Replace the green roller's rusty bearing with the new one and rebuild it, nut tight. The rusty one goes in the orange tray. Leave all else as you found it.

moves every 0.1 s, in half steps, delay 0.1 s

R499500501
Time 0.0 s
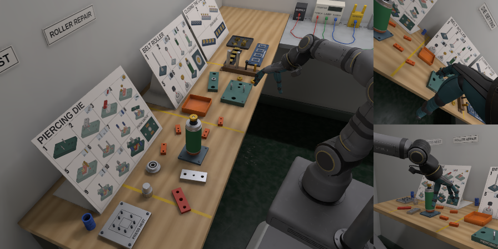C542 R576646469500600500417500555081t513490603i518589604m503590605e620591383

Rm500499500
Ri498500500m500484499
Ri496500500m500463488
Ri496500500m501453468
Ri497500500m502465463
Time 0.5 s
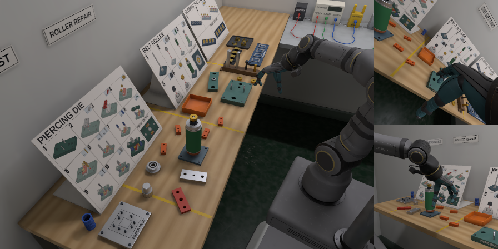C542 R576646469500600500417500555073t513490603i515589604m503561599e620591383

Rm501485474
hold
Rm500499495
Rm500500496
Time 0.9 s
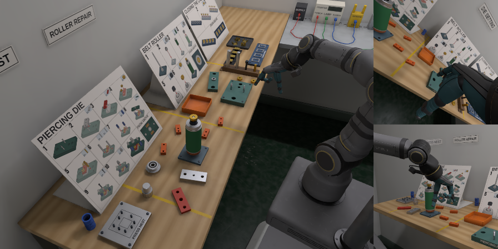C542 R576646469500600500417500555061t513490603i513589604m505537566e620591383

R491498497500498500500t500506501i500495501
R480494489497496500500t500511501i500489501
R457492475496492501500t500512501i500488501
R431494459492486503500t500512500i500487500
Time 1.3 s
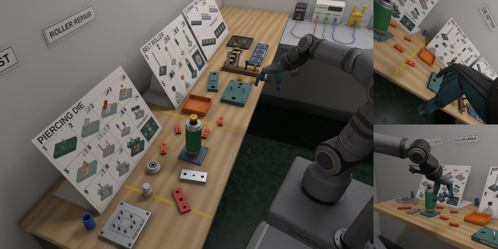C542 R575646468500600500416500554048t513497605i513580605m505537563e620591383

R409498445490480504500t500512500i500489500
R392500434487476504500t500508500i500492500m500500499
R383502428486476506500t502525496i502475496m500500497
R380504425486476506500t500501500i500498500m501500500
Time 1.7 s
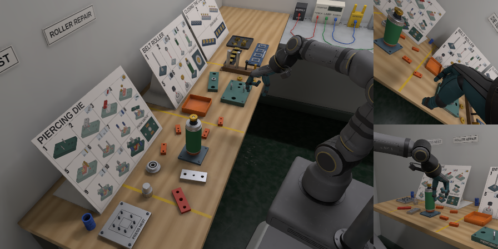C542 R561646460499600494411501546029t513511605i513567605m505537562e620591383

R380506425486476506500t499496500i499506500m500500501
R379508427486474506500
R382506427487474507500
R386506431487476507500t500499500i500501500
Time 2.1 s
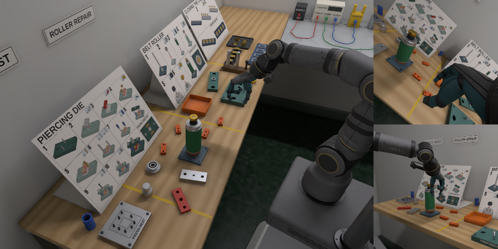C542 R542646448497599487406502534028t513512604i513567605m505537562e618590386

R404506441489480506500
R429506456490486504500
R454504472
R473502485497494503500
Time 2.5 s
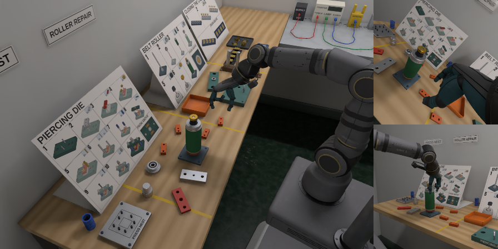C542 R527647438496598481403501523029t513511604i513567605m505537562e612590392

R486500492
R491500497499498501500
R496500499
hold
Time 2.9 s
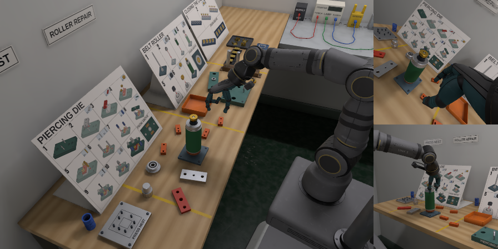C542 R525647437496598480402500522029t513511604i513567605m505537562e611590393

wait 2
R500498503
R500490503e500490500
R500476503e500476500
R500456500e501458499
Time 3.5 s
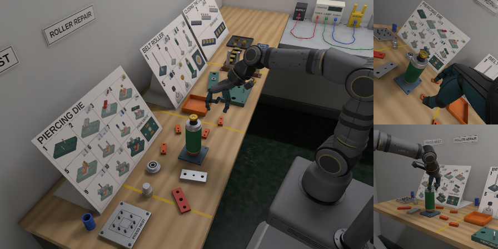C542 R525647437496598480402500522029t513511604i513567605m505537562e611590393

R500438500e501448499
R500430500e501442499
R500434503e500442500
R500438503e500442500
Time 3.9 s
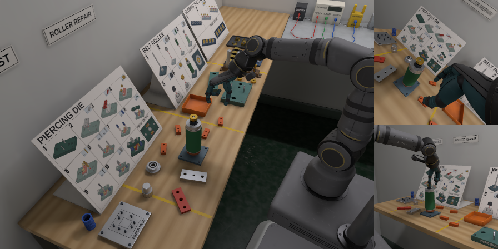C542 R525638437496598480402500522029t513511604i513567605m505537562e612583393

R500442503e500442500
R499442501e500442500
R500442500e500442500
R500446500e500442500
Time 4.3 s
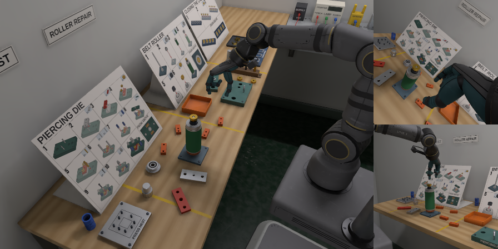C542 R525628437496598480402500522029t513511604i513567605m505537562e611572393

R500456500e499442501
R499472501
hold
hold
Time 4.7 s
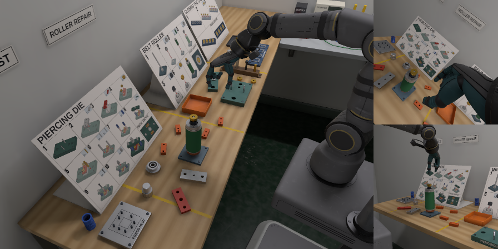C542 R525622437496598480402500522029t513511604i513567605m505537562e611565393

hold
hold
B503501505
B510504519
B518507537
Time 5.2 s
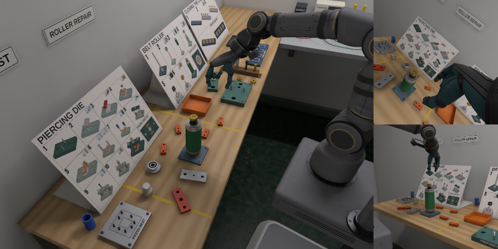C542 R524622436496598480402500521029t513511604i513567605m505537562e611564393

B524510549
B523509547
B517507534
hold
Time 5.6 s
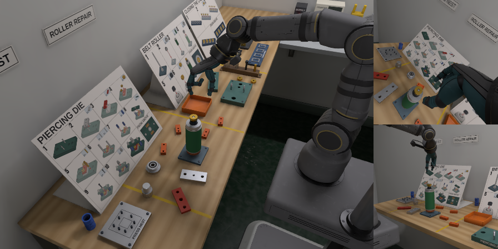C542 R509622425499598479400501509029t513511604i513567605m505537562e601564393

hold
R504498501
hold
hold
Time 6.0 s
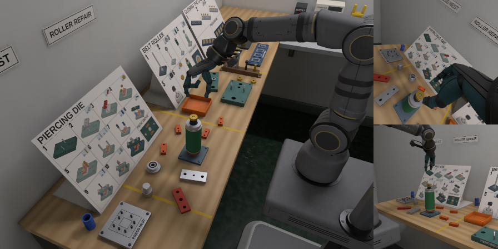C542 R508622424499598479400500508029t513511604i513567605m505537562e599564392

hold
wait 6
R497506509492498500500
R496512516482496502500
R493526530465494502500
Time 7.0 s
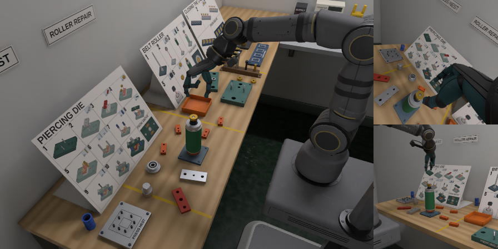C542 R508622424499598479400500507029t513511604i513567605m505537562e599564392

R489536540449490501500
R488546547436490502500
R488552547428492505500
R492554540424498507500
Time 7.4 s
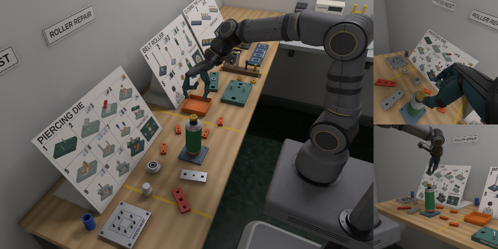C542 R506627428500591458400501503029t513511604i513567605m505537562e591566401

R496554530422506508500
R500552517422514508500
R504550507424520510500
R508550497425524508500
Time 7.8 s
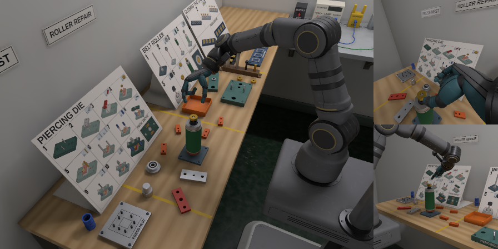C542 R505634432497566425400499504029t513511604i513567605m505537562e581573415

R508548489428524508500
R507546479435524507500
R502540472446520506500
R500530469463514503500
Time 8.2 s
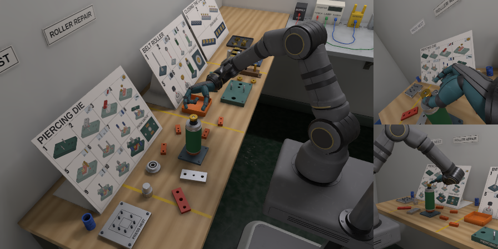C542 R506641430484533407401499517029t513511604i513567605m505537562e578579424

R497520472
R497512477
R497506486
R497502492
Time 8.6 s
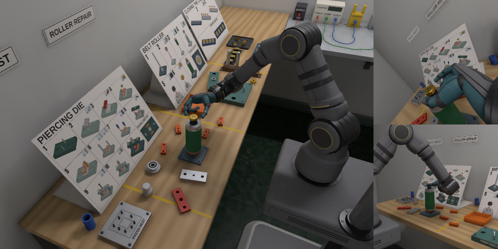C542 R506644425478518404403500523029t513511604i513567605m505537562e577581426

R499500496
hold
hold
R500500500
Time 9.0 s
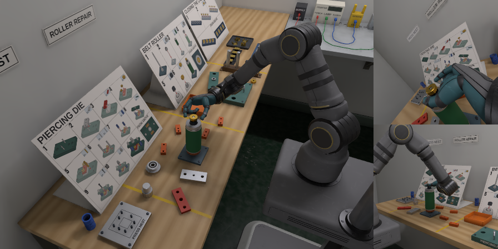C542 R505645424478518404403500523029t513511604i513567605m505537562e577581426

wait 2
R500500500500502500500t500506500i500495500
R500502500500504500500t500512500i500489500
R500502500500502500500t500512500i500488500
R500502500500498500500t500511500i500489500
R499500501499496501500t500505500i500494500
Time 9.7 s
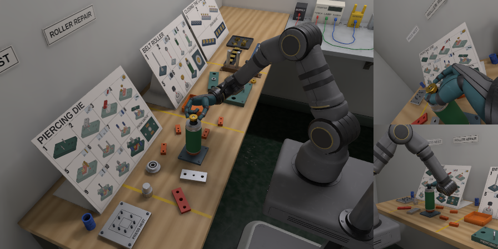C542 R505645424477518404403500524015t513520604i513559605m505537562e577580426

Rt502517494i503483494m500500499
Rt504534483i506467482m500500497
R500500500500498500500t507545471i509458470
R499498501500494500500t506544472i508459471m500500497
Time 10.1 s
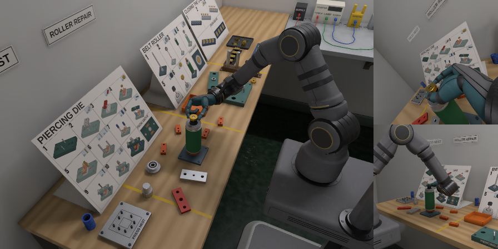C542 R505645424478517404402500522011t513523604i514555605m505537561e576581426

R499498501500488500500t507545471i509457470m500500497
R494498503500480500500t507544472
R493500502500470500500i510456469m500500497
R492500503500462500500
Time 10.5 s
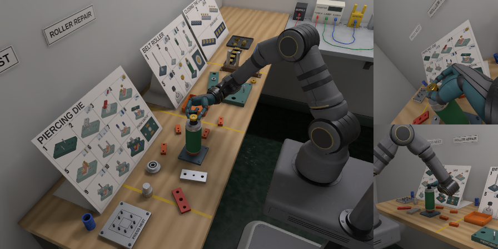C542 R505645424485517403401500516010t513524604i513556605m505537557e575583428

R492500503500458500500
R492500503500454500500t507544471i510457471m500500498
R492498500500454500500
R492498500500452500500
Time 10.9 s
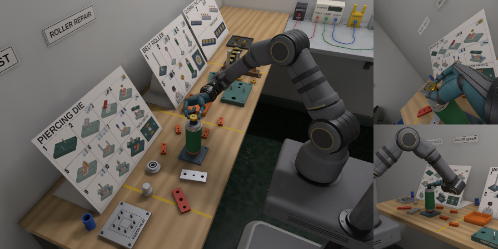C542 R505645424503517402400500497011t514523604i513555604m505537555e571588430

R492500500500452500500m500501498
R492500500500450497500
R492500500499450499500
R493498499500452500500
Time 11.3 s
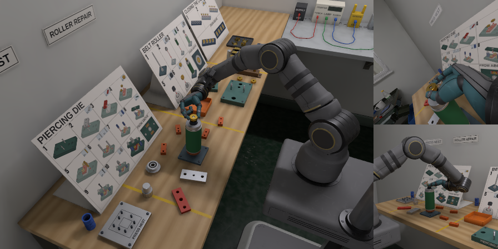C542 R505645424527518405404500473011t514523604i513555604m505538553e565596433

R491500497500454500500e465570510
R493498499500460500500e473564510
R493500499500468500500
R496500499500480500500
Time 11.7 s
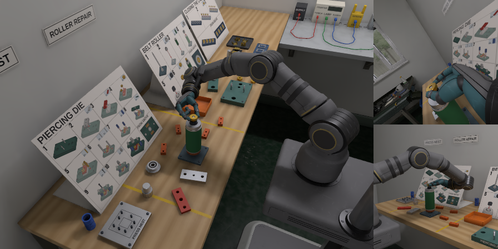C542 R504645424549518415413500450011t513524604i513556604m505538552e559606434

hold
hold
hold
hold
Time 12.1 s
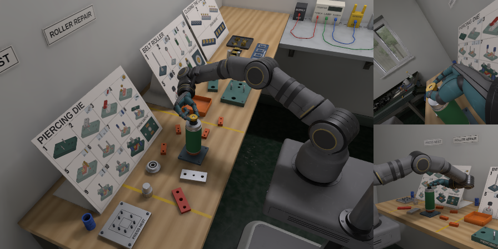C542 R504645424557518419418500442011t513524604i513556604m505538552e558610435

R497498503t502526490i504474490
R496496504t500501500i500499500e504508507
R493492510504502501500t500499500i499501500e507506510
R492486514510508504500t500499499i498502499e516490510
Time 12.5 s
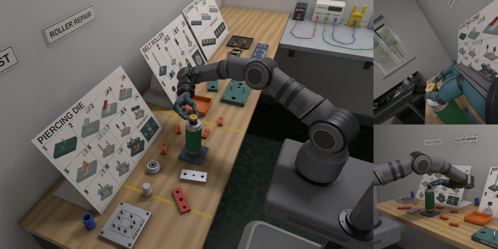C542 R504645424557518419418500442014t513522605i514557605m505538552e558610435

R495480514524520510500t500500499i499502499
R500474508537532514500t501499500i500502500
R508470500550542518500t500490500i500509501m500499504
R513468496557548519500t500486500i500514501m500498506
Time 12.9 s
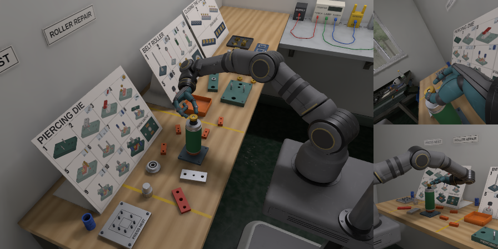C542 R503642426544533417411503454018t513519604i513562605m505538553e564600435

R514468494561550520500i500511500m500499507
R515470493564548520500t500494500i500505500m500500505
R514474491568544516500i500499500m500500504
R513478490569542512500i500499500
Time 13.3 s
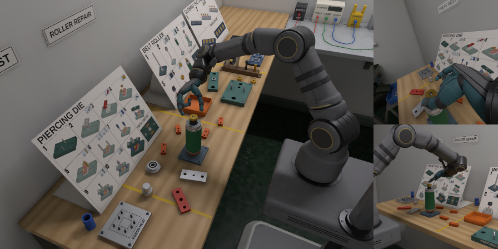C542 R504639425521560423403504477034t513508604i513572605m505536560e574583426

R508480489574538507500i500499500
R507484487574536505500
R504486487576534502500
R504488487576532499500
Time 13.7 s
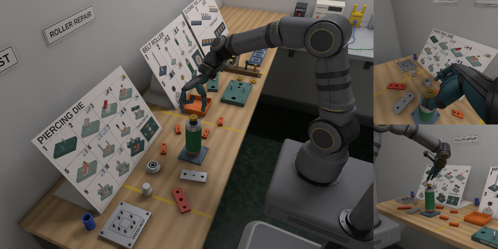C542 R505637424504585448400505499033t513507604i513571605m505536562e585569409

R503490489575530497500
R501492487569528498500
R500494492557522499500
R498494493541514501500
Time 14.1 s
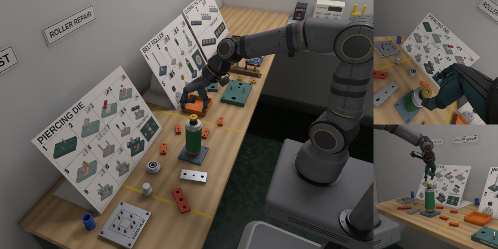C542 R505636423500599484402503517033t513507604i513571605m505536562e595565394

R497496497525508500500
R499498499514504500500
hold
R500500500503502500500
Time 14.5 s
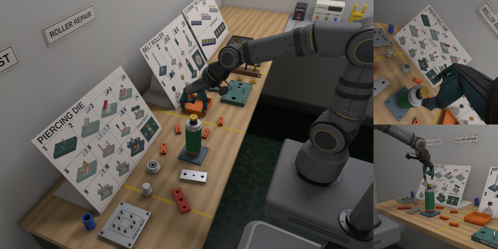C542 R505636422500600499403500522033t513507604i513571605m505536562e599565390

hold
hold
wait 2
Ri500501500m500500501
Rt500496501i502506501m500501510
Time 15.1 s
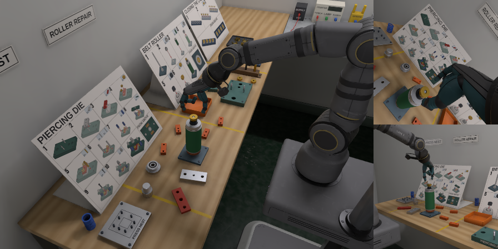C542 R505636422500600500403500523033t513507604i513571605m505536562e599564389

Rt500490501i504512501m499512529
Rt500485499i505515499m499538539
Rt500486498i506512498m501549530
Rm501540513
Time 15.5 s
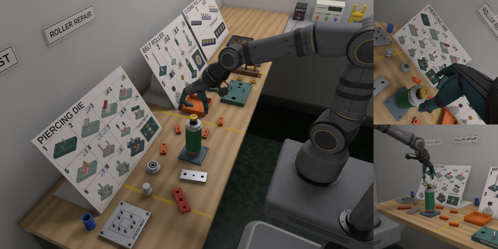C542 R505636422500600500403500523071t513494604i518587605m504568603e599564390

Rt500496499m501522502
hold
hold
hold
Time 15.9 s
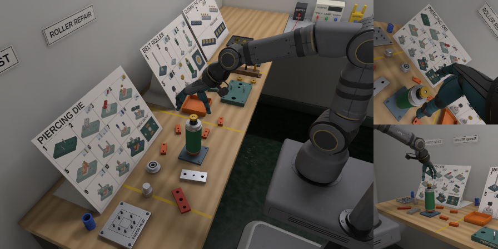C542 R505636422500600500403500523081t513490603i520590604m505590605e599564390

R500500503500512500500t500511501i500494501m500495499
R500502503500526500500t500516501i500489501m500489499
R500506503501552499500t500516501i500488501m500488500
R499510501500576497500t500514500i500488500m500487500
R499514501500598497500t500511500i500488500m500487500
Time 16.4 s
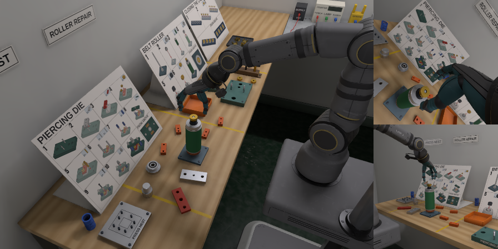C542 R505636422500600500406500533063t513504604i520579605m505580605e600565389

R499514501500612500500t500506500i500489500m500488500
R497514506503624503500i500501500m501500500
R496512507504634504500t501516497i499495499m500495499
R496512507504640504500t500501500i500496500m500497500e404526593
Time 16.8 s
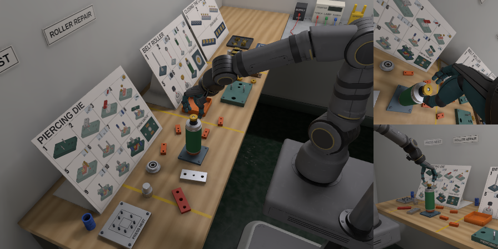C542 R505639422502600498436503577042t513513604i520567606m505567605e596565390

R496514507506644503500t500510498i500492499m500492499
R497516506504646501500t502525491i499484497m500484496
R500518506503648500500t500495501i500501500m500500501
R501518504501648499500t499487503i500505501
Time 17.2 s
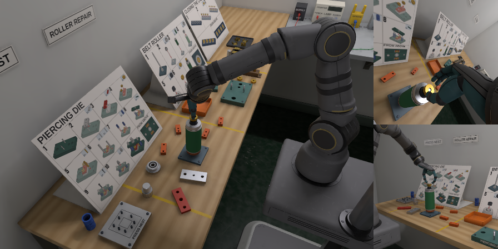C542 R505641423499600499505501600018t513528602i520558604m505559603e581569404

R501516501500646497500
R501516499499646496500t500486502e405572511
R499518499499644496500t501486502m500501500e416564491
R500506500500632497500t500495501e435550478
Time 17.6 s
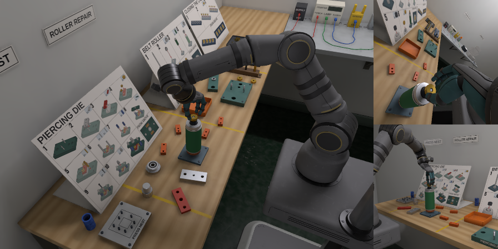C542 R505643423499600499574501567033t512518604i520563605m505563605e564580409

R500500500501612499500t500500501e452538475
R499498499501580499500t500502500
R500498500500548500500
hold
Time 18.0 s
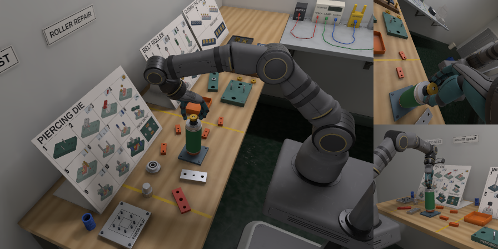C542 R505644423500600500600500509037t513514605i520563605m505564605e555587406

R501498501
hold
hold
R500500500500496500500t500504500i500497500m500496500e497498492
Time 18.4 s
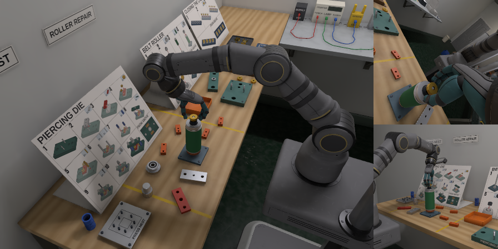C542 R505644423500600500600500499036t513514605i520563605m505564605e555587406

R500500500500494500500t500510500i500491500m500491500e498498487
R500500500500492500500t500503500i500498500m500498500e498496484
R501498501500492500500t500508498i500497499m500497498e498496487
R500498503500490500500t501511497i500495499m500495498
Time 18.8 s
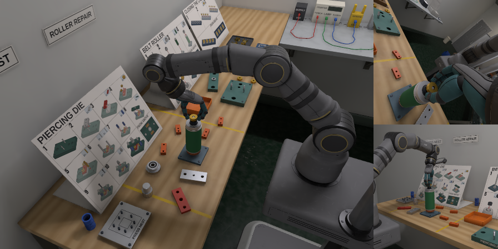C542 R505644423500600500600500502026t513520605i520559605m505559606e555587405

R500498503500484500500t501516495i499492498m500491497
R500498503500464500500m500492498
R501498501500440500500t501514496i499493498
R501498501500408500500
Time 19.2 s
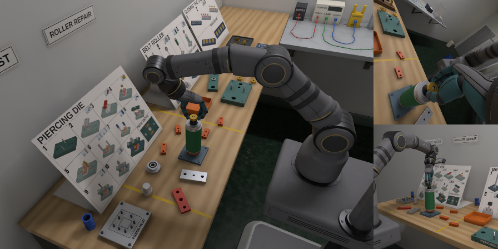C542 R505644423500600500598500518021t513524604i520557605m505557605e555585403

R500498503500382500500
R499498501500364500500
R499498501500356500500
R499498501500354500500
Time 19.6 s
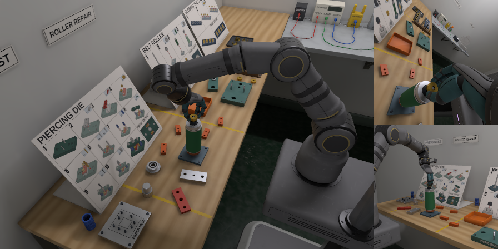C542 R504644423500600499574500567021t513523604i520556605m505557605e561579399

R501498501501352501500
R501498501501352501500
R501498501501352501500
R500498500500352500500
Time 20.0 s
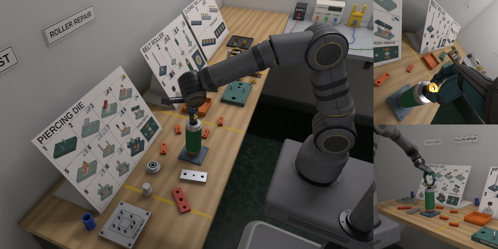C542 R505644423500600500505500600021t513523604i520555604m505557605e577570395

R500498503500356500500
R500498503500368500500
R500498503500384500500
R499498501500398503500
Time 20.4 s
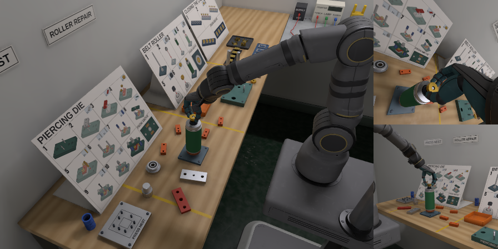C542 R505644422501600499435501576021t513523604i520556604m505557605e593565392

R499498501500406503500
R500498503500410503500
R499498504501412501500
R499498504501406501500
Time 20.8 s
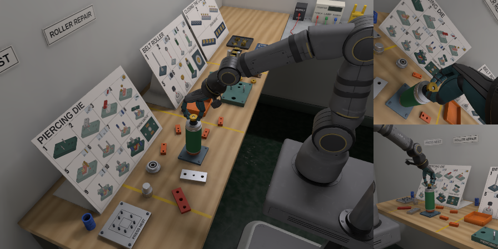C542 R505644422501600500405501530021t513523604i520556605m505557605e598565393

R497498503500396503500
R499498501499384501500
R497498503497370503500
R497498503497360503500
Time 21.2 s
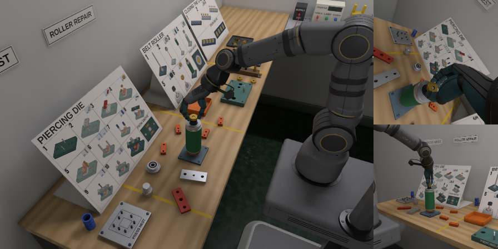C542 R505644423502600501402502482021t514523604i520556605m505557605e594565395

R499498501497354503500
R499498501499352501500e405544566
R499498501499350501500
R499498501499350499500t498515496i499494499
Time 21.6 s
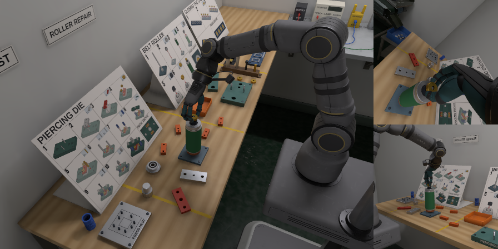C542 R505643423500600501441501420021t515523604i520556605m505556605e581569403

R499498501499350499500
R500498503499352499500
R500500503499352499500
R501500501500356497500
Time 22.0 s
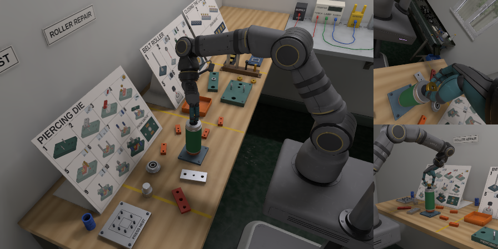C542 R505643423499600500515500401021t515523604i520557605m505556605e567579412

R500500500500374497500
R500498500500398497500
R500498500501434499500
Rt498514495
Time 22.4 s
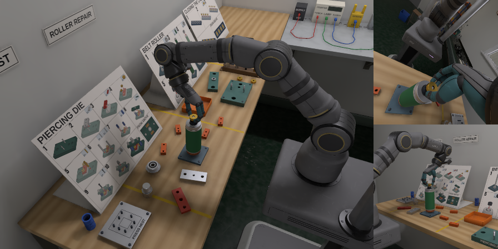C542 R505643423499600499572500431021t514523604i520557605m505557605e557587412

R501498501501486499500
hold
hold
hold
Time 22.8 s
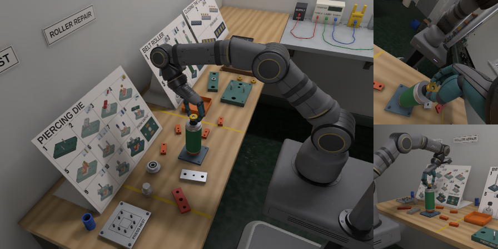C542 R505643423500600500579500438021t513523604i520556605m505557605e556589412

hold
Rt499513496
R500498500500504500500t499506498i500497499m500497499
R500498500500514500500t500499500i500501500m500501500
R500500500500552500500
R501500501500594500500t500499500i500502500m500502500
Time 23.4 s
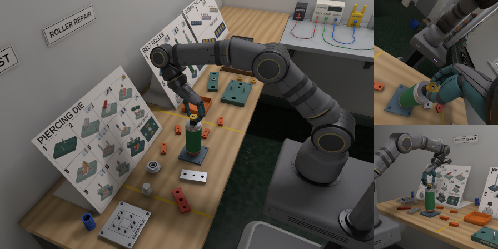C542 R505643423500600500578500437023t513522604i520557605m505558605e556589412

R501500501500630500500t500498500i500502500m500502500e555448503
R501498501500646500500t500497500i500503500m500503500
R501498501500654500500t500495500i500504500m500504500
R500498500499656501500
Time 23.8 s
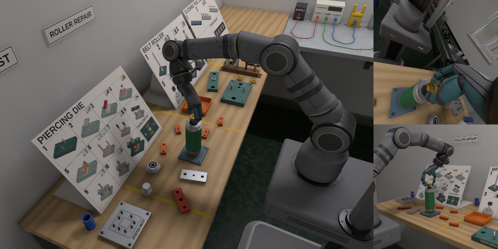C542 R505644423500600500533500406028t513520604i520560605m505560605e562583413

R501498501499656501500i500502500
R501498501499656501500m500501500
R501498501499656501500i500501500
R501498501499654501500
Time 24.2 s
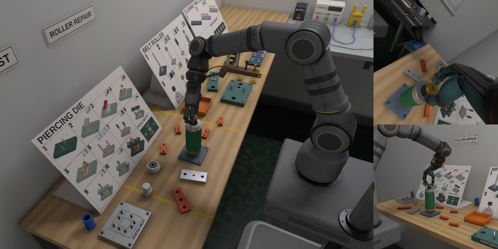C542 R505643423500600501453501412035t512516604i520563605m505563605e576572407

R501498501499652501500
R503500503500646500500
R501500501500630500500
R499498501501612501500
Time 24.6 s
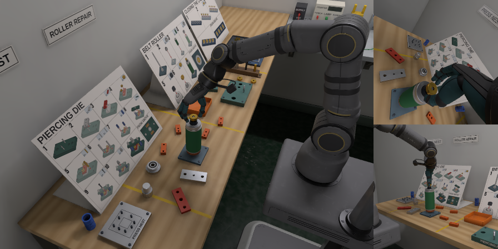C542 R505644423501600500404501473035t512516604i520564605m505564605e591565397

R497496500503598503500
R494496500503592503500
R494496500500590503500
R494498500500590503500
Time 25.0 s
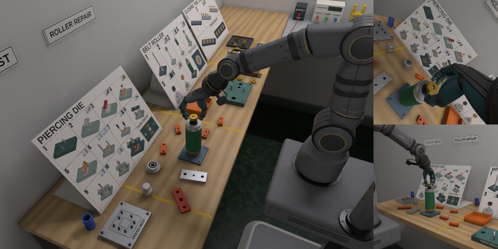C542 R505644423502600500405502530035t513516604i520564605m505564605e597564392

R496498504501594501500
R497498506501608501500
R497496506504628501500
R497496506503644503500
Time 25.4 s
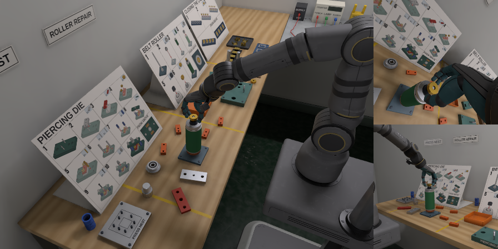C542 R505644422502600499430502571035t513516604i520564605m505564605e595565392

R496496504504652501500
R499498504503656500500
R500500503501656499500
R501500501501656499500
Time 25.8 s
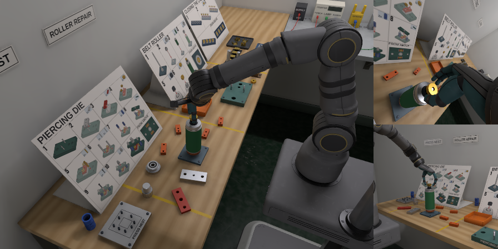C542 R504643423499600499499501600035t513516604i520564605m505564605e581568396

R501502501500656497500
R503502500500656497500
R503502500500652497500
R503500500500634497500
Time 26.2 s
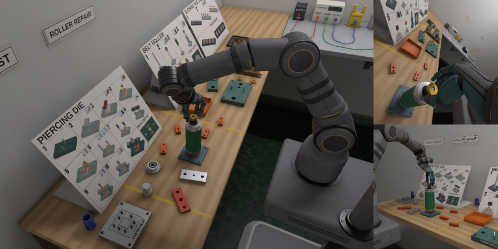C542 R504643423499600500580501560035t513516604i520564605m505564605e560580400

R501500501500612497500
R501500501499574499500
Re485518504
R501500501500516500500
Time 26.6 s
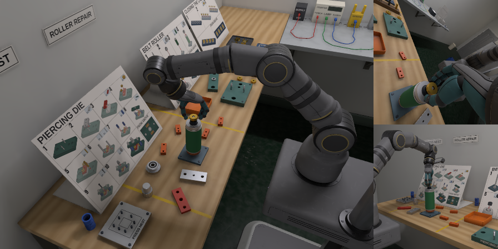C542 R505643423500600500600500510035t513516604i520564605m505564605e555586403

hold
hold
hold
R500498503500498500500t500501500i500498500m500498500
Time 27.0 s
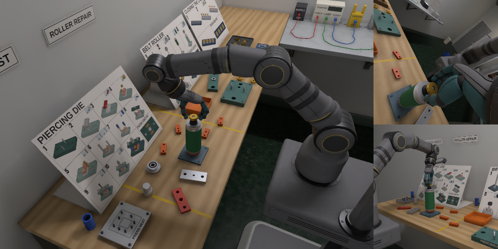C542 R505643423500600500600500503035t513516604i520564605m505564605e554587403

R500498503500496500500t500507500i500492500m500492500
R501498501500494500500t500506500i500493500m500494500
R501500501500492500500i500498500m500498500
R500500500500490500500t501509498i499497499m500497498
R499500501500482500500t501514496i499495498m500494497
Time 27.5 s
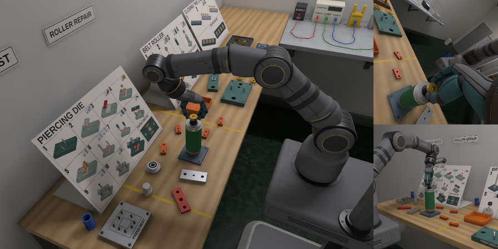C542 R505643423500600500600500505025t513521604i520557605m505558605e555587403

R500498500500464500500
R501498501499440501500t501513497i499494499m500493498
R501498501500408500500
R501498501500382500500t500513497
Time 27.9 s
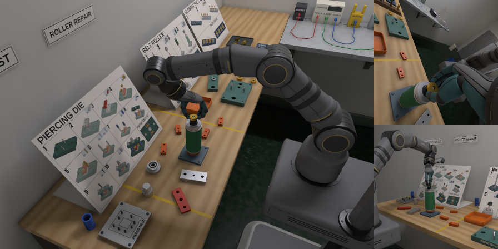C542 R505643423500600500598500521021t514524604i520557605m505558604e556585401

R500498500500364500500
R500498500500358500500
R500498500500354500500
R500498500501354499500
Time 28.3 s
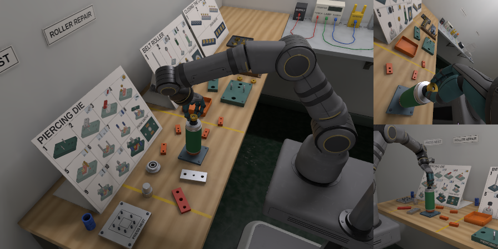C542 R504643423500600499558501582021t513523604i519556605m505557604e569574396

R501498501501354499500
R501498501500354500500
R501498501500354500500
R501500501500356500500
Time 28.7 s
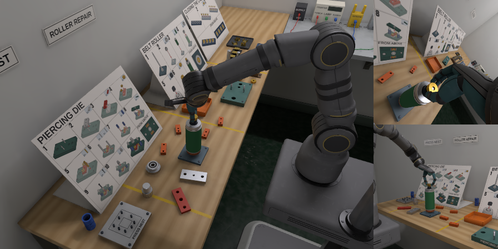C542 R504643423500600500493500600021t513523604i519556605m505557604e582568394

R501500501501368501500
R501500501500384503500t499514496
R500498503500398503500
R500498506499406501500
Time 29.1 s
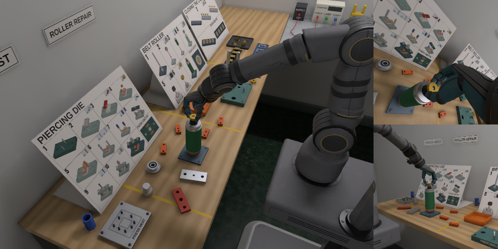C542 R505643422501600500428501570021t513523604i519556605m505557605e596565392

R500498506499412501500
R499498504499414501500
R499500504499410501500
R499498504497398503500
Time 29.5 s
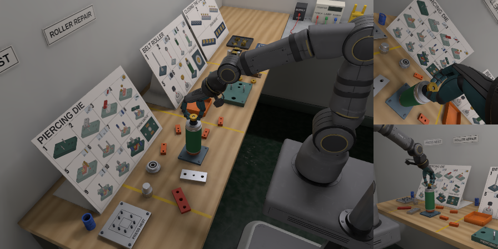C542 R505643422501600500404501528021t513524604i520557605m506558605e598565393

R496498504497386503500
R496498504497372503500
R496498504497362503500
R496498504496356501500
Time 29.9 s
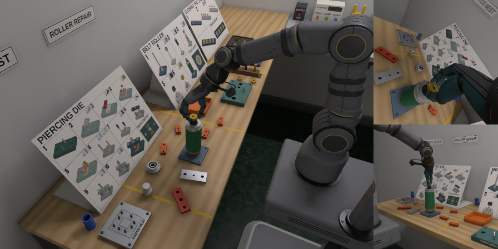C542 R506643422502600501404502472021t513524604i520557605m506558605e592566396

R496498504496354501500
R497498503494354500500
R497498503496352499500
R497498503496352499500
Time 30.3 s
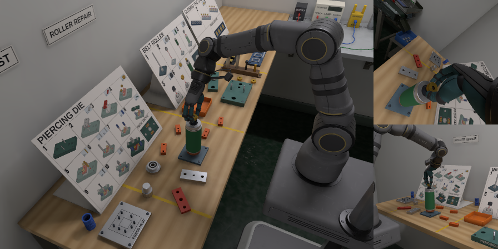C542 R505643423500600502450501414021t514524604i520557605m506558605e577571404

R496500501499352499500
R497500500499354499500
R497500500499358499500
R497498500497376497500
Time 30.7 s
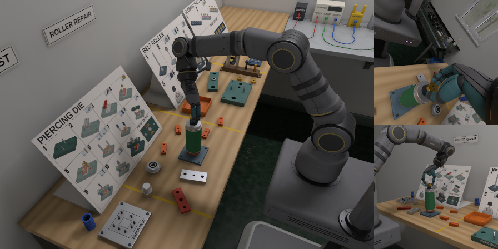C542 R505643423499600501526501403021t513524604i520557605m506558605e563581410

R497498500497400497500
R499498501499436499500
R500498500499464499500t498513496i500493498
hold
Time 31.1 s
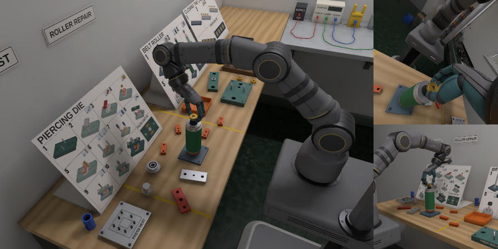C542 R505643423499600500575501434021t513524604i519557605m506558605e556588410

hold
hold
hold
R499498499500504500500t499509497i499496499m500495499
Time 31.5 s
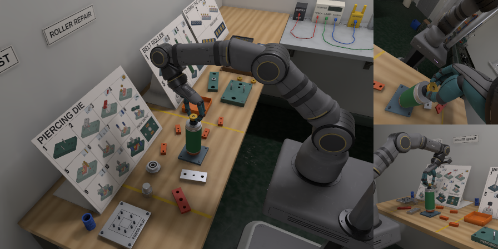C542 R505643423500600500579500439021t512524604i520556605m506558605e555588410

R500500500500516500500t500503500i500499500m500499500
R500500500500554500500t500499500i500501500m500501500
R500500500500596500500t500499500i500501500m500501500
R500500500500630500500t500498500i500502500m500502500
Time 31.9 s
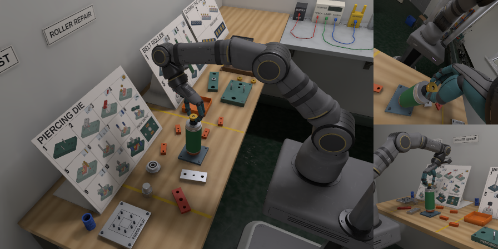C542 R505643423500600500570500429024t512522604i521557605m506559605e556588410

R500498500500646500500t500498500i500503500m500502500
R501496499500652500500t500494500i500505500m500504500
R503496500497654500500
R501498501499656501500
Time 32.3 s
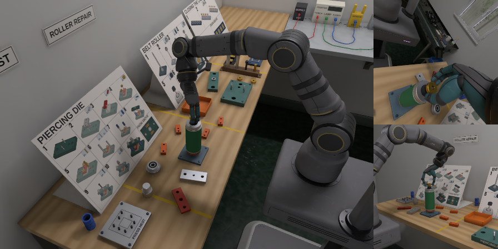C542 R505643423500600501503501400031t512518604i521562605m506562605e565580411

R501498501499656501500i499501500
R501498501499656501500
R500498500499654501500
R501500501499650501500
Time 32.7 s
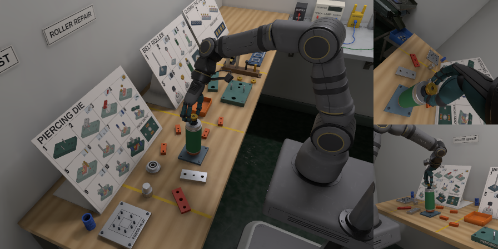C542 R505643423501600500421501438035t512515604i520563605m506563605e584568401

R501500501500646500500t501500500
R501500501500630500500
R499498501501612501500
R496496501501598504500
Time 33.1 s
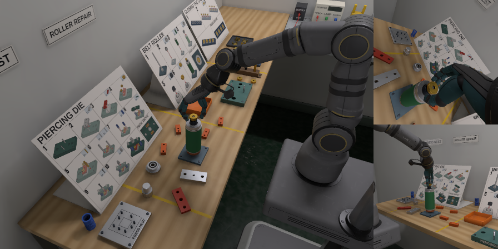C542 R506644423502600499400502499035t513515604i520563605m506563605e594565395

R494496500503590503500
R494496500500590503500
R494496500501592501500
R496496501501598501500
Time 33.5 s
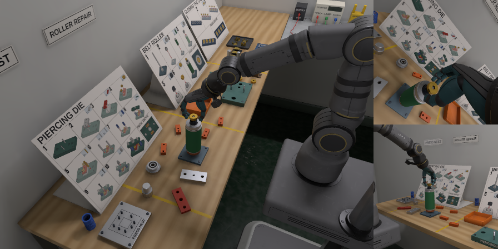C542 R505643422501600499414502551035t513515604i520563605m506563605e597565392

R496496504503614503500
R497498506503632503500
R496496507503646503500
R497498506504652501500
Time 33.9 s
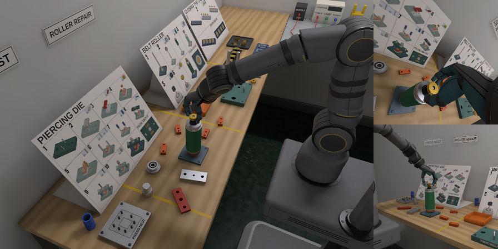C542 R505643422500600499461502592035t513515604i520563605m506563605e589566393

R499498504503654500500
R500500503501656499500e376552516
R501500501501656499500
R503502500500656497500
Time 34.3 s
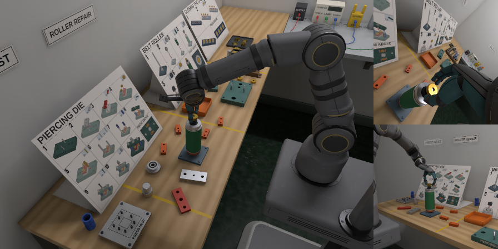C542 R504643423499600499532501595035t513515604i520563605m506563605e576570396

R503502500500654497500
R503502500500650497500
R501500501500634497500
R501500501499610499500
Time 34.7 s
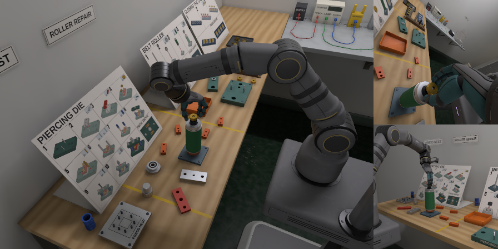C542 R505643423499600500591501542035t513515604i520563605m506563605e560580399

R501500501499572499500
R501500501
hold
hold
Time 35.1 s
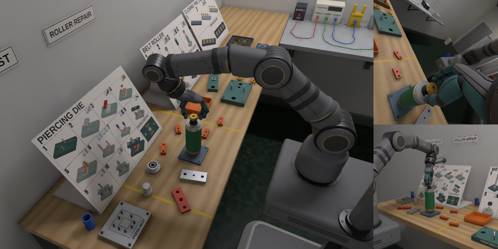C542 R505643423500600500600500503035t513515604i520563605m506563605e554587402

hold
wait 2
R500498503500498500500t500502500i500498500m500497500
R500498503500496500500t500508500i500492500m500492500
R501498501500494500500t500504500i500496500m500496500
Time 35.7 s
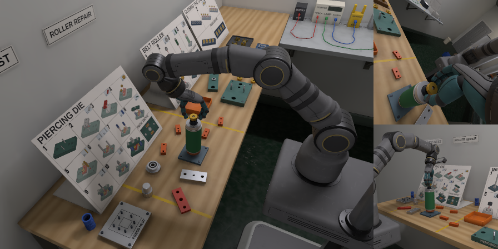C542 R505643423500600500600500503033t513516604i520562605m506562605e554587403

R501500501500492500500t500505499m499498499
R500500500500488500500t500509498i500497499m499496498
R500500500500482500500t501512497i499495499m500495498
R500498500500464500500
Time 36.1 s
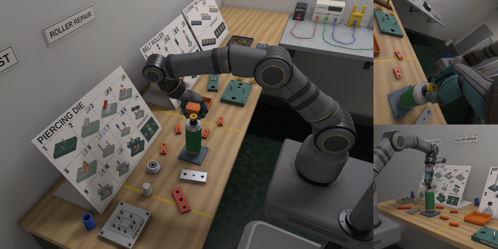C542 R505643423500600500600500508023t513522604i520557605m505558604e554586402

R501498501500440500500t501512497i499495499m500493498
R501498501500408500500t500512497i500494499
R500498503500382500500t500513497
R500498503500366500500
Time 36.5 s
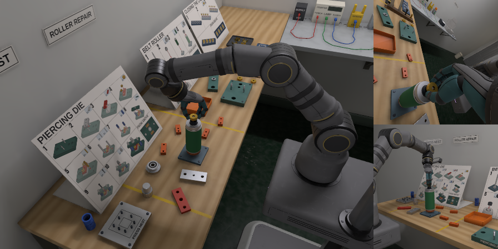C542 R505643423500600500592500539021t514523604i520556605m505557604e557583400

R499498501500358500500
R499498501500354500500
R500498500500354500500t500515496m500493498
R501498501500352500500
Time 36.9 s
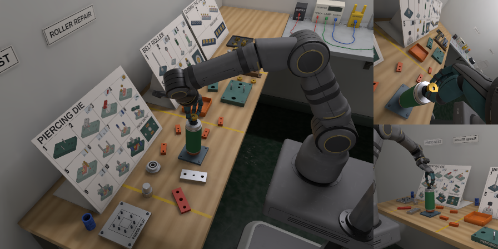C542 R504643423500600500541500591021t514523604i520555605m505557604e569574396

R501498501500354500500
R501498501501354501500
R501500501501356501500
R501500501499370501500
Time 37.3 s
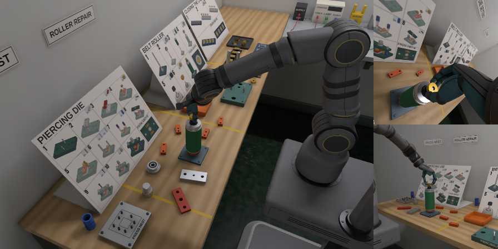C542 R505643422501600500465501594021t514523604i520555605m505556605e586566393

R500500503499384501500
R500500503499398501500
R499498504500406503500
R499500504500410503500
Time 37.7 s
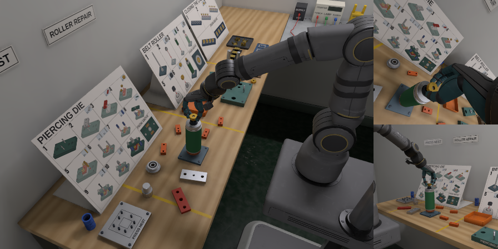C542 R505643422501600500413501549021t514524604i520556605m505557605e598565392

R499498504500412503500
R499500504499404501500t499513496i499494498
R497498503499392501500
R497498503497380503500
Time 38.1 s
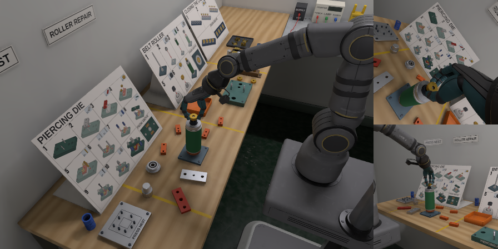C542 R505643422502600501400501509020t514524604i520557605m505557605e598565393

R496498501497368503500
R496498501497360503500
R496498501496354501500
R497498503496352501500
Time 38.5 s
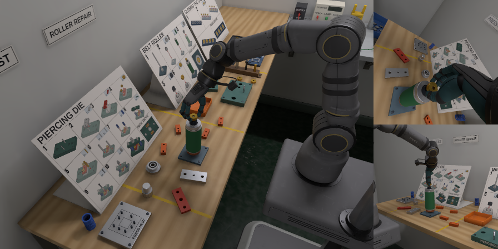C542 R505643423501600502417502444021t514524604i520556605m505557605e588566398

R497498503496352499500
R497498503496352499500
R499498501497352497500
R499500501497352497500
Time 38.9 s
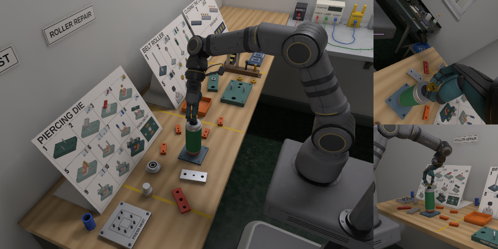C542 R505643423500600501491501400021t514523604i520556605m505557605e568576408

R499500501499354499500
R499498501499362499500
R499498501499380499500t498514496
R499498501497406497500
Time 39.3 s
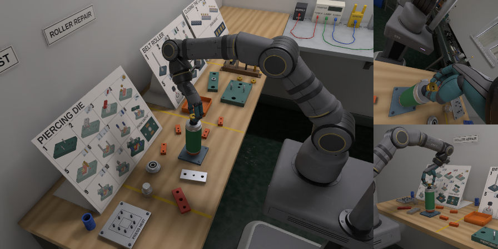C542 R505643423499600501554501416021t514523604i520556605m505557605e560584410

R499498501499442499500
R500498500500470497500
hold
hold
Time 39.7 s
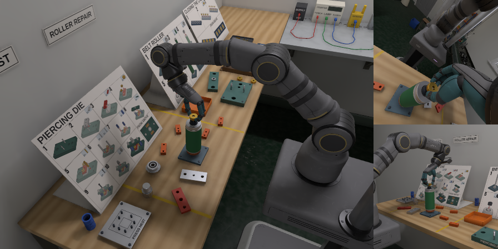C542 R505643423500600500578500438021t513524604i520556605m505557605e555588409

hold
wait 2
R500500500499504501500t499508498i499497500m500495499
R500500500499514501500t500501500i500499500m500499500
R500500500500552500500t500499500i500501500m500501500
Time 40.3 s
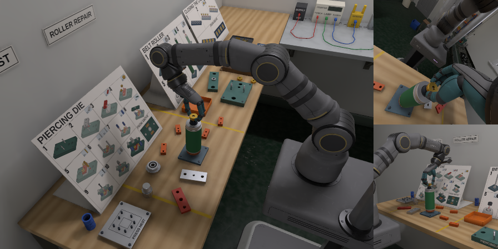C542 R505643423500600500578500438021t513523604i520557605m505557605e555588409

R500500500500594500500t500499500i500501500m500502500
R501500499500630500500t500498500i500502500m500502500
R501498501500648500500t500498500i500502500m500503500
R503496500499654501500t500495500i500505500m500504500
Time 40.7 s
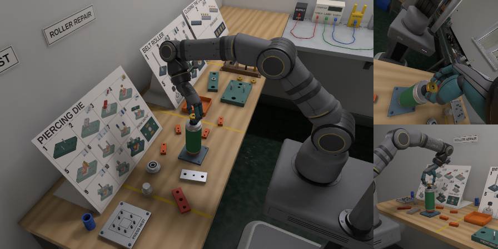C542 R505643423500600501542501409026t513521604i520559605m505560605e559585411

R500496500497656500500t500495500
R501498501499656501500
R501498501499656501500
R501498501499654501500
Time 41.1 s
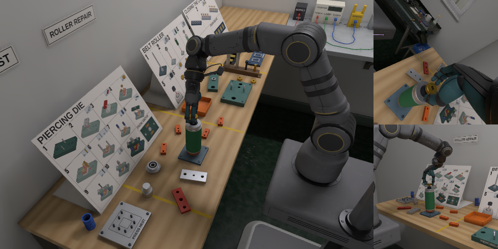C542 R505643423500600501462501407035t513516604i520563605m505563605e572574408

R501498501499654501500
R501500501500650500500
R501500501500646500500
R501500501500630500500
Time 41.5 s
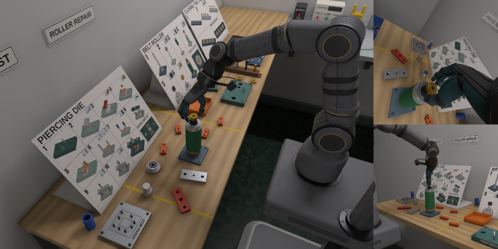C542 R505643423501600500407501464035t513516604i520563605m505563605e588566399

R499498501500612503500
R496496501501598504500
R494496500503590503500
R494496500501590501500
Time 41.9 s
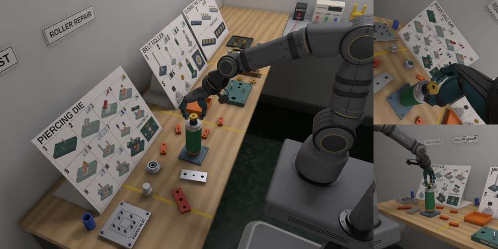C542 R505643423501600499403501524035t513516604i520563605m505563605e597565393

R494496500501592501500
R494496503501598501500
R496496504503614503500
R497498506503630503500
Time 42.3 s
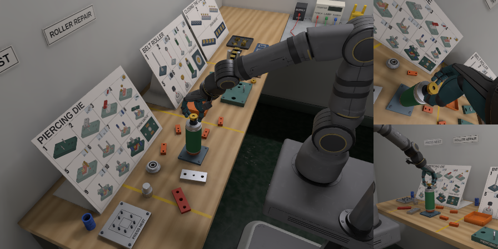C542 R505643422502600499426502567035t513516604i520563605m505563605e597565392

R497496506503646503500
R497498506504652501500
R499498504503656500500
R500500503501656499500
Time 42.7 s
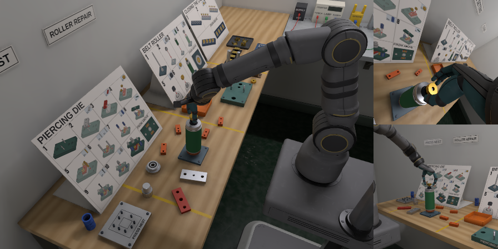C542 R504643423500600499491501600035t513516604i520563605m505563605e585567394

R501500501501656499500
R503502500500656497500
R503502500500654497500
R503502500500650497500
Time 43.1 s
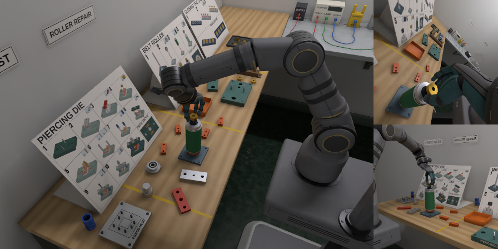C542 R504643423499600500567501574035t513516604i520563605m505563605e567575397

R501500501499634499500
R501500501499610499500
R501500501499572499500
hold
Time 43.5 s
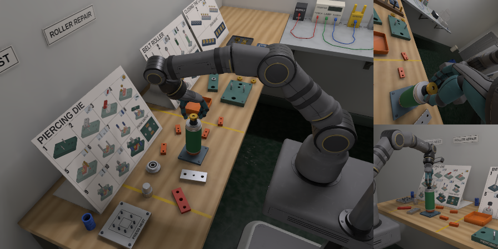C542 R505643423500600500599500513035t513516604i520563605m505563605e556585402

hold
hold
hold
hold
R501498501500498500500t500506500i500495500m500494500
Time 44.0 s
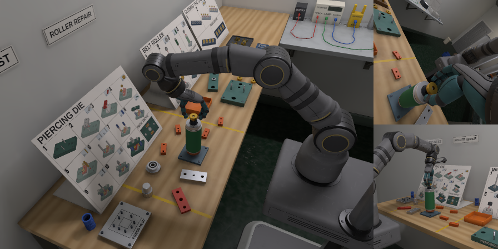C542 R505643423500600500600500503035t513516604i520563605m505563605e554587403

R501498501500496500500t500511500i500489500m500489500
R501498501500494500500t500505500i499498500m500498500
R500500503500492500500t500501500i499499500m501500500
R499500501500488500500t500503499i499498500m500497499
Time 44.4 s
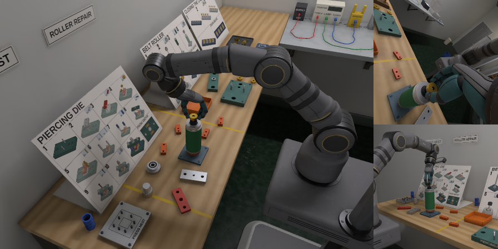C542 R505643423500600500600500505024t513521605i520558605m505558606e554587403

R499500501500482500500t500510498i500493499m500493498
R500500500500464500500t501515496i499491498m500491497
R500500500500440500500t501516496m500491497
R500498500500408500500i499491498m500490497
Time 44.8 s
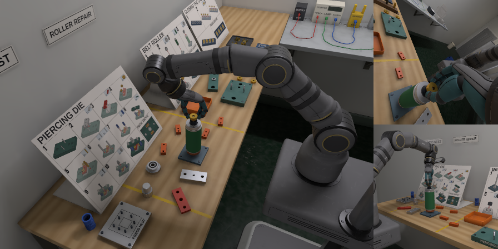C542 R505643423500600500599500516021t513523604i520556605m506557605e555586402

R499498501499382501500t500513496i499493498m499492497
R499498501499364501500t500511497i499494498m499493498
R499498501500356500500t500513496
R500498500501354501500t500514496i499493498m500492497
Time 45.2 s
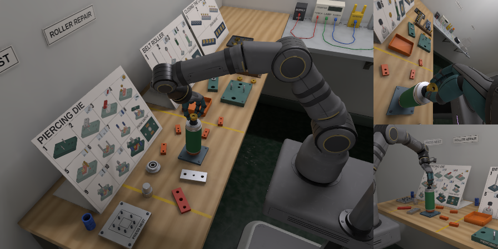C542 R505643423500600499572501569021t514523604i520555605m505556605e562579398

R500498500501354501500t500516495
R500498500501354501500m500492497
R500498500500354500500
R501498501500354500500
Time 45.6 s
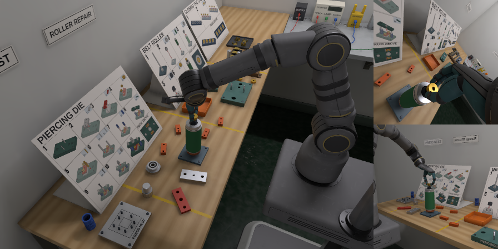C542 R504643423500600499503501600020t513522604i519555605m505556605e578569395

R501498501500356500500
R501498501501368501500
R501500501501382501500
R501500501500396503500
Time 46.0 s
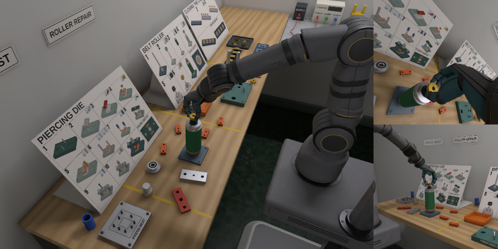C542 R505643422501600500428501570020t514523604i520555605m505556605e596565392

R501498504499404501500
R501498504499408501500
R500498506499410501500
R500498506499404501500
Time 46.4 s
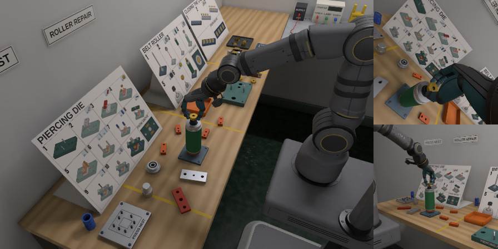C542 R505643422502600500405501532020t514524604i520556605m505557605e598565392

R499498504497392503500t498515496i499491498m501491497
R499498504497380503500
R497498503497368503500
R497498503497360503500
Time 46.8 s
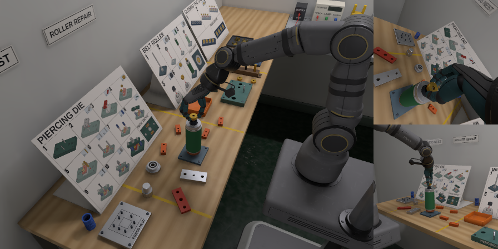C542 R505643422502600501403502476020t513524604i520556606m506557605e594565395

R497498503496354501500
R499498504496352501500
R499498504494352500500
R499498504496352499500
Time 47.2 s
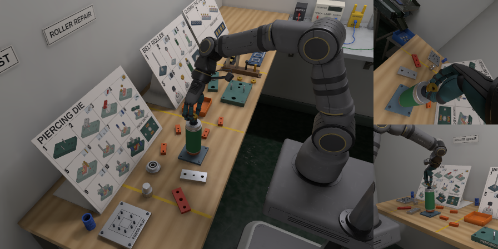C542 R505643422500600502447501416021t513523605i520555605m506556605e580570403

R499500504496354499500
R497500503499354499500
R497500503499354499500
R497498503499362499500
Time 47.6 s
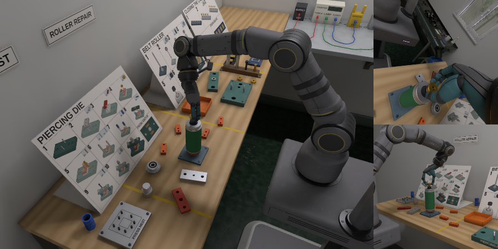C542 R505643423499600501521501402021t513523605i520555605m506557605e565579410

R497498503499380499500
R496498501499410499500
R497498500500444497500
hold
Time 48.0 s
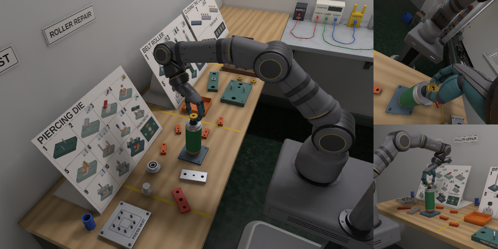C542 R505642423499600500576501435021t512523605i520555606m506557606e556588410

hold
Rt501516495m499491497
hold
hold
R499500501500504500500t500509498i499496499m500495499
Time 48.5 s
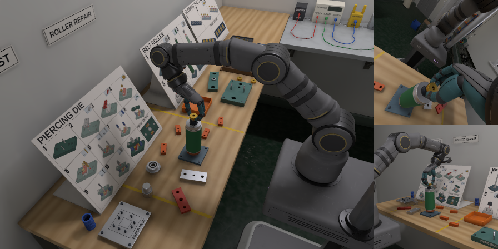C542 R505642423500600500579500439020t513523604i520555606m506557606e555588410

R499500501500516500500t500501500i500499500m500499500
R500500500499554501500t500499500i500501500m500501500
R500500500499596501500t500498500i500501500m500501500
R500500500499630501500t500498500i500502500m500502500
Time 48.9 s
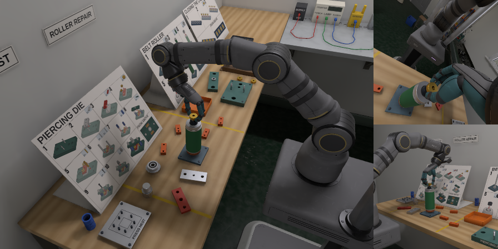C542 R505643423500600500571501429024t513521605i520557606m506559606e556588410

R500498500499646499500t500497500i500502500e568438493
R500496500499652499500t500494500i499507499m500506499
R500496500497656500500i500506499m500504499
R501498501499656501500i500504500
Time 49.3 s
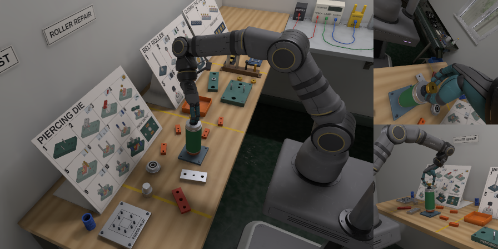C542 R505643423500600501493501400034t512516605i520563605m506563605e568577409

R501498501499656501500t500499500
R501498501499656501500
R501498501499654501500
R501498501499650501500
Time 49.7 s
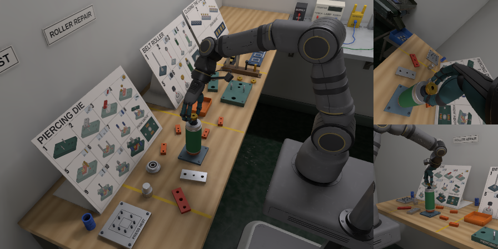C542 R505643423501600500428501430036t512515605i520564606m506564605e580569403

R501500501500644500500
R500500500500630500500
R497498500501612501500
R496496499503598503500
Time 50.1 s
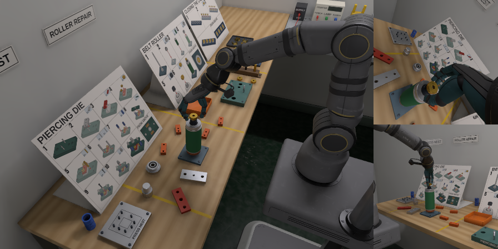C542 R506643423502600499400502499036t512515605i520564606m506564605e594565395

R494496500503590503500
R494496500501590501500
R496496501500592503500
R496496504501598501500
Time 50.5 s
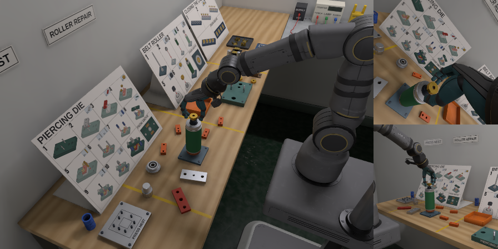C542 R505643422502600499411502546036t512515605i520564606m506564605e598564392

R496498504503614503500
R496498504503630503500
R496496504503646503500
R497496506504652501500
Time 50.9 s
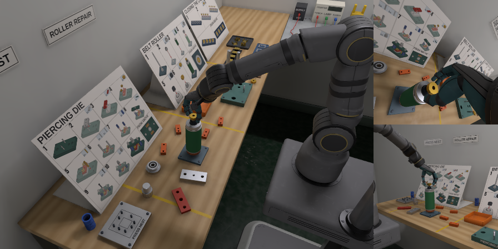C542 R505643422501600498452502588036t512515605i520564606m506564605e593565392

R499498504503656500500
R500500503501656499500
R501502501501656499500
R503502500500656497500
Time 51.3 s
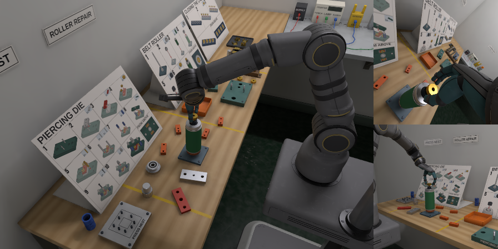C542 R504642423499600499532501595036t512515605i520564606m506564605e576570396

R503502500500654497500
R503500500500650497500
R501500501499632499500
R501500501499610499500
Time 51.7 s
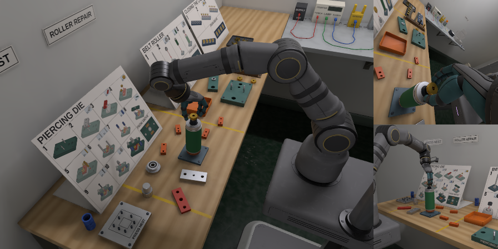C542 R505642423499600500591500542036t512515605i520564606m506564605e560580399

R501500501499572499500
hold
hold
hold
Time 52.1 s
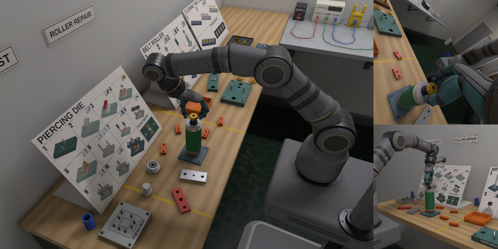C542 R505643423500600500600500503036t512515605i520564606m506564605e554586403

hold
hold
R500498503500498500500t500507500i500493500m499494500
R500498503500496500500t500511500i500488500m499489500
R501500501500494500500t500504499i500497499m500498499
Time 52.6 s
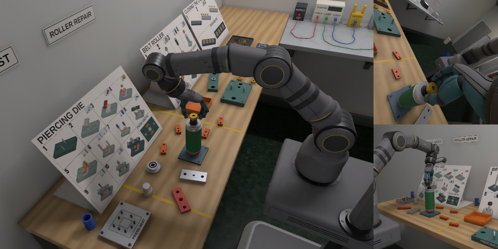C542 R505642423500600500600500503030t512518605i520560606m505561605e554587403

R501500501500492500500t501509498i499496499m500496499
R500500500500488500500t501515496i499494498m500494498
R500498500500482500500t501517495i499492498m500492497
R501498501500464500500
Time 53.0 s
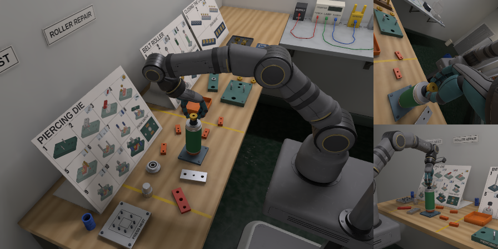C542 R505643423500600500600500508022t513523604i520556605m505557605e554586402

R501498501500440500500m500492497
R501498501500410500500
R500498503500386500500
R500498503500370500500
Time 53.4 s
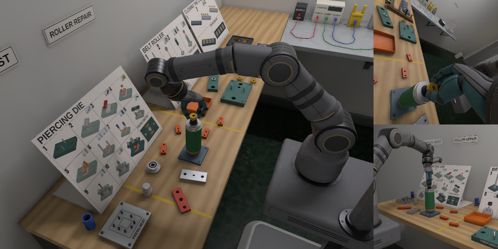C542 R505643423500600500592500539021t513523604i520556605m505557605e557583400

R500498503500364500500
R500498503500360500500
R501498501500360500500
R501498501500360500500
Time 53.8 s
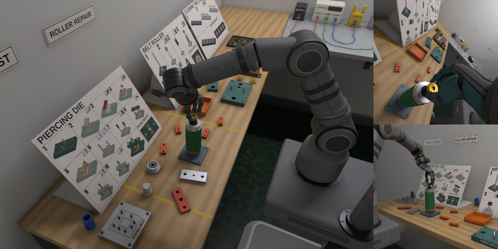C542 R505643423500600500544500590021t513523604i520555605m505557604e568574396

R501498501501360501500
R500498503500360500500
R500498503500362500500
R500498503500368500500
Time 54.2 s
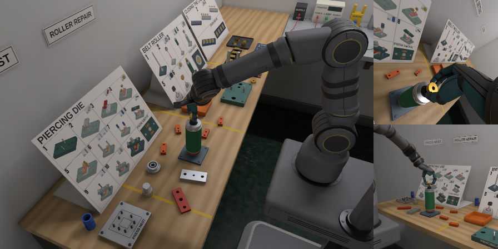C542 R505643422501600500471501596021t513522604i520555605m505556604e585566393

R501498501499376501500
R501498501499386501500
R500498503500398503500
R499498504500406503500
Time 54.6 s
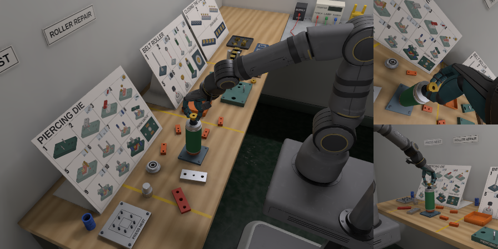C542 R505643422502600500418502557021t513523604i520556605m505557605e597564392

R499498504499412504500
R499498504497416503500
R496498504497430503500
R497498503497452503500
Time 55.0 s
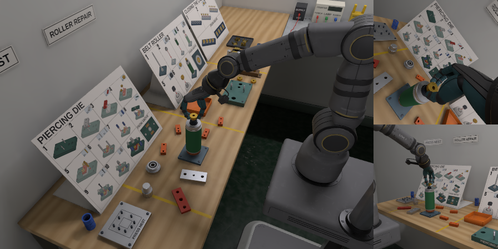C542 R505643422501600501401501514021t513523604i520556605m505557605e598564393

R496498501
hold
hold
R497498503
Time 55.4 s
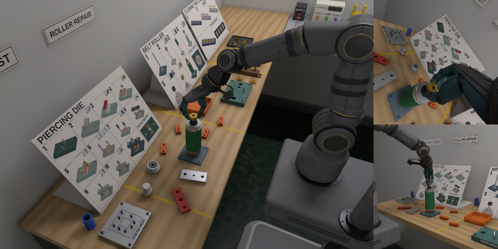C542 R505643422500600500400500498021t513523604i520556605m505557605e596565394

hold
hold
R497496503
R497490503
R497482503
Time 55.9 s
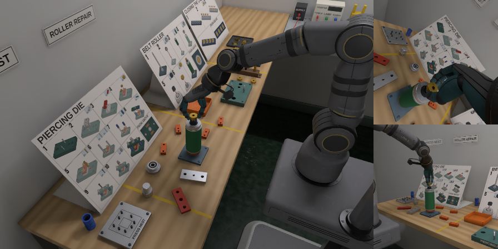C542 R505642422500600500400500498021t513523604i520556605m505557605e596565394

R497470506500498500500
R497454514500494500500
R498456534500484500500
R498478568500466500500
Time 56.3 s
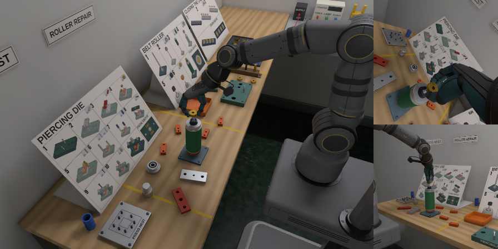C542 R505639423500600500400500497021t513523604i520556605m505557605e597565394

R497518592500454500500
R496558602500448500500
R496588593499452501500
R497608578499460501500
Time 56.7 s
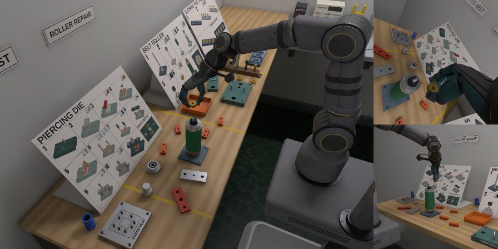C542 R504640436501600500403501474021t513523604i520556605m505557605e584568401

R498622559501470501500t499515496
R499632544501478501500
R499636530501484501500
R499636521
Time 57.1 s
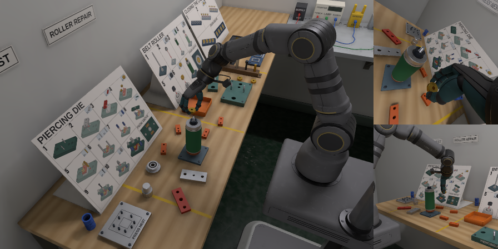C542 R504659445500600500409500458021t512523604i520556605m505557605e573575411

R500628514500494500500
R502614507
R503592503t502516496
R501568501
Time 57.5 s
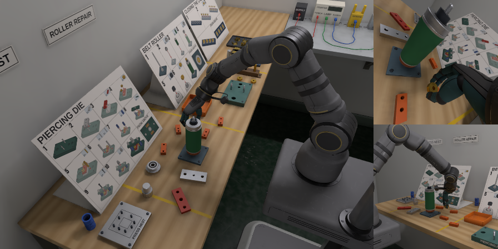C542 R504676448500600500411500455021t511523604i520556605m506557605e567581417

R500544500
hold
R500510500
hold
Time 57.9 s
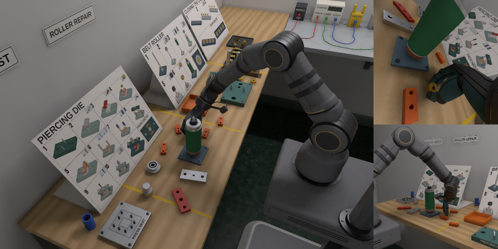C542 R504685448500600500411500455021t512523605i520556605m505557605e564585420

hold
R500498500t501513496i499495499m499494498
R500494500t501505499i500498500m500498500
R500484500t500499500i500501500m501500500
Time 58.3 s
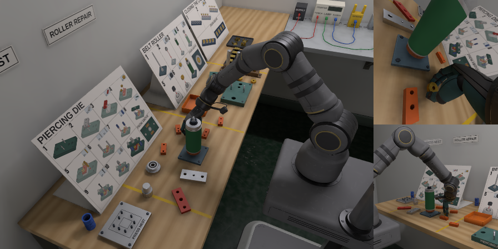C542 R504686448500600500411500455021t512523604i520556605m505557605e564585420

R500468500m501501500
R500438500t500498500i500502500m500502500
R500410500t500498500i500502500m500502500
R501386496t500494500i500505500m500505500
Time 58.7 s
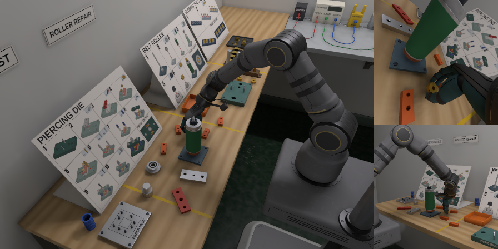C542 R504680447500600500411500455026t512521605i521558605m506560605e566583419

R501372493t500489500i500510500m500510500
R501366484500498500500t501485500i500515500m500515500
R502362477t501483500i499518500m500517500
R502366463t501486500
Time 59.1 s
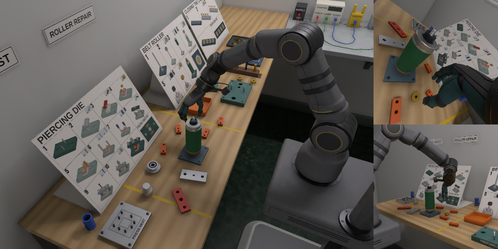C542 R504658446500600500411500455057t512506605i520574606m506575606e574574411

R502372449
R503386428500498500500
R503408411
R504456401499496499500
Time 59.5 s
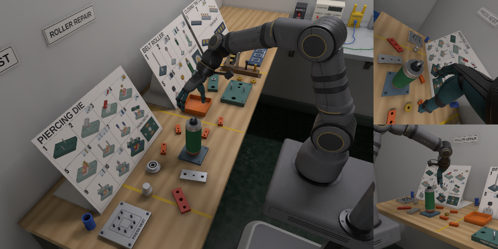C542 R504642438500600501411500454071t513497605i520580605m506581605e581569405

R503506405
R502548429
R501568459
R501566482
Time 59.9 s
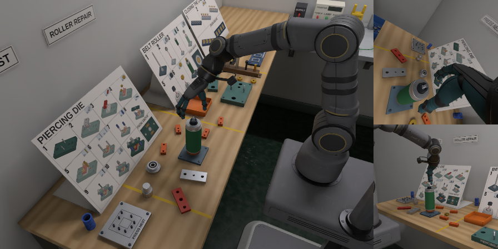C542 R505642424500600500412500453072t513497605i520581605m506581605e587566399

R500554494
R500534500
hold
hold
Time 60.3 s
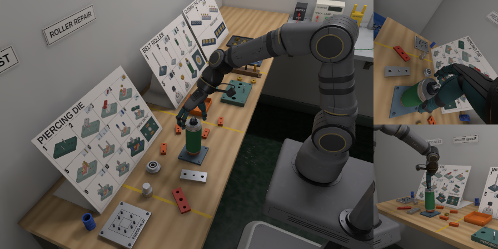C542 R505650423500600500412500453072t513497605i520581605m506581605e585567400

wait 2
R500502500500502500500t500501500i500497500m500497500
R500502500500504500500t500507500i500492500m500492500
Rt500511500i500488500m500488500
Rt500510500i500488500m500488500
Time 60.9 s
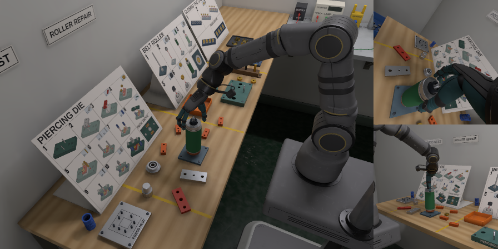C542 R505650423500600500411500454066t513499605i520577605m506578605e585567400

Rt500509500i500488500m500488500
Rt500509500i500498500m500488500
Rt500501500i500499500m500499500
Rt500508499i500496499m499497498
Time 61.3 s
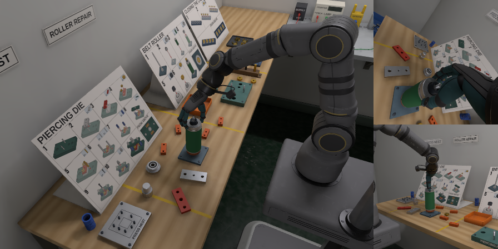C542 R505650423500600500411500454047t513508605i520567605m506567606e585567400

R500498503t500516498i499491499m499493497
R500494503t501518498m499491497
R500486503t501519497i499488498m500488497
R500474503t501519497
R501454501
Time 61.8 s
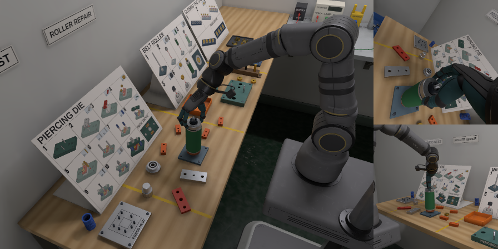C542 R505650423500600500411500455045t514509605i520566605m505566605e585567400

R501432501
R504404504
R511388508
R536396521
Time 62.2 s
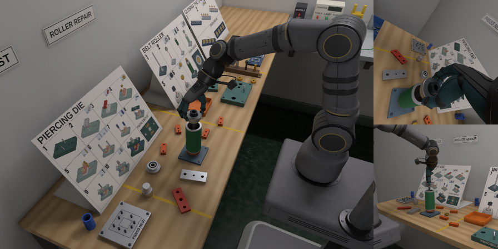C542 R505637423500600500411500454044t514509605i520566605m505566605e590566398

R561422534
R584478545
R594528550
R591572550
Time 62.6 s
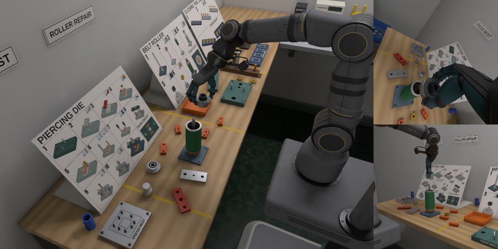C542 R514629428500600500411500455044t514509605i520565605m505566605e595565396

R581598545500500500500
R567614537
R556624529
R544632523
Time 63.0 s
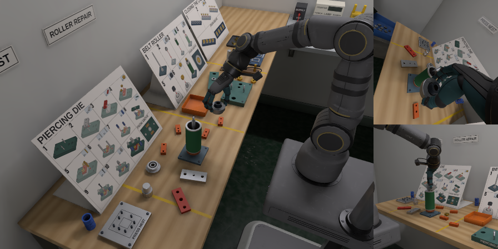C542 R526644434500600500411500455044t514509605i520565605m505566605e597565396

R533634518
R524636515
R517634511
R511622505
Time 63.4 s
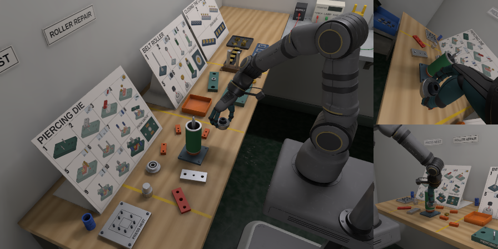C542 R531665437500600500411500454044t514509605i520565605m505566605e590566402

R507604501
R503578500e450530535
R501554501e464524523
R501532501
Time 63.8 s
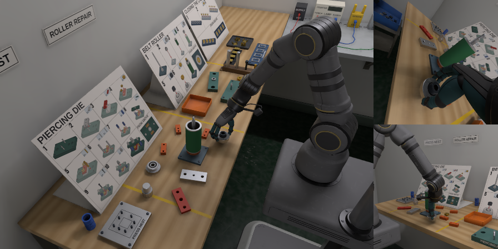C542 R533681437500600500411500455044t514509605i520565605m505566605e580571411

hold
R500504500
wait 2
Rt500510499i499495499m500495499
R500496500t500501500i500501500m500500501
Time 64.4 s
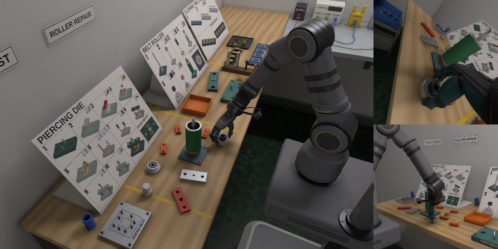C542 R533683437500600500411500455045t513508605i520565605m505566605e577573412

R500484500t500499500m500501500
R500466500t500499500i500502500m500502500
R499436501t500498500i500502500m500502499
R499406501t500498500i500503500m500503500
R497380500t500493500i500509500m500509500
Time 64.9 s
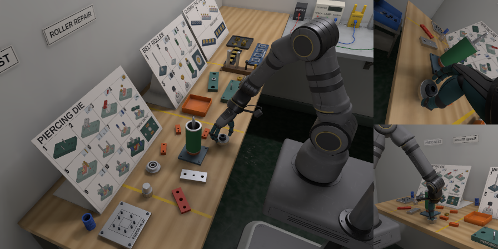C542 R533679437500600500411500455049t513506605i520568605m505568605e579571410

R494366497t500489500i500514500m500514500
R489358495t500492500m500511500
R481358490
R472360486
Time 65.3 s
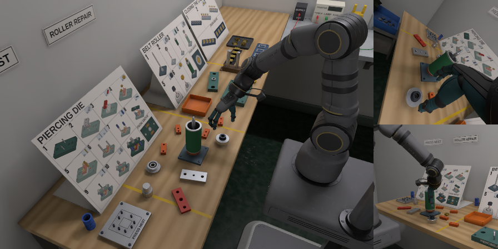C542 R532660437500600500411500455072t513497605i521581605m506581605e591566401

R459366479
R439384468499498499500
R417408456
R399452446
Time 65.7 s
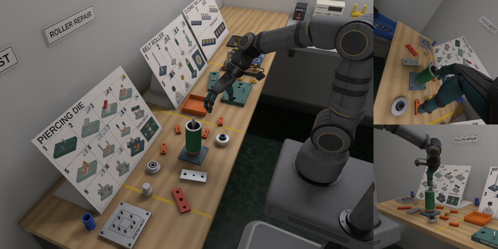C542 R526639434500600500411500454074t513496605i520582605m506582605e598565396

R392498442499496501500
R403550451
R424588463
R453604477
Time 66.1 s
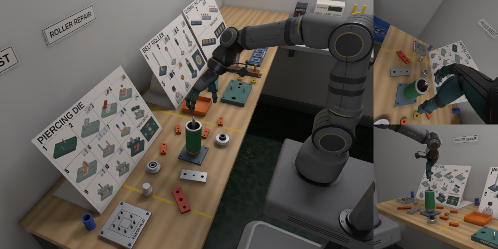C542 R511635426501600500412500453074t513496605i520582605m506582605e593565397

R476602488
R491584494
R499564501
R501540501
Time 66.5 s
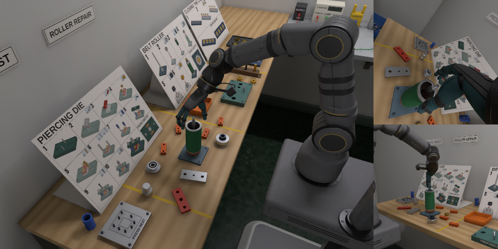C542 R505650423500600500412500453074t513496605i520582605m506582605e584567400

hold
hold
hold
hold
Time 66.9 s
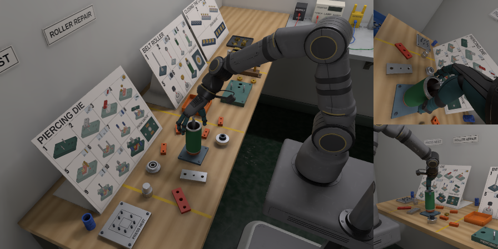C542 R505655423500600500412500453074t513496605i520582605m506582605e582568401

R499498501500502500500t499502500i500496500m500498500
R499498501500506500500t499508500i500490500m500492500
Rt500511500i500487500m500488500
Rt500511500i500487500m500488500
Rt500510500i500487500m500488500
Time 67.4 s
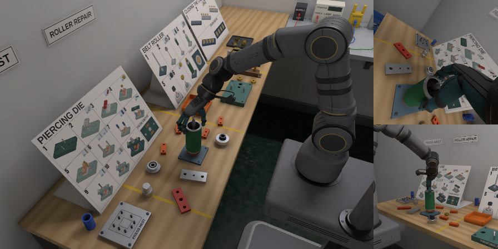C542 R505655423500600500411500454059t513503605i520573605m505575605e583568401

Rt500498500i499500500m500488500
Rt500504500i499498500m500499499
Rt501517498i499494499m500497498
R500496503t502529496i499488499m500492497
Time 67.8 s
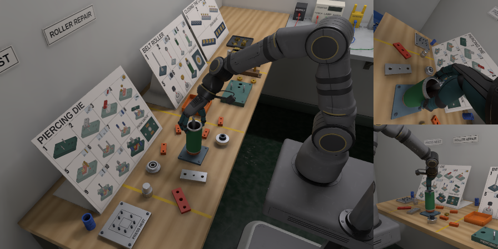C542 R505655423500600500411500455051t513504605i520568605m506567606e583568401

R500492503t502529495i499486498m499488497
R500484503t502529495i498483498m499486497
R500472500i498483497
R500448500
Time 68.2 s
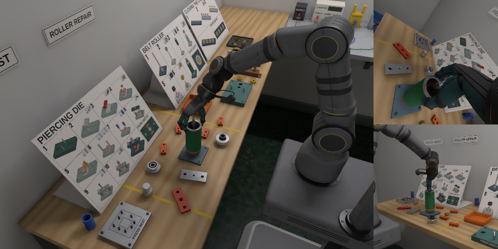C542 R505655423500600500411500455048t513508605i520568605m505568605e583568401

R500420500t502529494
R499388501
R501364501
R501350501
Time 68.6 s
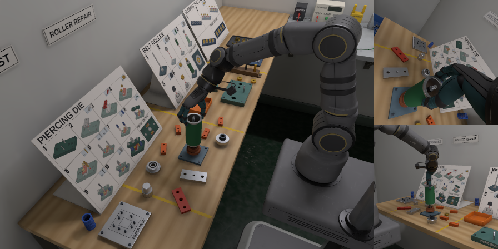C542 R505645423500600500411500455047t513507605i520568605m505567605e587567399

R501346501
R500344497
R497348492500498500500
R492372465500494500500
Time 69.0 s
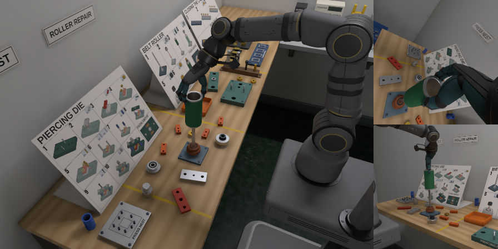C542 R505619423500600500411500455047t513508605i520568605m505567605e593565396

R485406435500490500500
R477466406499486499500
R473518387499482499500
R470558379500480500500
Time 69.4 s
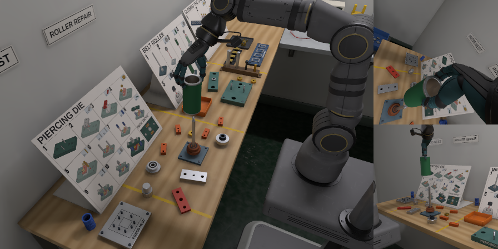C542 R502606413500600500413500450047t513508605i520568605m505567605e594565395

R470576376500480500500
R471582375500480500500
R473584376500482500500
R473584376500480500500
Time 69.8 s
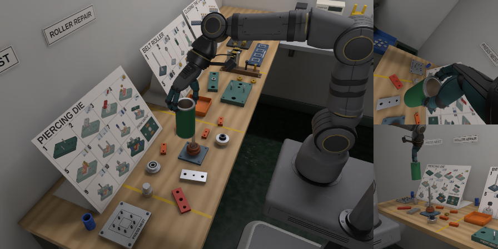C542 R498615396500600500418500443047t513508605i520568605m505567605e593565393

R471584377499480501500
R470582376499480501500
R470582376499482501500
R473584376500482500500
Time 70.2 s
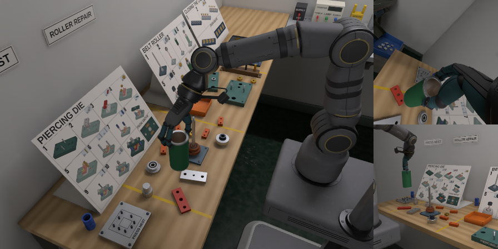C542 R494629377500600500425500434047t513508605i520568605m505567605e588566392

R473586379500482500500
R474594389500482500500t501529494m501487497
R476604401499484501500
R482608430499488501500
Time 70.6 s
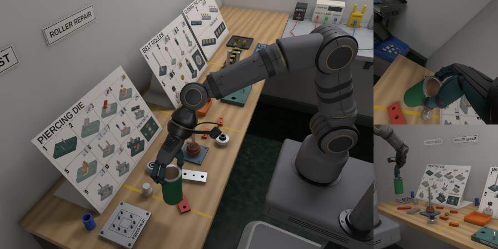C542 R489644356501600501432501427047t512508605i520568605m505567605e575570389

R491604455e443532487
R494584480
R498562493
R500536500
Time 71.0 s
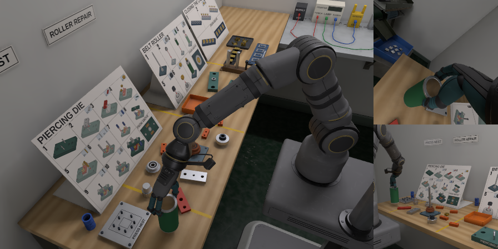C542 R487659348501600500435500424047t512508605i520567605m506567605e568574388

hold
hold
hold
hold
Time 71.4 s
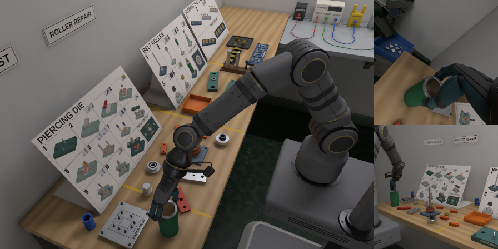C542 R487663348500600500435500424047t512508605i520567605m506567605e566575388

Rt501515499i499492499m500493499
R500494503t501500500i500500501m500499500
R500482503t500499500i500501500m500501500
R501466504t500499500i500501500m500502500
R506436508499502499500t500499500i500502500m500502500
R513412521496506499500t500498500i500503500m500503500
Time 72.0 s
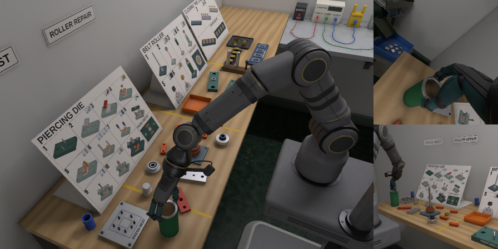C542 R487661348500600500435500424052t512505605i520569606m506570606e568574388

R529406548489514495500t500494500i500508500m500508500
R549416576481522490500t501492500i500511500m500511500
R565442599476528488500
R574466613472534486500t501497500
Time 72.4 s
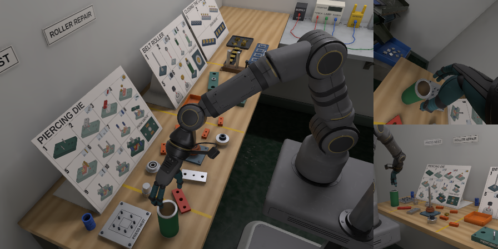C542 R490649353502600496431498428065t512499605i520577606m506577606e575570390

R575486623470536485500
R570498629469538483500
R560504636469538483500
R549506642469538483500t500501500
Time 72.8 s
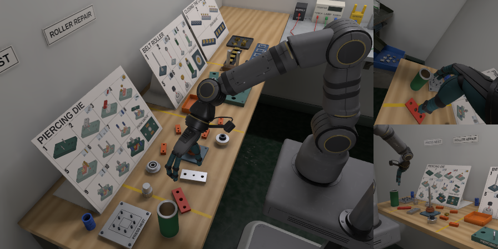C542 R502644370507598480419493442073t513496605i520582606m506581606e588566393

R535508645469538483500
R523508648469538483500
R509508648470536485500
R498508649472534486500
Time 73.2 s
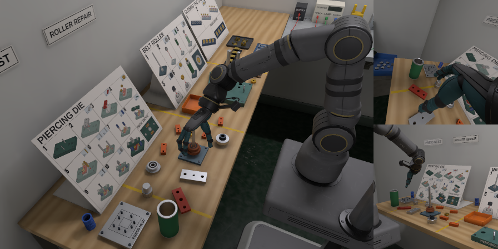C542 R508645394509591460407493463072t513497605i520582606m506581606e588566398

R491514647473534485500
R485522644474532486500
R482540639476532488500
R482560628477528489500
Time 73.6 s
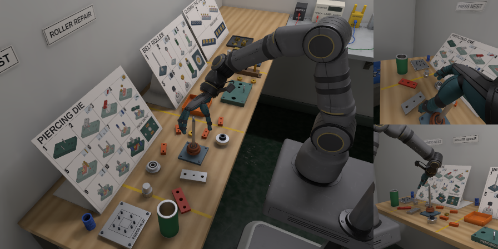C542 R507647416507584445402496481072t513497605i520582606m506581606e579571407

R486584603481524490500
R490596577487518493500e439560560
R495588545493512496500
R498568523
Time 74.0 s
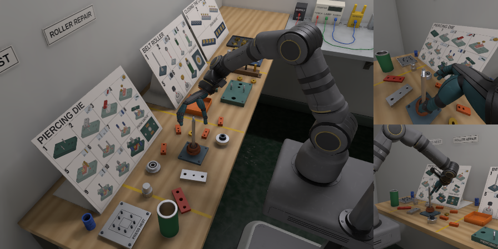C542 R505657430504578437400499493072t513497605i520582606m506581606e571578416

R499544510
R499526504
R500512503500500500500
hold
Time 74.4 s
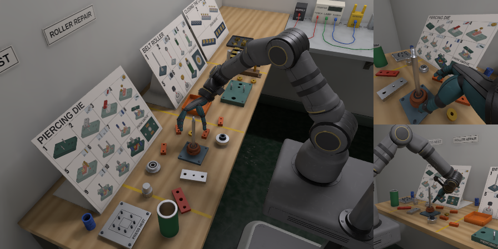C542 R504666433503577436400500496072t513497605i520582606m506581606e567583419

hold
R500500500
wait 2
Rm499499500
Rt500498500i498502500m499487497
Rt500495499i495505499m498468486
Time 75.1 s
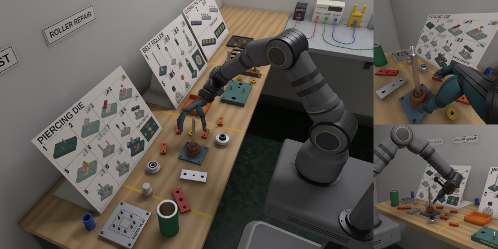C542 R504667433503577436400500496071t513497605i520582606m505578605e567583420

Rt500493499i494506498m499460467
Rt500494499i495505498m501472463
Rm501488473
hold
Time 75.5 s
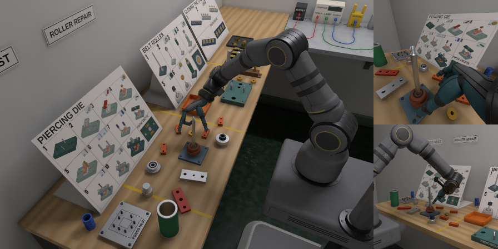C542 R504667433503577436400500496061t513490603i514588604m505538570e567583420

Rm500499496
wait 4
R501508493t500501500i500496501
R501516484t500506501i500488502
R502530475t500511501i500490501
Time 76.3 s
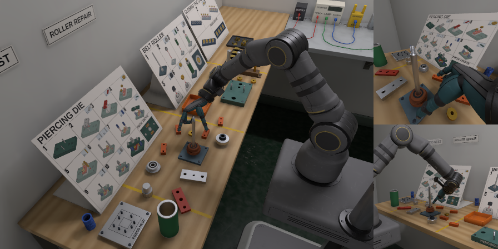C542 R504667433503577436400500496060t513490603i513588604m505537563e567583420

R501538467t500513501i500493501
R502546463500498500500t500506500i500495500
R501546462500496500500t500505500
R501540465t500504500i500495500m500500499
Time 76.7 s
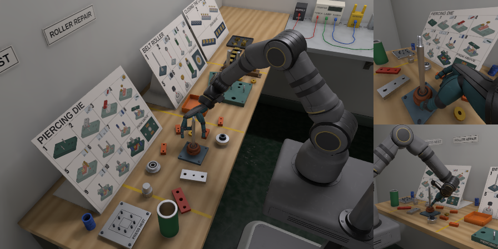C542 R505672429503577436400500496042t513502605i513577606m505537563e565584419

R502532472500496500500t500514500i500487500m500500497
R501522482t500503500i500496500m500500499
Rt500498500i500503500m500500501
R500504497t500494500
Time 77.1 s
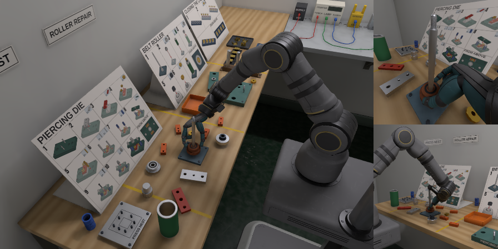C542 R505678424504577436400500493030t513510605i513568606m505537561e564585420

hold
hold
hold
R501500501500504500500t500503500i500498500
R501500501500506500500t500508500i500492500
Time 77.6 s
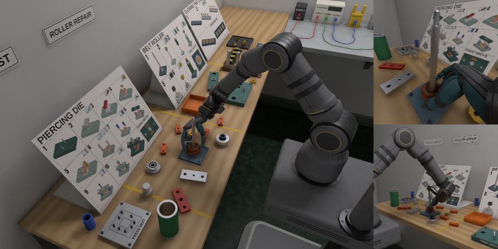C542 R505679423504577436400500493037t513505605i513573606m505537563e564585420

Rt500512500i500489500
R500498500t500510500i500489500
Rt500510500i500488500
Rt500501499i500496499
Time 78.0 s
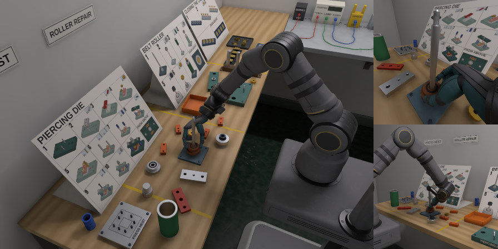C542 R505679423503577436400500496024t513514605i513564606m505537563e564585420

Rt501509498i501489497m500500498
Rt501518496i502482495m500500497
R500496500t501520496i502481495
R501494501t502521495i503479494m500500497
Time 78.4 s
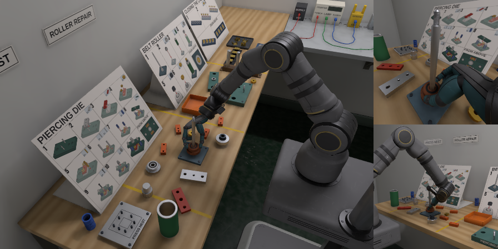C542 R505678423503577436400500496022t513515604i513562605m505537560e564585420

R500486503t502521495
R500472503i502479494m500500497
R499448501
R500422500
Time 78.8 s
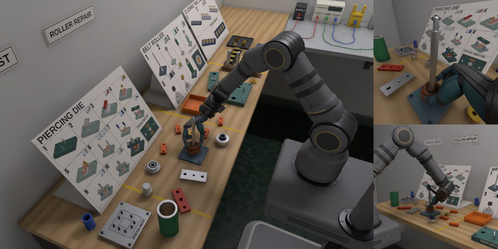C542 R505676423503577436400500496022t512515604i513562605m505537557e565584419

R501392501t503521495m500500498
R501370501
R501354501
R500348503m500500498
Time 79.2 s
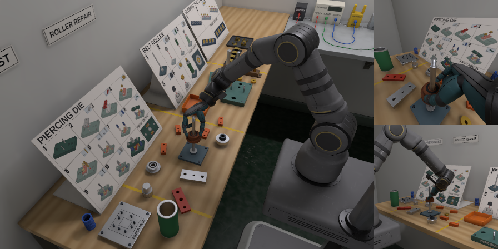C542 R505661423503577436400500496022t513515604i512562605m505537555e570578414

R501344504
R500350511499502499500
R503378540500512500500
R507418573500524500500
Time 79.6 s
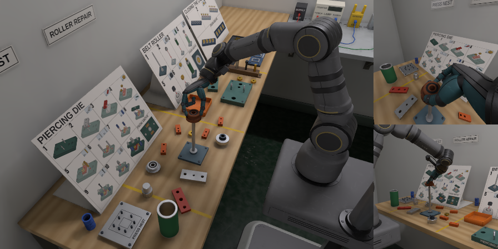C542 R505635425502577436400500497022t513515604i512562605m505537553e581570407

R509476603500534500500
R512524620499538501500
R512560626499540501500
R512576629500540500500
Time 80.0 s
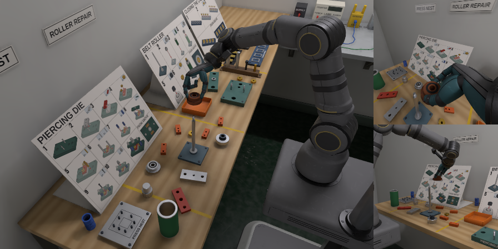C542 R506633439492577436401500513022t513515604i512562605m505537553e581570409

R512582629500542500500
R512582629500542500500t501521495m500501499e465542556
R512582629500542500500
R512582629500542500500
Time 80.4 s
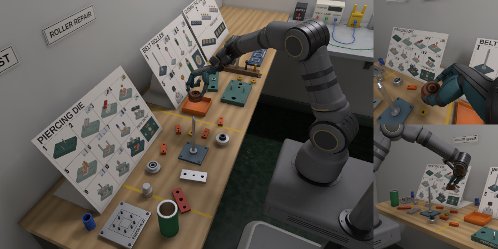C542 R507645458478576439406500534022t513515604i512562605m505538553e577576417

R512582629501542499500
R513584627501542499500
R510582621503542500500
R510580613501538501500
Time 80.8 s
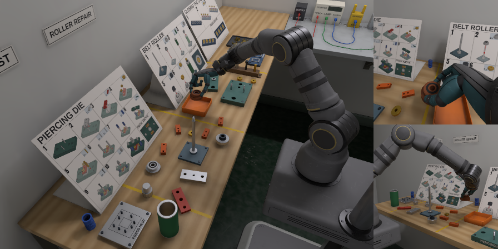C542 R509660481465577446417501556022t512515604i512562605m505538552e572586429

R507566588501530501500
R505552561500522500500
R502534533
R502522518
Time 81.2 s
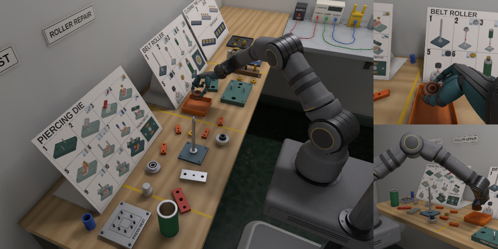C542 R509668492458576451425500566022t512515604i512562605m505538552e571593435

hold
R500504506501502501500
hold
hold
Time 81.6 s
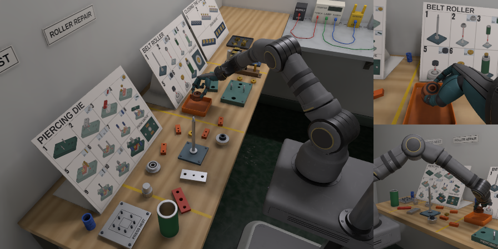C542 R509670494457576452426500567022t512515604i512562605m505538552e570595436

hold
hold
hold
R500498497
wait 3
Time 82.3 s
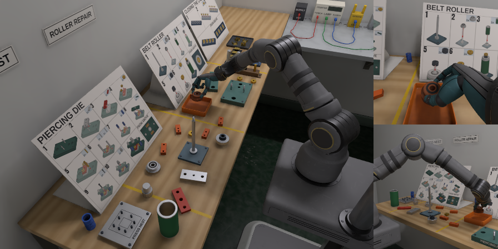C542 R509670493456576453426500568022t512515604i512562605m505538552e571595436

R500496500
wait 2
R500498500
R500506500
R501520499
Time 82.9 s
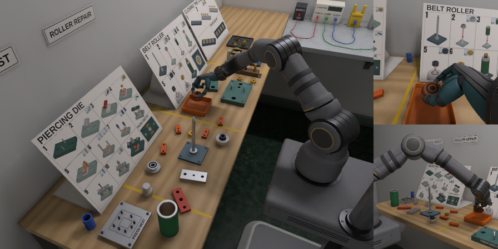C542 R509670493456576453426500568022t512515604i512562605m505538552e571595436

R503540497
R503558497
R503564497
R501556499
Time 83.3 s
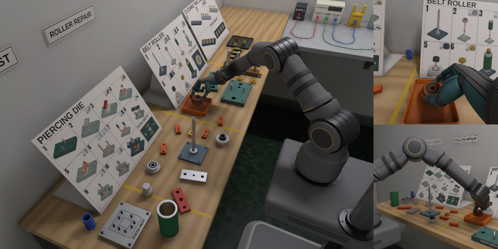C542 R509676493456576453426500568022t512515604i512562605m505538552e570597438

R501538501
R500520500
hold
hold
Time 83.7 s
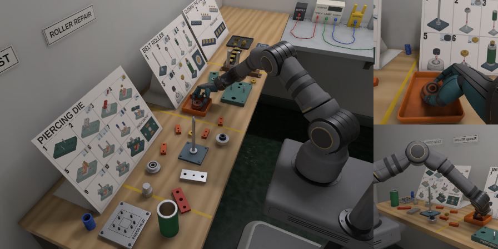C542 R510682493456576453426500568022t512515604i512562605m505538552e570601440

hold
Rt501511498i502489498
R500496500t500499500i499500500
R500484500i500501500
R500466500t500499500i500501500
R499432499t500498500i500501500e500464475
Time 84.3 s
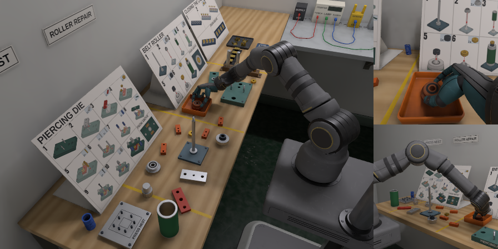C542 R510682493456576453426500568025t512513604i512564605m505538552e570601440

R497404494i500502500
R494380483500502500500t500493500i500508500m500499504
R490372468499506499500t501490500i501511500m500500505
R479382441499510499500t501492500m500500505
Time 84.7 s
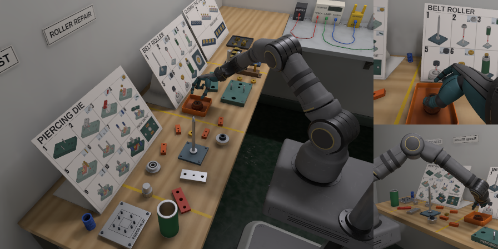C542 R509668492456577453427500568032t512509605i512569605m505537555e570594435

R469402414500514500500m500500505
R462430390500516500500m500499504
R457450375500518500500m500499504
R454462366499520499500
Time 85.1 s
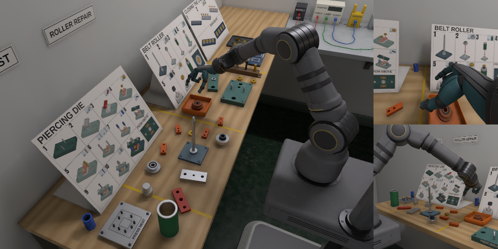C542 R504652477452577457433500574041t513503604i513576605m505537561e575577419

R454468363499520499500
R454470363500520500500
R454472363500520500500
R454472363500522500500
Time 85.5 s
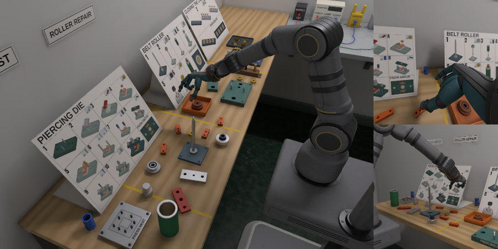C542 R497648459448577462441500581041t513503604i513576605m505536562e580571408

R456472368499520499500
R463478392499516499500
R472484420500512500500
R481488445500508500500
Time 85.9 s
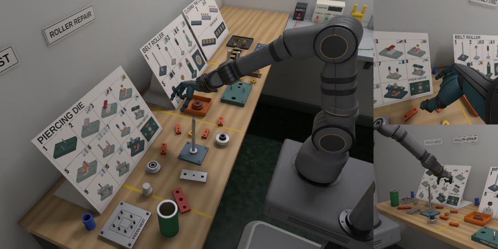C542 R490644439445577467449500586041t513503604i513576605m505536562e587567399

R484490456500508500500
R485492461
R485492461500506500500e500498480
R485494461500506500500e497498472
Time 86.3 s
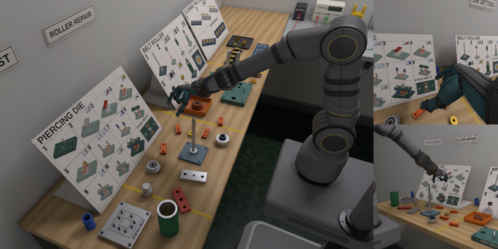C542 R488642432443577470453500588041t513503604i513576605m505536562e589566397

R487494459500506500500e494498463
R485492458500506500500e494500460
R485490458500506500500
R484488459500506500500
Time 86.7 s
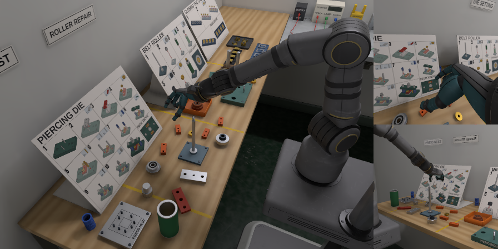C542 R486641426443577472456500590041t513503604i513576605m505536562e588566392

R484488459500508500500
R482492458500508500500e494502469
R479518444500510500500
R476550432500510500500
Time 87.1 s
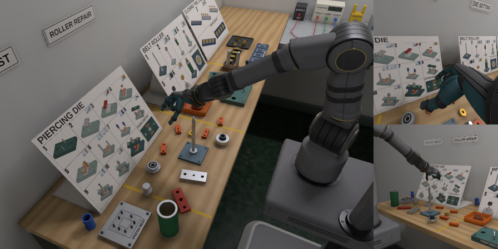C542 R483640420442577474460500591041t513503604i513576605m505536562e587566387

R476586432500510500500
R479612447501508501500
R488626466
R494628483
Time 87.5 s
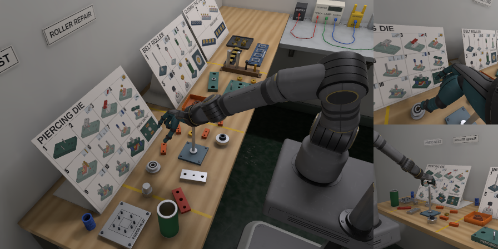C542 R480653410440577477464500593041t513503604i513576605m505536562e578573368

R497608494e439614410
R500582500e458584448
R500552503e476552473
R501532501e487532485
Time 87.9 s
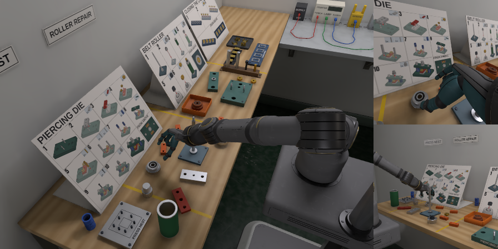C542 R479669408440577477465500594041t513503604i513576605m505536562e567592350

R501516501e494518492
Re496508496
hold
hold
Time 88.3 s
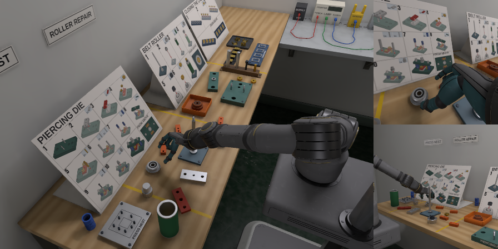C542 R479672408440577478465500594041t513503604i513576605m505536562e566596348

hold
hold
R500500503
hold
R499500504
R500500506
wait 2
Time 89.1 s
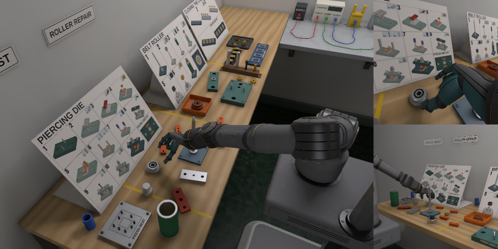C542 R479672408440577478465500594041t513503604i513576605m505536562e565596348

hold
hold
R491514497i500499500
R480528492t500506500i500493500m500500499
R467544488t500502500i500498500m500501500
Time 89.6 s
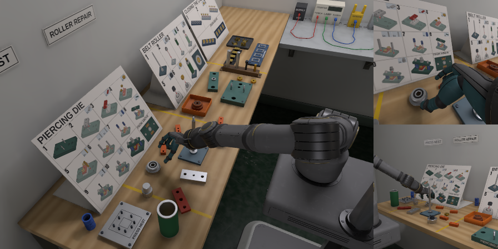C542 R479672408440577478465500594041t513503604i513575605m505536562e565597348

R457552486t500506500i500494500m500500499
R459554488499498499500t500499500i500502500m500500501
R463548489500496500500
R476532493
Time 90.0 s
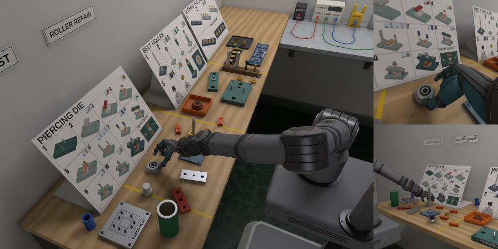C542 R473679406440577477465500594034t513507605i513570605m505537562e561604347

hold
hold
hold
hold
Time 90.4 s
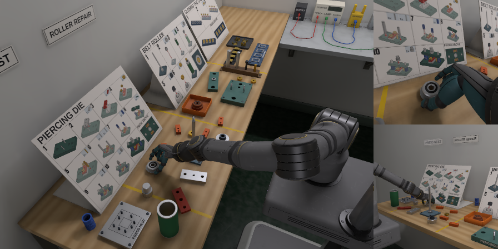C542 R470684405440577477463500593037t513505605i513573605m505537563e558608347

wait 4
R500498500499502499500t500505500i500494500
R500498500499504499500t500511500i500489500
Rt500511500i500488500
R500498500499504501500t500511500i500488500
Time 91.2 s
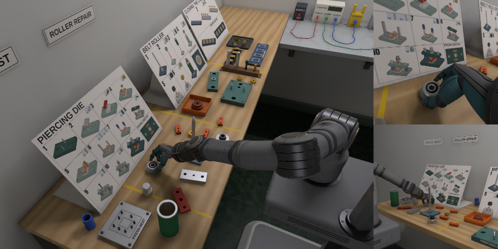C542 R470683405440577477464500593027t513512605i513566605m505537563e558607347

R500500500t500506500i500498500
Rt501504499i501493498m500500499
Rt501512497i502485496m500500497
Rt502518495i503478494
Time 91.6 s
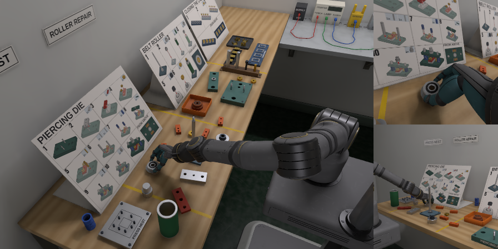C542 R470683405440576478465500594023t513515605i513563605m505537562e559607347

R500496503i502481495m500500497e503506494
R500492503t501520496i502479495m500500497e504504496
R500480503e507492498
R500466503m500500497
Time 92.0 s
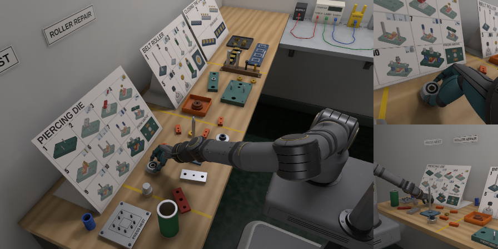C542 R470683405440577478465500594022t512515604i513561605m505537558e559608347

R504436504500498500500
R507406507500494500500t503521495m500500497
R516380512500484500500
R524364518500474500500
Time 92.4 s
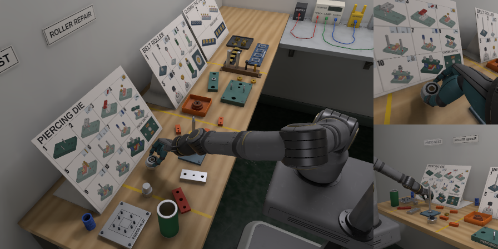C542 R471673405440576477464500593022t512515604i513561605m505537555e561601349

R539364526500458500500m500501498e564368592
R550368535500444500500e571372614
R564382546500432500500
R573398548500422500500
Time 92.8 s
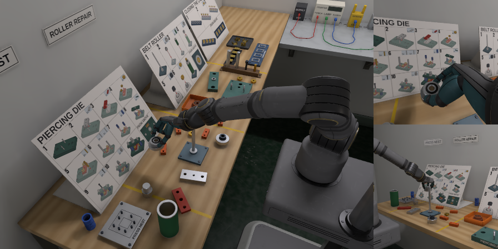C542 R476653408446577465445500583022t512515604i512561605m505538553e570582360

R579416551500416500500
R580430550500414500500
R581440551499412499500
R580448550499412499500
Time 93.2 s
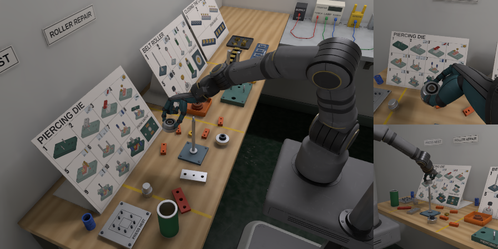C542 R488640414466577446415499553022t512515604i512561605m505538553e577571378

R579458548499414499500e441522557
R571472544499420499500
R556492535499438499500
R539508523497458500500
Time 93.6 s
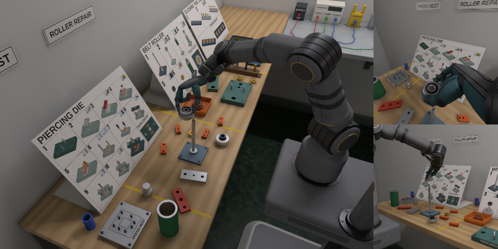C542 R500634421492577437401500512022t513515604i512561605m505538553e571572387

R523514514497476500500
R513514507499486499500
R507508504
R503504503500496500500
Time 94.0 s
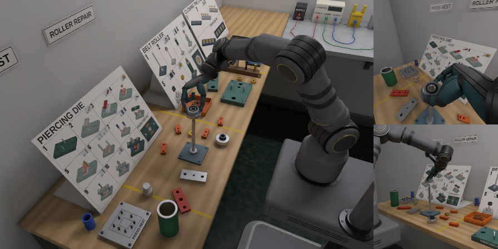C542 R505636423502577436400500497022t513515604i512561605m505538553e565576392

hold
hold
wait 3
R500510500
R500520500
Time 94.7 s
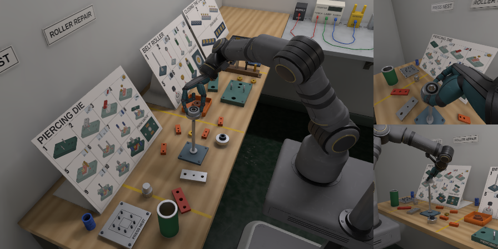C542 R505636423503577436400500496022t513515604i512561605m505538553e565576392

R499532501
R499540501
R499548501
R500556500
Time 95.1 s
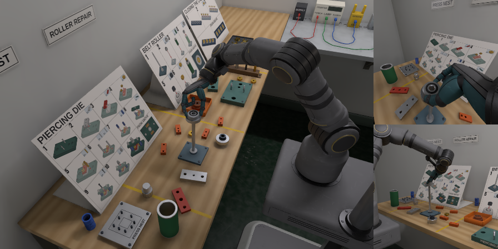C542 R505641423503576436400500496022t513515604i512561605m505538553e563577393

R501576501e463530506
R501596501e455542509
R500614500e446552512
R500620500e448556519
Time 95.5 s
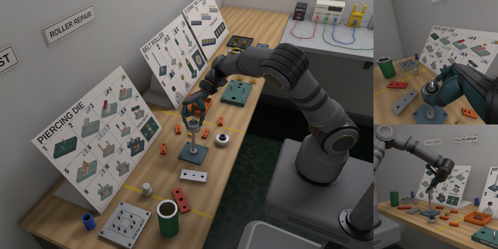C542 R505653423503576436400500496022t513515604i512561605m505538553e558581394

R500618500e451558522
R501612501e456558522
R501594501e465552519
R501570501
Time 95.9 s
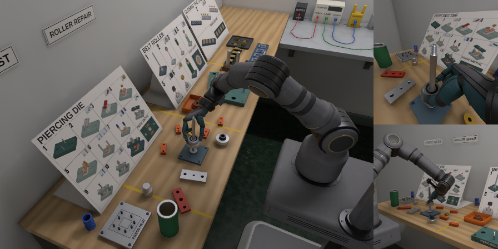C542 R505671423503576435400500496022t513515604i512561605m505538553e550590397

R500542500
hold
hold
hold
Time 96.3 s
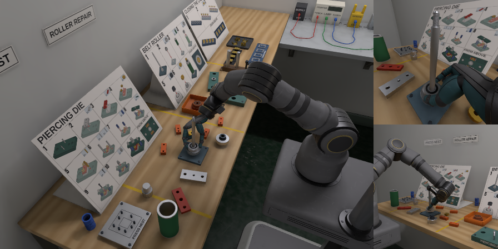C542 R505678423503576436400500496022t513515604i512561605m505538553e547595399

R501500501t501515497i502484496
R501496504t500505499i500495499
R500486511t500499500i500501500
R499472524t500499500i500501500
R498444540t500498500i500501500
R499416550t500498500i500502500
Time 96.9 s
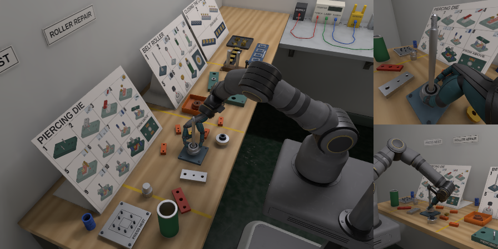C542 R505677424502577436400500496025t512513604i512563605m505538553e547595399

R498388542t500494500i500508500m500499504e528460502
R500370525t500489500i500513500m500500505e538448487
R503366491504494501500t500485500i500516500m500500505e548436465
R508372457509490503500i501512500m500500505e563428450
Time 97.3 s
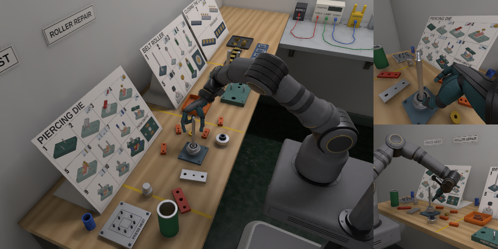C542 R504662431502577436400500496034t512507604i512570606m505537556e551590400

R513400418516480507500m500500504e575424434
R518432387520474511500m500499503e588426427
R519466365524468512500m500500502
R520490355526464514500
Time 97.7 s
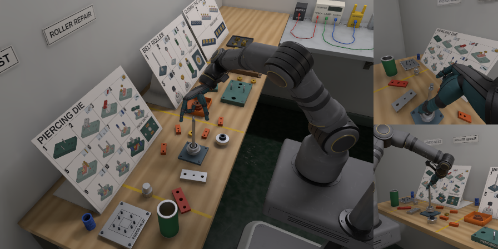C542 R506646422505581442401498488051t512496604i513582606m505537561e562578391

R513504351528462514500
R503512350528462514500e594462475
R488514352530462515500e573474479
R474516352530460515500
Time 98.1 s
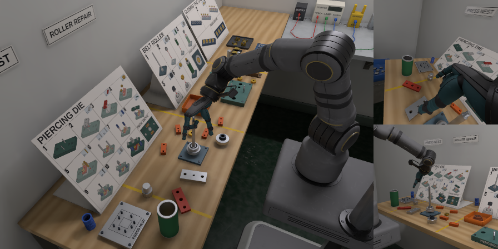C542 R508645397509590458406493467052t512496604i513583606m505537562e581568383

R462516355531460517500
R453516356531458517500
R444516359534460516500e483522437
R437516364531460517500e471532424
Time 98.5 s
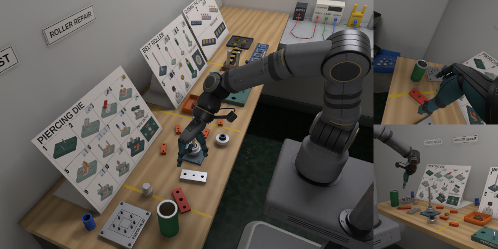C542 R503648377508596473414493449052t512496604i513583606m505537562e583568379

R433516371531462517500e463542420
R435516381527464515500e461546426
R445514405521470512500
R459510433516478510500
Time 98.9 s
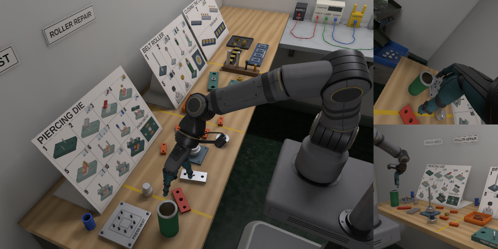C542 R493650358504600492428497431052t512496604i513583606m505537562e578574367

R474506461510486507500
R484502479
hold
hold
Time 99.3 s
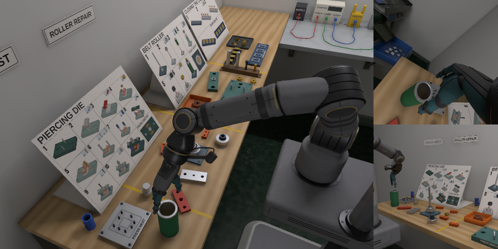C542 R488652349501600500435500424052t512496604i513583606m505537562e575578362

hold
hold
R500500503
hold
hold
R500500503
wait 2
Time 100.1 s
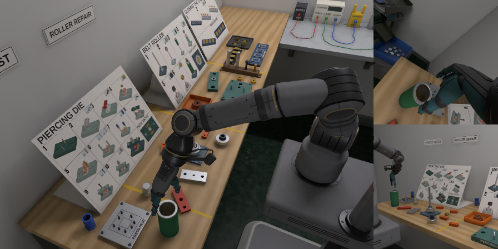C542 R487652348500600500435500424052t512496604i513583606m505537562e574578362

Rm500500501
Rt500499500i502502500m500500510
Rt500497500i504505499m499510528
Rt501495499i506505499m499535539
Rt501495499i505504499m500547530
Rm501540514
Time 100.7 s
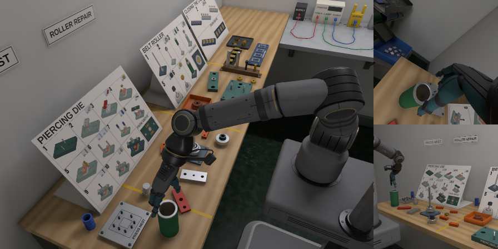C542 R487652348500600500435500424061t512493604i517586605m504547592e574578362

Rm501524502
hold
hold
R501512504t500505501i500495501m501496500
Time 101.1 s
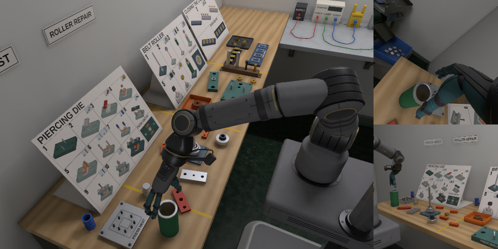C542 R487652348500600500435500424081t513489603i520589604m505589605e574578362

R501524504
R502542507500498500500t499506501i500495501m500495500
R500552506500496500500t499505500i500496500m500495500
R500552506t500503501i500499500m500499500
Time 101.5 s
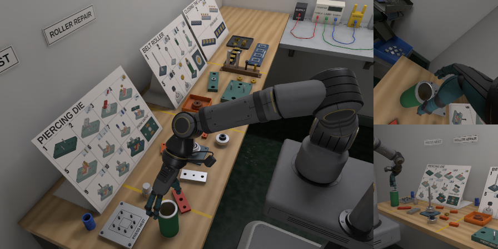C542 R487656348500600500436500424076t513495604i520583606m505584605e573579361

R500546503500496500500t500509501i500496500m500496500
R500530503t500502500i500499500m500499500
R501516501t500509501i500496501m500495500
Rt500496499i500501500m500499500
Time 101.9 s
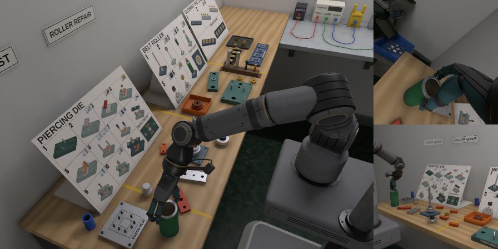C542 R487663349500600500437500422066t513502605i520580606m505581605e571581361

Rt500496499
hold
Rm500501500
hold
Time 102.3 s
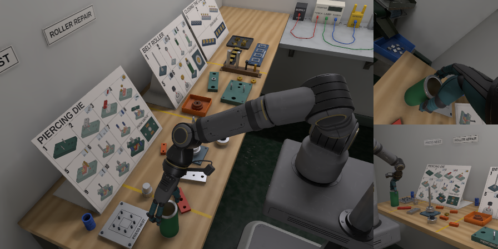C542 R487664349500600500437500422070t512498604i520581606m505580605e570581361

hold
hold
R499496501
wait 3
R501500501
hold
hold
R500498503500502500500t500507500i500495500m500495500
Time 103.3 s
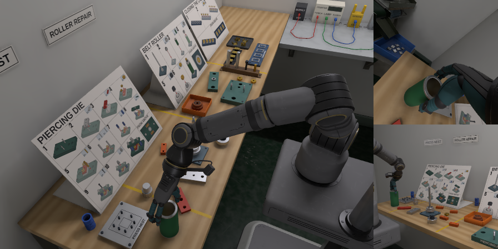C542 R487663348500600500437500422070t512498604i520581606m505580605e570581361

R500498503500504500500t500512500i500490500m500489500
Rt500513500i500489500m500488500
R500498503500504500500t500512500i500490500m500488500
Rt500499500i500489500m500494500
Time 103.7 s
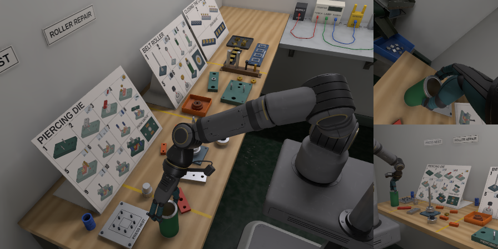C542 R487663349500600500436500423051t512508604i520571606m505570606e571581361

Rt501506500i500499500m500498499
R501500504t501518498i499496499m500494498
Rt502530495i499492499m500490497
R500496503t502529494i499489499m500488497
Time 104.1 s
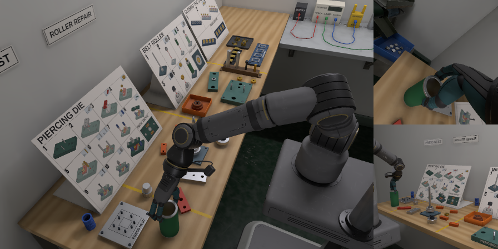C542 R487663349500600500435500424048t513509604i520570605m505569605e571581361

R501492501t502529493i499486498m499485496e503500494
R500480500t502528494i499485498
R500464503
R503434511
R506404525500504500500
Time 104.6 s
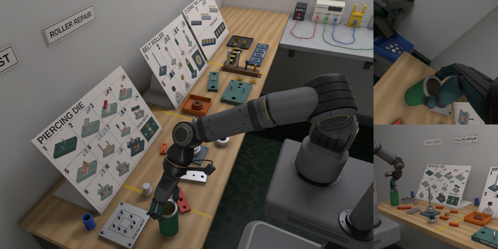C542 R487661349500600500435500424047t513510605i520570605m505569605e572581360

R512384548500508500500e543460533
R515378570500512500500e549458542
R521386593500514500500e547460549
R526396609500516500500e546462556
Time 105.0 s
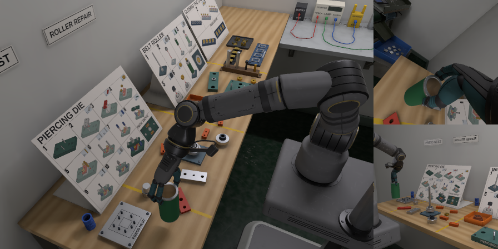C542 R488646354500600500433500426047t513510605i520570605m505569605e577575365

R530408621500518500500e545464560
R532416628500520500500
R532426634500520500500
R533432638500520497500
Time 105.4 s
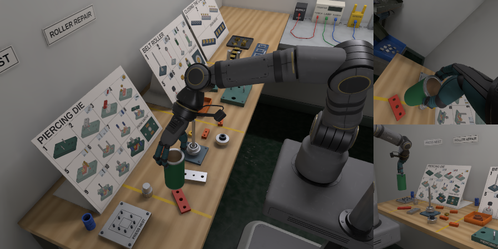C542 R493630373499600500426500433047t513510605i520570605m505569605e586568376

R533438641500522497500e528484555
R533440644500522497500e523488548
R535444642500522500500e518492539
R535448642500522500500
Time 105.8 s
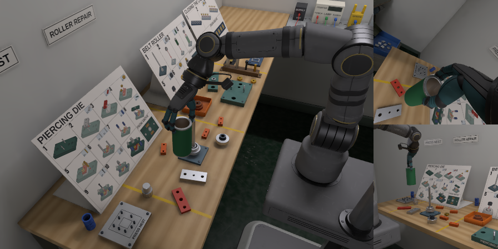C542 R498620394500600500419500442047t513510605i520570605m505569605e590566385

R533458641500522500500
R532468634500520500500
R526486606500516500500
R518500573501510499500
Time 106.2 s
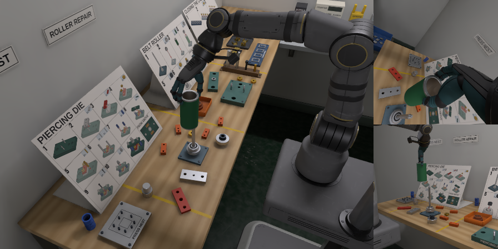C542 R502614413500600500413500450047t513510605i520570605m505569605e591565389

R511508541501506499500
R505508524
R502506513
R502502507500502500500
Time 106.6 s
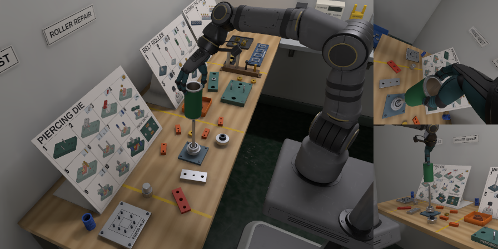C542 R505615422500600500411500454047t513510605i520570605m505569605e588566389

R500500503t501529493m501486497
hold
hold
R499514501
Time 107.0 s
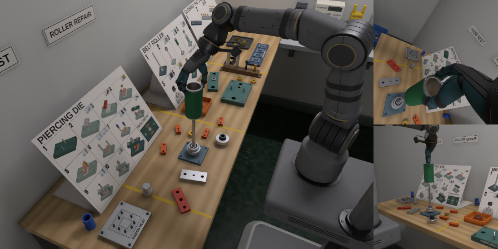C542 R505616423500600500411500455047t512510604i520570605m506569605e588566389

R499534501
R499564501499500499500
R500588503e472508486
R500608503e460512484
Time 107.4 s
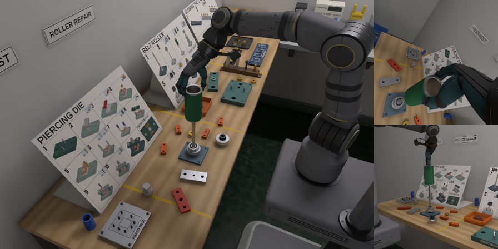C542 R505620423500600500411500455047t512510604i520570605m506570605e587566389

R500616503e453516482
R501620501e449518487
R501616501
R501602501t503528494i498486498m499485497
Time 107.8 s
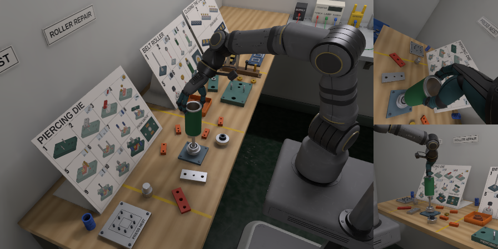C542 R505637423501600499411501455047t512510604i520570605m506570605e581568386

R501584501
R501562501
R501546501
R501528501
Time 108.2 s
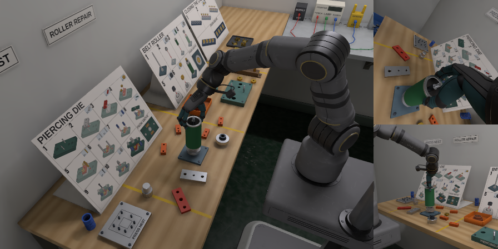C542 R505652423501600499411501455047t512510604i520570605m505569605e574571386

hold
hold
hold
hold
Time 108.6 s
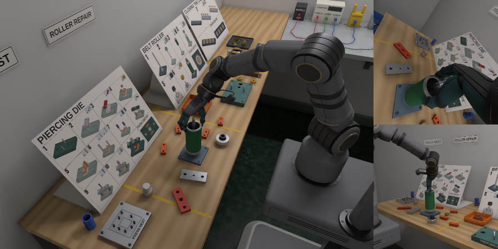C542 R505655423501600499411501455047t512510605i520570605m505569605e572572386

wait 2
Rt501515499i499493500m500492499
R499494501t501500500i500499500m500499500
R499482501t500499500i500501500m500501500
R500462503t500499500i500502500m500502500
R504430504t500499500i500502500m500502500e537482502
R514400508t500498500i500503500m500503500e557476508
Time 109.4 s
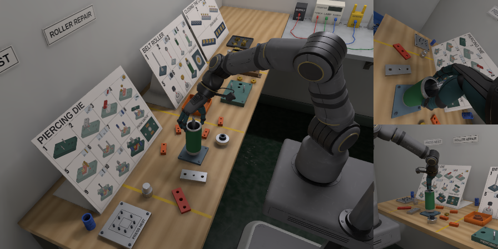C542 R505651423501600500411501455053t512507605i520572605m505571606e575571386

R538388521t500492500i500508500m500508500
R564396534t500490500i500511500m500511500
R586438547i500507500m500507500
R594480552t500497500i500502500
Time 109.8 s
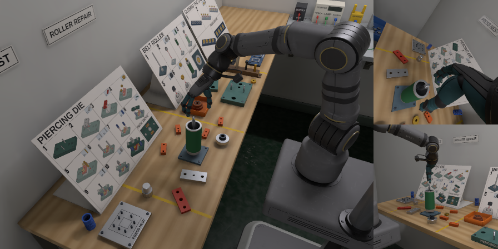C542 R511636426500600500411500455070t512498605i520582606m505580606e585567388

R596522554500500500500
R588558550
R577590541e547512546
R560618533
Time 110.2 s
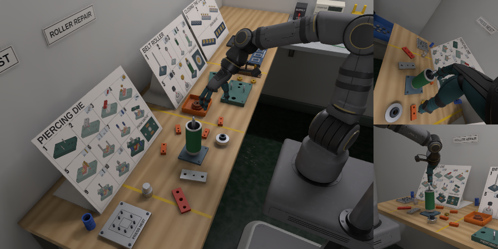C542 R527641435500600500411500455072t512497605i520582606m505581606e607566405

R543636525500500500500
R529640517
R517632508
R509604503
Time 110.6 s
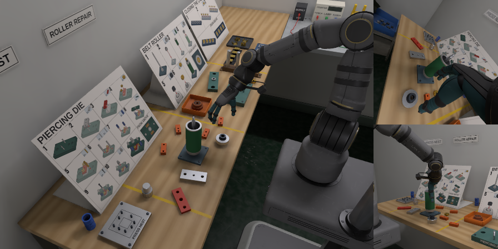C542 R532659438500600499411499455072t512497605i520582606m505581606e609569414

R503572500
R500544500
R500524500
hold
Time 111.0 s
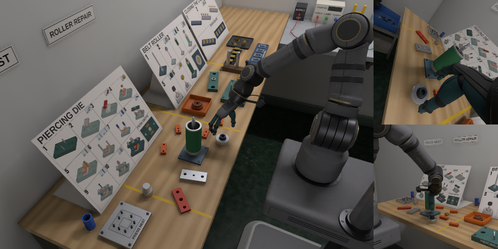C542 R533671438500600500411500455072t512497605i520582606m505581606e609574425

hold
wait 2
R499512501t500503500i500497500m500498500
R500526503t500506501m500497500
R500544503500498500500t500501500i500499500m500499500
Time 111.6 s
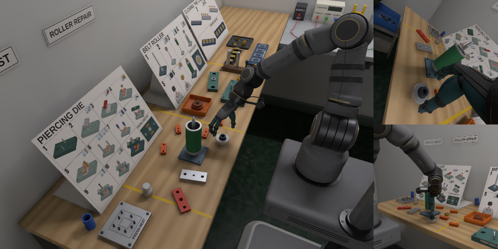C542 R533672438500600500411500455071t512498605i520581606m505581606e609575426

R500554503500496500500t500504500i500499500m500498499
R500554500500494500500t501514500i500493500m500493499
R500546500t501500500i500499500m500499500
R500530500t500495499i500502499m500502500
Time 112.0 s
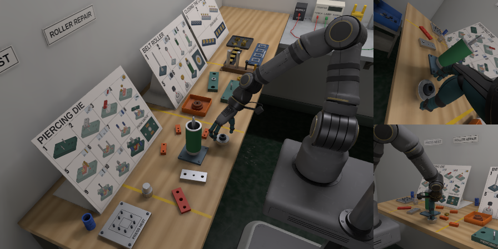C542 R533679438500600500411500454060t513505605i520577606m505577605e609580432

hold
Ri500502500m500502500
hold
hold
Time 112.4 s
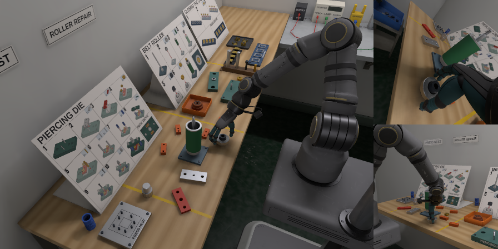C542 R533683438500600500412500453067t513500604i520579605m505579605e608582435

hold
hold
hold
hold
R499502499
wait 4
R499498501500502500500t500506500i500495500m500494500
R497498500500504500500t500512500i500490500m500489500
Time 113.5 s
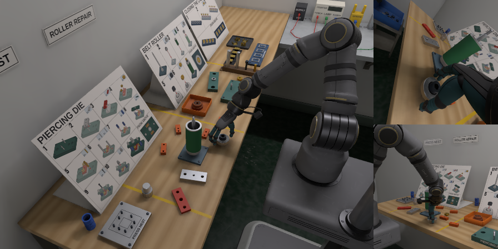C542 R533683438500600500412500453065t513501604i520578606m505578605e608582435

Rt500513500i500489500m500488500
R499500499500504500500t500512500i500489500m500488500
Rt500498500i500489500m500491500
Rt500503500i500500499m500499500
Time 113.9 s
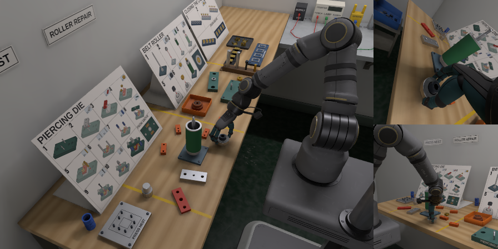C542 R533683438500600500411500455046t513509605i520568606m505568606e608582435

Rt501513499i499499500m500497499
Rt502523497i499497499m500495498
R499498501t502522497i499493500m500492498
R499494501t501521496i499490498m500489497e494492492
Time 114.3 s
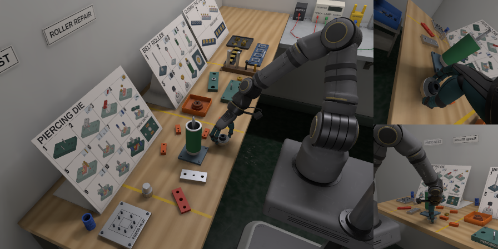C542 R533683438500600500411500455045t513511605i520568605m505568606e608582435

R499484501e496486485
R499468501
R497440500i499490499
R497412500
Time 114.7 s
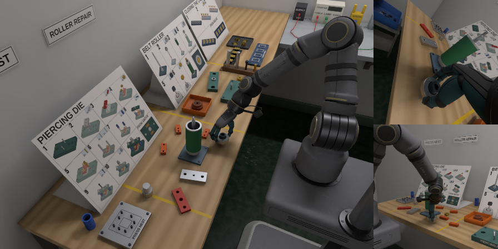C542 R533681438500600500411500455044t513511604i520568605m505568605e608580433

R494384497
R489368495
R480362489e488446391
R470364482e476454393
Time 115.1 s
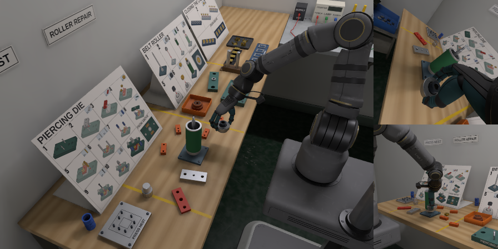C542 R531661437500600500411500455044t513511604i520568605m505568605e609570417

R456370474
R441378466
R424396457
R413414452e450492457
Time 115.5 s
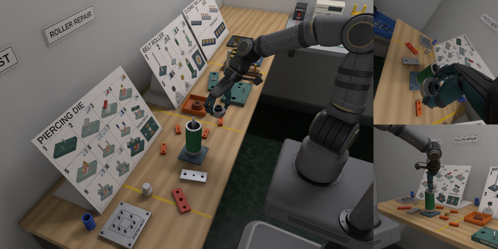C542 R525643434500600501411500455044t513511604i520568605m505568605e605566406

R410438452e456498482
R416458455
R424474460
R442494471
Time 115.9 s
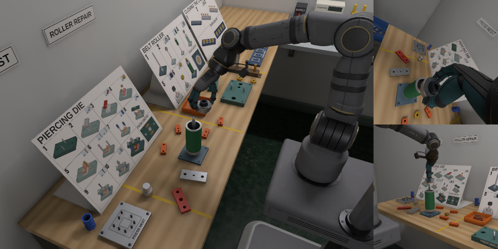C542 R512634426500600500411500455044t513511604i520568605m505568605e599565402

R457510481
R474518489
R486516495
R494510497
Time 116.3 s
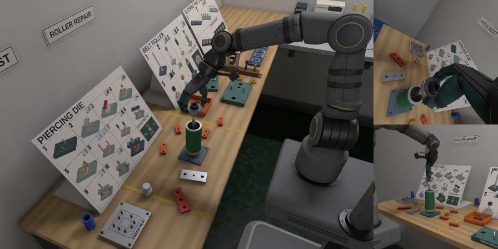C542 R505635423500600500411500455044t513511604i520568605m505568605e597567410

hold
hold
hold
R501508501
R501518501
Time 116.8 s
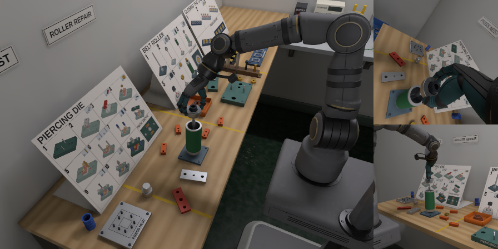C542 R505636423500600500411500455044t513511604i520568605m505568605e597568410

R501528501
R500534500t500520496
R500536500
R500538500
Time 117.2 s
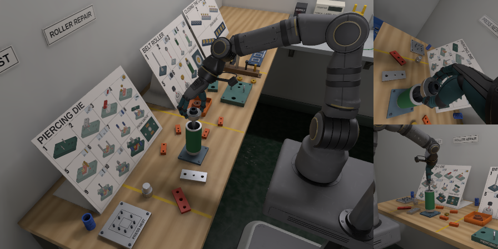C542 R505640423500600500411500455044t513511604i520568605m505568605e597568412

R500540503
R500542500
R500540503
R500534500
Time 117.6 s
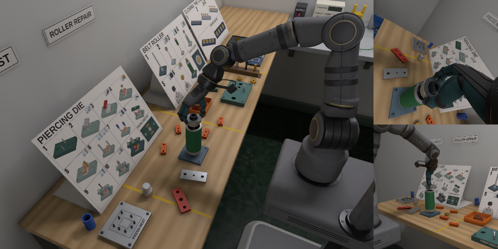C542 R505646423500600500411500455044t513511604i520568605m505568605e596570416

R500522500
hold
hold
hold
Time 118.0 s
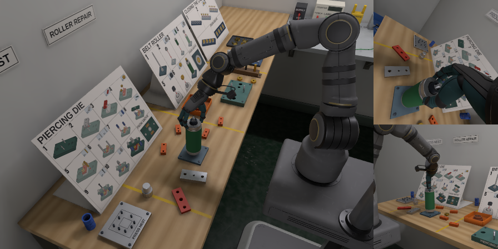C542 R505651422500600500411500455044t513511604i520568605m505568605e596571419

Rt500515498i499493499m500492498
R500496503t500505500i500498500m500497500
R500484503t500499500i500501500m500501500e500494486
R500468503t500499500i500501500m500501500
R499438507t500499500i500502500m500502500
R499416516t500498500i500502500m500502500
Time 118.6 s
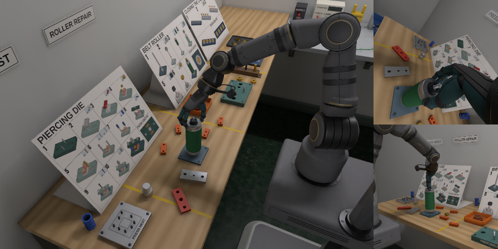C542 R505649423500600500411500455048t512509604i520569605m505569606e596570417

R496418547t500493500i500507500m500507500
R496440579t500490500i500510500m500510500
R494488603
R493536610e481542579
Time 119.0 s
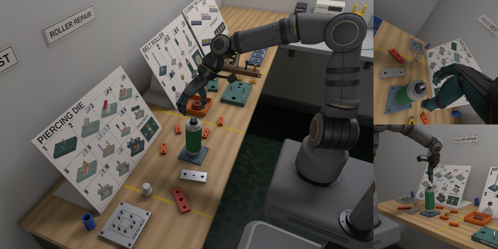C542 R505637428500600500411500455060t512503605i520576605m506576606e597569415

R494580595
R494610575
R495626551
R498634534
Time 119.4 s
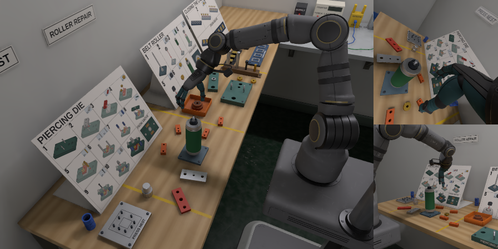C542 R504645443500600499411500455069t512498604i520580605m506580606e594576427

R499632521e478552554
R499624513t500501500
R500598506
R500570503
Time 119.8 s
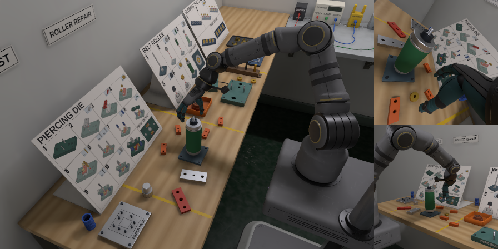C542 R503665448500600500411500455069t512498604i520580605m506580606e591585437

R501542501
R500524500
R500512500
hold
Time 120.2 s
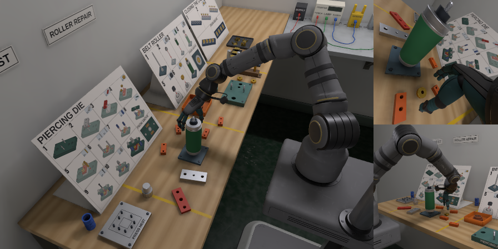C542 R503675448500600500411500455068t512499604i520580605m506580606e590589441

R500502500
hold
hold
R499510501t500506500i500494500m500495500
R499522501t500511500i500489500m500489500
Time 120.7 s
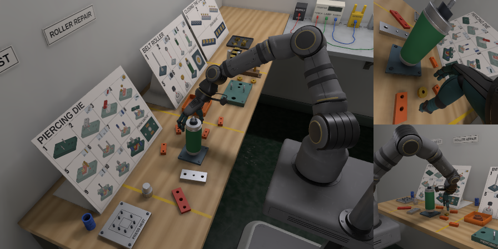C542 R503676448500600500411500455068t512499604i520580605m506580606e590589441

R499538501500498500500t500511500i500488500m500488500
R499548501500496500500t500504500i500499500m500499499
R499548501t501510499i499496500m500496499
R500542500500496500500t500502500i500498500m500497500
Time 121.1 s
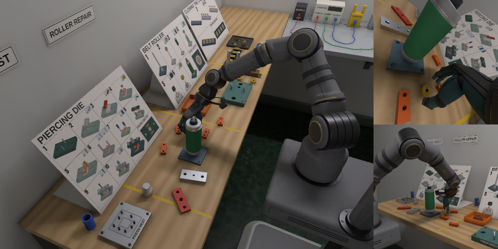C542 R503682448500600500411500454047t513511604i520570605m505570605e588593443

Rt500505500i500495500m500495500
R500514500t500498500i500499500m500499500
hold
Rt500498500
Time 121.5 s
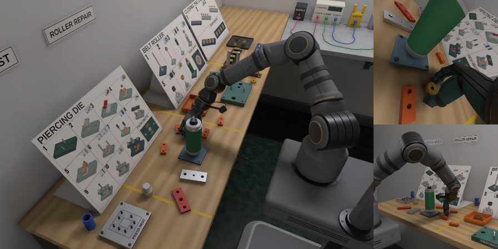C542 R503685448500600500412500453041t513513604i520566605m505567605e588595445

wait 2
R500498500500502500500t500505500i500494500m500495500
R500498500500504500500t500511500i500489500m500489500
Rt500512500i500488500m500488500
Rt500511500i500488500m500488500
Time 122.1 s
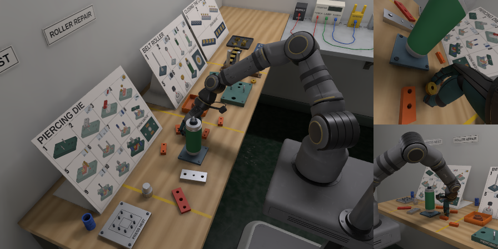C542 R503685448500600500411500454028t513518604i520559606m505560605e588595445

R500500500500502500500t500502500i500499500m500495500
Rt500503499i500497499m500500499
Rt501510497i499495498m500498498
Rt502516495i499491497m499495497
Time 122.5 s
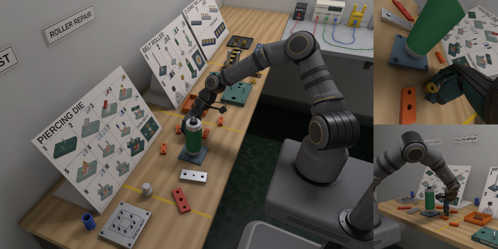C542 R503685448500600500411500455023t512520605i520556606m506555605e588595444

R500498500t502517495m499493497
R500494500i498490497
R500484500m500493498
R500470500
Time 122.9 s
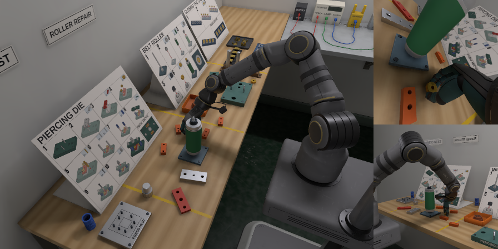C542 R503685448500600500411500455020t512522604i520556605m505555604e588595444

R500442500
R500414500e512452467
R501388499500498500500
R500372494500496500500
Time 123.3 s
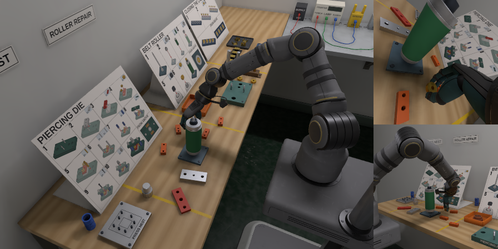C542 R503676448500600500411500455020t513522604i520556605m505554605e589591442

R500364489500492500500
R501362484500488500500
R501362473499482499500e512456450
R502366463499474499500
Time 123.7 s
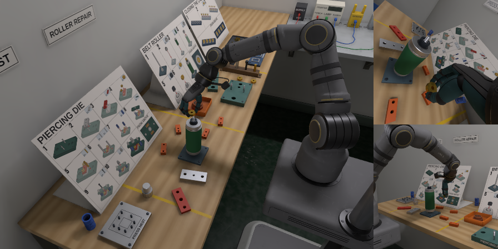C542 R503656446499600500413500451020t513522604i520556605m505554605e592582435

R503382439499460499500
R504406418500444500500
R507442398500430500500
R507476392500426500500
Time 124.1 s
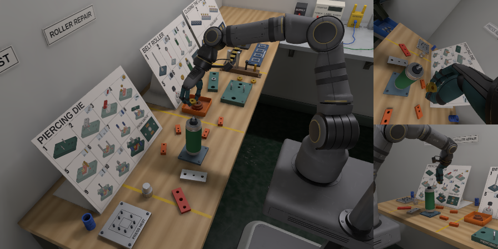C542 R504637435500600501428500430020t513522604i520556605m505554605e593577428

R506502414499440499500e477508506
R503518442499458499500
R502518469
R501516484499488499500
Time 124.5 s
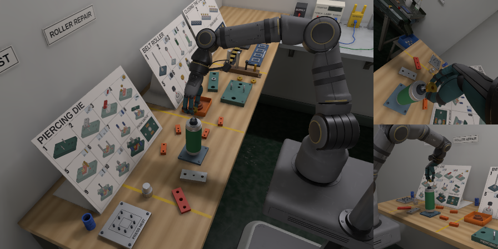C542 R505638424500600500450500414020t513522604i520556605m505554605e590578429

R501510493
R500506497
R500502500500498500500
hold
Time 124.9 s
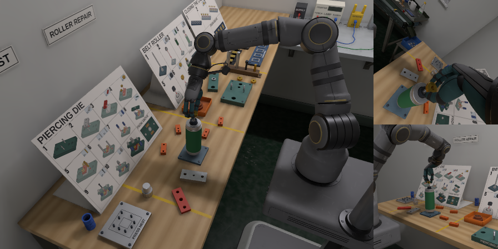C542 R505640423500600500452500412020t513522604i520556605m505554605e590579430

hold
R500500500
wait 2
R499500501
R499504501
R499508501
R499512501
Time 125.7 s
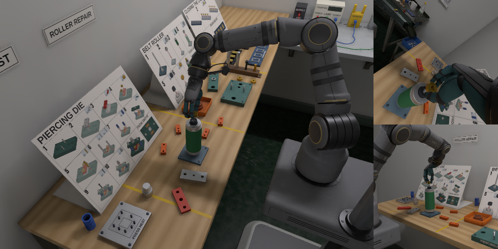C542 R505640423500600500452500412020t513522604i520556605m505554605e589579430

R500512500
R500512500
R500510500
R500508500
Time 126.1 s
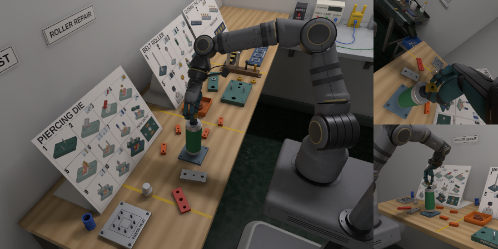C542 R505642423500600500452500412020t513522604i520556605m505554605e589580431

hold
hold
hold
R499502501500520500500
R499500501500544500500
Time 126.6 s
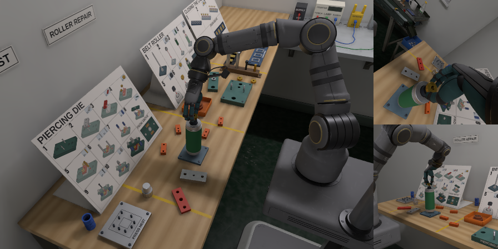C542 R505643423500600500452500412020t513522604i520556605m505554605e589580431

R500500500500580500500
R500500500500608500500e546430392
R500500500500630500500
R500500500500638500500
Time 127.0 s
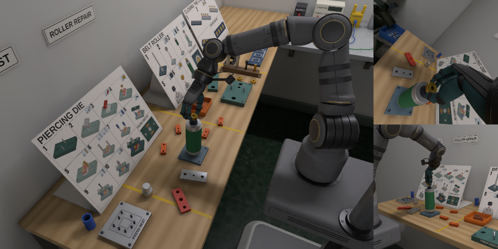C542 R505642423500600500421500438021t512521604i520555605m505554605e594574424

R501502501500638500500e480454268
R501504501500634500500
R501502501503634500500
R500500500501636501500
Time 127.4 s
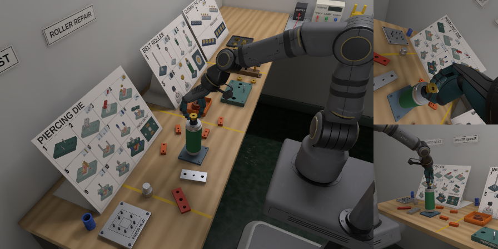C542 R505643423501600499400501506021t510522604i520555605m505554605e594565393

R500500500501640501500
R500500500501642501500
R499502499500644500500
R499502499500644500500
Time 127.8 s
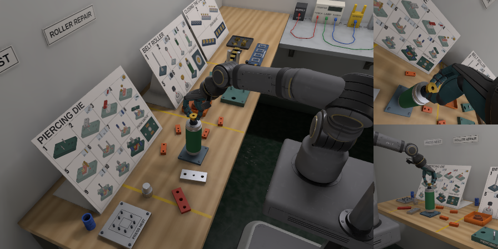C542 R505642423500600500430500571021t511522604i520555605m505555605e582578356

R499502499500646500500
R499502499501646499500
R497502500501646499500
R497502500500646497500t505516496
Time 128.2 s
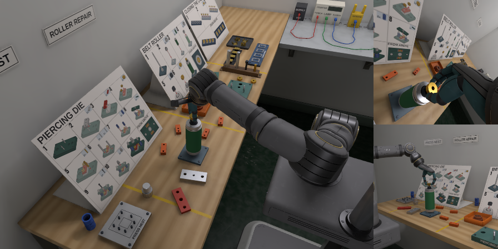C542 R505643423499600499499501600021t510522604i520555605m505555605e566603343

R497502500500646497500e401552585
R499502501500644497500e411524603
R499502501500636497500e430492610
R499500501499624499500e451464611
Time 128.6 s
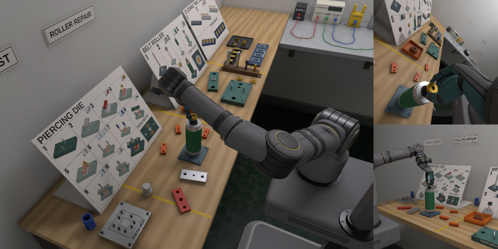C542 R505643423499600500569500573020t511522604i520555605m505555605e551613353

R499500501499612499500e471438614
R500502503499598499500e492416615
R500502503499586499500e512400623
R499498501499562501500e520412606
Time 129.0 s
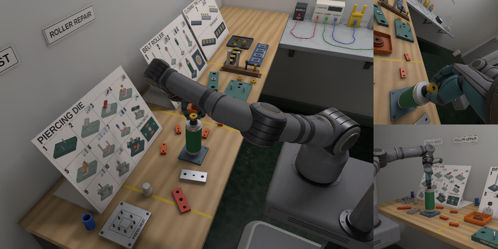C542 R505643423501600500598499521020t511521604i520554605m505554604e545605370

R497494500500538503500t506517496
hold
hold
hold
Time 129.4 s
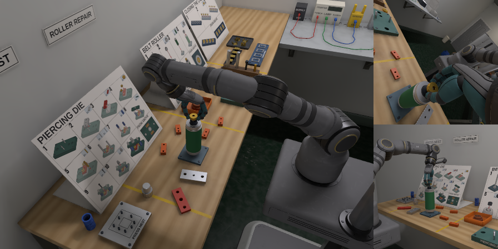C542 R505643423500600501600500499020t513522605i520555605m505555605e547595383

hold
R500500503500500500500
hold
hold
Rt502516495
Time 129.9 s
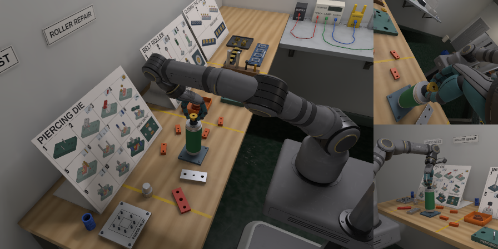C542 R505644423500600501600500499020t513522605i520555605m505555605e547595383

hold
R500498503500498500500t501509498i499495499m500496499
R499496501499492501500t501501500i500499500m500499500
R499494501499470501500t501499500i500501500m500501500
R496496501499428501500t501499500i500502500m500502500
R496496501500386500500t500498500i500502500m500502500
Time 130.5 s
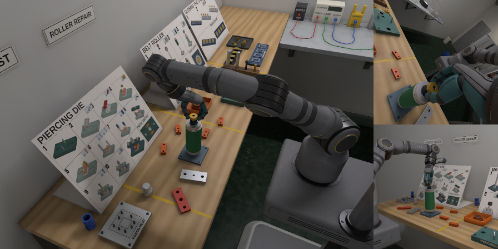C542 R505643423500600500600500505024t513520605i520556606m505556605e548594383

R497496500500358500500t500497500i500502500m500502500
R500494500501346499500t500494500i500507500m500506500
R500494500501342499500t500496500m501507500
R500496500501342499500i500504500m501505500
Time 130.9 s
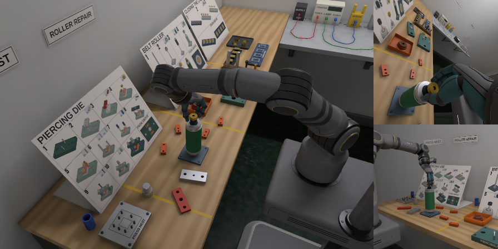C542 R505643423500600500573500569033t513516605i520562606m505561605e557586374

R499498499501342499500t499499500m501501500
R500498497500342500500
R500500497500342500500m500499500
R501502496500342500500
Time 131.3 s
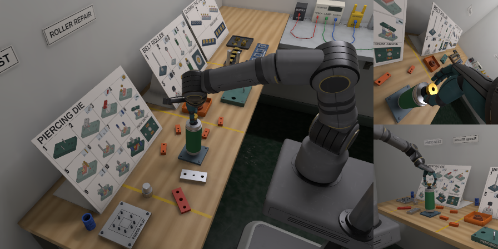C542 R505643423500600500498500600037t513515605i520564606m506564605e577572376

R500502497500342500500
R500502497499342501500e604490637
R500496497499344501500e593514654
R501496501500344503500
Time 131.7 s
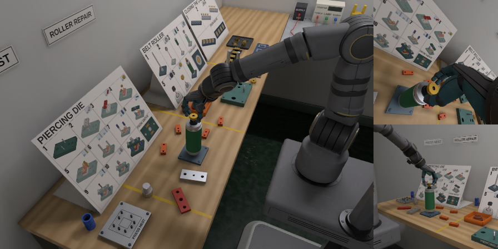C542 R505643422501600500424501565037t513515605i520564606m506564605e596565395

R500498503500346503500
R500506506499344501500
R500508506499344499500
R500510503499344499500e455684679
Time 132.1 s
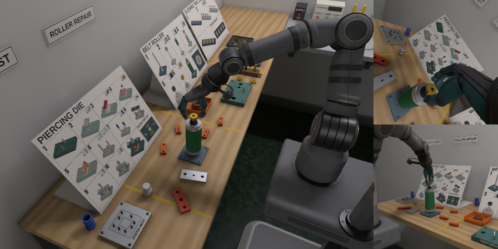C542 R505642422500600501401500489037t513515605i520564606m506564605e607575426

R500508503499344499500e418668624
R501508501499342499500e391632572
R500506503499342499500e370588527
R501502501499342499500e361546491
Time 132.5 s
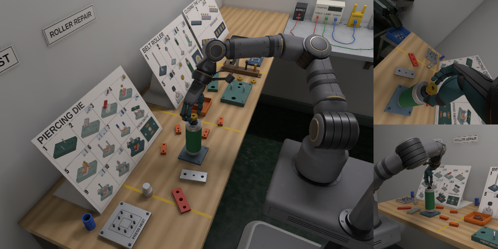C542 R505643423500600501441501419037t513515605i520564606m506564605e598601449

R501500501499344499500e358514463
R501498501499344499500e359492438
R499496501499344499500e364482419
R499492501499354499500e386472411
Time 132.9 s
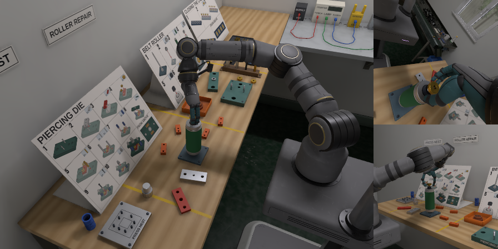C542 R505644423500600500520500402037t513515605i520564606m506564605e577606447

R499492499500378500500e412450404
R501490499501406499500e440430398
R501490501501440501500e465434416
hold
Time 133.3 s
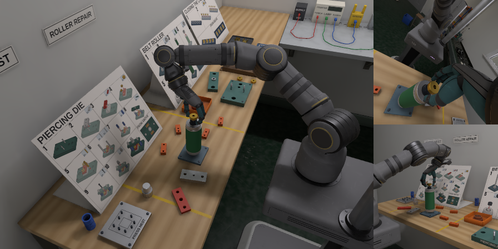C542 R505644422501600500575499434037t513515605i520564606m506564605e561601433

hold
hold
hold
hold
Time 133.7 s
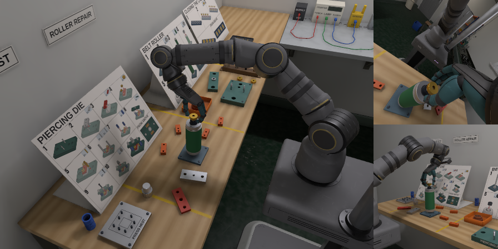C542 R505643423500600500581500441037t513515605i520564606m506564605e559595426

hold
hold
R501498501
hold
hold
R501498501
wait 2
R501500501500502500500t500506500i500494500m500495500
R501500501500504500500t500511500i500488500m500489500
R501500501500506500500t500504499i500498499m500498499e503504508
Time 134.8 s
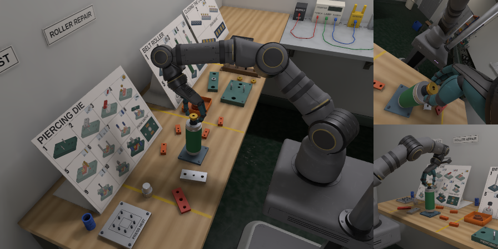C542 R505643423500600500581500441034t513516605i520563606m506562605e560595426

R500498500500508500500t501509498i499496499m500496499e503508511
R500498500500510500500t501515496i499494498m500494498e504510515
R501498501500518500500t502517495i499492498m499493497e509508517
R501498501500536500500m499493497
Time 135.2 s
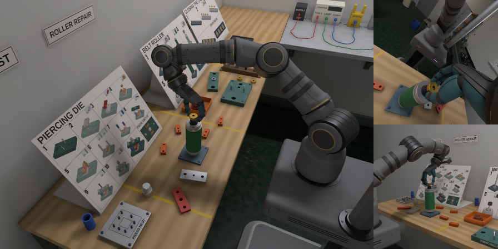C542 R505643423500600500578500438022t513522604i520557605m506557605e560596428

R501498499500560500500i499493498m499493497
R501498499500592500500t501510498i499495499m500495499
R501498499500618500500t500510498
R501498499499636501500
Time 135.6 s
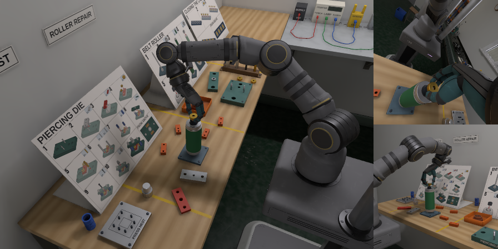C542 R505643423500600501554501416022t513522604i520556605m505557605e568593433

R500498500499646501500t500511497e613424501
R499498499499648501500
R499498499497650500500t501513497m500494498e608408443
R499498499497648500500t501515496i499494499m500493498
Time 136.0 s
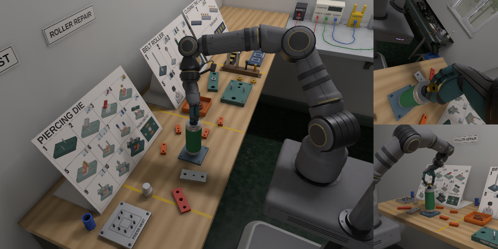C542 R505643423500600501481501402022t512522604i520556605m505557605e585581431

R497498500499648501500t502517495i499493498e576410381
R497500500499648501500
R499500501500648500500
R497500503500650500500i499495498
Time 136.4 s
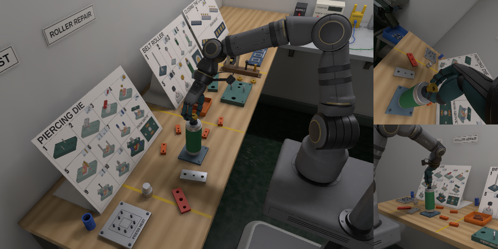C542 R505643422500600500417500444021t512522604i520555605m506556605e595568412

R497500503500648500500e485478282
R497500503501648501500
R497498503501648501500m499492497e446548266
R499498504501648501500t502514496m499493497
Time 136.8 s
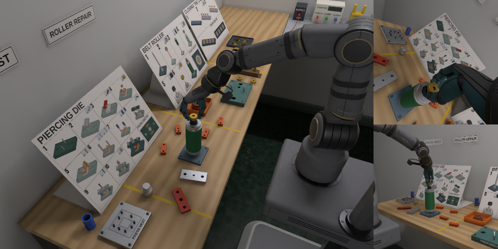C542 R505643422501600499402501520021t512523604i520556605m506557605e591567378

R499500504501648501500t502512497i500495499
R499500504503648500500t502510497m500494497
R499500504503650500500
R499500504501650499500m500494498
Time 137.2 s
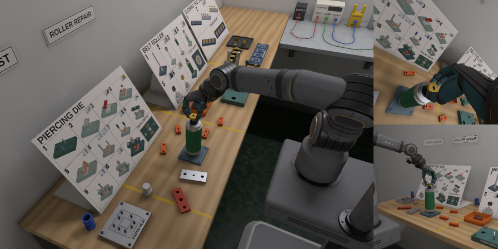C542 R505643422500600499444501583021t513523604i520556605m505557605e576589347

R501500504503650500500t501512497m500493498
R501500504503650500500t501514496i499494498m500492497
R501500504503650500500t502515496i498493498m500491497
R501500504500650500500e394558586
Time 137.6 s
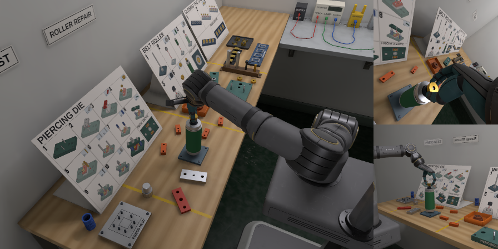C542 R505643423500600500510500599021t512523604i520556605m505557605e563604345

R503500503500648500500
R504500501499640499500e423506614
R504500501499632499500e449468618
R506500503499618499500e476424622
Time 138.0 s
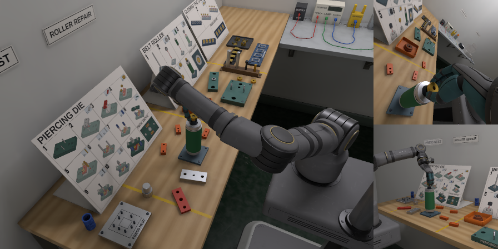C542 R505643423500600501578500563021t513523604i520556605m505557605e548612358

R504500501499602499500e502398627
R503498500499578501500e519398619
R501494499500548503500
Rt501517495i500496499m500494498
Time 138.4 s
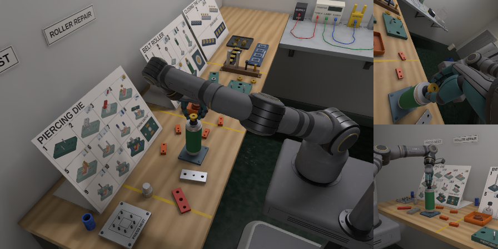C542 R505644423502600500600498510021t513522604i519554604m505555604e545600378

hold
Rt500513497i500497500m500496499
Rm499495498
R500498500t500515496i499495499m499493498
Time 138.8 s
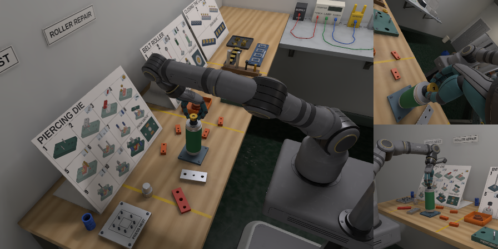C542 R505643423500600501600500500021t513522604i520555605m506556605e547595383

Rt500516495i499494498m499492497
hold
Rt500510497i499497499m500495498
R501498499499494501500t500501500i500499500m500499500
R501498499499476501500t500499500i500501500m500501500
R500498500499434501500t500499500i500502500m500502500
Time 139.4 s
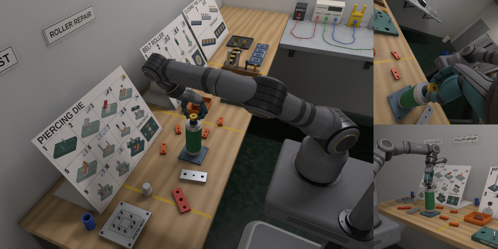C542 R505643423500600500600500500022t513522604i520555605m505557605e547595383

R499498499500392500500t500498500i500502500m500502500
R499498499500362500500t500498500i500503500m500503500
R500498500501348499500t500494500i500506500m500506500e600414443
R500498500501342499500t500495500m500505500
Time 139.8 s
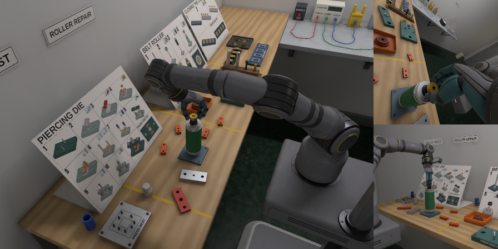C542 R505643423499600500591501542027t513519605i520558605m505559605e553590376

R500498500501342499500m500502500
R500500500501340499500t500499500
R500502500501342499500
R501502499500340500500
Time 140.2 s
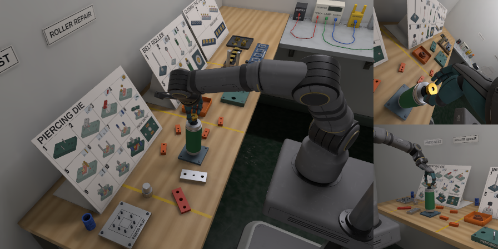C542 R505643423500600500521500598036t513515605i520563605m505563605e576572375

R500504497500342500500
R501504496500342500500
R501504496500342500500
R500498497499342501500e596514660
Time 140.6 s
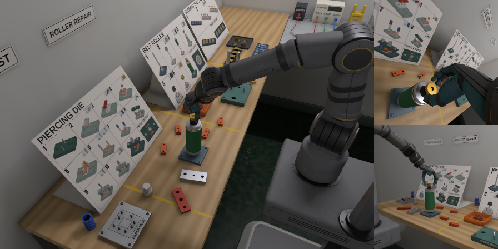C542 R505643423501600500442501581036t513515605i520563605m505563605e595565394

R500496500500344503500
R500498503499344501500e566596739
R501506504499344501500
R500510503499344499500
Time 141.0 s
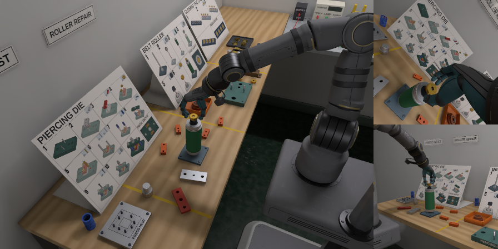C542 R505642422500600501402500522036t513515605i520563605m505563605e605569416

R500512503499344499500
R499508501499344499500
R501506501497342500500
R501504501497342500500e375588529
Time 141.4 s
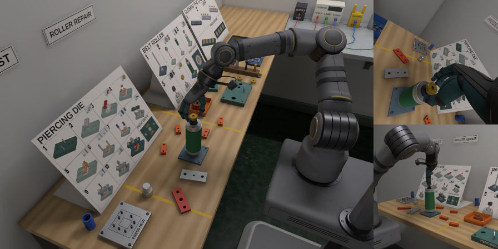C542 R505643423500600501418501443036t513515605i520563605m505563605e603595446

R501504501497342500500e363546492
R500502500499344499500e358512463
R500498500499344499500e358494440
R499494501500344500500e363484423
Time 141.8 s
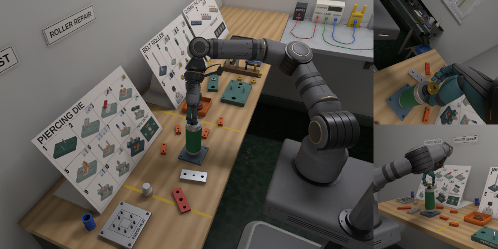C542 R505644423500600500487500401036t513515605i520563605m505563605e583606449

R499492501500352500500e383474414
R499492499500374500500e409452404
R500492500501402499500e436430396
R501490501503438500500e462436416
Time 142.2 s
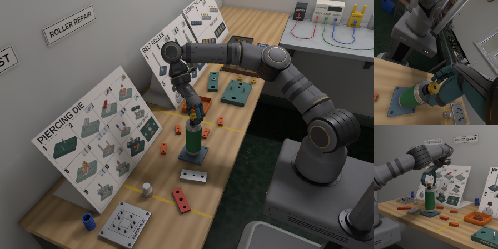C542 R505644423500600499562500421036t513515605i520563605m505563605e564604438

R500488503501468501500e482456447
hold
R500496503
hold
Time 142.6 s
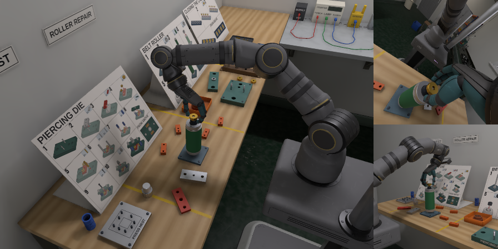C542 R505643423500600500580500440036t513515605i520563605m505563605e560596427

hold
R500498500500502500500t500504500i500497500m500497500
R501498501500504500500t500509500i500492500m500492500
R501498501500506500500t500502500i500498500m500499500e504506510
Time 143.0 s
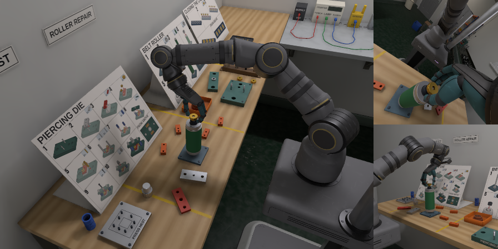C542 R505643423500600500580500440032t513517605i520562605m505562605e559596427

R501500501500508500500t500507498i499497499m500497499e506508511
R501500501500510500500t500504500i500496500m500496500e507506513
R500500500500518500500t500499500
R500498500500536500500m500501500
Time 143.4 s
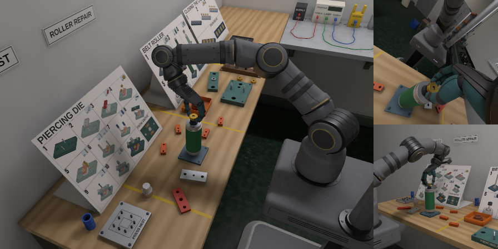C542 R505643423500600500577500436023t513521605i520556605m505557606e560596429

R500500500500560500500t500505499i500500499m500498499
R501500501500592500500t501512498i499497499m500495498
R501500501500618500500t501513497i499496499m500494498
R501498499499636501500t501511497i499495499
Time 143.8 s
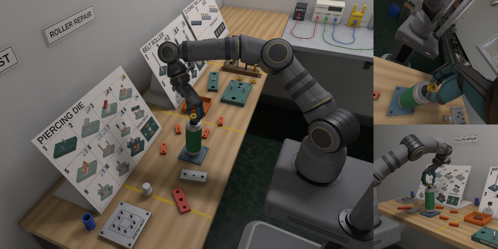C542 R505643423500600501546501411021t512522604i520556605m505557605e567593433

R501498499499646501500t502512497i499494498m500494498
R501498499499648501500t502513496i499493498m500493498
R500498500499650501500t502515496
R499498499499648501500e599410418
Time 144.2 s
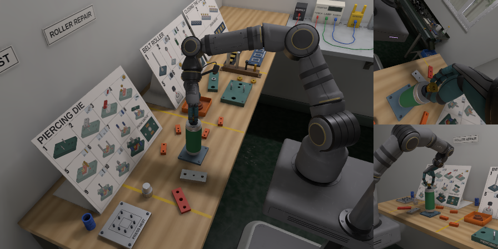C542 R505643423500600501481501402021t512522604i520555605m505556605e580585434

R499498499499650501500m500493497
R499498499499648501500e556414348
R499498499500648500500
R499500501500648500500
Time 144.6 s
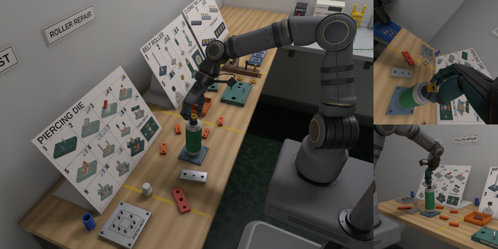C542 R505643422500600500417500444021t512522604i520555605m505556605e594572419

R499500501500648500500e477476268
R499500501500648500500
R499498501501648501500e438554253
R499498501501648501500
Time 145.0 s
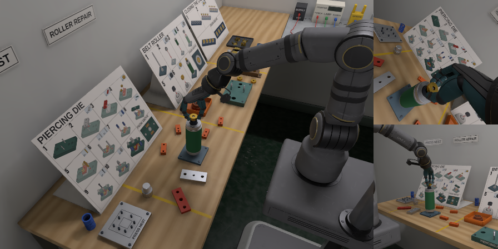C542 R505643422501600499402501520021t512523604i520555605m505556605e593565386

R497498503501648501500
R497500503501648501500
R497500503501650501500
R497500503501650499500t504515495
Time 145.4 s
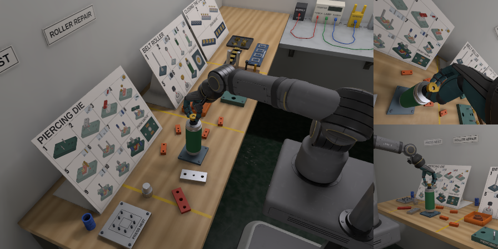C542 R505643422500600499444501583021t512523604i520555605m505556605e580583351

R500500503501650499500
R500500503501650499500
R500500503501650499500e395578560
R500498503501650499500
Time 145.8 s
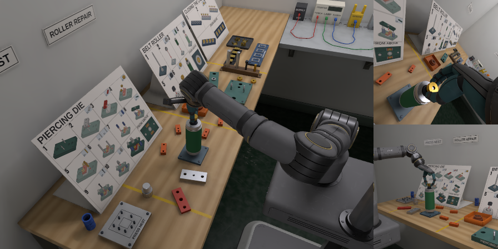C542 R505644423499600499520501598021t513523604i520555605m505556605e563605344

R500500503500648497500
R503500503499648499500e425486623
R503500503499646499500e448446637
R503498503499628499500e479406642
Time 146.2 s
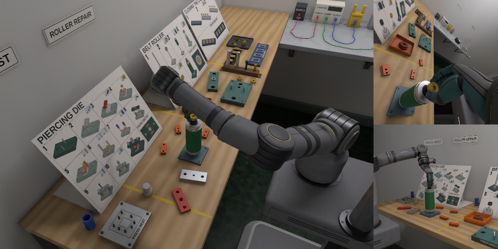C542 R505644423499600501589500546020t513522604i520555605m505556604e546610363

R503496503499604499500e505392641
R500492500500568500500e517412609
Re518442568
R501484499500514503500t502515496m500495499
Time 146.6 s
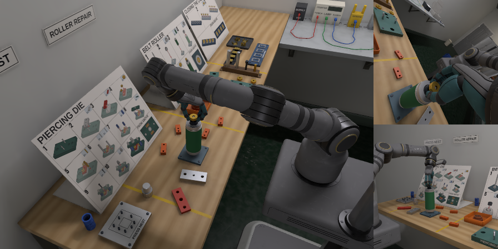C542 R505645423501600501600499501018t514524604i520553604m505554604e547597381

R501484499t501515496
Ri499495499
Rm500493497
R503498500500500500500
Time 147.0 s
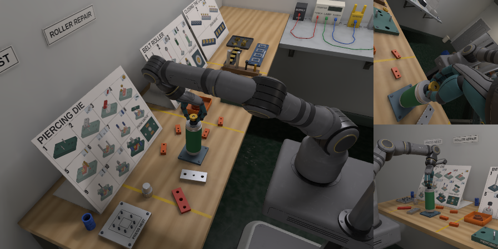C542 R505645423500600500600500500019t514524604i520555605m505556605e547595383

hold
hold
hold
R501498501
hold
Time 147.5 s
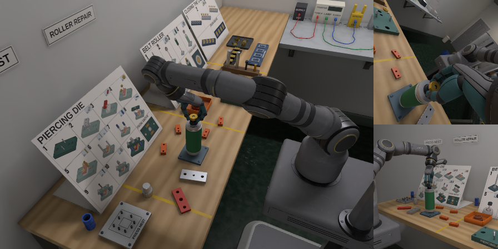C542 R505645423500600500600500500017t514524604i520554605m506555605e547595383

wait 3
R503492500500496500500t500508498i499497499m500496499
R503486500499486501500t500501500i500499500m500499500
R503484500499448501500t500499500i500501500m500501500
R501486501499404501500t500499500i500501500m500501500
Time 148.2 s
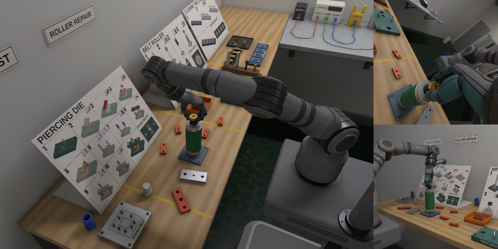C542 R505645423500600500600500503020t514523604i520555605m506556606e547595383

R501490501500370500500t500499500i500501500m500501499
R500494500501352499500t500499500i500502500m500501499
R500498500501344499500t499494499i500507499m500506499
R500498500503342500500t498493500i500507500m500507500
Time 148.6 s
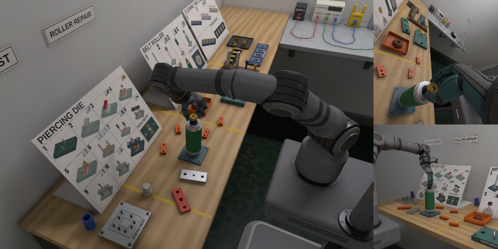C542 R505643423500600500571501570027t514519604i520559605m506560605e559584373

R500500500501342499500t499495500m500505500
R500502500501342499500t499498500m500501500
R500502497501342499500
R500504497500342500500
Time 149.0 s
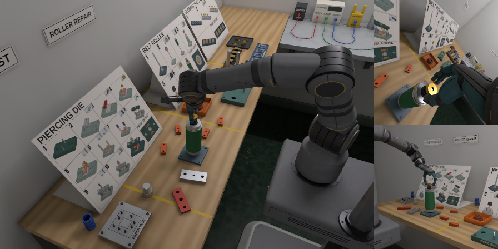C542 R505643423500600500507500600037t513515604i520564606m506564605e574573374

R501504496499342501500
R500504497499342501500
R500500497499344501500e599504657
R500496500500344503500
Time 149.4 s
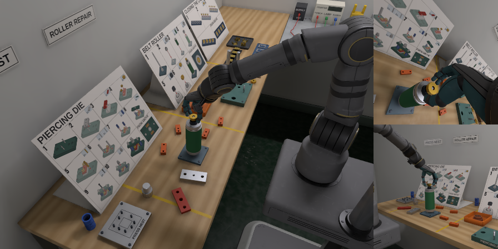C542 R505643422501600500423501564037t513515604i520564606m506564605e598565398

R501498501500346503500
R501504504500344500500
R501508504499344499500
R500510503499344499500e469690693
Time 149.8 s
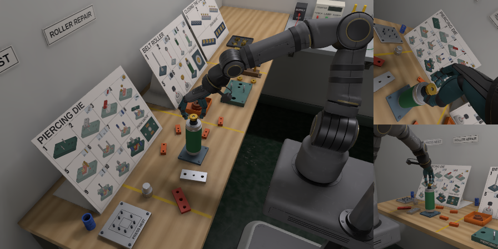C542 R505642422500600501400500497037t513515604i520564606m506564605e607573423

R500508503499344499500e431680640
R500508503497342500500e399646586
R500504503499342499500e379600539
R501504501499342499500e366550498
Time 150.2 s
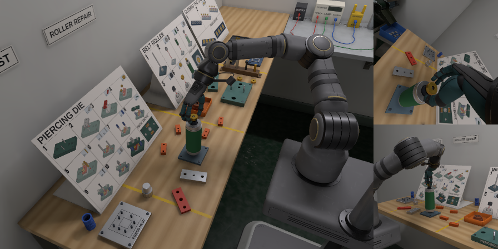C542 R505643423500600501434501425037t513515604i520564606m506564605e600600449

R501500501499344499500e360518470
R500498500499344499500e359492444
R500494500499344499500e365484427
R499494501500348500500e376478416
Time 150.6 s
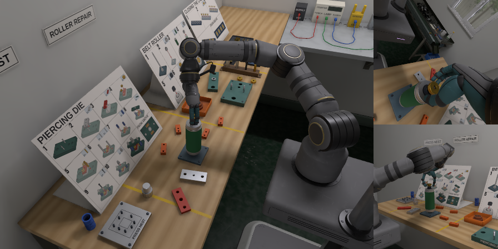C542 R505644423500600501512501401037t513515604i520564606m506564605e579607448

R500492500499366499500e402462408
R500492500500392500500e426434398
R500490500500426500500e456432410
R500488503e479450438
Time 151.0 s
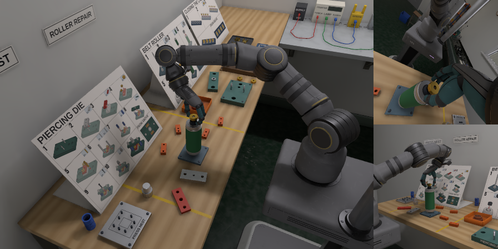C542 R505645423501600500573499432037t513515604i520564606m506564605e562602435

hold
hold
hold
hold
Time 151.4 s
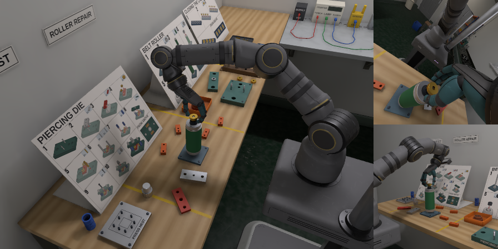C542 R505644423500600500581500441037t513515604i520564606m506564605e560596427

R500498500500502500500t500501500i500498500
R501500501500504500500t500507500i500493500m500494500
R501500501500506500500t500512500i500489500m500489500e504506510
R501500501500508500500t500502500i500499500m500499500e504506513
R501498501500512500500t500506499i499497499m500499499e506506514
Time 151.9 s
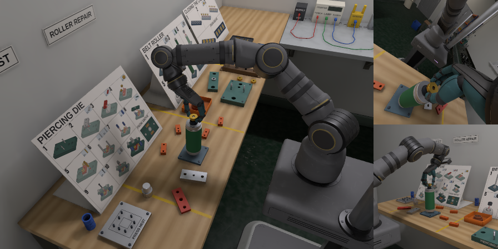C542 R505644423500600500579500439024t513521605i520557606m506557605e560596427

R500498500500518500500t501512497i499495498m500497498
R500498500500536500500t501515496i499493498m499494498
R501500499500560500500t501509498i499496499m500497500
R501498499500592500500t501510498i499495499m500496499
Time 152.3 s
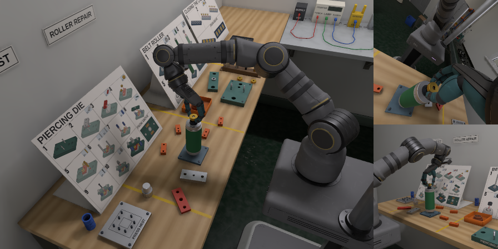C542 R505644423500600500572500430022t512523604i520556605m505558604e561597430

R501498499500618500500e582450524
R501498499499636501500i499494499m500495499
R501498499499644501500t501511497e610418493
R500498500499648501500
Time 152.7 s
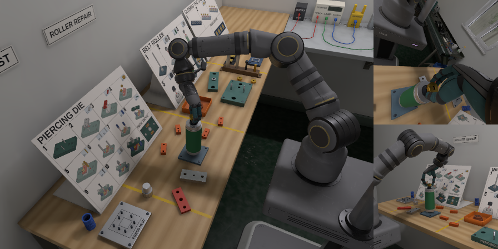C542 R505644423500600501520501402022t512522604i520556605m506557605e571591433

R499498499497648500500e605408440
R499498499499650501500t502512497
R497500500499648501500t502514496m499495498
R497500500500648500500t502516495i499494498m499494498e554422352
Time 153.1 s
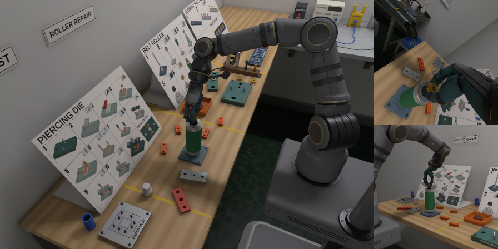C542 R505643422500600500445500417022t512522604i520555605m506556605e588577427

R499500501500648500500t502517495
R499500501500648500500
R497500503500650500500e499478306
R497498503501648501500
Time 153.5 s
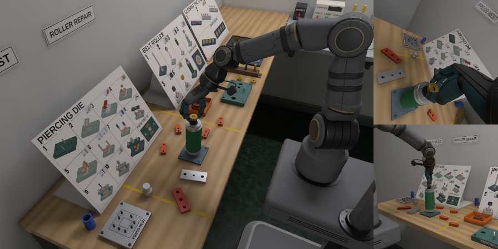C542 R505644422501600500402501481021t512523604i519555605m505557605e595566403

R497496503501648501500
R497498503501646501500t503512497m500494498e427580271
R497500503501648501500t502510498i500494499m500494498
R499500504501648501500m500495498
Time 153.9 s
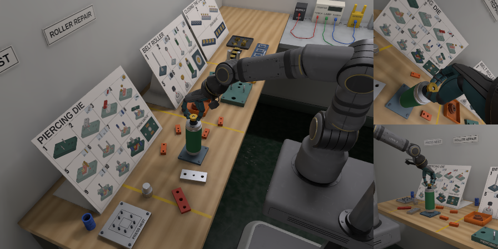C542 R505643422500600499417501556021t512523604i520556605m505557605e590569371

R499502504501650501500i499495499
R500502503501650499500
R500502503501650499500t502512496i499494498m500494497
R501502504501650499500t502514496i499493498m500493497
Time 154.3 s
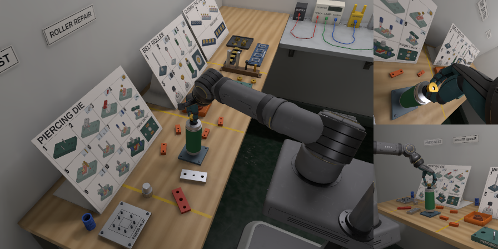C542 R505643422500600499481501598021t512523604i520556605m505557605e573593346

R501500504501650499500t502515495m500492497
R503500503501650499500i499492498
R503500503500650500500
R503502503500648500500t502514496e421506619
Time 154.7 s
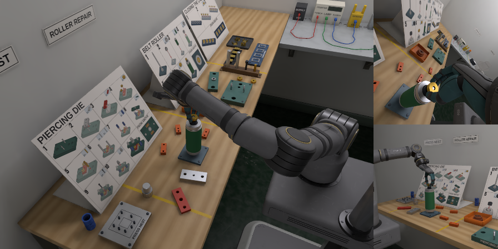C542 R505644423500600500556500583021t512523604i520556605m506557605e556608351

R503502503500646500500e444468632
R504502504499628499500e475426638
R503500503499604499500e502404639
R503496500499568501500e516416604
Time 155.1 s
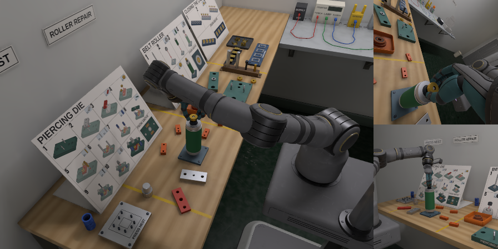C542 R505644423501600501598499522021t512522604i520554605m506556604e545606369

R500494497t503516496i499495499m499494499
hold
hold
Rt501514496i499495498m500494498
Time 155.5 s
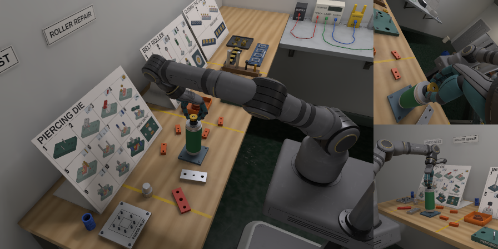C542 R505644423500600501600500500021t514522604i520555605m505556605e547596382

Rt501516495i499493497
Rt500512496i499495498m500495498
R500498500500496500500t500505499i500498500m500498499
R500498500500488500500t500499500i500500501m499500500
R500498500500452500500t500499500i500501500m500501500
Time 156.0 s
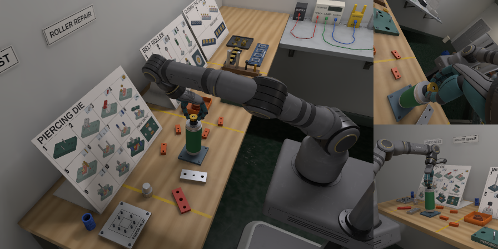C542 R505644423500600501600500501023t514522604i521556606m505557605e547595382

R500498500499410501500t500498500i500502500m500502500
R500498500500372500500t500498500i500502500m500503500
R500498500500352500500t500495500i500506500m500505500
R501498501501344499500t499495500i500506500m500505500
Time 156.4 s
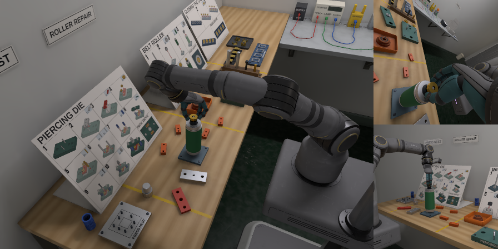C542 R505644423499600500585501552029t514519604i521559606m505561605e555588374

R501498501501342499500m500503500
R500500500501342499500
R500500500501342499500
R500502500501342499500
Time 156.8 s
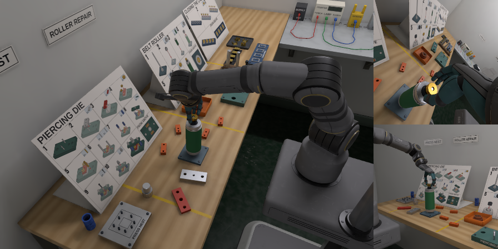C542 R505643423500600500529500596036t513515604i521564606m505564605e569577371

R500502500500342500500
R500504497500342500500
R500504494499342501500
R501502496499342501500e603504672
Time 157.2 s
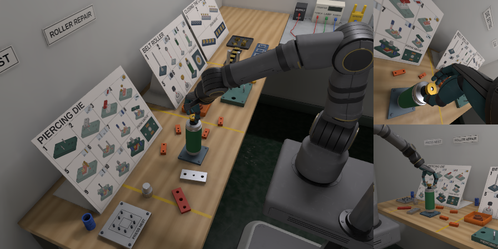C542 R505643423501600500449500586036t513515604i521564606m505564605e589566386

R501498499499344501500
R501498501499344501500e574586737
R500504503499344501500
R500508506500344500500
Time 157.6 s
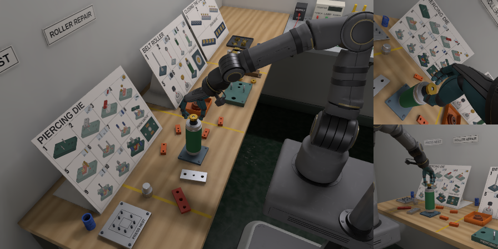C542 R505642422500600501402500520036t513515604i521564606m505564605e604569414

R501510504499344499500
R500508503499344499500
R501508501499342499500
R501506501497342500500e382592536
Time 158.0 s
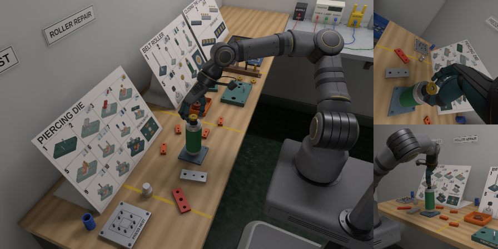C542 R505643423500600501419501442036t513515604i521564606m505564605e604594446

R501502501497342500500e368552501
R500500500497342500500e360516470
R500496500499344499500e356496447
R499496501500344500500e360484429
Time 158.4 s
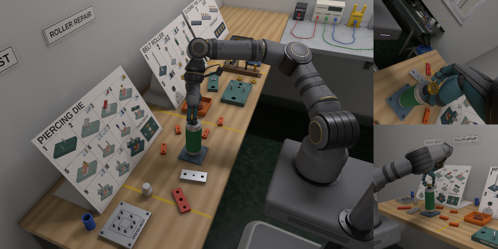C542 R505645423500600500499500400036t513515604i521564606m505564605e580607448

R499494501500346500500e373478416
R500494500500364500500e397464411
R500492500500388497500e424440398
R500490500501424499500e453436410
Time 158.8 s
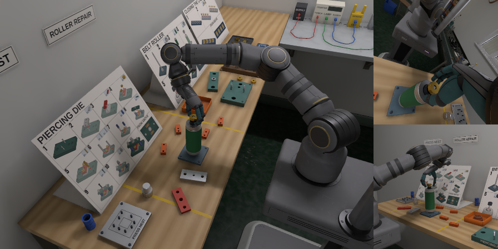C542 R505645423500600499563500422036t513515604i521564606m505564605e566605439

R500488503e475450437
R500488503501482501500
R501494504501494501500
hold
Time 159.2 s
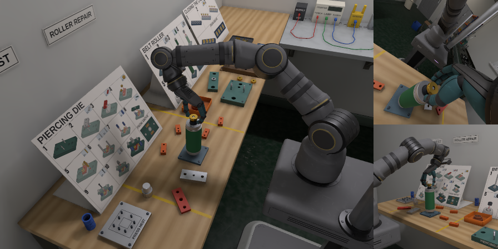C542 R505644423500600500581500441036t513515604i521564606m505564605e559596428

hold
R501498501500502500500t500502500i499498500
R501498501500504500500t500508500i499492500m500494501
R500498500500506500500t500511500i500489500m500489501e504506510
R500498500500508500500t500503500i500498500m500499500e504508513
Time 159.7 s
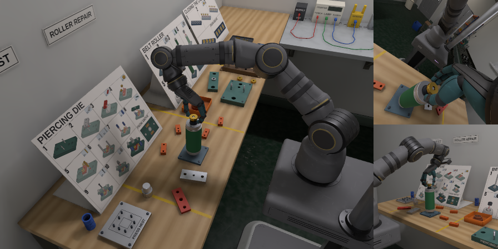C542 R505644423500600500580500440032t513518605i520561606m505563605e560596428

R500500500500512500500t500507498i500497498m500498498
R500500500500518500500t501513496i499495498m500496497
R501500501500536500500t501516495i499493498m500494498
R503498500500560500500
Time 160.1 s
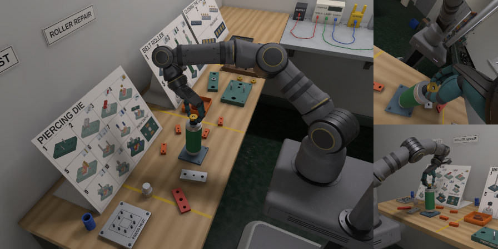C542 R505644423500600500577500436022t513522604i520556605m505558604e560597429

R503498500499592501500i499493498m500494498
R501498499499618501500e581452526
R501498499499636501500t502515496
R501498499500644500500
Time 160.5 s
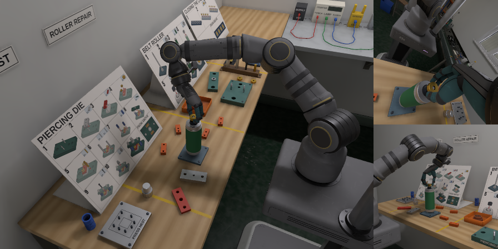C542 R505644423500600501546501411021t512523604i520556605m505557604e568594433

R501498499500646500500e611414471
R500498497497646500500
R499498499499646501500e593408415
R499498499499646501500
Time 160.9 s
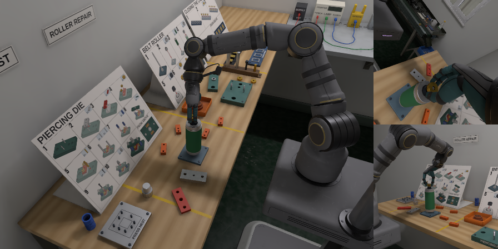C542 R505644423500600501472501404021t512523604i520555605m506557604e584582431

R499498499499646501500e556418353
R499498499500646500500
R497500500500646500500
R499500501500648500500e494472299
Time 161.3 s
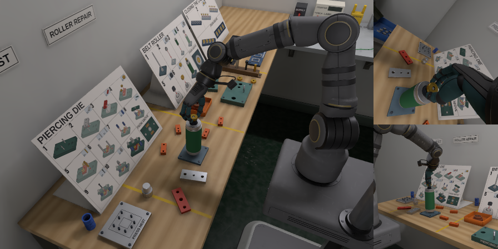C542 R505644422500600500413500451021t512522604i520555605m505557604e595569412

R499498501501646501500t504516496
R497496503501646501500
R496496501501646501500
R496498501501646501500
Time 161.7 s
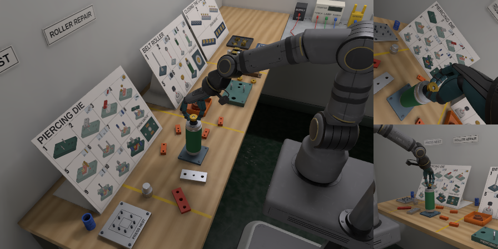C542 R505644422501600499404501527021t513524604i520556605m506558604e593566381

R496500501503646500500
R497500503503646500500
R497500503503646500500
R499500504501644499500
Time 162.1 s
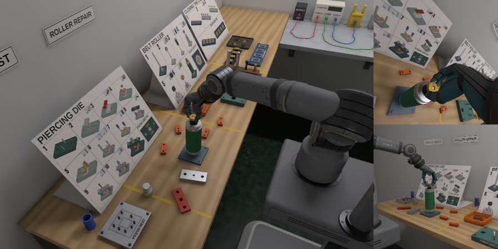C542 R505644422500600499450501586021t513523605i520556605m505557604e577587348

R499500504501628499500
R500500503501606499500
R500498503501570499500
hold
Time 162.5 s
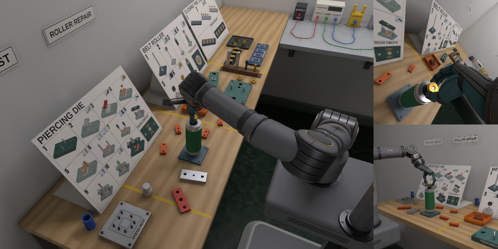C542 R505644423500600500518500598021t512523605i520555605m506557604e562605345

Rt506516495
hold
hold
Rt508516495
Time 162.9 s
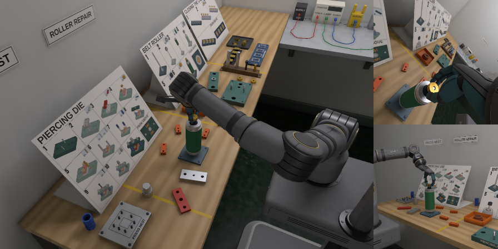C542 R505644423500600500533500594021t510523604i520555604m506557604e558608347

Rt506512497i499496499m499496499
R501496501500496500500t502504499i500499500m500499500
R501494501500490500500t499500500i500501500m500501500
R503488500500470500500t500499500
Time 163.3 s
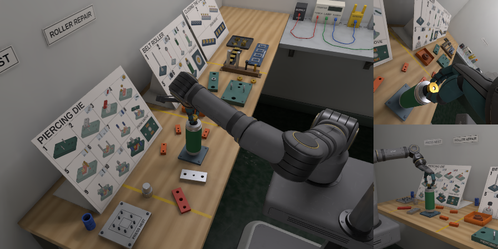C542 R505644423500600500533500594022t510522604i520555605m505557604e558608347

R501484499499446499500t500499500i500502500m500502500
R501480499499414499500t500499500i500503500m500503500
R501478499499388499500t501494500i500506500m500506500
R500478500500370500500t502489500i500512501m500512501e603384514
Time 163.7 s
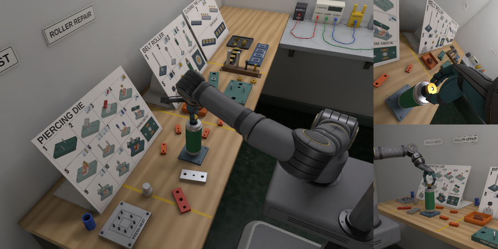C542 R505642423500600500512500599026t510520604i521557605m506559604e563603345

R501476501501362501500t502485500i500516501m500516501
R501478501501360501500m500511501
R503478503501360501500t501493500m500505500
R503482503501360501500
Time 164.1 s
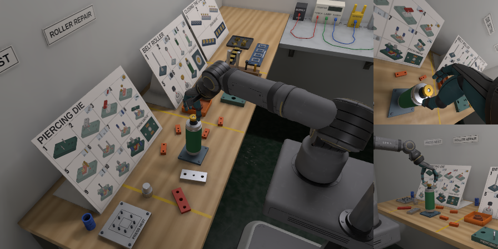C542 R505639422500600499444500583055t512506605i521573606m506574606e580584350

R501488504501364499500i499501500
R501494504501380499500
R500498506500400500500
R499500504500434500500
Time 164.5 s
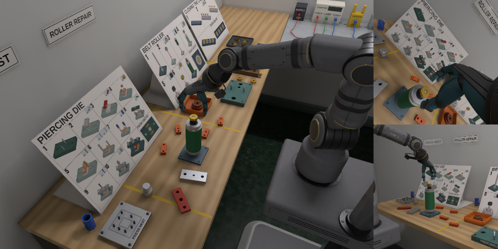C542 R505636422500600500403500526060t512503605i520575606m506575605e594566378

hold
hold
R500498500
hold
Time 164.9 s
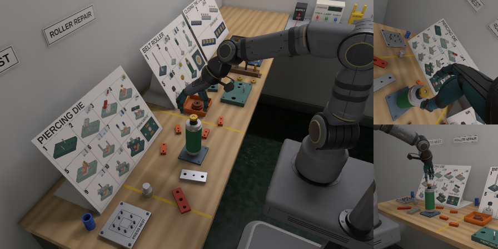C542 R505636422500600500400500497060t512503605i520575606m506575605e595565388

hold
hold
Rt500498500i499503500m499496499
Rt500494500i497507500m499481492
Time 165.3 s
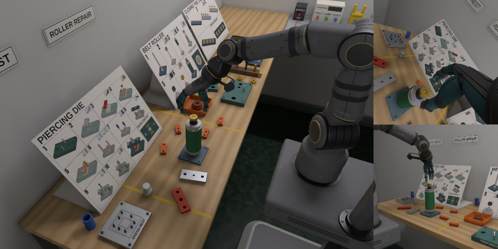C542 R505635422500600500400500497060t512503605i520575606m506575605e595565388

Rt500490499i495511499m499468477
Rt500489499i494510498m500469466
Ri498506499m499482469
Ri498503499
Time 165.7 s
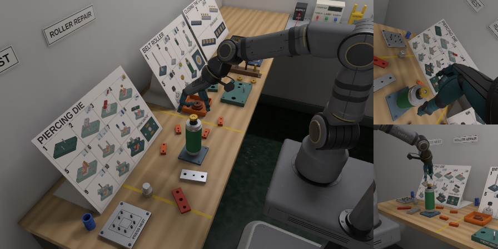C542 R505635422500600500400500497060t512491604i514588604m504538572e595565388

Rm501498492
Rm501499496
R500500503499500501500t500507501i499497501
R500500506492500500500t500512501i499491501
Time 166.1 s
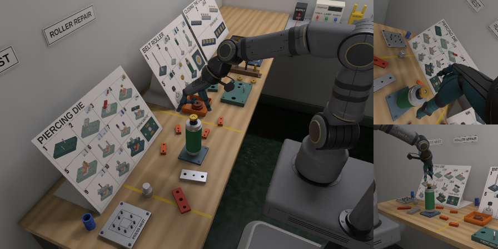C542 R505635422500600500400500497060t512490603i513589604m505537563e595565388

R499502510480500500500t500515501i499488501
R499504518460498498500t500512500i500488500
R498508525445498497500t500511500i500488500
R498510531432496495500t500506500i500495500
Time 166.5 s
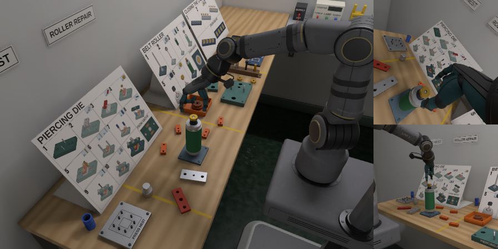C542 R505636423500599489400500497037t512506605i513574605m505536563e595565392

R496512533425494494500t500504500i500495500
R495514531422490491500t500503500m500500499
R493516530419486488500t501508499i501492499m500500498
R492518526421482487500t501500500i500498500m500501500e473606652
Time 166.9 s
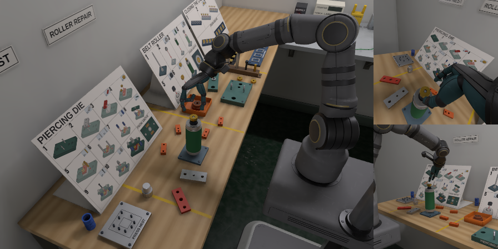C542 R504637427506585447400502492026t513513604i513566605m505536562e593573423

R492520523422478486500t500498500i500501500m500500501e461618635
R489524517426472484500m500500501e449634618
R487524510429466481500e434642594
R486528503432460481500
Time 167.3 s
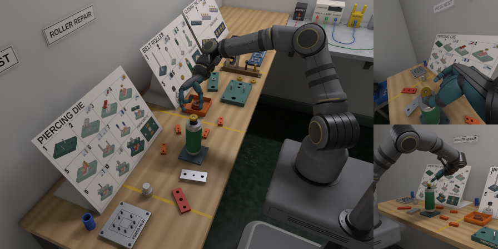C542 R504639429519560422402504479027t513512604i513567605m505537563e589587438

R489530497435458481500
R493532490442460482500
R497528483450466485500
R504522479467476491500
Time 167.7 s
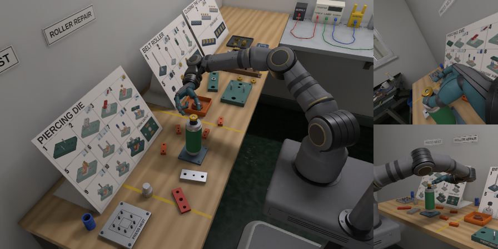C542 R502642428541529414409502458028t513512604i513567605m505537563e576609447

R508516477
R510510481491494497500
R508504486
R506502491
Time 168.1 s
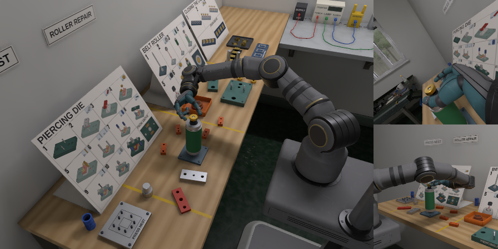C542 R504644425549518415413500450028t513512604i513567605m505537563e572617447

hold
hold
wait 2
R501500499500502500500t500506500i500495500
R501500499500504500500t500512500i500489500
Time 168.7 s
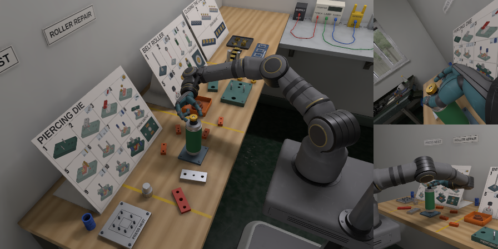C542 R504645424549517414413500450028t513512604i513567605m505537563e572616448

Rt500512500i500488500
R500500500500504500500t500511500i500489500
R500500500t500503499i500496499
Rt502521492i503479492m500500498
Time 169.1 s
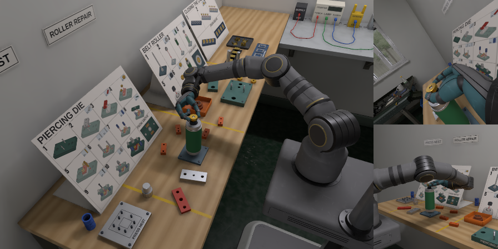C542 R504645424547517414412500452013t513521605i512557606m505537562e573616448

Rt505538480i507464480m500500497
Rt507545472i509459472
R501498501500504500500m500500497
R501498501500510500500t507545471i510457470
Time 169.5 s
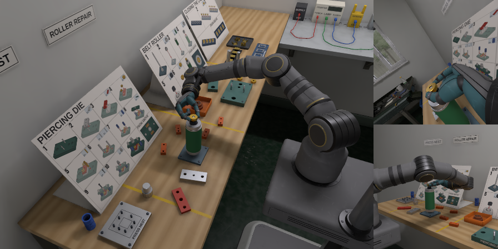C542 R504645424547517413412500453011t513523604i513556605m505537560e574615448

R503498503500520500500m500500497
R503498503500528500500
R503498503500534500500
R504500501500540500500m500500498
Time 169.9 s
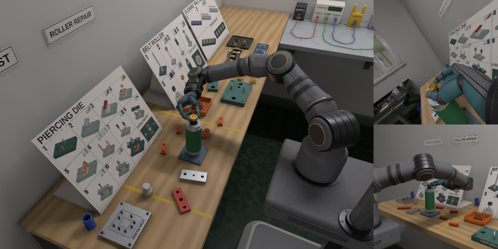C542 R505645424540517410408500460010t513524604i513557605m505537557e578613449

R504500501500542500500e568458505
R504500501500544500500
R503498503500544500500t507542473i510455469m500500498
R503498503500546500500
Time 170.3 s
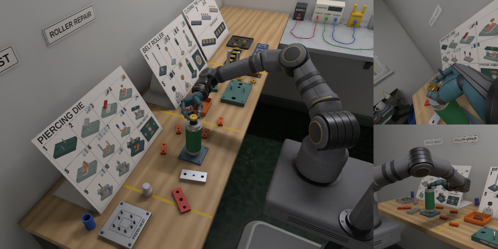C542 R505645424521517404402500479009t512526603i512558605m505537555e588608451

R503498500500546500500
R503500500500546500500
R501500501500540500500
R501500501500532500500
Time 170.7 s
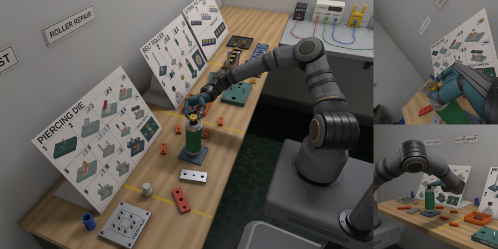C542 R506645424495517402400500505009t512526603i513558605m505537553e601602450

R499500501500522500500
hold
hold
Rt508540475i510453468m500501499
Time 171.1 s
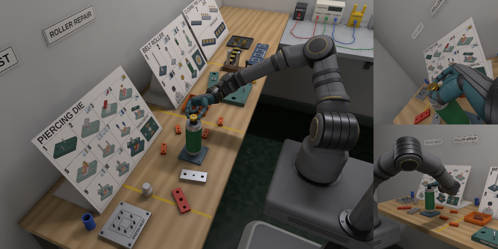C542 R506645424486517403401500515009t511527603i513559605m505537553e604601449

hold
hold
R493500504500498500500t504523491i504472489
R492498506500492500500t500501500i500499500m500499501
R495498511t500499500i500501500
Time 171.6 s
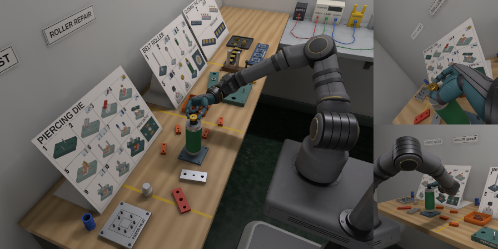C542 R506645424485517403401500515010t512526603i513559605m505538552e605601449

R496496518t500500499i499502500
R502492535t500500499i499503500
R504488554t500500499i499503500e492498500
R508478575t501489501i500508500m500500503
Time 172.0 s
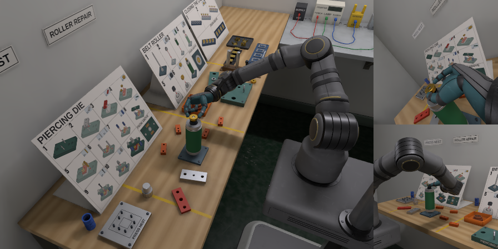C542 R506644426489517402401500512013t511523603i513561605m505537553e603602450

R510468588t501484501i500513500m500500505
R511458595t501480501i500517500m500500505
R510456593t500481501i500518499m500500505
R508462575t500487500i500511499m500500504
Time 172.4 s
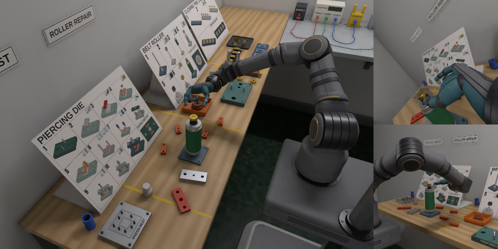C542 R507640438488517402401500512034t512509604i512575606m505537558e602602450

R506472554i500503500
R503482534i500498500m500500502
R502488521
Ri500499500
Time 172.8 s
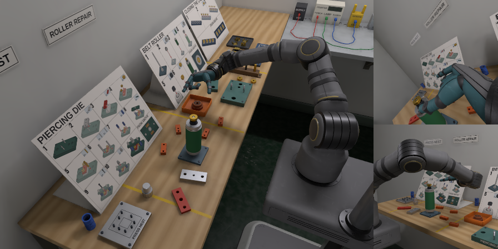C542 R508635449489517402401500512052t512496604i512584605m505536562e600603451

hold
hold
hold
hold
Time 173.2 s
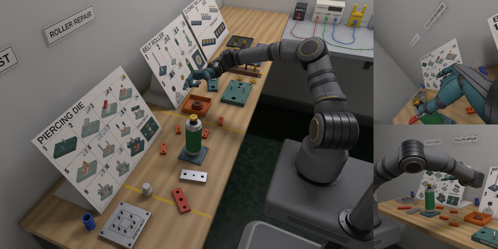C542 R508634450489517402401500512051t512496604i512583605m505536562e600603451

hold
hold
hold
hold
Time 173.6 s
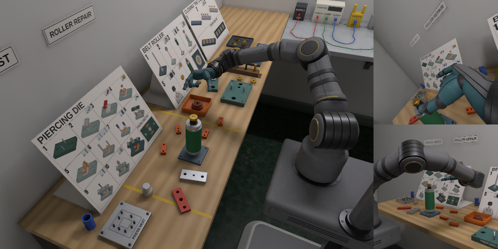C542 R508634450488517402401500512051t512496604i512583605m505536562e600603451

hold
hold
hold
hold
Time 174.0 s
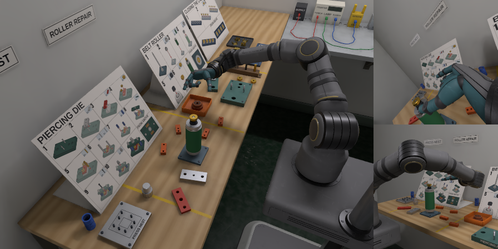C542 R508634450488517402401500512051t512496604i513583605m505536562e600603451

done
